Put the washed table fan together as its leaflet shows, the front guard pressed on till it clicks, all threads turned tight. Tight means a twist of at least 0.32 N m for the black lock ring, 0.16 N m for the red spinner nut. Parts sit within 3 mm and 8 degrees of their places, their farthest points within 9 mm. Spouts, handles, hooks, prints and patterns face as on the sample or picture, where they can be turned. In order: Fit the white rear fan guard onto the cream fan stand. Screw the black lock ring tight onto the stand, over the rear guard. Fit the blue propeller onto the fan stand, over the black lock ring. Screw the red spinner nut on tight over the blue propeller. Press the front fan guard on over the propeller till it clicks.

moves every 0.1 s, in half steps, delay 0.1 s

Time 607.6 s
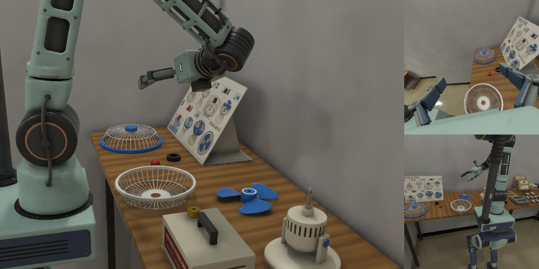C519 R479568528448542575584505555138e445488458

hold
B498498500
B493493500
B487487500
B480480500
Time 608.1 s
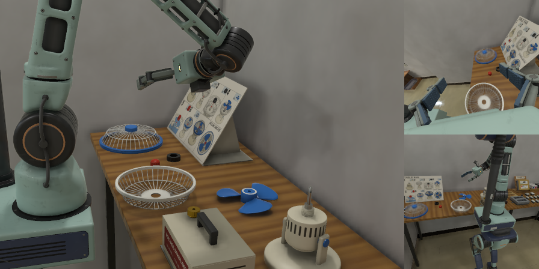C519 R477568524448542575583506555138e443488455

B475474500
B471470500
B468467500
B466466500
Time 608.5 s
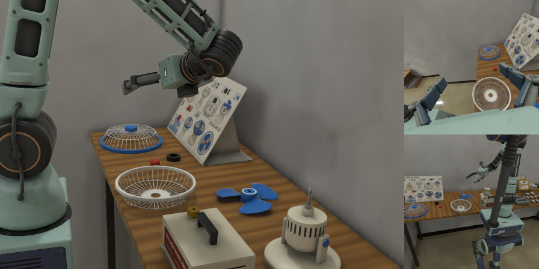C519 R469568508448542575583505555138e436488439

B466467500
B468468500
B471471500
B476475500
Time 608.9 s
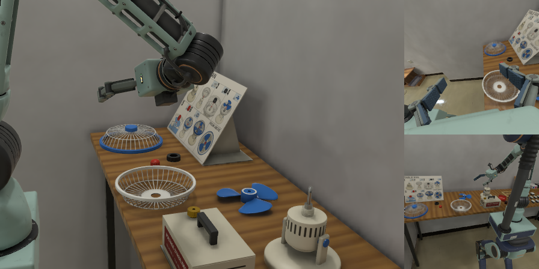C519 R460568491449542575584505555138e427488421

B481480500
B486486500
B493493500
hold
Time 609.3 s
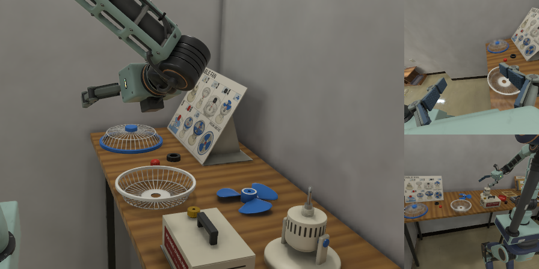C519 R456568482449542575584505555138e422488413

hold
hold
hold
hold
hold
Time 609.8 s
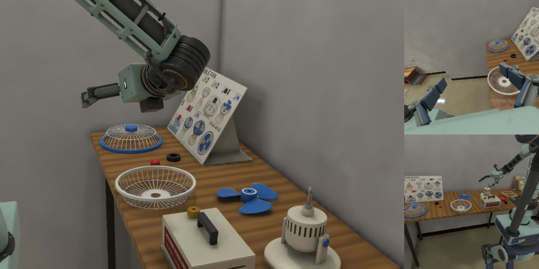C519 R456568483448542575584505555138e423488413

R496504500497498501500
R488512497495494504500
R479520496492490505500
R472528492489488507500
R466532490486484508500
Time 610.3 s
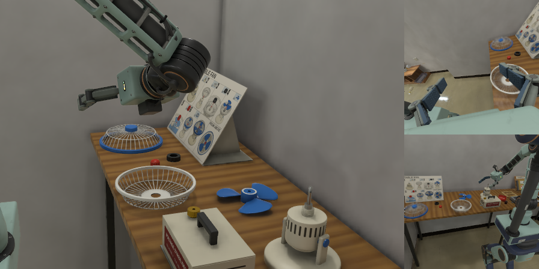C519 R453571482443544570580510559138e425488414

R459536486483480508500e526506500
R453540480480476509500e530506498
R449540472480472509500e533508500
R447542469479468508500e535510501
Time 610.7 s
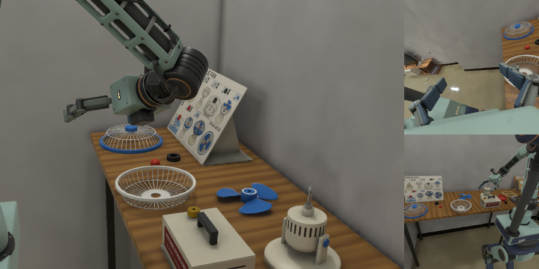C519 R445578479432547557571522567138e429489414

R446542461476466508500e539512498
R450536456477464507500e541514495
R453534451479462503500e543516492
R459532448481460500500e542516489
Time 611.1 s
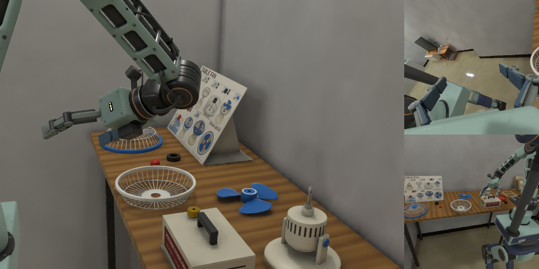C519 R434586471418550529551537578138e438492414

R466528445482458498500e545518486
R477524447487458494500e543520480
R489522450490458489500e542522475
R500522455495458485500e541524472
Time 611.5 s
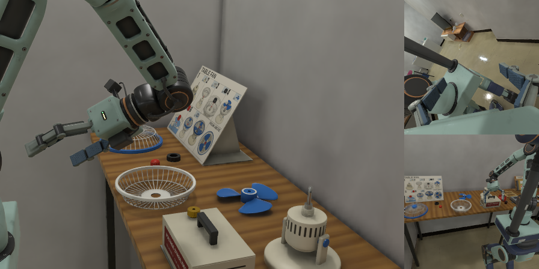C519 R426593458416554493523547585138e449497409

R513522461498458480500e540526466
R524518470503460476500e537524460
R534516484511464471500e534524458
R543512496516468467500e530526453
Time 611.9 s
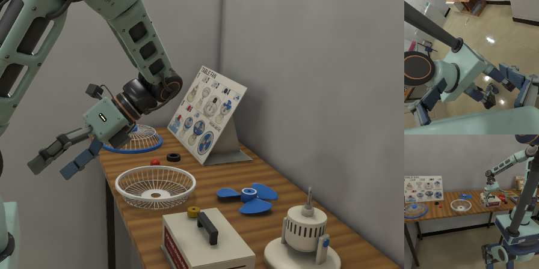C519 R430598450431566470504545589138e458502401

R551508506518474464500e527528451
R556502516522478462500e522528450
R565504529527482460500e525532449
R569514544534486458500e533542448
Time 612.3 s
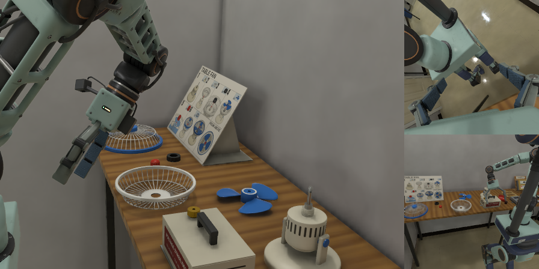C519 R442599452459587471497530595138e463509390

R567520559538492458500e537550452
R561514572543496461500e535554456
R555502577546496465500e532554456
R548490578547498471500e529554462
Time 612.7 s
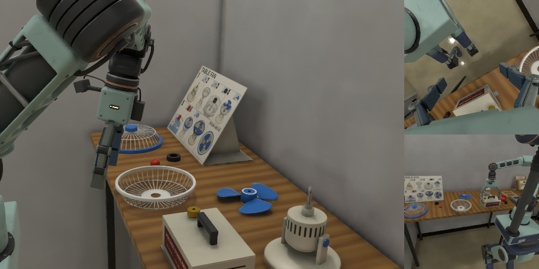C519 R454602464485599493497506600138e469517382

R537482576545500474500e528552468
R527476569542500479500e523548472
R520472562538498484500e519544477
R516468553535498486500e516538479
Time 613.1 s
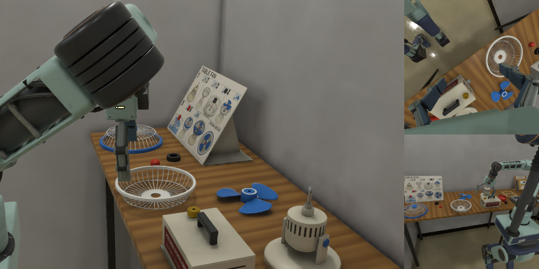C519 R464597482506595530493471595138e476530374

R513468544530500490500e512532481
R509472534526500493500e508528484
R506478525518500495500e507522488
R504484517512500496500e504514493
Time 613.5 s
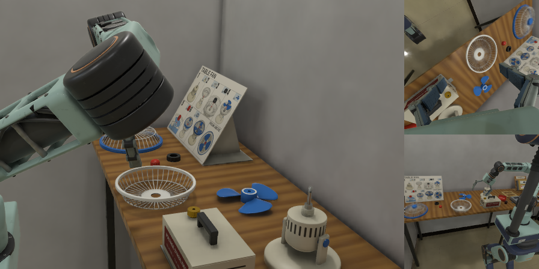C519 R467591490512587549490452587138e478536371

R500492507
R502498501503500499500
hold
hold
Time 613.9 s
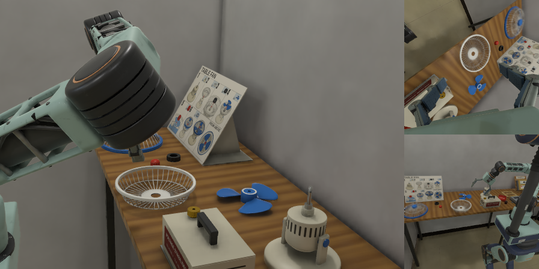C519 R467589492514584552490449585138e478537371

hold
R508522510497496493482
R521548523494492484460
R534574536489488476460e519486559
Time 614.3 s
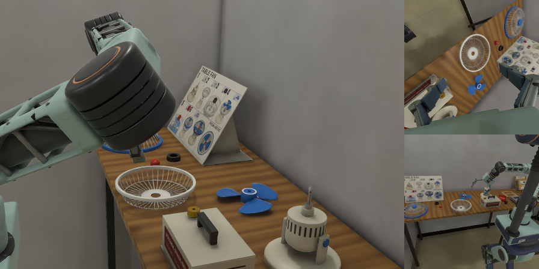C519 R468592493515585551486451586132e479536374

R543590544485484472460e526488578
R547598549484484469460e528490591
R543594544486484470460e523496590
R530574531491488477461e518504568
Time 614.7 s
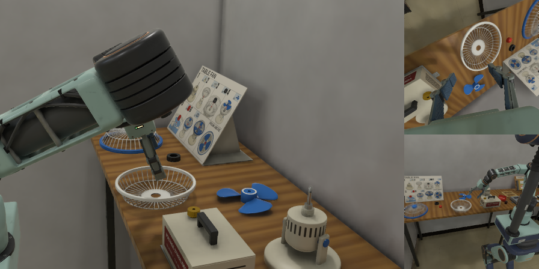C519 R477612503527585545468464588077e485534392

R518552516494494487500e514510542
R507526507
R502508501
hold
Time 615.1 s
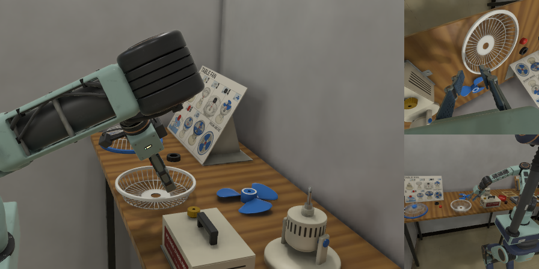C519 R481621506532585542461471587046e487536398

R500500500
hold
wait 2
R504518500500500500494
R506538502500500500491
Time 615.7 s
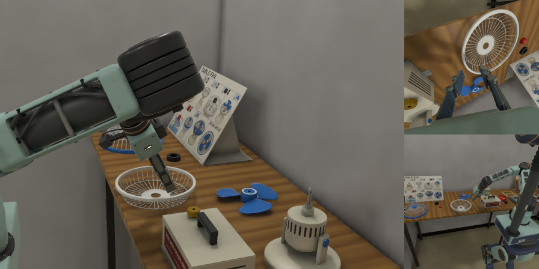C519 R481621506532585543461471587046e487536398

R508546503
R506546502
R503542499
R501534498
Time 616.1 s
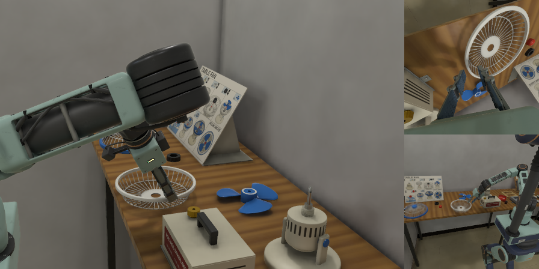C519 R482630506532585543461471587037e489540400

R501518498
R500506500
hold
hold
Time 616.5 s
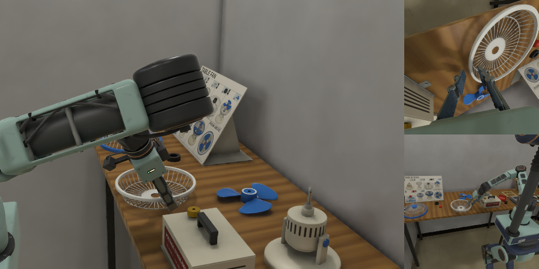C519 R482634506532585543461471587037e491543401

hold
R500500500500500500470
hold
hold
hold
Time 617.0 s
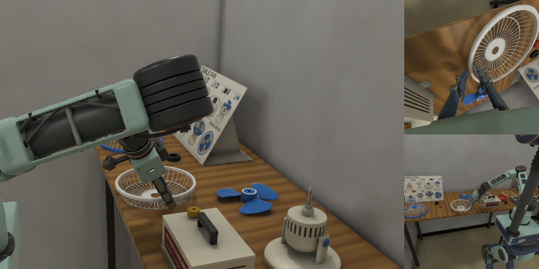C519 R482634506532585543461471587017e491543401

hold
hold
hold
R500498500500500500497
R500498500500500500497
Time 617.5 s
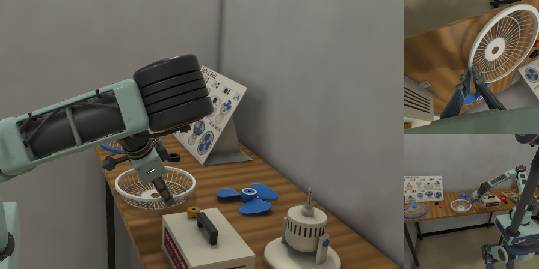C519 R482634506532585542461471587008e491543402

hold
R500500500
hold
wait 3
R496474495e494490487
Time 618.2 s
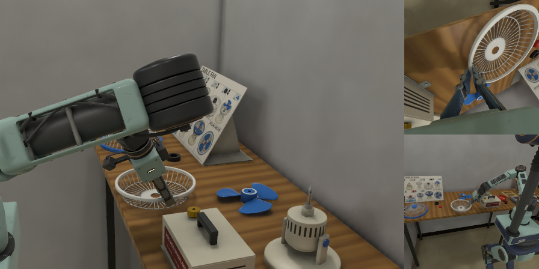C519 R482634506532585542461471588008e491543402

R491448487
R483428470
R475420458
R473434460e469462445
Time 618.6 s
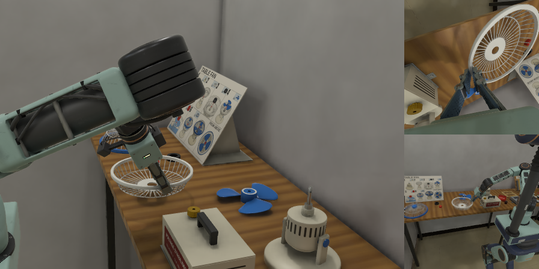C519 R479621501532585542461471588008e485534393

R481452469
R491476485
hold
hold
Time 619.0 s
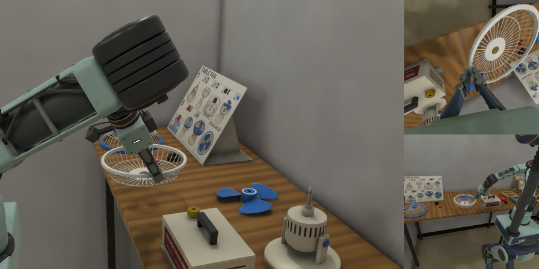C519 R476614496532585542461471588008e482531388

hold
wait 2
B503502500
B509508500
B518515500
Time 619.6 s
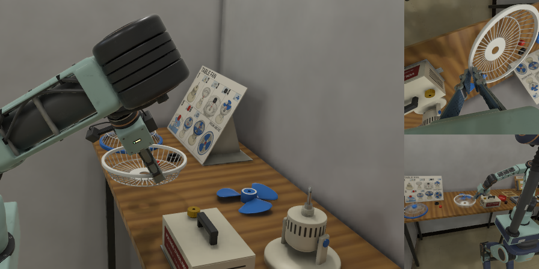C519 R477614497532585542461471588008e483531390

R501500503 B527523499
B534528499
B538531499
B538532500
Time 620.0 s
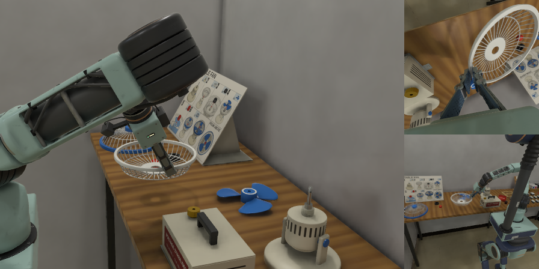C519 R485614511532585542461471588008e492531404

B536530500
B532527500
B525520499
B516513499
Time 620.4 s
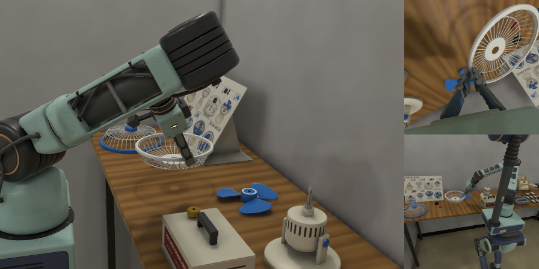C519 R496614527532585542462471588008e502531420

hold
hold
hold
hold
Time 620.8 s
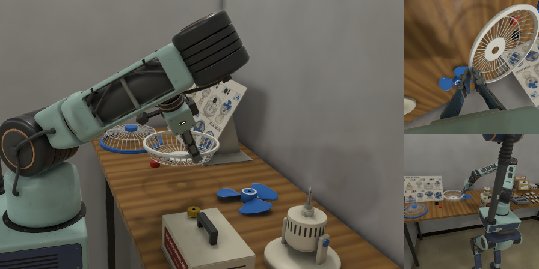C519 R498614530532585542462471588008e503531421

hold
hold
R510488480499506502500
R519476458499512502500
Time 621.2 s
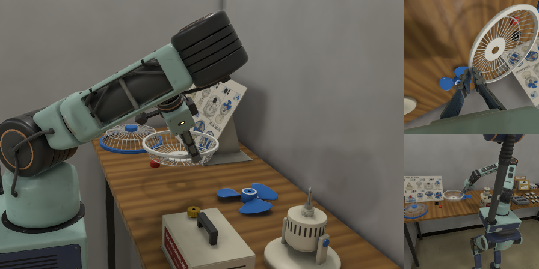C519 R498614529532585542462471588008e503531421

R530462436500520504500
R538454420500524504500e457496421
R546448408498528503500e451498413
R546446404498530503500e446500417
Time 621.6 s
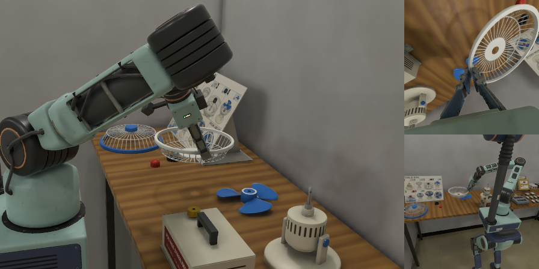C519 R506604511537587534480472594008e493528403

R546446404498530503500e445504423
R546446404498530503500e445506433
R547444402497532501500e442502438
R548446405498532499500e442502445
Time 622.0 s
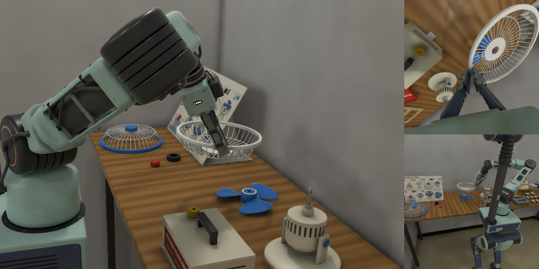C519 R516592490542588523502473596008e481529387

R549446403498530499500e444502451
R547446402499530497500e444502458
R548448400499532497500e446502462
R550454397500532496500e447504467
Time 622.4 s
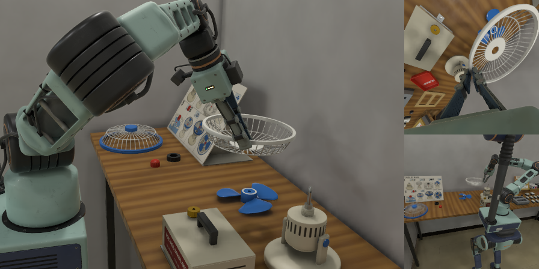C519 R525581469547587513523474594008e469530377

R551466395500532496500e449508468
R551478393501532494500e453512470
R550488397501530494500e459514472
R545500405501526494500e464514478
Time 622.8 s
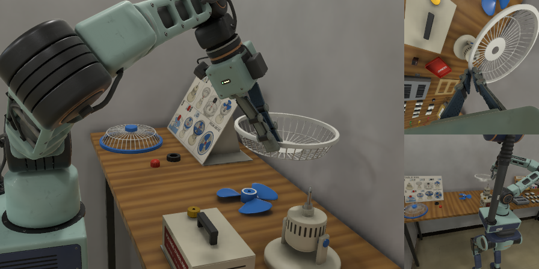C519 R535576450551586504541472587008e461532372

R530514436500518496500e477514483
R515524465499510497500e489512488
R506518487e496506495
R501506498e498502499
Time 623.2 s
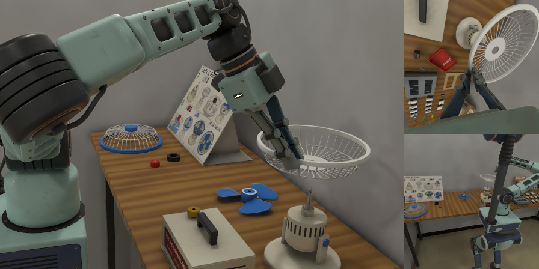C519 R540579437553585498550471582008e455535367

hold
hold
R500500500501500498500
hold
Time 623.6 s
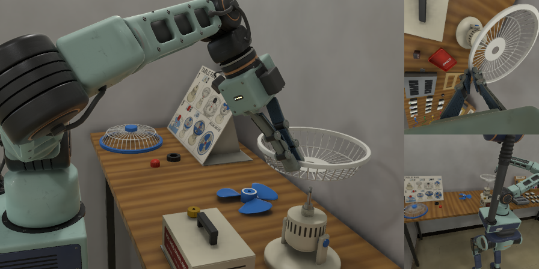C519 R540579438553585498550471582008e455535367

hold
hold
R506524499
R508550498500500500500
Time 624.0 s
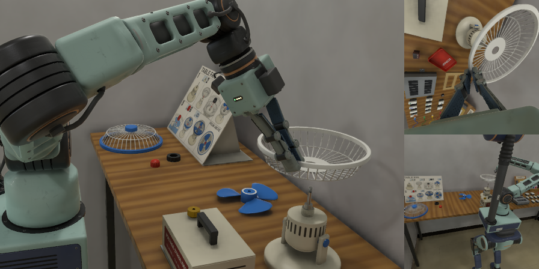C519 R541581437553585498550470582008e455536367

R507570497e510524492
R504574498e511528493
R501568498e509526494
R500552500e504520493
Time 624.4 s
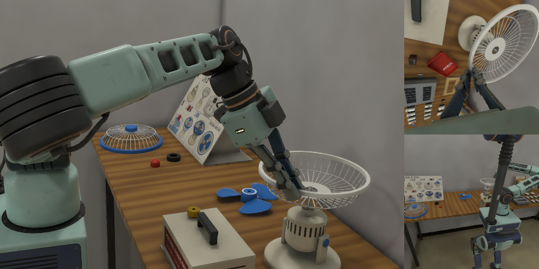C519 R542596437553585498550471582008e457541365

R498526499e504514498
R498508499500500500500
hold
hold
R500500500
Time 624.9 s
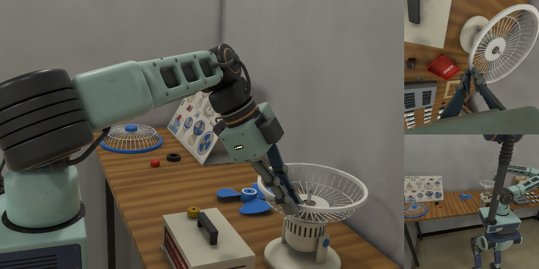C519 R542600437553585498550471582008e458543365

hold
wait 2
R500512500
R497522501
R499526502
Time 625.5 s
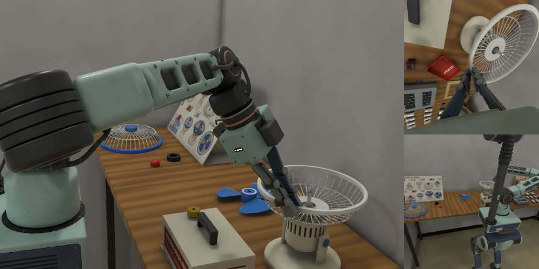C519 R542603437553585498550471582008e458543365

R500524500
R500514500
hold
hold
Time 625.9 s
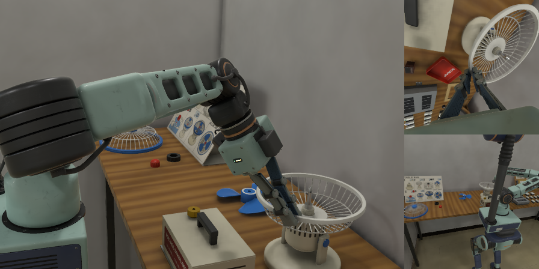C519 R542606437553585498550471582008e459544364

hold
hold
hold
R500500500500500500524
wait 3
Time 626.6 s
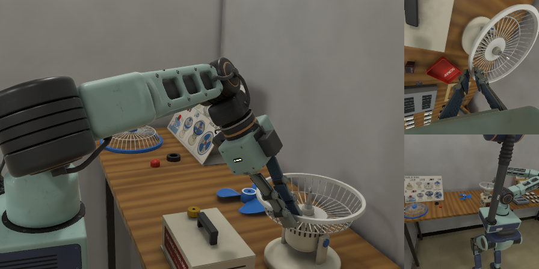C519 R542606437553585498550471582028e459544364

hold
hold
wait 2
R498476503497496501500
R494452513494490501500e501480510
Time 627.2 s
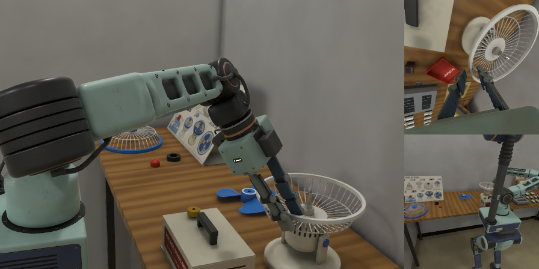C519 R542605437553585498550471582032e459544364

R483438542481468504500e520464524
R474436571469446509503e540452542
R468436593460430511500e552444556
R462440602458422511503e560448566
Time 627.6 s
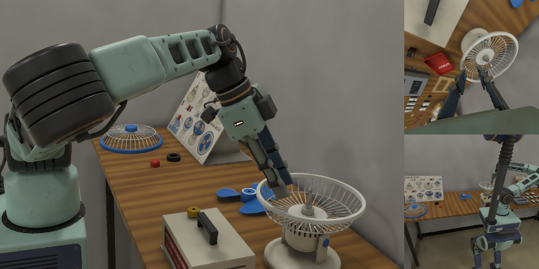C519 R537590450549587498518492598035e465534373

R460446605458416511500e566456572
R458456608457412513500e569462578
R456470612457408513500e571468587
R457486614459408512504e572478592
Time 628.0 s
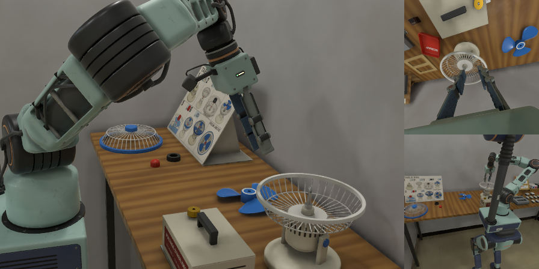C519 R528581474541591498454523586037e480525390

R456502612462408512500e571490594
R457518610465408511500e568500599
R456532612466410512500e566508602
R458542608471412512504e562518605
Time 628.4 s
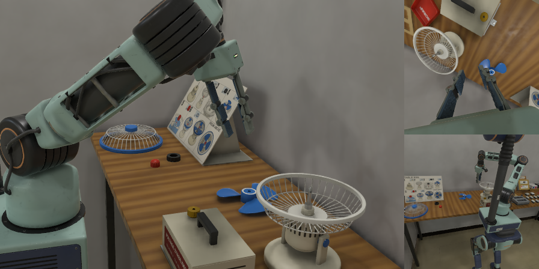C519 R519584498534594498410533530041e495524412

R458546608474410512500e557526604
R458548606475410510500e549532606
R458548606478412510500e541538608
R458548606479412511504e535544609
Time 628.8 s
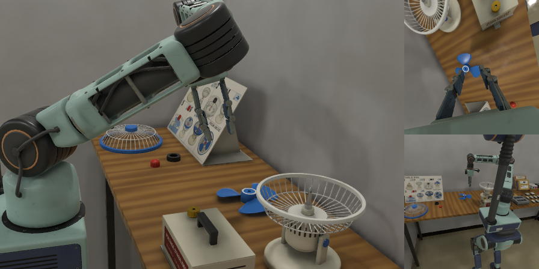C519 R510594521526596498411524462045e505531436

R459546604481412512500e526546609
R458548608483408513500e518550610
R459546607484410511500e508552609
R459546607486408510503e498550605
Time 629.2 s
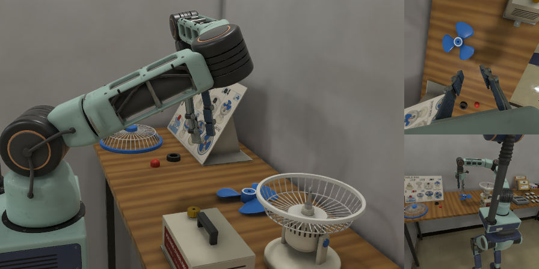C519 R501604544518598498453507412049e509541461

R459546607489410510500e491552598
R458548608491408511500e482554600
R459548607494408510500e476552596
R459546607494408510504e465550594
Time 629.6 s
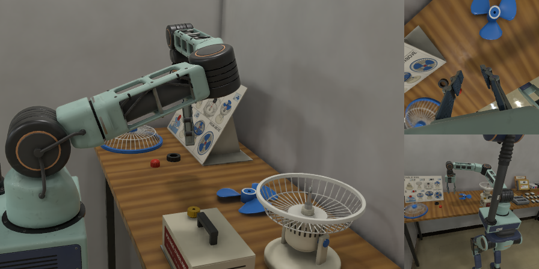C519 R492614567510599498520496402052e505552484

R460546605496410510500e457548591
R463546604498410511500e449544586
R464544603501412510500e442542582
R468540593502420508500e437538574
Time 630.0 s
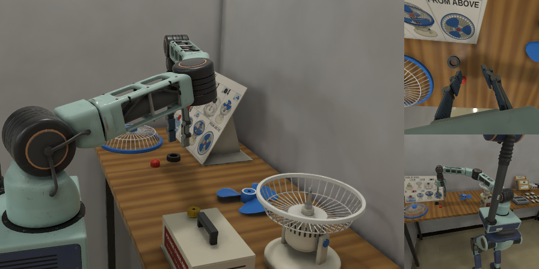C519 R483624589502600498577497436056e493562504

R479538564504444505500
R489534536503470502500
R500520514
R502506504503498499500
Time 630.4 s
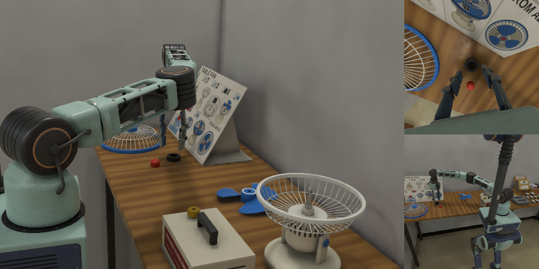C519 R479631599500600499591500459056e485567512

hold
hold
hold
hold
R505516503
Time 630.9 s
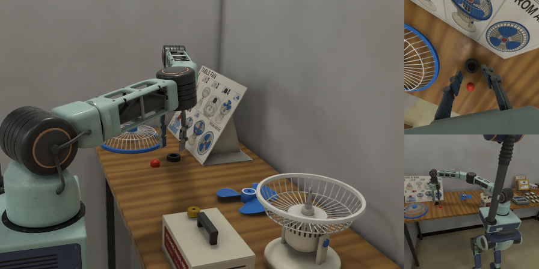C519 R480631599500600500591500459056e486567512

R510532506
R508542505
R503534502
R500520500
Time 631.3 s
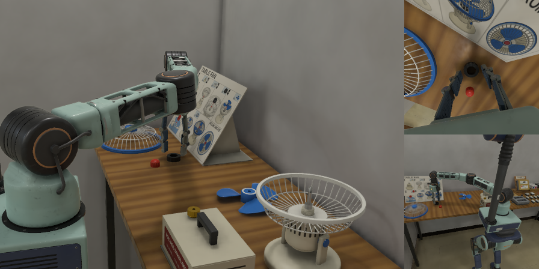C519 R481638599500600500591500459056e486570512

hold
hold
hold
R500500500500500500460
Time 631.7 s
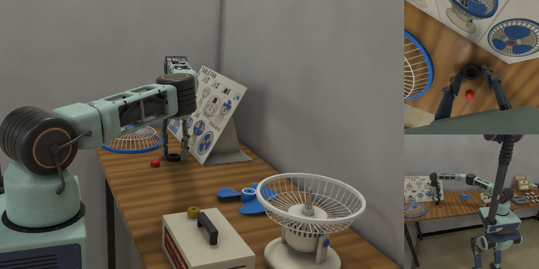C519 R481639599500600500591500459056e486571512

R500500500500500500460
R500500500500500500460
R500500500500500500460
R500500500500500500490
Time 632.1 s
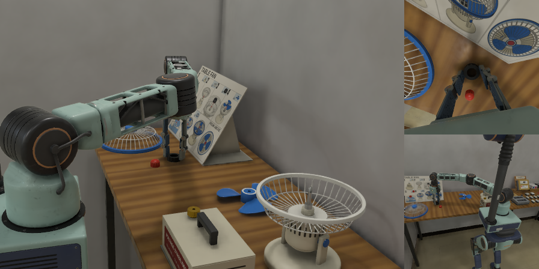C519 R481639599500600500591500459044e486571512

R500500500500500500490
R500500500500500500490
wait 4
R505480492e508496495
R513460480500502500500e520486484
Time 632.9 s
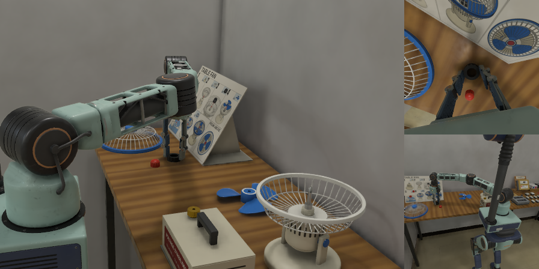C519 R481638599500600500591500459044e487570512

R530454455500506500500e543478458
R549462429499508502500e562476435
R559462414501510503500e571478417
R561460406499512502500e566480409
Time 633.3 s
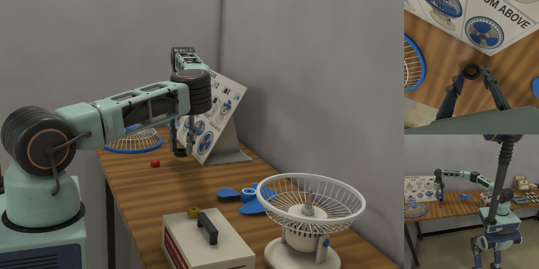C519 R491629585500600501589500454044e499565498

R560462408499512502500e555476412
R563462407497510501500e546476415
R564460405497510501500e540480414
R560462408499510502500e534480412
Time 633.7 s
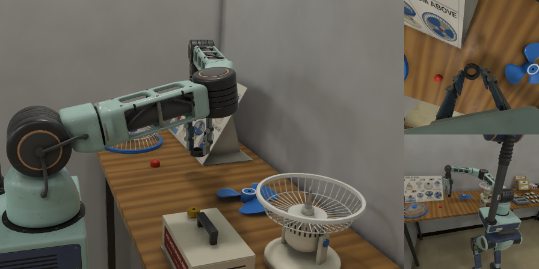C519 R504620565501600501585500447044e510561478

R560462408499512502500e528482414
R564460405497512501500e522482412
R563462407497510501500e515482415
R562462409497510501500e510482416
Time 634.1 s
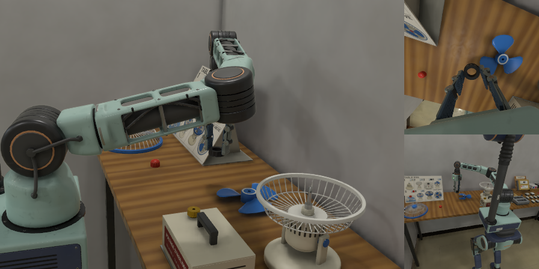C519 R517612545500600500580500441044e515557459

R562462409499512502500e499460415
R562462409499512502500
R560462408500510500500
R561462406498510499500
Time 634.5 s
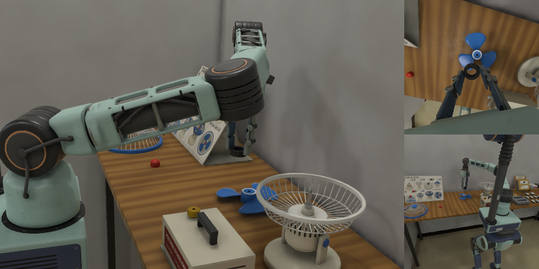C519 R530604525500600501575501434044e514550440

R557466406498512499500e490488430
R553468404498512499500e488494429
R550470397500510500500e476472426
R546472397500510500500e469462429
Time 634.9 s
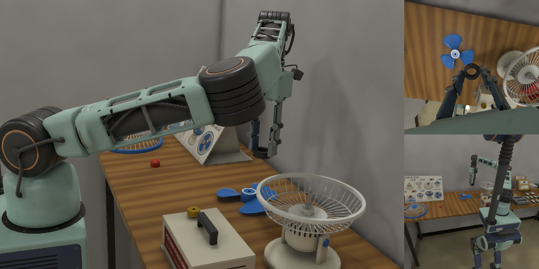C519 R542597503500600501570500428044e511546424

R542474394498512499500e471478430
R539478392497512501500e473492434
R537480389499510502500e472496435
R533482391500510500500e469498436
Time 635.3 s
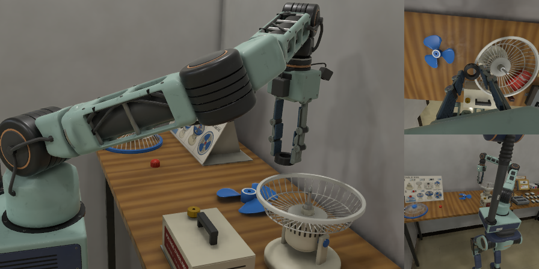C519 R550592480500600500563501423044e504543408

R531484397498510499500e471500444
R527488408498510499500e477500457
R519504436
R512518462
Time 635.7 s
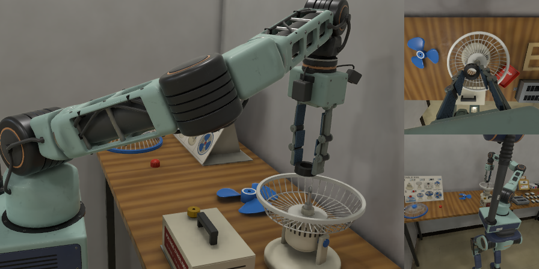C519 R555590461500600501558501419044e499543398

R505518489497502501500
hold
R500500500
hold
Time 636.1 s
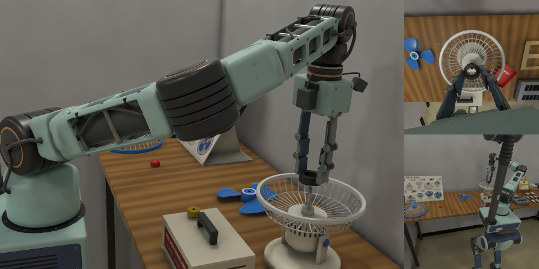C519 R556592459500600499557500418044e499544397

hold
hold
R502516501
R504532500
R504548500
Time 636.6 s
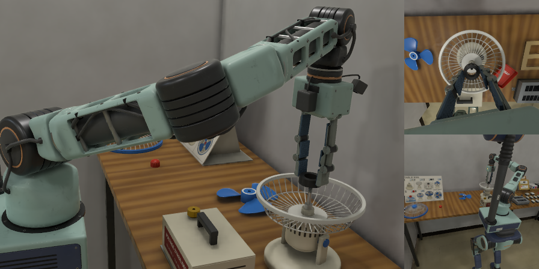C519 R557595459500600499557500418044e499545397

R502554501e505530489
R500550500e505530489
R500536500
R498526499
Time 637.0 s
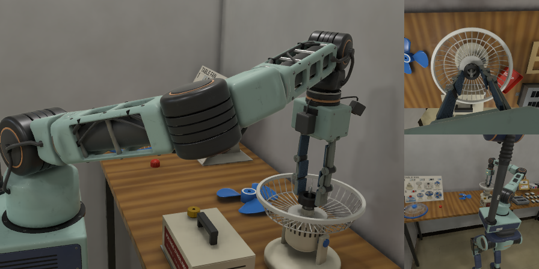C519 R557605459500600500557500418044e500550395

R500520500
R500510500
hold
hold
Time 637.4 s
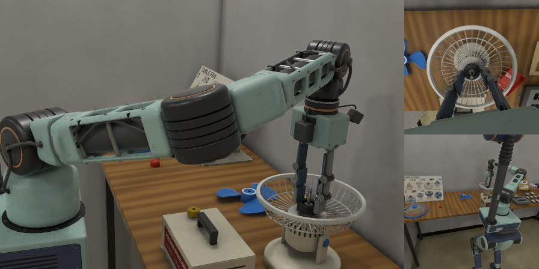C519 R557608459500600500557500418044e500551395

hold
hold
R500502500500530500500
R500504500500562500500e497492501
R500504500500584500500
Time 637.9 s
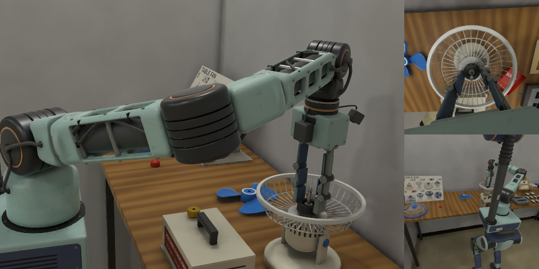C519 R557608459500600499544500410044e500550395

R500504500500600500500e494482501
R500504500500606500500
R502504501500606500500e492478505
R502504501500608500500
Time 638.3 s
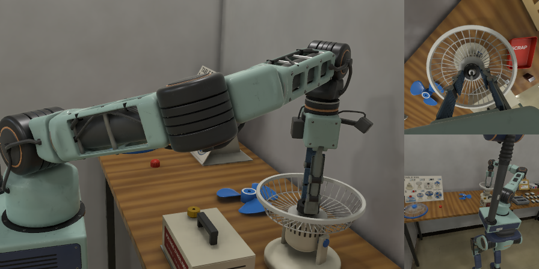C519 R557608459500600500473500404044e498545395

R502504501500608500500e495476508
R502504501500610500500
R502504501500610500500e493474507
R503504502500608500500
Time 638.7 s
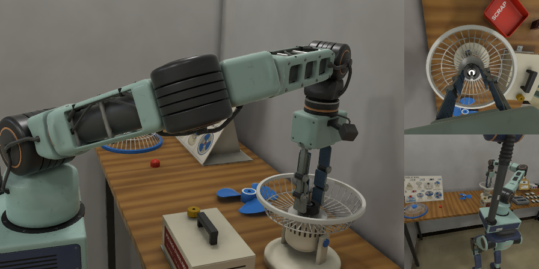C519 R557608459500600500412500453044e496539397

R504504500500606500500e493474512
R504504500500606500500
R504504500500610500500e490472515
R504502500500608500500
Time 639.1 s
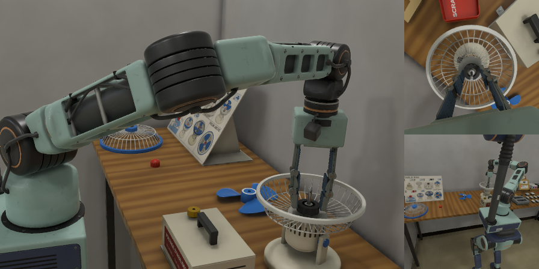C519 R556609459500600500405500531044e494533399

R504502500500608500500e492472516
R506502499500606500500
R506502499500608500500
R506502499500610500500e489470521
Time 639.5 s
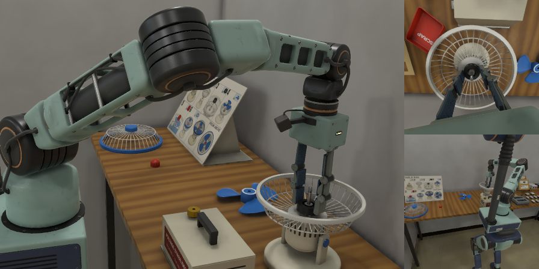C519 R556609459500600499456500590044e491526403

R506502499501608498500
R506502499501610498500e488472523
R507502497501608498500
R507502497501610498500e487470528
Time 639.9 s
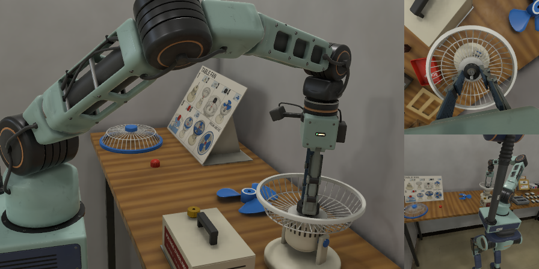C519 R556609459499600500534500594044e489520408

R507502497498608499500
R505500496498608499500e487472528
R505500496499606497500
R505500496498606499500e488476530
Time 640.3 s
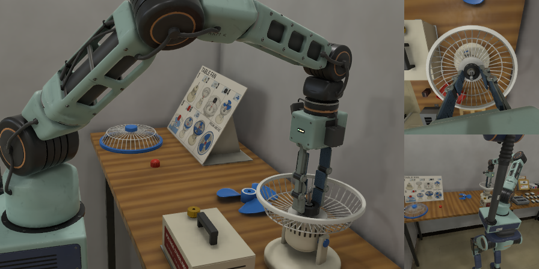C519 R556609460499600500591501541044e486514414

R505498496498608499500
R505498496498608499500e489480533
R505498496498606499500
R505496496498594499500
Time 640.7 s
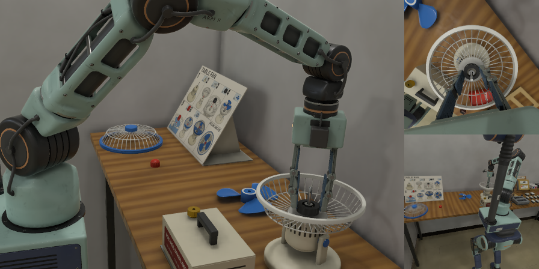C519 R556609460500600500593500463044e484509421

R505496496498576499500
R505496496498544499500
hold
hold
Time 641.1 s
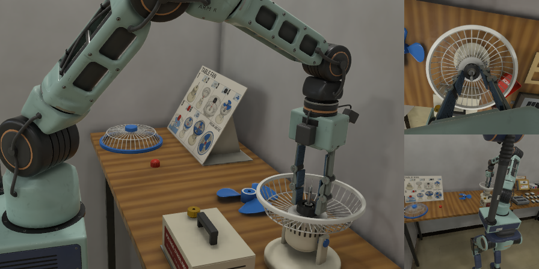C519 R556609460500600500567500426044e483507425

R503498499
R500500500498500499510e496494510
Re495494511
hold
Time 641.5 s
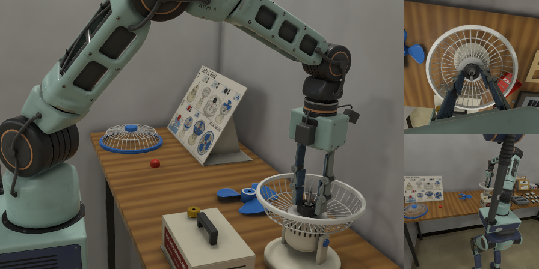C519 R556609459500600500567500425047e482507426

R500500500500500500500
R500500500500494500500
R500500500500470500500
R500500500500440500500
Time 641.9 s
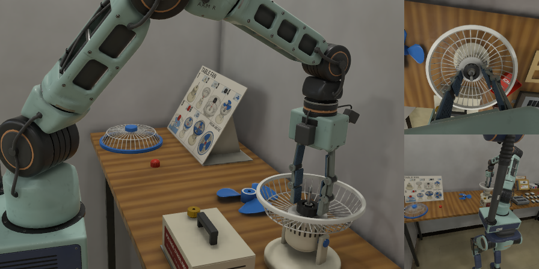C519 R556609460500600500570500428054e482507426

R500500500500414500500e507510474
R500500500500400500500
R501500498500392500500e509518468
R500500500500392500500
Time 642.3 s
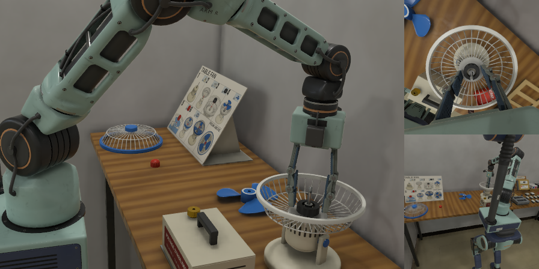C519 R556609459500600500597500476054e484509422

R500498500500390500500e511522467
R500498500500388500500
R501500498500390500500e514526466
R500500500498394499500
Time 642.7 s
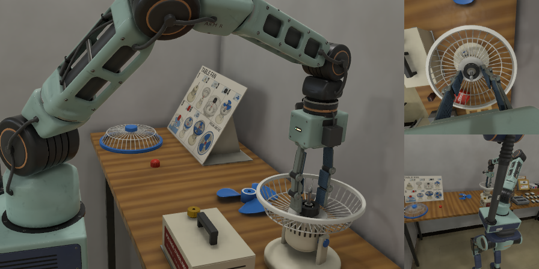C519 R556609459500600500577500563054e486514413

R500500500498392499500e515530469
R499500502499392502500
R501500498499390502500e515534472
R502500501500390500500
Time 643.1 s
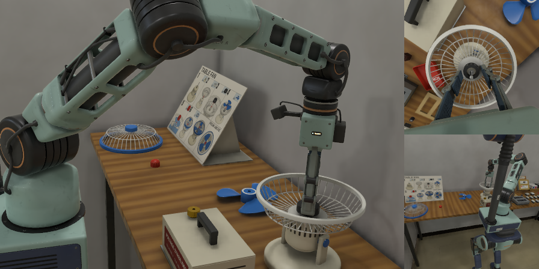C519 R556609459500600499518500598054e488519408

R500500500500390500500e514534474
R500500500500392500500
R500500500500390500500e514534478
R500500500500390500500
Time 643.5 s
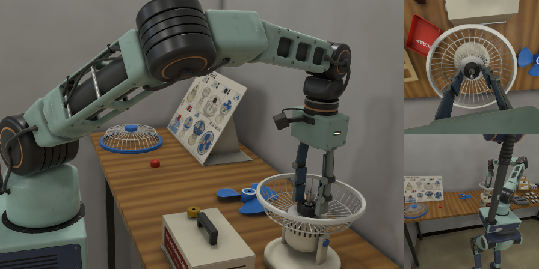C519 R557608459500600500432500573054e492528402

R500500500500390500500e515534483
R499500502500390500500
R499502502500390500500e513534487
R500500500498390499500
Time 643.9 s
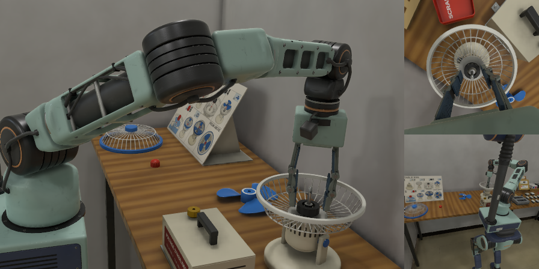C519 R557608459500600500400500501054e495535398

R500500500498390499500e514534490
R500500500500390500500
R500502500500390500500e513532491
R500500500500392500500
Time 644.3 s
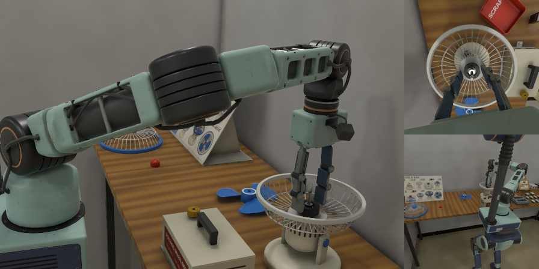C519 R557608459500600500424500435054e496540396

R499500502500390500500e510530495
R500502500500390500500
R500502500500390500500e509528496
R500500500500394500500
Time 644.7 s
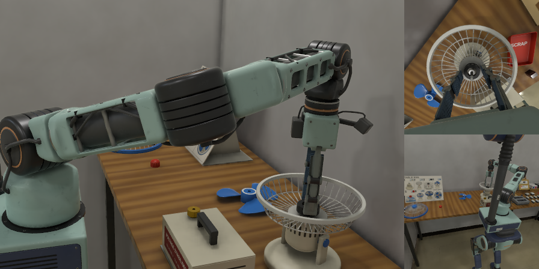C519 R557608459500600500506500400054e499548395

R500500500500406500500e507522497
R500500500500424500500
R500502500500458500500
R500500500500486500500
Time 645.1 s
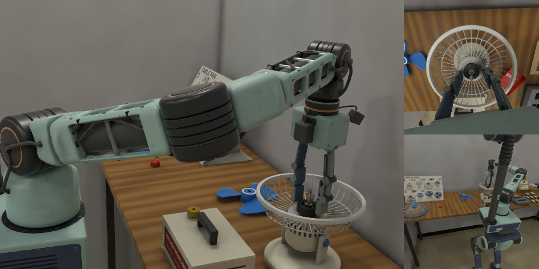C519 R557608459500600500564500423054e500551394

hold
R500500500500500500460
R500500500500500500460
R500500500500500500460
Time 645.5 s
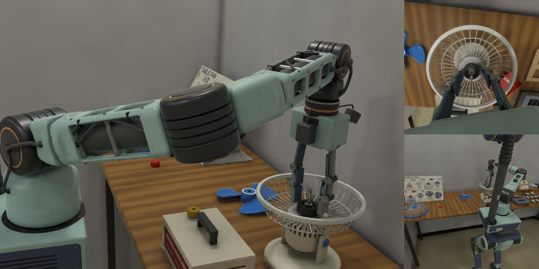C519 R557608459500600500566500425051e500551394

R500500500500502500490
R500500500500502500490
R500500500500500500490
hold
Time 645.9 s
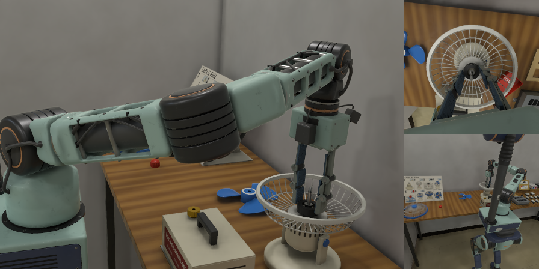C519 R557608459500600500566500425044e500551394

hold
R500500500500530500500
R500500500500562500500e497490501
R500500500500586500500
R499500502500602500500e493480503
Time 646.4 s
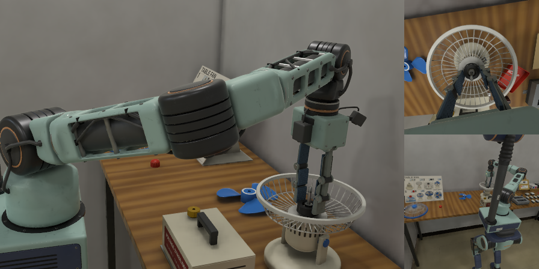C519 R557608459500600500532500405044e499549395

R499500502498610499500
R499500502500612500500e494476506
R499500502500612500500
R501500503499610502500e492472509
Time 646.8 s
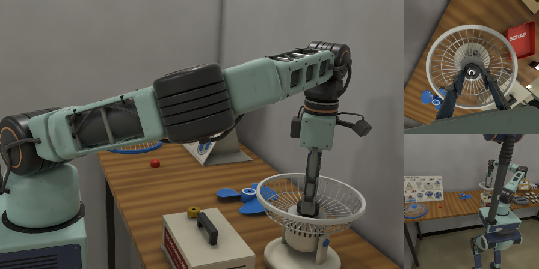C519 R557609459500600500452500412044e497543395

R501500503499610502500
R501500503500610500500e493472512
R501500503500610500500
R501500503500610500500e493472515
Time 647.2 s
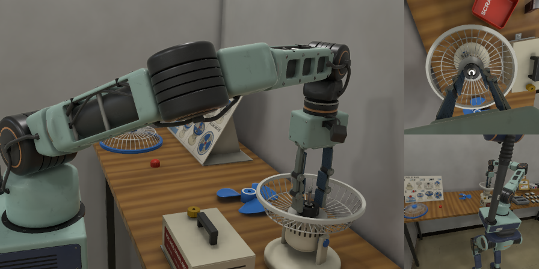C519 R557609459500600500403500475044e495536397

R501500503500610500500
R502500504500610500500e491470518
R502500504500610500500
R503500502502608501500
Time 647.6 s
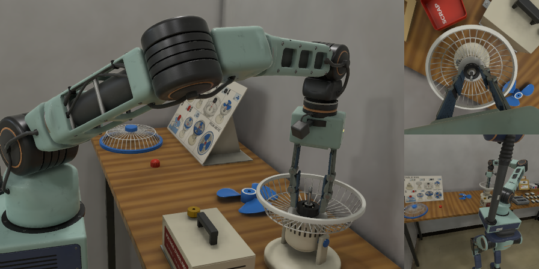C519 R556609459500600499416501554044e493530401

R503500502502610501500e490470520
R503500502500610500500
R503500502501612498500e489472521
R503500502501610498500
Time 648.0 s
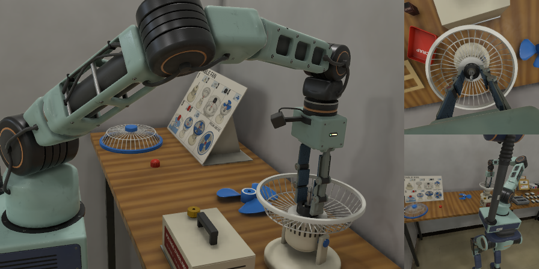C519 R556609459500600499482501598044e490523406

R503500502501610498500
R502500501501610498500e487470525
R503500499501612498500
R503500499501610498500
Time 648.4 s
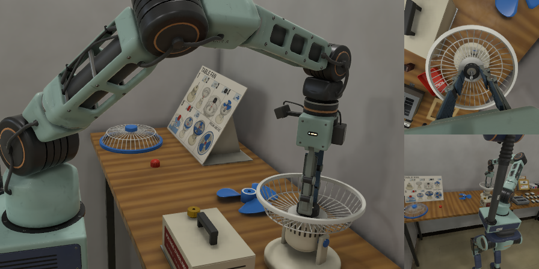C519 R556609459499600499560501580044e488516412

R503500499501612498500e486474529
R502500501499610497500
R502502501499610497500e486478529
R502502501499608497500
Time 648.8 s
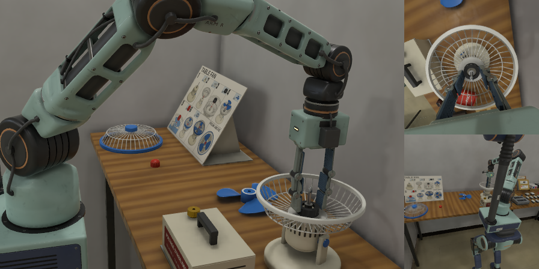C519 R556610459499600500599501511044e485511419

R500502500499610497500
R500502500499608497500e486480529
R500500500499592497500
R500500500499576497500
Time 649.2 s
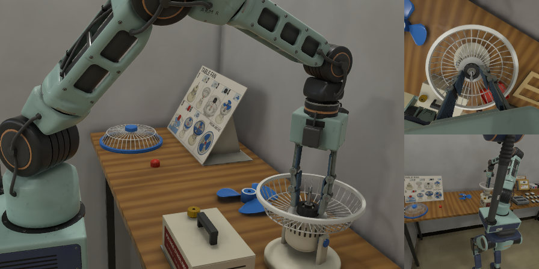C519 R556610459499600500578501438044e483508425

R500500500499544497500
hold
R500500500498502499500
hold
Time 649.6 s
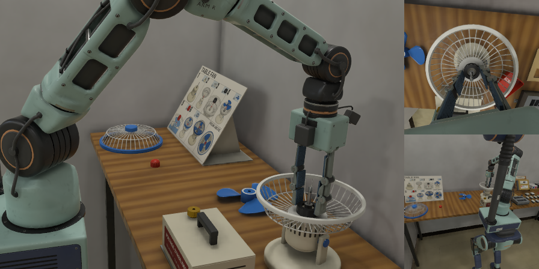C519 R556610459500600501565501424044e482507427

R500500500498500499510
hold
hold
hold
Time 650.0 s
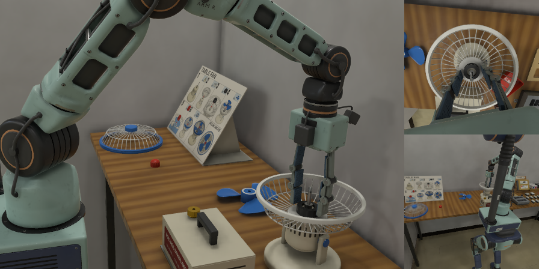C519 R556610459500600500565500424054e482506427

R500500500500494500500
R500500500500470500500
R500500500498440499500
R501500498498416499500
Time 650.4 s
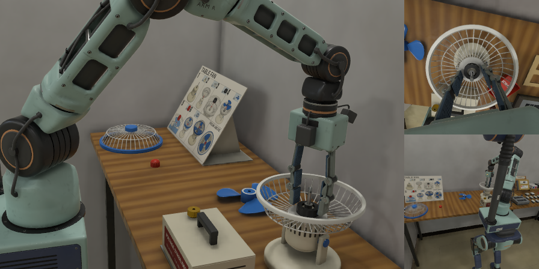C519 R556610460500600500576500435054e482507426

R500498500499400502500e510514473
R501500498499394502500
R501500498500392500500e511520467
R500500500500392500500
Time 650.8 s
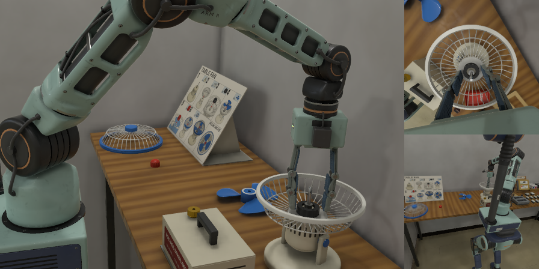C519 R556609459500600499599500514054e484510420

R500500500500394500500e511522467
R500500500500394500500
R500500500500394500500e513526468
R501500503499394502500
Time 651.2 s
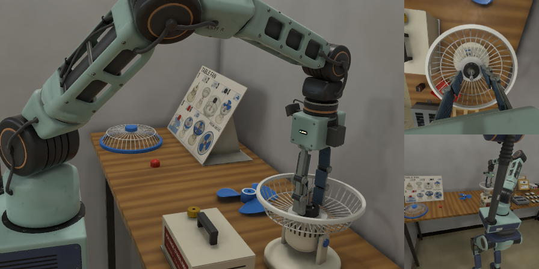C519 R556609459500600500559500581054e487515413

R502500501500392500500e515530472
R500500500500392500500
R498500499500392500500e514532471
R499502502500392500500
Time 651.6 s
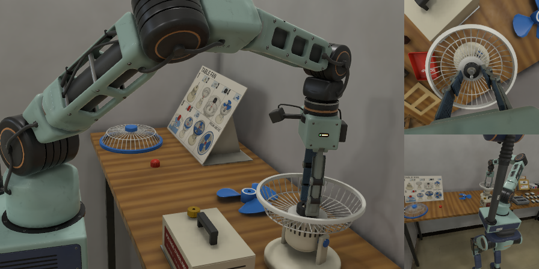C519 R556609459500600500482500598054e489521406

R500502500500394500500e515534476
R500502500500392500500
R502500501500392500500e514534481
R500500500498390499500
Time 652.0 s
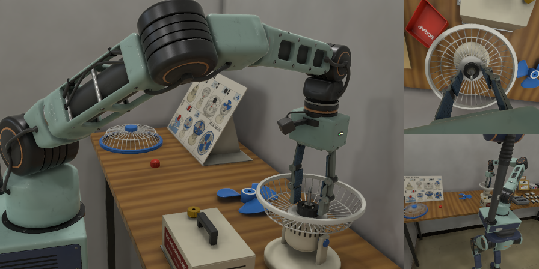C519 R557609459500600500417500556054e492529402

R498502499498392499500e513534482
R499502502500394500500
R502502501500396500500e513534487
R500500500500406500500
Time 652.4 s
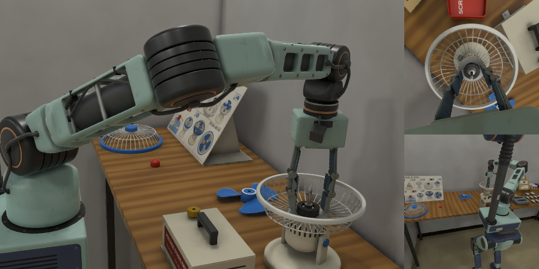C519 R557609459500600500402500478054e495536398

R498502499500428500500
R500500500500458500500
R500500500500484500500
hold
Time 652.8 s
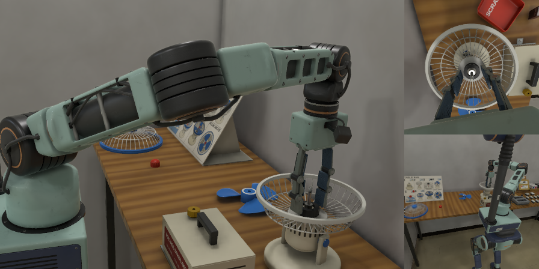C519 R557609459500600500416500446054e496538397

R500500500500500500460
R500500500500500500460
R500500500500500500460
R502500501500500500460
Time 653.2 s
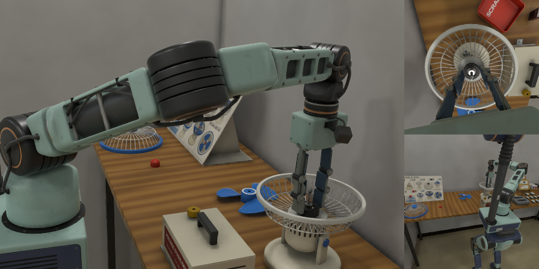C519 R557609459500600500416500446045e496538397

R502500501500500500490
R502500501500500500490
R502500501500500500490
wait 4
R500500500500530500500e499496502
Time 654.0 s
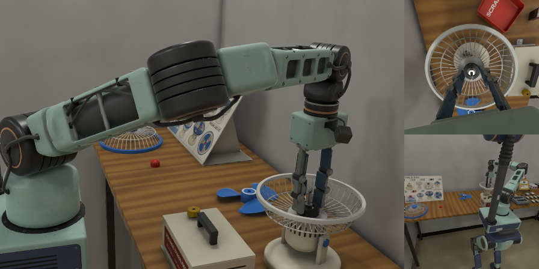C519 R557609459500600500416500446044e496538397

R500502500500562500500
R500502500500584500500e494478510
R500502500500592500500
R502502501500598500500e492474514
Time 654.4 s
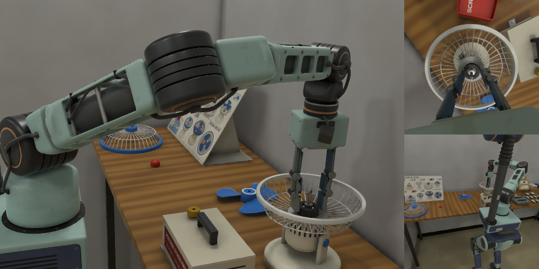C519 R556609459500600500400500500045e494534399

R502502501500598500500
R502502501500596500500e492472516
R503502499500598500500
R503502499500596500500e491474518
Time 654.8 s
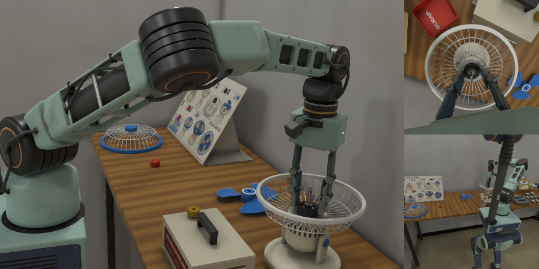C519 R556610459500600500425500566044e492527402

R503502499500598500500
R503502499500598500500e492474521
R503502499500600500500
R501504498500598500500
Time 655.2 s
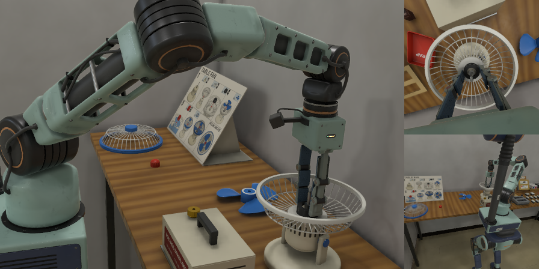C519 R556610459500600499489501599045e490521407

R502506497500596500500e491478522
R502508497500596500500
R502510497500598500500
R502510497500600500500e491480522
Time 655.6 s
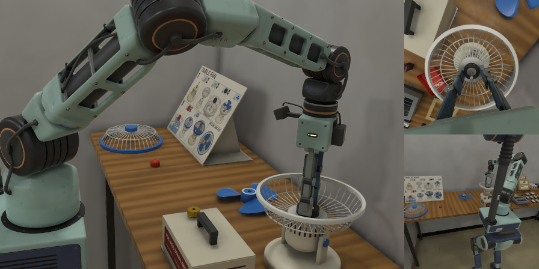C519 R556610459500600499558501582045e487516413

R502512497501596498500e492484521
R500512496501586498500e492484521
R500512496501572498500e491484518
R500512496501544498500e495490511
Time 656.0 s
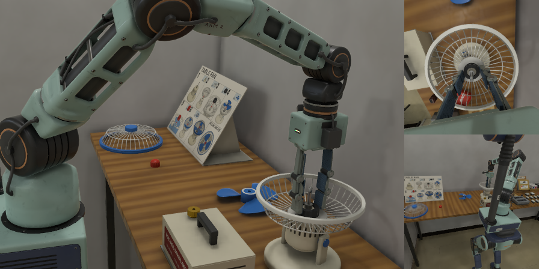C519 R556610459500600500595500532045e486512417

Re498498503
R500512496498508499500
hold
hold
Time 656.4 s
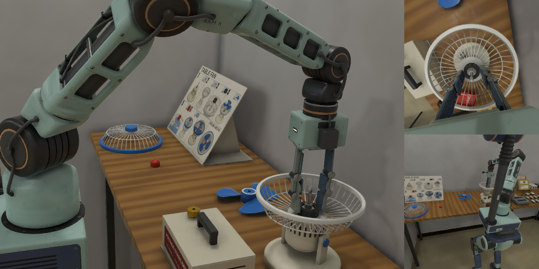C519 R556610459500600499596500527045e485512418

R501506498
R500502500
hold
R500500500500506500513
hold
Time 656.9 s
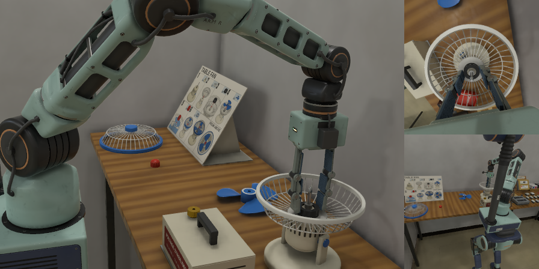C519 R556610459500600499596500526045e485511418

hold
hold
hold
hold
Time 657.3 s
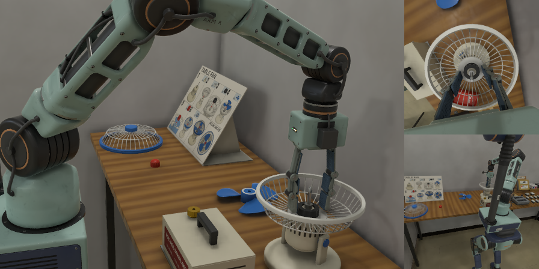C519 R556610459500600499597500524058e485511419

R500486500500478500500
R500470500500454500500
R500456500500438500500e494500480
R499448502500426500500e495504478
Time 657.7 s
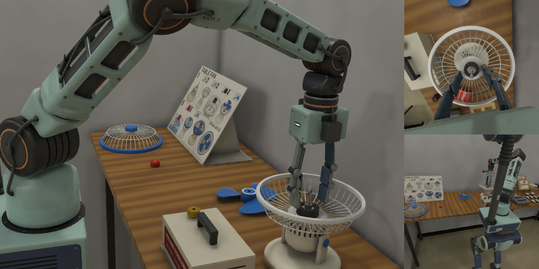C519 R556604460500600499586500551058e484511416

R499448502500422500500e496504481
R497450508500420500500e498504485
R491456525502414497500e497504486
R486464541501406494500e497504486
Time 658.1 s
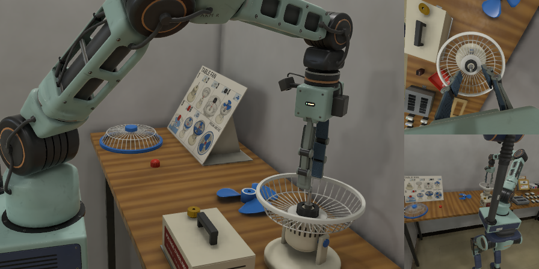C519 R556593462502600501541499591058e483512413

R481468557502398489500e500506488
R481474561502398489500e503510488
R479488560500398488500e508516486
R480498563500394486500e517520485
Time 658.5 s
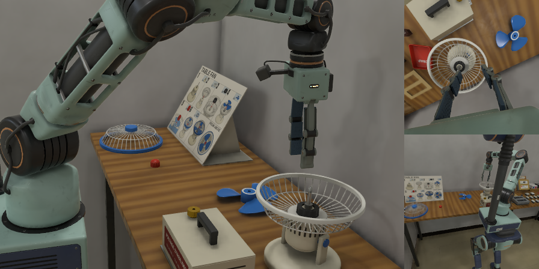C519 R551588474508600505466498594058e483514410

R481514561498396485500e521526485
R480526558496398483500e525532487
R481536561494396480500e529538488
R480540558492396479500e531538491
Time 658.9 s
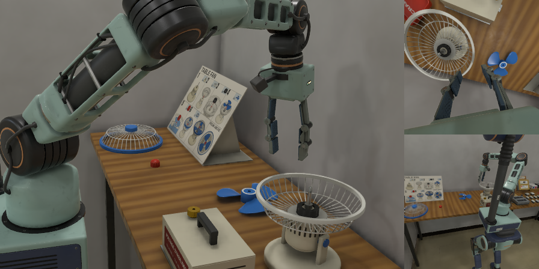C519 R547593487515598510410509543058e489520407

R480544558490396478500e533540497
R481544557489398476500e532540501
R481542557489400476500e532538506
R481542557485400474500e531536510
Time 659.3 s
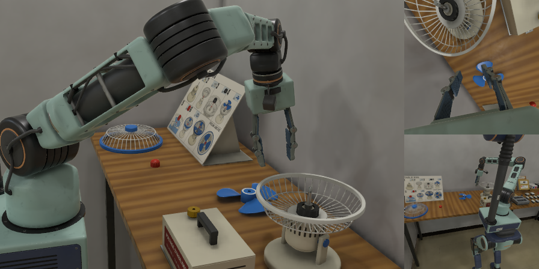C519 R543602499521596516409525468058e496528408

R480544558484398473500e532534517
R481542557482402472497e529532521
R481542557481402469500e527528524
R479542556480402468500e525526528
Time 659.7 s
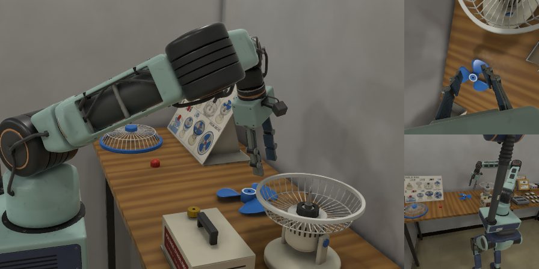C519 R539611512527594521462531413055e502535413

R479542556478402467500e525522532
R481542557476404466500e523518535
R482540552476410466500e519516541
R485538547478420467500e515512536
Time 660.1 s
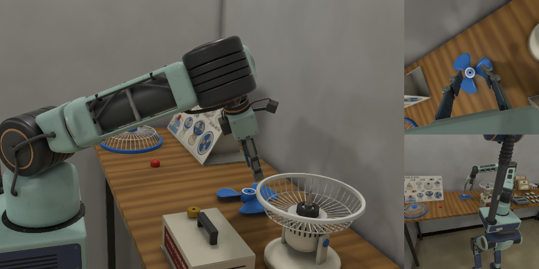C519 R535620524533591526535514407055e507539421

R488538535484442476500e512512529
R493534519491468487500e510512518
R497520505496486495500e505508508
R499506502e502504501
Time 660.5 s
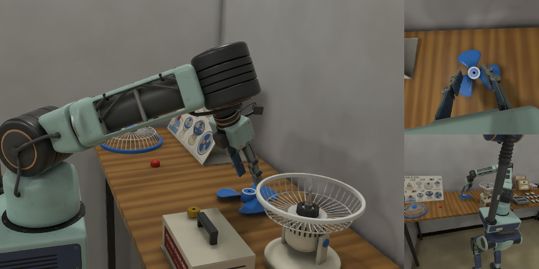C519 R534627529536589528562500422055e510542425

hold
hold
R500500500
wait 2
R506518499
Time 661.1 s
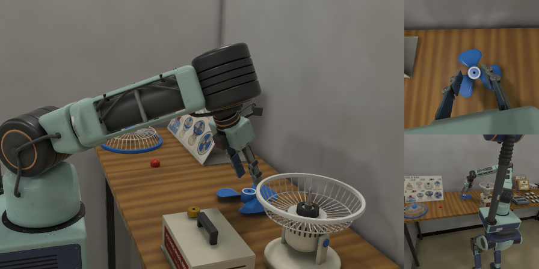C519 R534627529536589529562500422055e510542425

R512538500
R512546500
R504538500e510524506
R500522500
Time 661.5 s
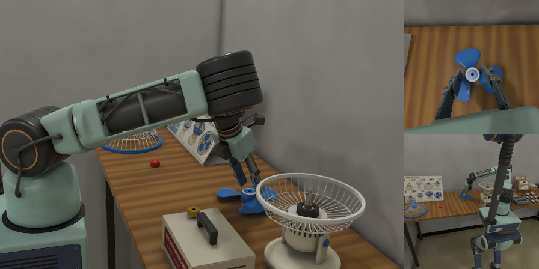C519 R535635529536589529562500422055e512546426

hold
hold
R500500500500500500460
R500500500500500500460
R500500500500500500460
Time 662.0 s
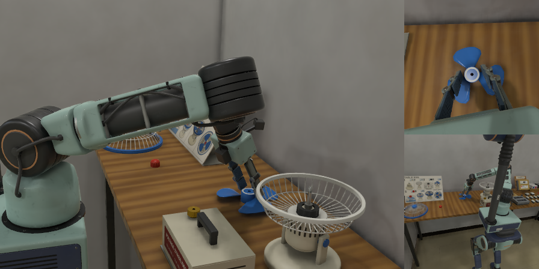C519 R535636529536589529562500422053e512547426

R500500500500500500460
R500500500500500500490
R500500500500500500490
R500500500500500500490
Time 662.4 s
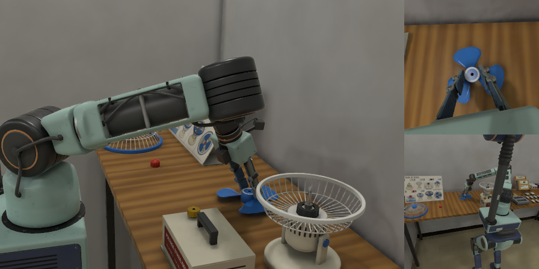C519 R535636529536589529562500422041e512547426

hold
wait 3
R501476498
R503450492500504500500e488474490
R507426478499508502500e479460477
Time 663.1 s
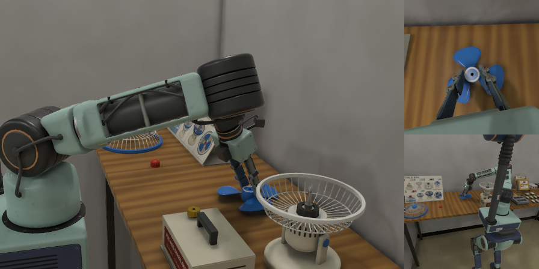C519 R536631529536589528561500421041e511544425

R511410467499512502500e471452468
R515396457500516500500e464446463
R514392455499518502500e460448466
R514394455499518502500e461452468
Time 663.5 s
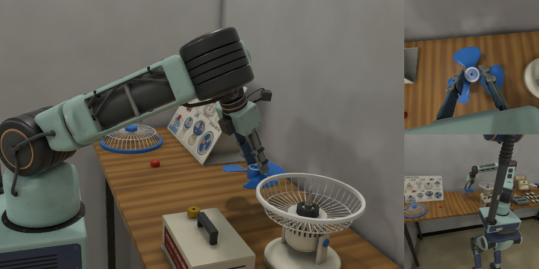C519 R538610520538589524552501415041e503533418

R514394455497518501500e461456471
R517400447498518499500e460460470
R519410436500518500500e460468463
R525430419500518500500e458480450
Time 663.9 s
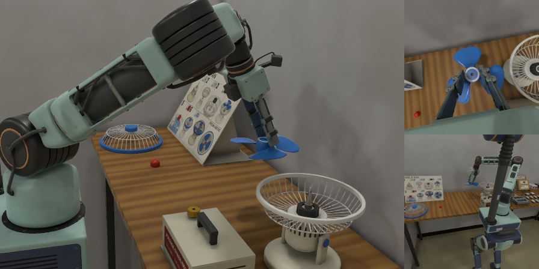C519 R541588508541589518541500409041e494525410

R531454401500520500500e459490441
R534480394498518499500e460502435
R534496389498518499500e460510435
R535506387498518499500e460516435
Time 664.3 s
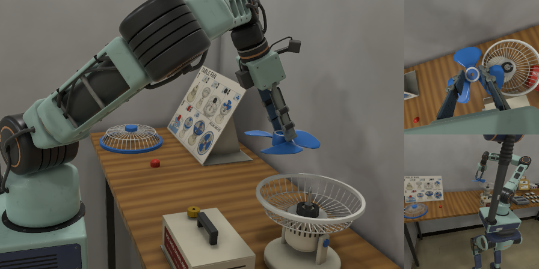C519 R548582486543589513528500404041e485525396

R533510391500518500500e460518440
R529516398501516498500e463518446
R526518410499514497500e468518457
R518524438498510499500
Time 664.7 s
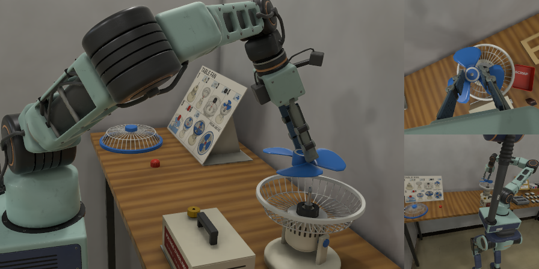C519 R554585464545589508516501401041e477529384

R509530468
R504520490498502499500
hold
hold
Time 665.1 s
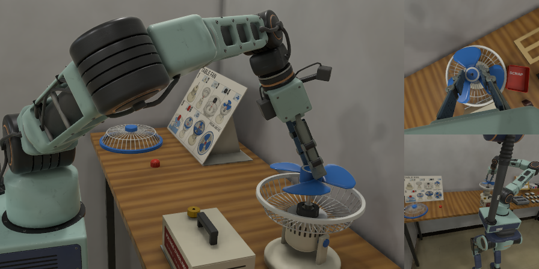C519 R556590459546589506514500401041e476531382

hold
hold
R502508497
R503516495501500498500
R502516497
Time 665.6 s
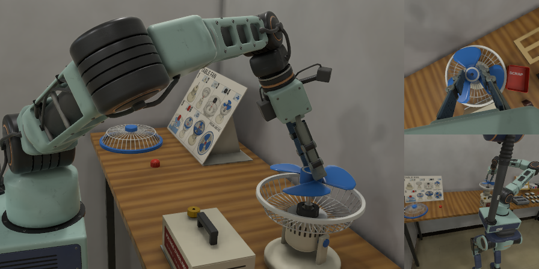C519 R556591459546589506514500401041e476532381

R501512498
R500512500
R500512500
hold
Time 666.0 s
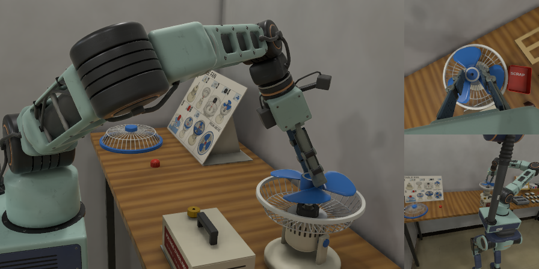C519 R556594459546588507514500401041e476532381

R500502500
hold
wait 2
R500508500
R500514500
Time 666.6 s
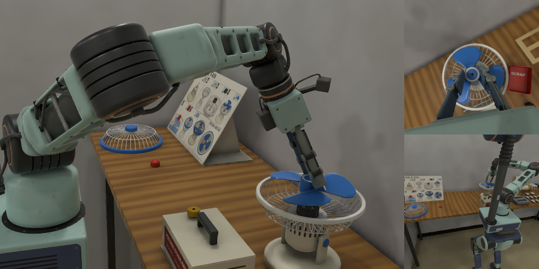C519 R556595459546588507514500401041e477533381

R500512500
hold
hold
R500502500
R500496500e503504499
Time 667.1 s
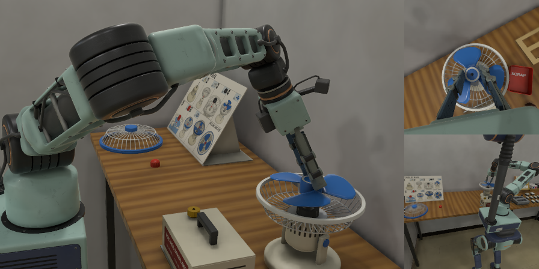C519 R556595459547588507514500401041e476533381

R500492500
hold
hold
hold
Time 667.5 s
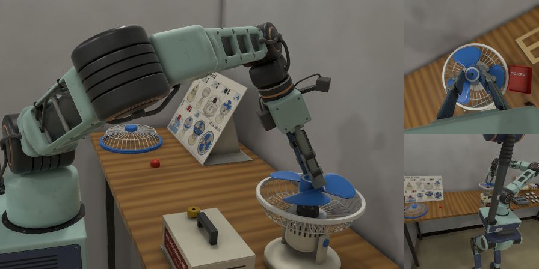C519 R556594459546588507514500401041e477533381

hold
R500506500
R500512500
R499510502
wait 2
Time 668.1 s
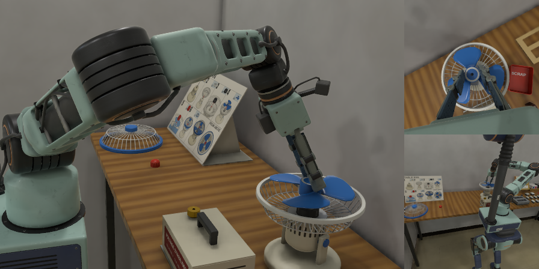C519 R556596459546588507514500401041e477533381

hold
R500510500
R500520500
R500524500
R498520499
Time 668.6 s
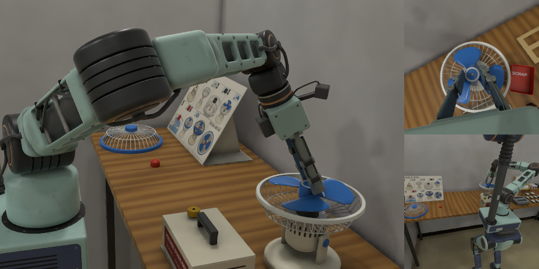C519 R556598459546588507514500401041e477534381

R498512499
hold
hold
hold
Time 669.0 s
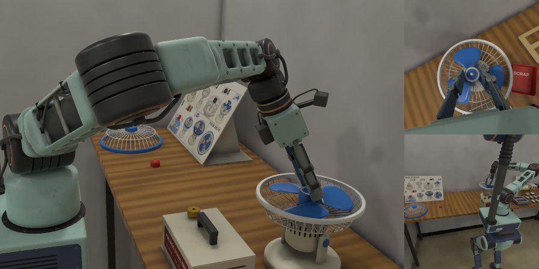C519 R556601459546588507514500401041e478535380

hold
hold
hold
R498498499
hold
hold
R498500499500500500514
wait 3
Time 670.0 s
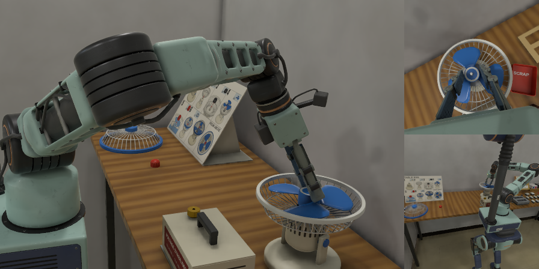C519 R556601459547588507514500401055e477535380

hold
hold
hold
hold
R500476500
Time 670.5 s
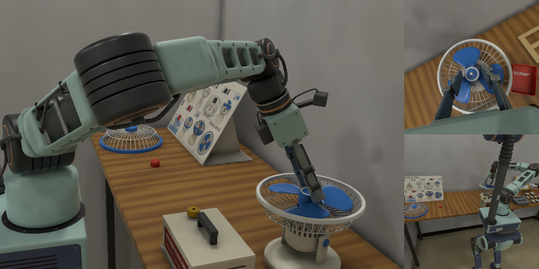C519 R556601459546588507514500401055e477535380

R496448500499498502500e492488502
R477428495496492502500e481480500
R458426500492486505500e477476500
R443460535489480507500
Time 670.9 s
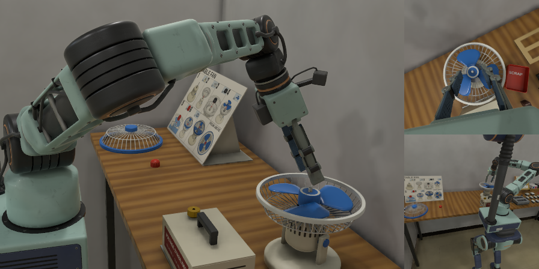C519 R551588458545589507519498402055e474531380

R434500575486476510497
R433526595486474510500
R432534597487474509500e547482560
R432536597489476510500e552486568
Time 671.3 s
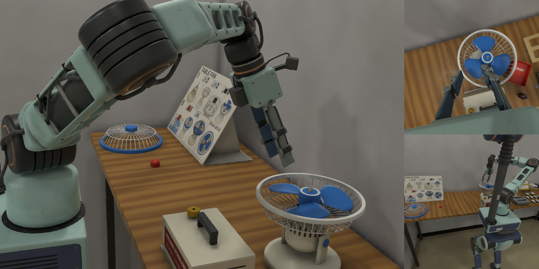C519 R537590476538592505537490408052e480525391

R434536598489476510500e552486575
R436532599490476508500e549488580
R435532596492476509500
R436532595494474510497
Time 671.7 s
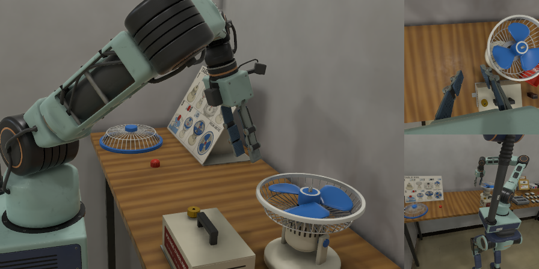C519 R525597495532595504552486416052e489523404

R434534598494474510500
R435534596492476509500e543510600
R434534598492474509500
R438534596494474510500
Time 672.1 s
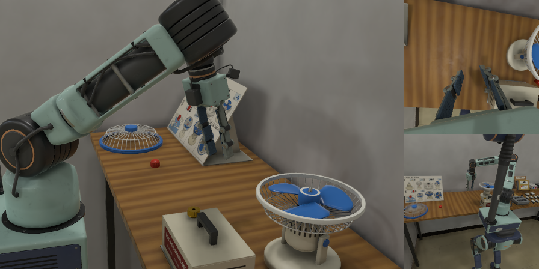C519 R511604516524597502568485428049e498522425

R436532595496474510500
R435532596496474510500e521530603
R435534596496474510497e517538605
R435536596496474510500e507540606
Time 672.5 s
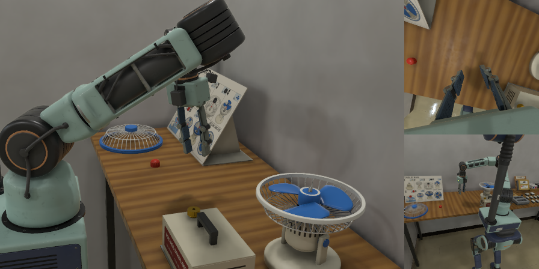C519 R495613539516599502583488445048e504529454

R435534596496476510500e498540605
R435532596496476510500e493544602
R435532596499474509500e487546600
R436534595499474509500e477546597
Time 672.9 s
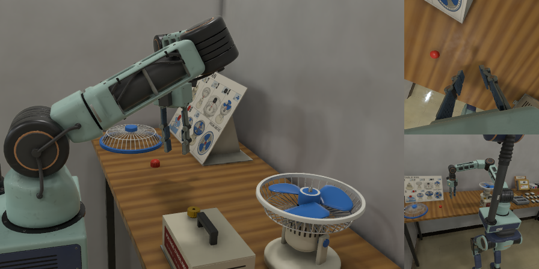C519 R481620560508600500592492462046e502539478

R435534596499474509500e469548594
R441530590499476509497e465548586
R446530582502478508500e464544577
R465530556501484506500e474534550
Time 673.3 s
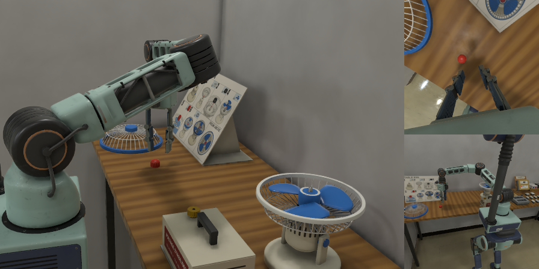C519 R468627580501600499598499479043e494549498

R481528531503492502500
R494518513
R501506503502498501500
hold
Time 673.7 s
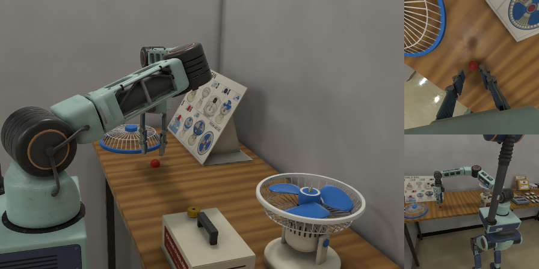C519 R466631584500600499599500484043e492552502

hold
R500500500
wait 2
R505518503
R508536505
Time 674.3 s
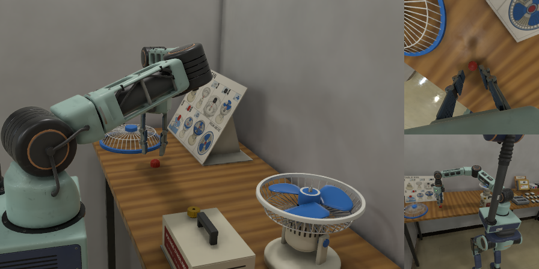C519 R466631584500600500599500484043e493552501

R507544504
R503538502
R502522501
hold
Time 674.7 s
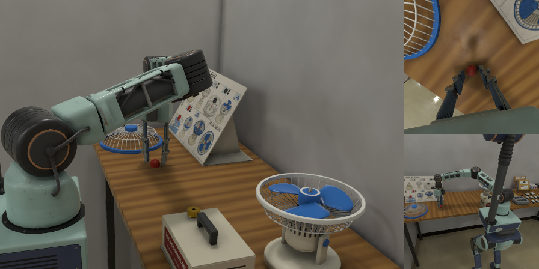C519 R467639585500600499599500484043e493556503

hold
R500500500501500498460
R500500500500500500460
R500500500500500500460
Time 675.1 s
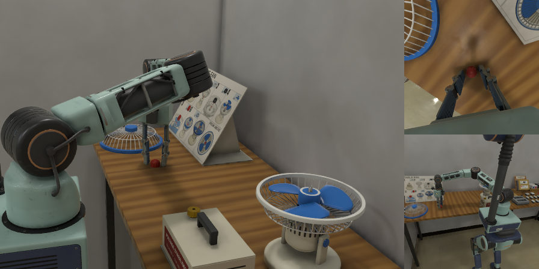C519 R467640585500600500599500484036e493556503

R500500500500500500464
hold
hold
hold
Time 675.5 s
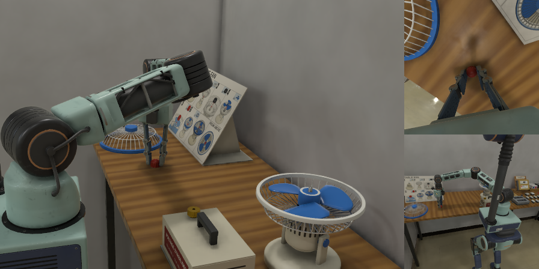C519 R467640585500600500599500484029e493556503

hold
R505480492500502500500e508496491
R515458479500506500500
R535450451500510500500
R554454425500516500500
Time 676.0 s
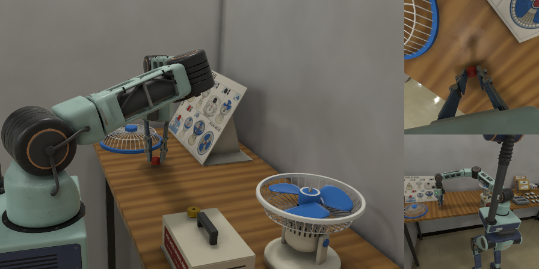C519 R469634582500600500598500481029e496552497

R564454413499518502500e548464408
R567454408499520502500
R568454406499520502500
R566454407497518501500e525466400
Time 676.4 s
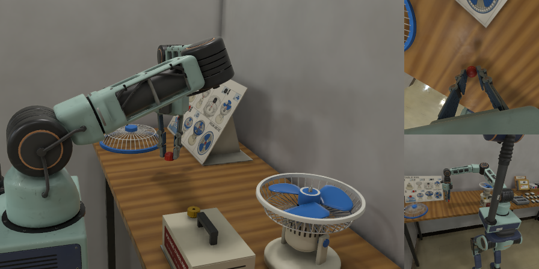C519 R481626565500600501595500469029e504545481

R568454406497520501500e519470401
R567454408497520501500e512470401
R568452406497520501500e504470399
R567454408499520502500e498476402
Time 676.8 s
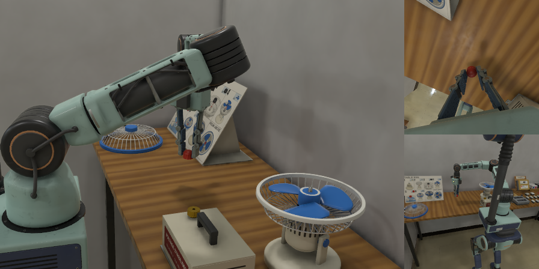C519 R497614542500600501589500454029e508537453

R567456408497520501500e493478406
R568454406497518501500e489480408
R568454406498518499500e484482412
R568454406498520499500
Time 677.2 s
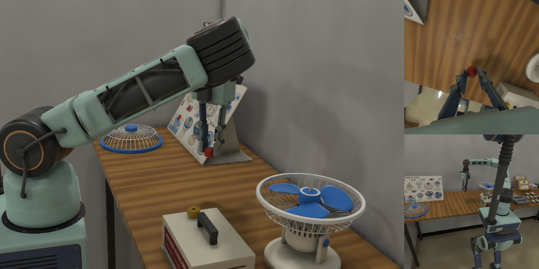C519 R512605522500600500582500442029e506532432

R567456408498520499500
R566456409500520500500
R567460408500518500500e477496436
R569464404498518499500e479502442
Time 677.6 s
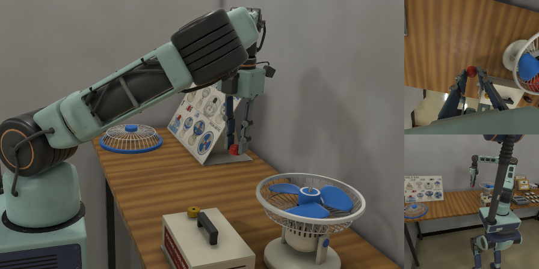C519 R526595502500600501572501431029e500530416

R572474401497520501500
R570482403497520501500
R570490403498520499500
R572494401498520499500e485512460
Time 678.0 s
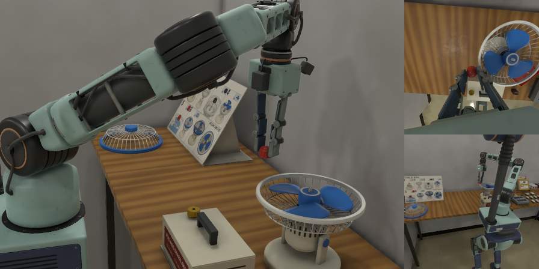C519 R541590481499600500561501421029e496530405

R569498404498518499500e491516466
R563504414498516499500e493514474
R542514441498512499500e497514482
R523524467e499512487
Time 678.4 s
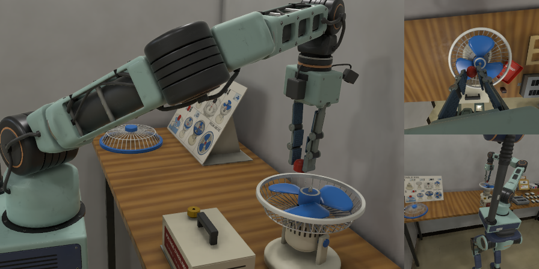C519 R555590461499600500550501414029e495534399

R510520487498502499500e500508493
hold
hold
hold
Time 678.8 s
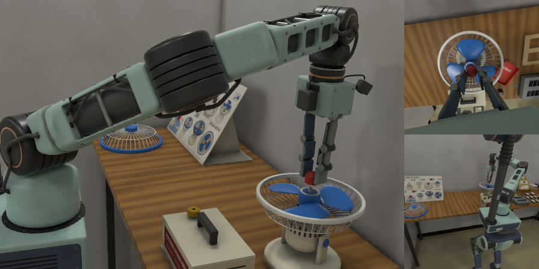C519 R557593458500600500549500413029e495535398

hold
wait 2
R500510504
R500520507501500498500
R500520504
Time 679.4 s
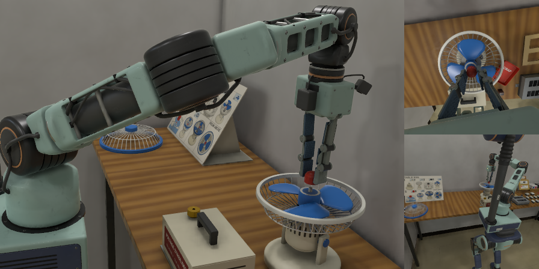C519 R557594459500600500549500413029e495536398

R500514500
R500512500
R500514500
hold
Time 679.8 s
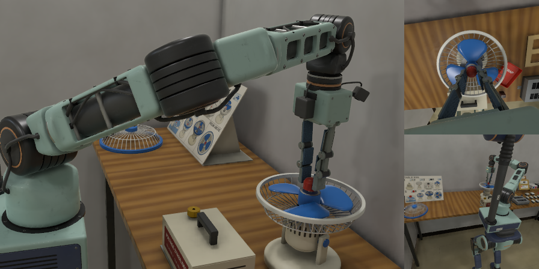C519 R557597459500600500549500413029e495537397

hold
hold
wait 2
R499504502500530500500
R500504500500562500500
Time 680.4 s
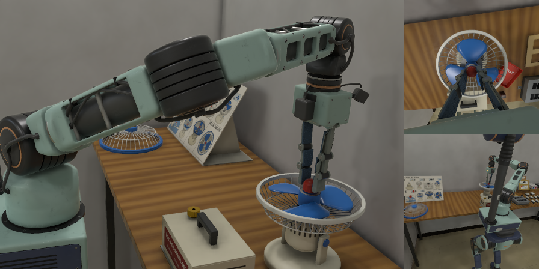C519 R557597459501600500547500411029e495536398

R502504501499586502500e492478509
R502504501499602502500
R502504501500610500500e487470513
R502504501500610500500
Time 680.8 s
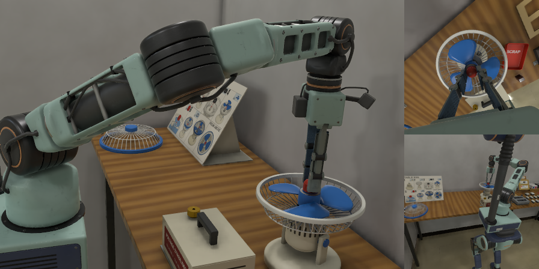C519 R557597459500600500482500402029e492530400

R502504501500612500500
R502504501500610500500e487470518
R503504502502612501500
R503504502502612501500
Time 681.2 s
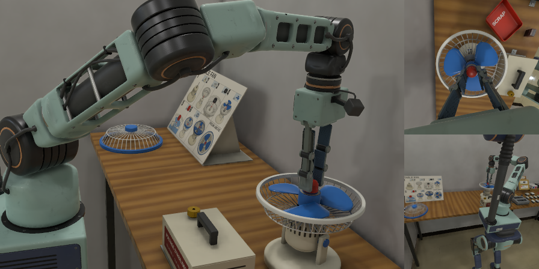C519 R556598459500600500416500446029e489523404

R503502502500610500500e485468524
R504502500500608500500
R504502500501608498500e487472525
R504502500501612498500
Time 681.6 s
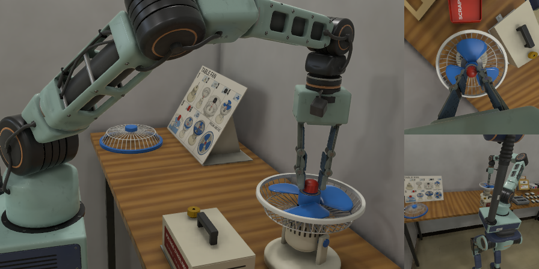C519 R556598459500600500403500523029e486516409

R504502500501612498500
R506502501501612498500e486474529
R507502500501612498500
R506502499501610498500
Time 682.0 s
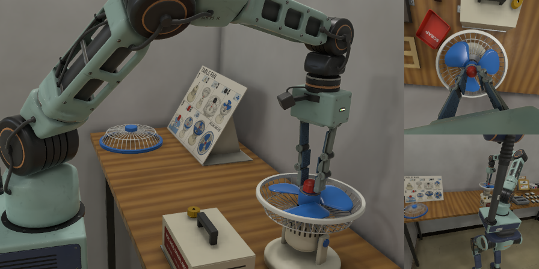C519 R556598459500600499450501587029e483510416

R506502499501612498500e488480530
R506502499503612499500
R507502497503612499500
R507502497501610498500e489484526
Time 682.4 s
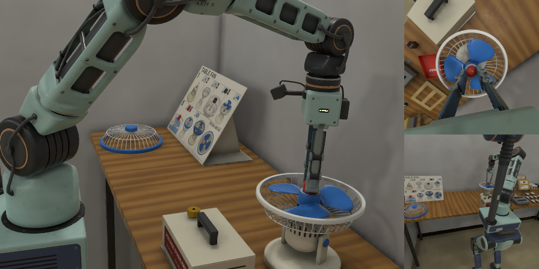C519 R556598459500600499530501595029e481506423

R507500497502610497500
R507500497502610497500
R507500497502612497500e490486524
R505500496502612497500
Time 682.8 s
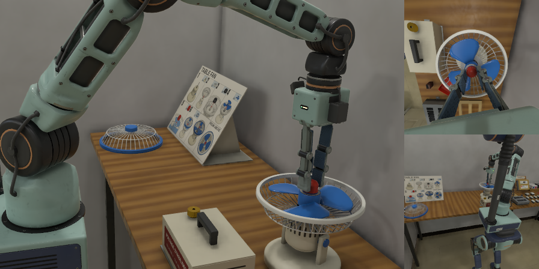C519 R556598460499600499585501553029e479504427

R505500496502612497500
R504498498499612497500
R504498498499610497500e491492522
R504496498499608497500
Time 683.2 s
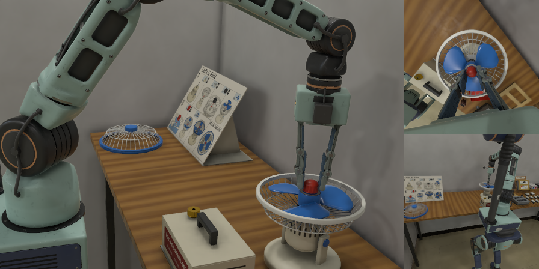C519 R556598460499600500593501464029e477502434

R504496498499594497500
R504496498499574497500
R504496498499546497500
hold
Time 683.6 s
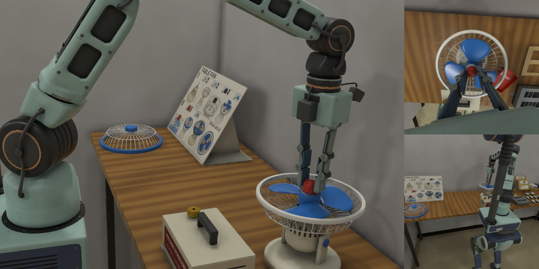C519 R556598460499600500555501416029e476501437

hold
hold
R503498499
R502500501499502497511
R499500502
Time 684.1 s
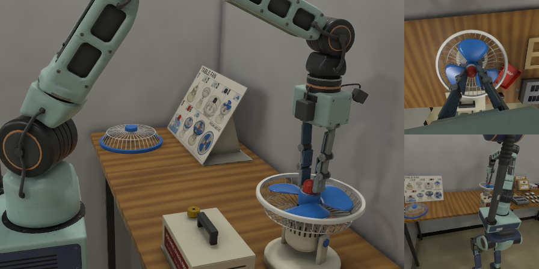C519 R556598460499600501552501415029e476501437

hold
R500500500
R502500501498494499500
R500500500498470499500
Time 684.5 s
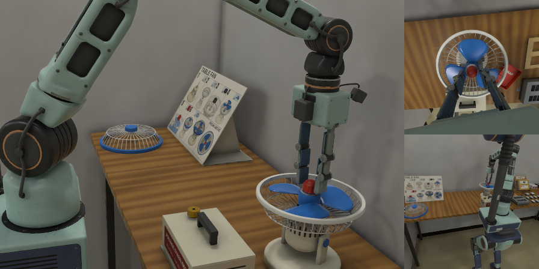C519 R556598460501600500552500415040e476500438

R500500500500440500500e504504482
R501500498499416502500
R501500498497402501500
R500500500498400499500e505506477
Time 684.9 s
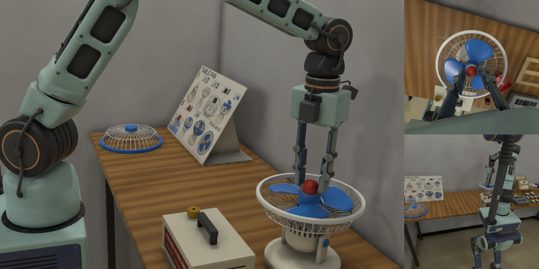C519 R556598460500600500581500442040e477501435

R498498499500396500500
R499498497499396502500
R502500501500396500500e509510475
R502500501500394500500
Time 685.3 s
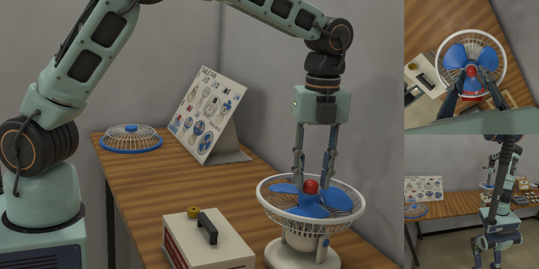C519 R556598460500600500597500523040e478503429

R501500498498396499500e509512470
R499500502498398499500
R500500500499396502500
R500500500499394502500e513518472
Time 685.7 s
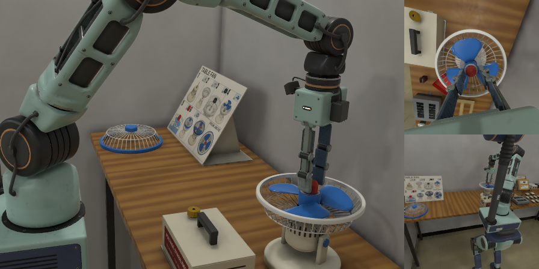C519 R556598459501600500553500585040e480506423

R502500501498396499500
R500500500498398499500e512518470
R500498500500398500500
R501500498499398502500
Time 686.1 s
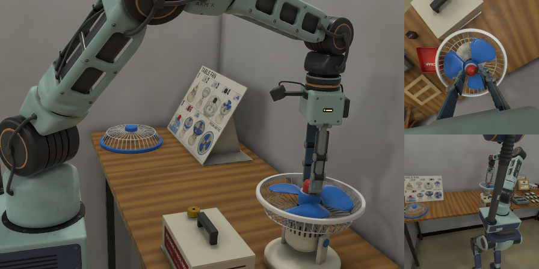C519 R556597460501600500477501597040e482509416

R500500500498396499500e515526472
R499500502498396499500
R500500500500396500500
R500500500499396502500e517530473
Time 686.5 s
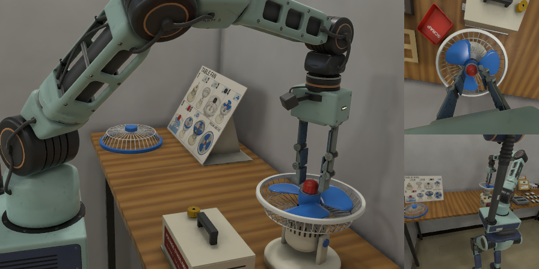C519 R557597459501600500415501553040e485515410

R500502500497398501500
R500502500498396499500
R499500502500396500500e516532475
R500500500500396500500
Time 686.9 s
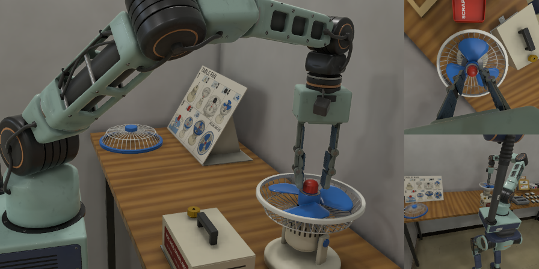C519 R557597459501600500401501488040e487519407

R501502498500396500500
R500502500498394499500e516534482
R499500502498396499500
R500500500500396500500
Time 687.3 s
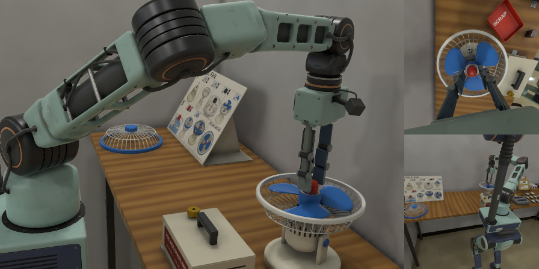C519 R557597459501600500446500416040e492528401

R500500500500396500500e516534486
R500502500500396500500
R500502500498400499500
R500500500498410499500e513526494
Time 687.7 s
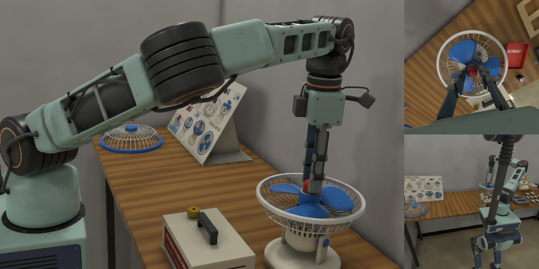C519 R557597459501600500520500402040e494534398

R499500502500426500500
R500502500500456500500
hold
hold
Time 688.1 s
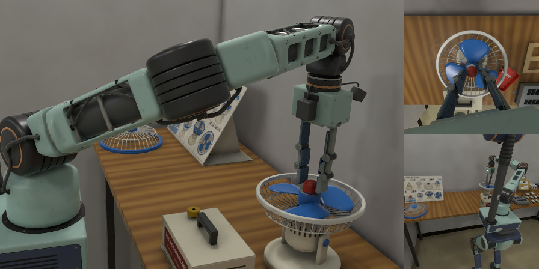C519 R557597459501600500561499420040e496538397

R500500500500500500485
hold
hold
hold
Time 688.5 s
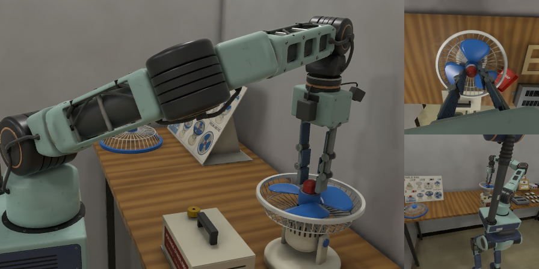C519 R557597459501600500561499421029e496538397

hold
R500500500500502500494
hold
hold
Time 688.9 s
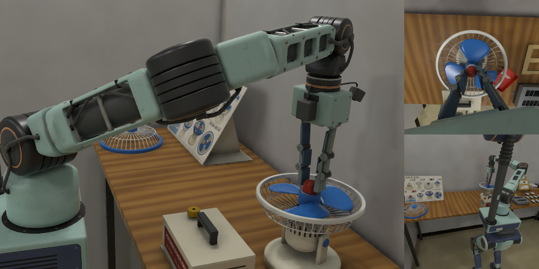C519 R557597459501600500560499420029e496538397

R500500500500530500500
R499500502500562500500e497486505
R499500502502584501500
R499500502502596501500
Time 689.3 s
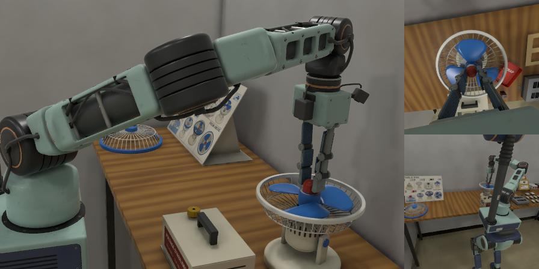C519 R557597459501600500533499406029e494535398

R499500502502602501500e487470513
R499500502502604501500
R499500502502604501500e487472513
R499500502502604501500
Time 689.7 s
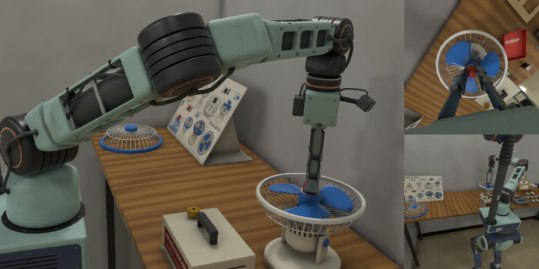C519 R557598459501600499459500409029e491528401

R501500503502604501500e488472516
R500500504501604498500
R500500504501604498500
R500500504503604499500e486472519
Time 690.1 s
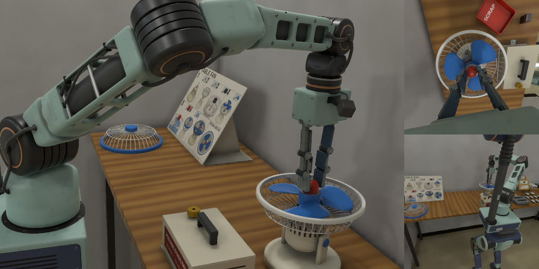C519 R556598459500600499407500463029e488521406

R501500503503606499500
R501500503503606499500
R502500504501604498500e487474525
R502500504500604500500
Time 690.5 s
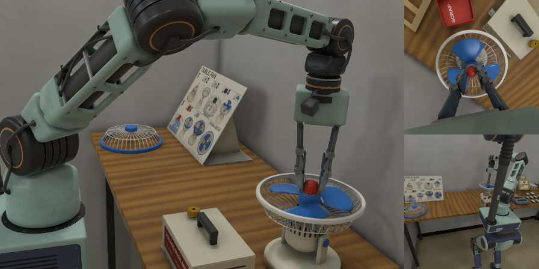C519 R556598459500600500408500540029e485515410

R502500504501604498500
R502502504501604498500e487476528
R502502504503602499500
R503502502503604499500
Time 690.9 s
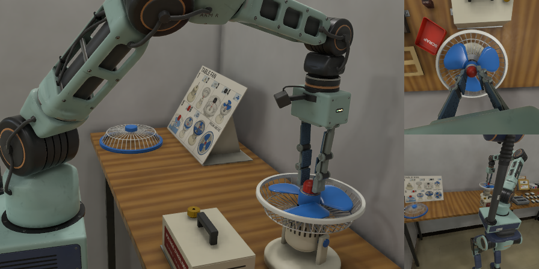C519 R556598459500600499463501593029e482510417

R503502502501604498500
R503500502503606499500e490484527
R503500502503604499500
R503500502501606498500
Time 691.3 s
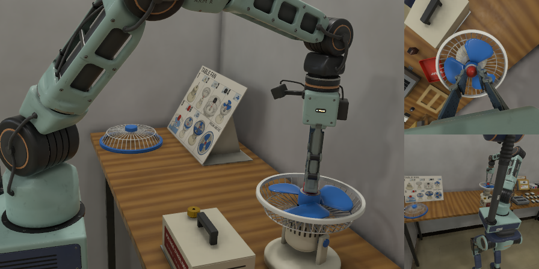C519 R556598460500600499539501592029e480506423

R503500502501606498500e490486524
R502500501501604498500
R502500501501604498500
R502500501501602498500
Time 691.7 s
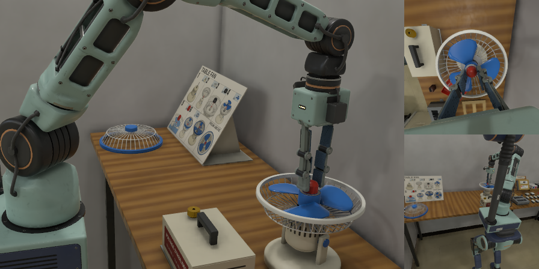C519 R556598460499600499592501538029e478503429

R502500501501606498500e490490520
R502500501501604498500
R500500500501602498500
R500500500501600498500
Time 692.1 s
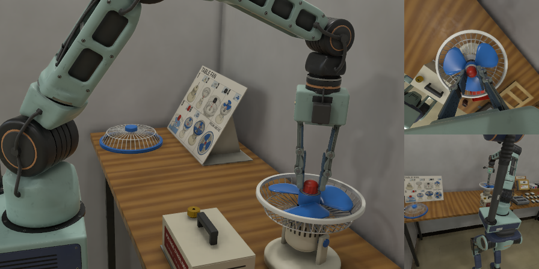C519 R556598460499600500593500462029e477501434

R500500500501592498500e492494516
R500500500501574498500
R500500500500544500500
R499500502500514500500
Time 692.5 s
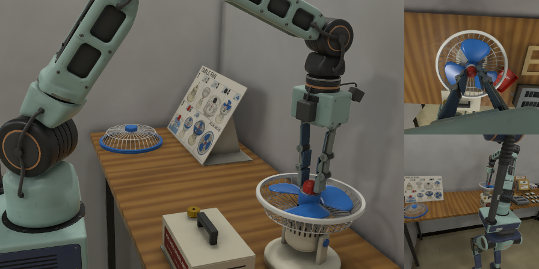C519 R556598460500600500557500418029e476501437

hold
hold
R499500502500500500511
hold
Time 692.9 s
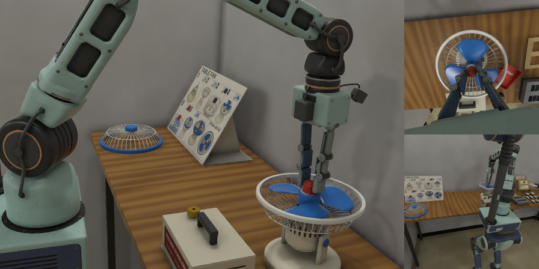C519 R556598460500600500551500414029e476500437

hold
hold
R501500498500484500500
R501500498498454499500
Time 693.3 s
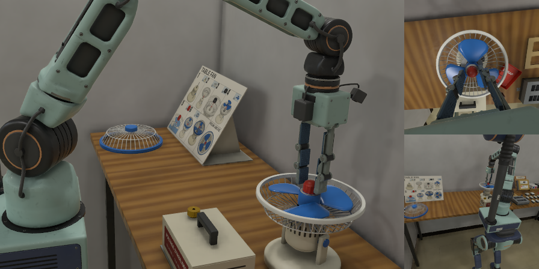C519 R556598460500600500553500415040e476500437

R501500498498426499500
R501500498497408501500e506508475
R500500500499394502500
R501500498499390502500
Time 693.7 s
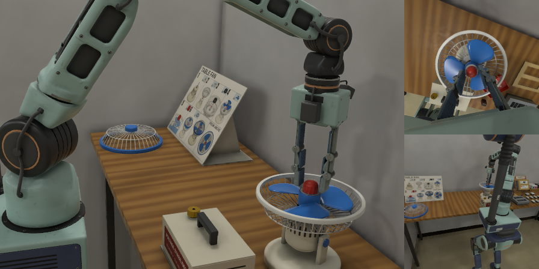C519 R556598460501600499591499458040e477502433

R500498500500392500500
R500498500498390499500e506508471
R500500500498392499500
R500500500500392500500
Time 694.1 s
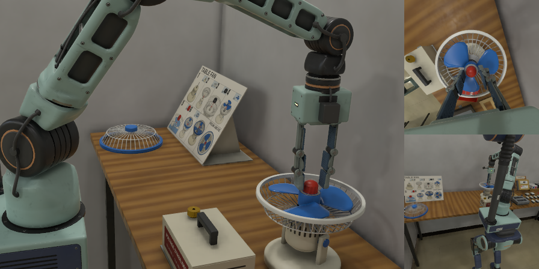C519 R556598460501600500592499538040e478503427

R500500500499392502500
R501500498497392501500e512516470
R500500500498390499500
R498502499500390500500
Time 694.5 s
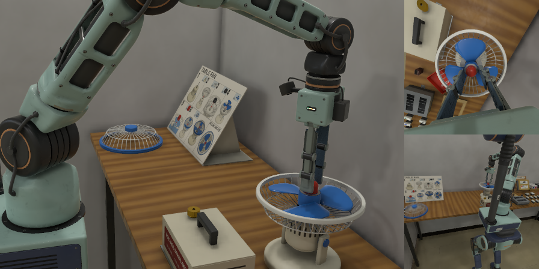C519 R556598460501600499536500593040e480506421

R499500502499392502500e513522468
R502500501499392502500
R501500498500392500500
R500502500498390499500e514526466
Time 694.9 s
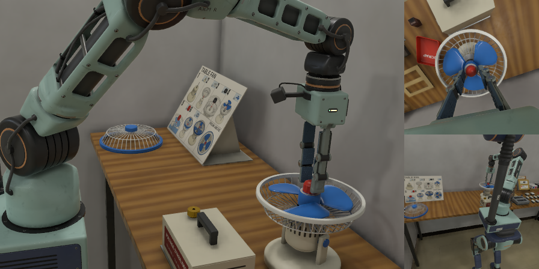C519 R557598460500600500457500590040e483511415

R500502500498392499500
R500502500500392500500
R499500502500392500500e515530472
R500500500498392499500
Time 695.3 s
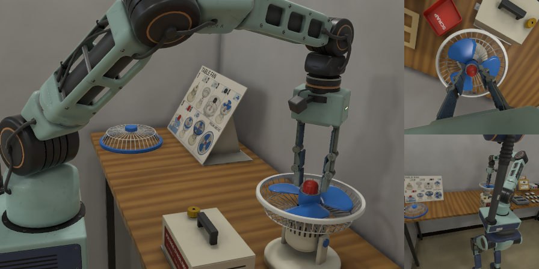C519 R556598460501600500405501531040e486517408

R500502500498390499500
R499502502499390502500e519536477
R500500500499392502500
R501502498500392500500e515536479
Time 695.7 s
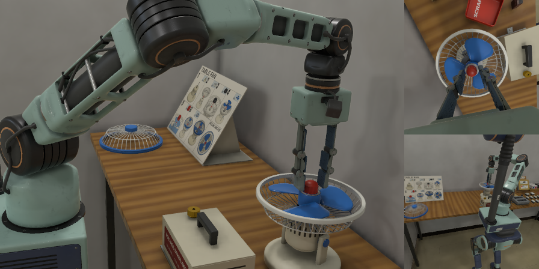C519 R556598460500600500412500452040e490524403

R500502500498398499500
R499502502498414499500
R499500502500442500500e509520489
R500500500500472500500
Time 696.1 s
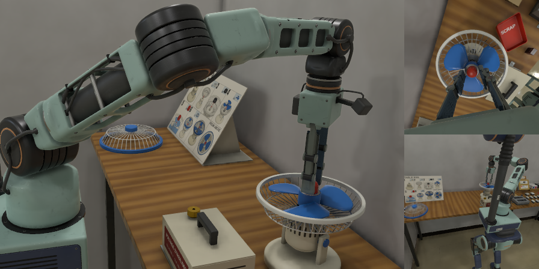C519 R557598460501600500458500409040e492528401

hold
hold
R500500500500500500485
hold
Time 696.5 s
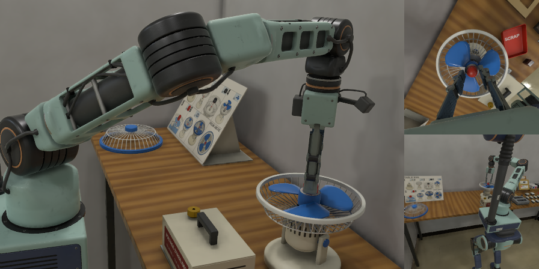C519 R557598460501600500470500405040e493530400

hold
hold
hold
hold
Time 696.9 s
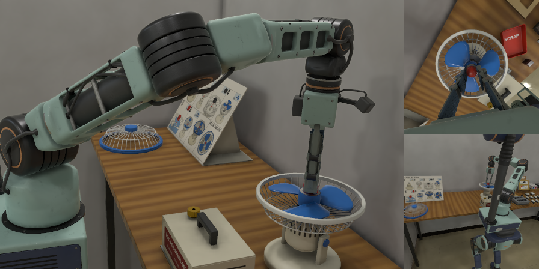C519 R557598459500600499470500405029e493530400

R499500502500500500494
hold
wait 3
R499500502502530501500
R499500502502562501500
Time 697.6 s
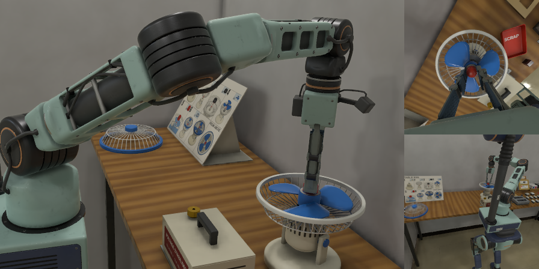C519 R557598459501600499468500405029e492529400

R499500502500586500500e488476511
R501500503500598500500
R501500503503602499500
R501500503501606498500e484468518
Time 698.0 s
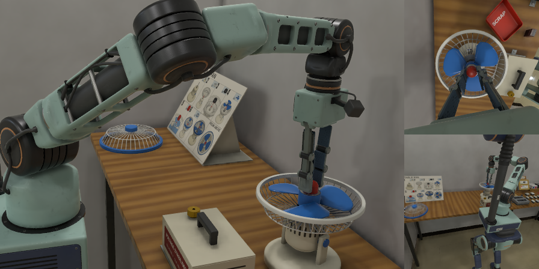C519 R556598459500600499417500444029e489523404

R501500503500606500500
R501500503501606498500
R501500503501602498500e485470524
R503500502503604499500
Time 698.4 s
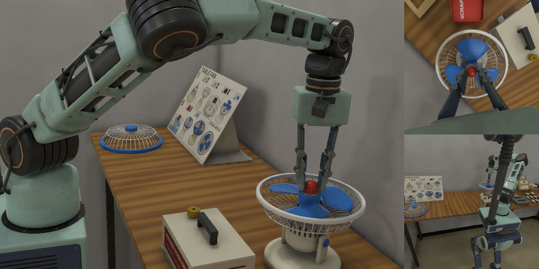C519 R556598459500600499402500519029e486517409

R503500502503606499500
R503500502501606498500e486474529
R503500502500604500500
R503500502503604499500
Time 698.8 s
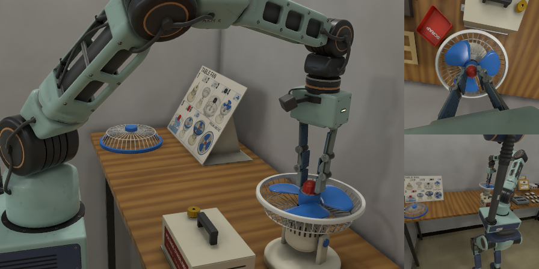C519 R556598459500600499443501582029e483511415

R503500502501606498500e487480528
R504502500501606498500
R504502500503604499500
R503502499501606498500
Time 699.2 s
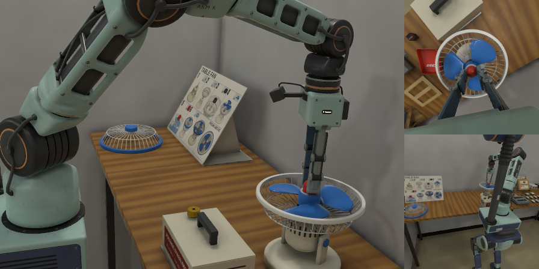C519 R556598459500600499517501598029e481507421

R503502499501606498500e490484524
R503502499501602498500
R503502499503592499500
R503502499501576498500
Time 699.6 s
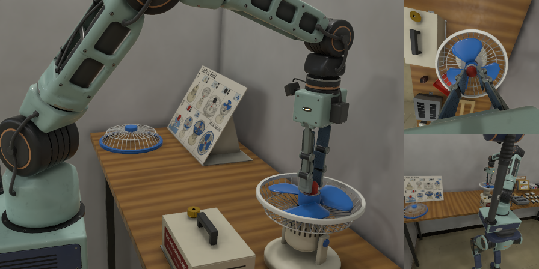C519 R556599459500600500580500560029e479504427

R503502499501546498500
R502502501
hold
hold
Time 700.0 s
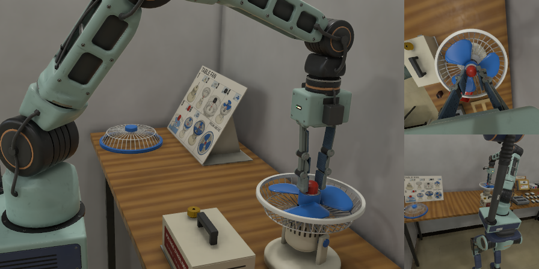C519 R556599459500600500593500536028e478503428

hold
R499500502500502500516
hold
hold
hold
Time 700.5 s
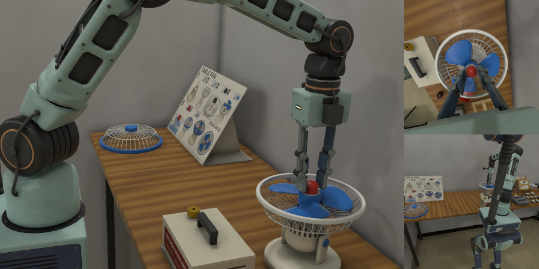C519 R556599460500600500593500536044e478503429

hold
hold
R498474499500480500500
R493450500500458500500e481492488
R464448508504434498500e461480483
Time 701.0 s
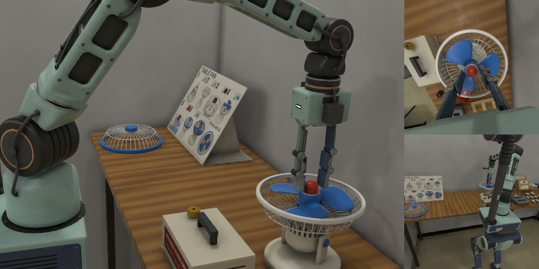C519 R556597459500600500591500541044e478503428

R437462525506416499500e446472485
R428486559507408497500e454476495
R434508591508406495503e474486500
R437518604506408494500e489494503
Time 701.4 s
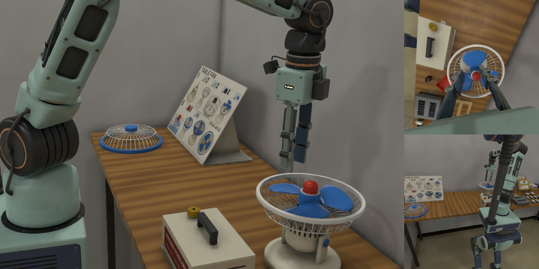C519 R543589468501600505546495589044e467497426

R433516607507408493500
R432516608508406491500
R433518607508406491500e519510496
R433518607508406491500e532518494
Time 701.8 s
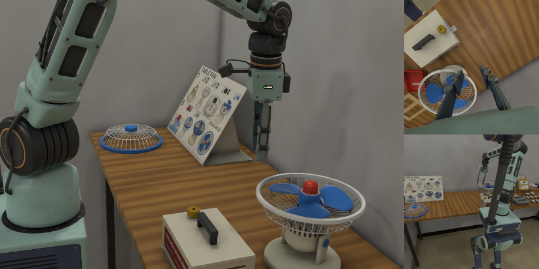C519 R529593491502599511477490597047e467497427

R436516606507408488500e538520500
R432516608510406485503e542522508
R434518605510410485500e547524515
R434518605509410482500e552528526
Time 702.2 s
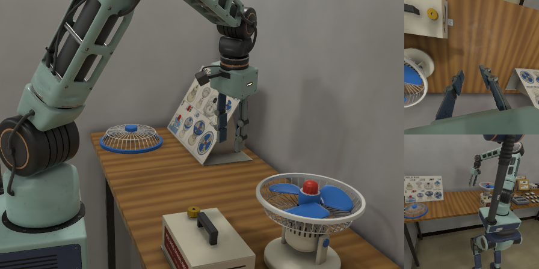C519 R515597514502598517420491559050e476502429

R433518607508408479500e552532537
R433516607508408479500e550534548
R434516605508412479500e549534557
R434518605508412476500e545536564
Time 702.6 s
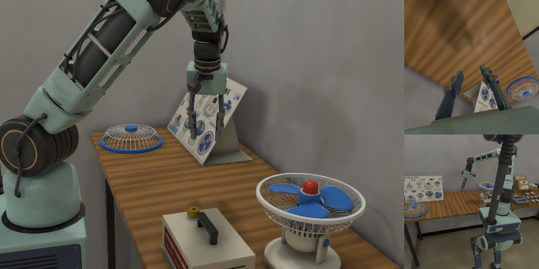C519 R501600537502597524400503493050e487509440

R434518605509410475503e540538572
R434518605508410472500e531540578
R436518602509414470500e523540583
R434518602509414470500e517540586
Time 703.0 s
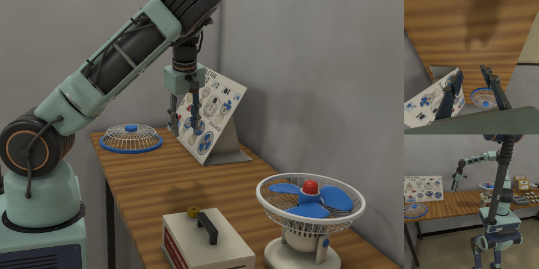C519 R486604560502595530429523433053e495518457

R434516605509414468500e509542591
R436516606508412465500
R438518603508414465500
R438516603508416465503
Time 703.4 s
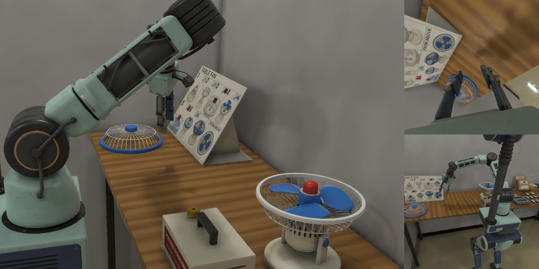C519 R472608583503593536492536407053e495527478

R435516603509416463500
R437518604510416461500e470550590
R436518606509414459500e462554592
R439518606508418458500e450550587
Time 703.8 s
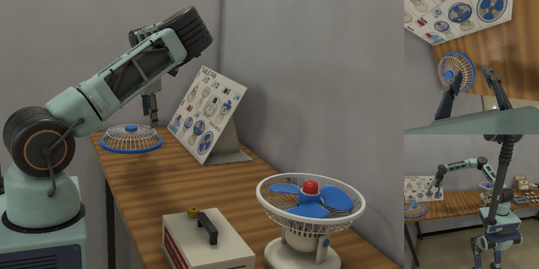C519 R458611606502590543558534426056e488538499

R436516606509418456500e441548583
R439514601508422458500e436544573
R448516590508430460500e436542564
R465520563506452471500e455536542
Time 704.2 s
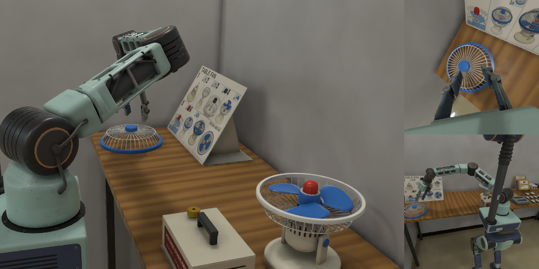C519 R444615628503588548596511475056e473548516

R484524537506472483500e478528524
R498516515504488493500e493508507
R501504506
R502498501502500501503
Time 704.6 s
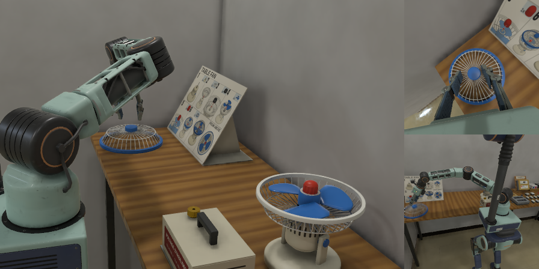C519 R440619635503586550600500494056e470552519

R503498499500502500503
hold
hold
hold
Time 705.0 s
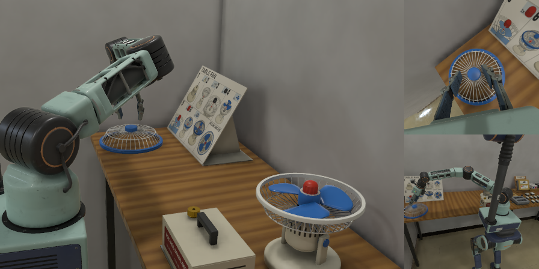C519 R440619635503586550600500494059e470551519

hold
hold
R503520502
R506538506
R504544505
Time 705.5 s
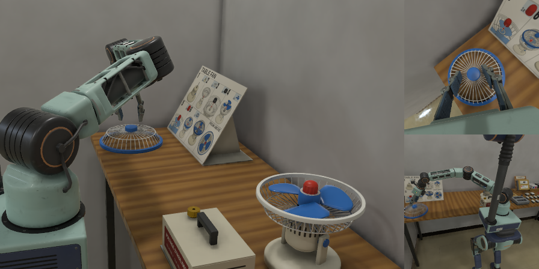C519 R441623636503586550600500493059e470553520

R502536501
R501520498e507514500
R500508500
hold
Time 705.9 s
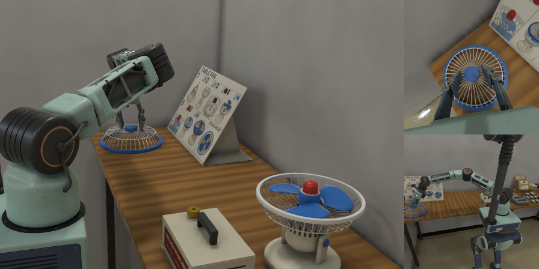C519 R441628636503586550600500493059e470556520

hold
R500500500500500500460
R500498500500500500460
R500498500500500500460
R500500500500500500460
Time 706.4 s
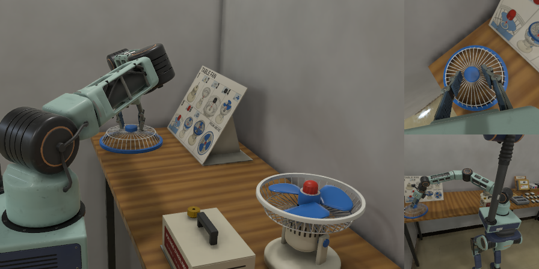C519 R441628636503586550600500493048e470556520

R500500500500500500460
R500500500500500500490
R500500500500500500490
R500500500500500500490
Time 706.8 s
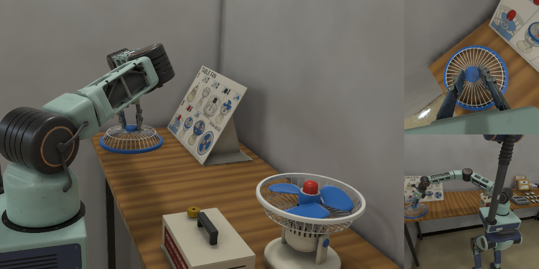C519 R441628636503586550600500493041e470556520

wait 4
R506480490
R515462476499504502500
R535452449498512503500
R551458423495518504500e553448446
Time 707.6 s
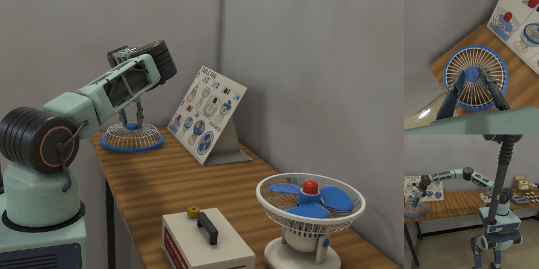C519 R443623632504586550600501491041e475550516

R563462407493520503500e558448435
R564464401492522502500e553446427
R565464399492522502500
R564462401493522503500
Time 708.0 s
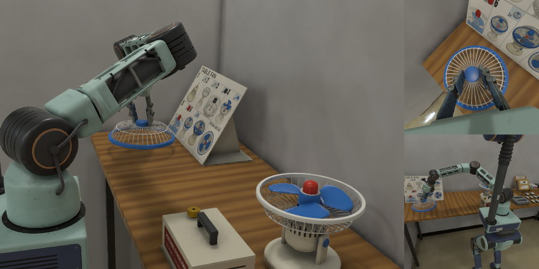C519 R456615612510588546597502476041e486538500

R566462402493522503500e535448418
R564462401493524503500e530454418
R565462399494524501500e524454413
R565462399494524501500e517454409
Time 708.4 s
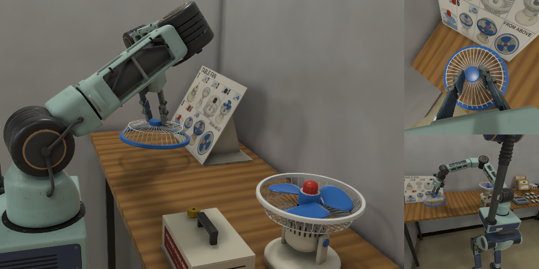C519 R470607591515590541592503460041e493527481

R565462399494524501500e511456408
R567462400496524500500e505460406
R565462399496522500500e500464406
R564462401496522500500e496468405
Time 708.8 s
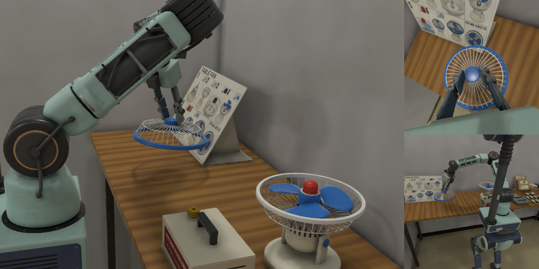C519 R484600569522591535583501445041e495518460

R566462402497524501500e490472407
R566462402497524501500e486476406
R564462401498524499500e482480408
R565462399497524498500e479484409
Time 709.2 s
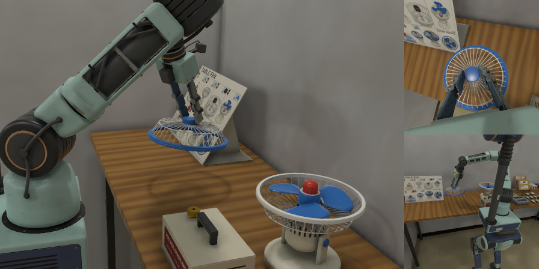C519 R497592548527592530573501432041e492513440

R568462399498524496500e478490411
R567462400499524497500
R568462399499524497500
R565464399499522497500
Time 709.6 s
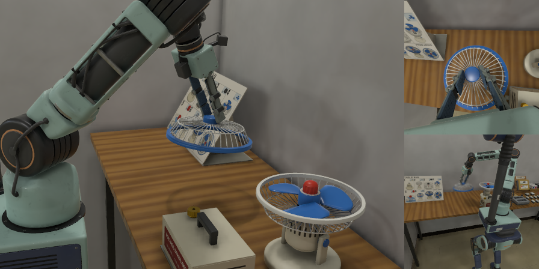C519 R511584527533591524560499420041e487512421

R566468398499524497500
R565474399500524496500e474512429
R568478399500524496500
R568482399500522496500
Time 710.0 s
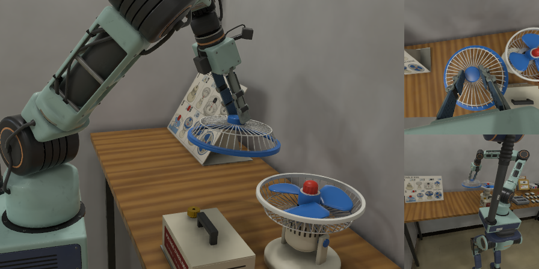C519 R525578505539590518545499411041e481514404

R570488395500524496500
R566492398501524494500
R566496398501522494500
R565498399501522494500e473522452
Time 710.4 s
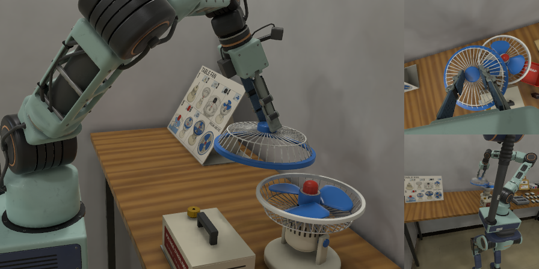C519 R540576482545589512529498404041e474518392

R564498401503522495500e477524457
R559502410503520495500e480520464
R540516436501514494500
R521530466
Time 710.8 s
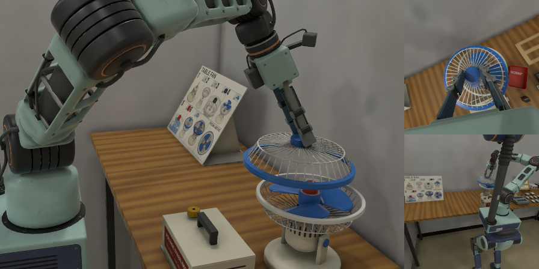C519 R553576462549587508515500401041e470523384

R507538488
R501538498500502500500
R499524502
R499508502
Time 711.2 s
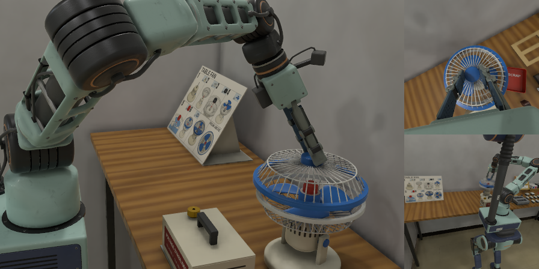C519 R555584459551586506512500401041e470524383

hold
hold
hold
R503506499
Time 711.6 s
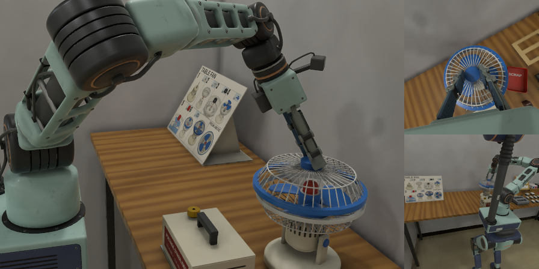C519 R555585459550586506512500401041e470524383

R506514499499500502500
R506518499
R503516499
R500516500
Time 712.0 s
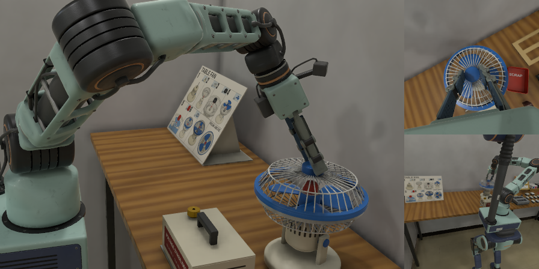C519 R556588459550587506513500401041e471525383

R497518501
R497520501
R498528499
R498534499e508518491
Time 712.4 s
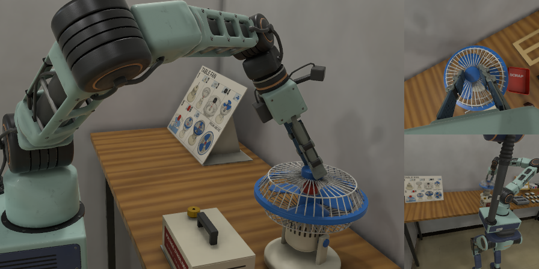C519 R556589459551586506512499401041e471525383

R498542499
R498544499
hold
hold
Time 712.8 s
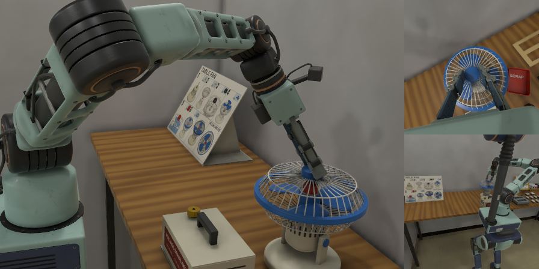C519 R556589459553585506512499401041e471526382

R498526499
R500510500
R500500500
R500494500
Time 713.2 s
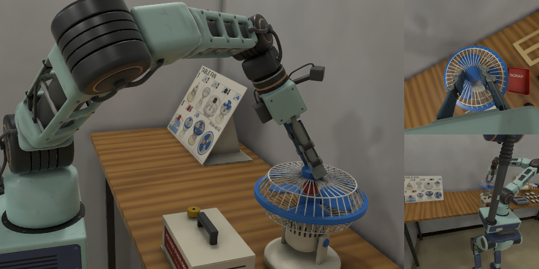C519 R556589459551586506513499401041e471525383

hold
R500492500
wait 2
R500496500
R500498500501500498523
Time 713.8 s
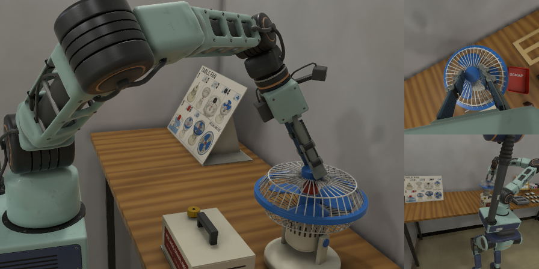C519 R556589459550587506513499401041e472525383

hold
hold
hold
R498500499
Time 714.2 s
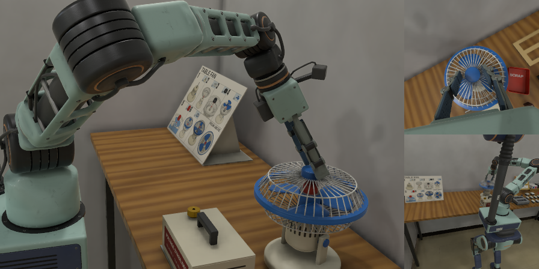C519 R556589459550586506513500401064e471525383

R498484499
R497462498
R489442498
R484432499e485486502
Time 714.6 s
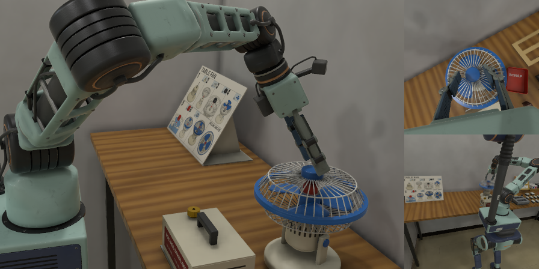C519 R556585459550586506513500401064e470524383

R479426499e483486501
R479428496
R482442498
R487460499
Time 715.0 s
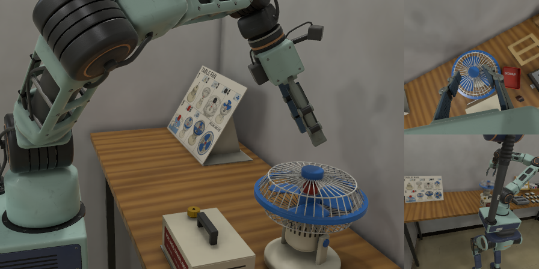C519 R551570458550586506513500401064e466521383

R494480499
hold
hold
hold
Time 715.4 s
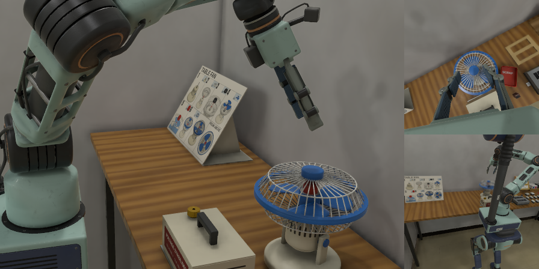C519 R550564458550586506513500401064e464519384

hold
hold
hold
R502502501
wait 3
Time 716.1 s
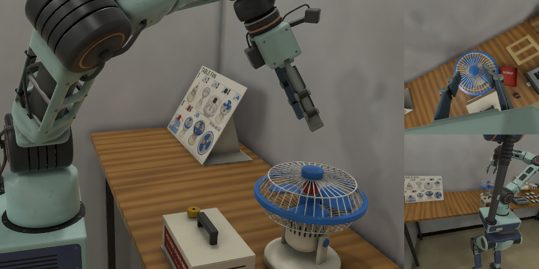C519 R550564458550586506513500401064e465519384

hold
hold
hold
hold
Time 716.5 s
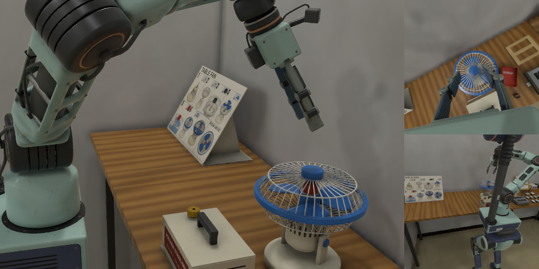C519 R550564458550586506513500401064e465519384

hold
hold
hold
hold
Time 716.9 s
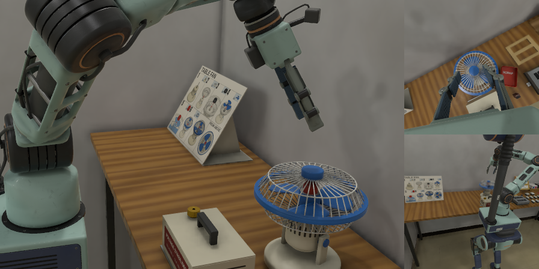C519 R550564458550586506513500401064e464519384

done
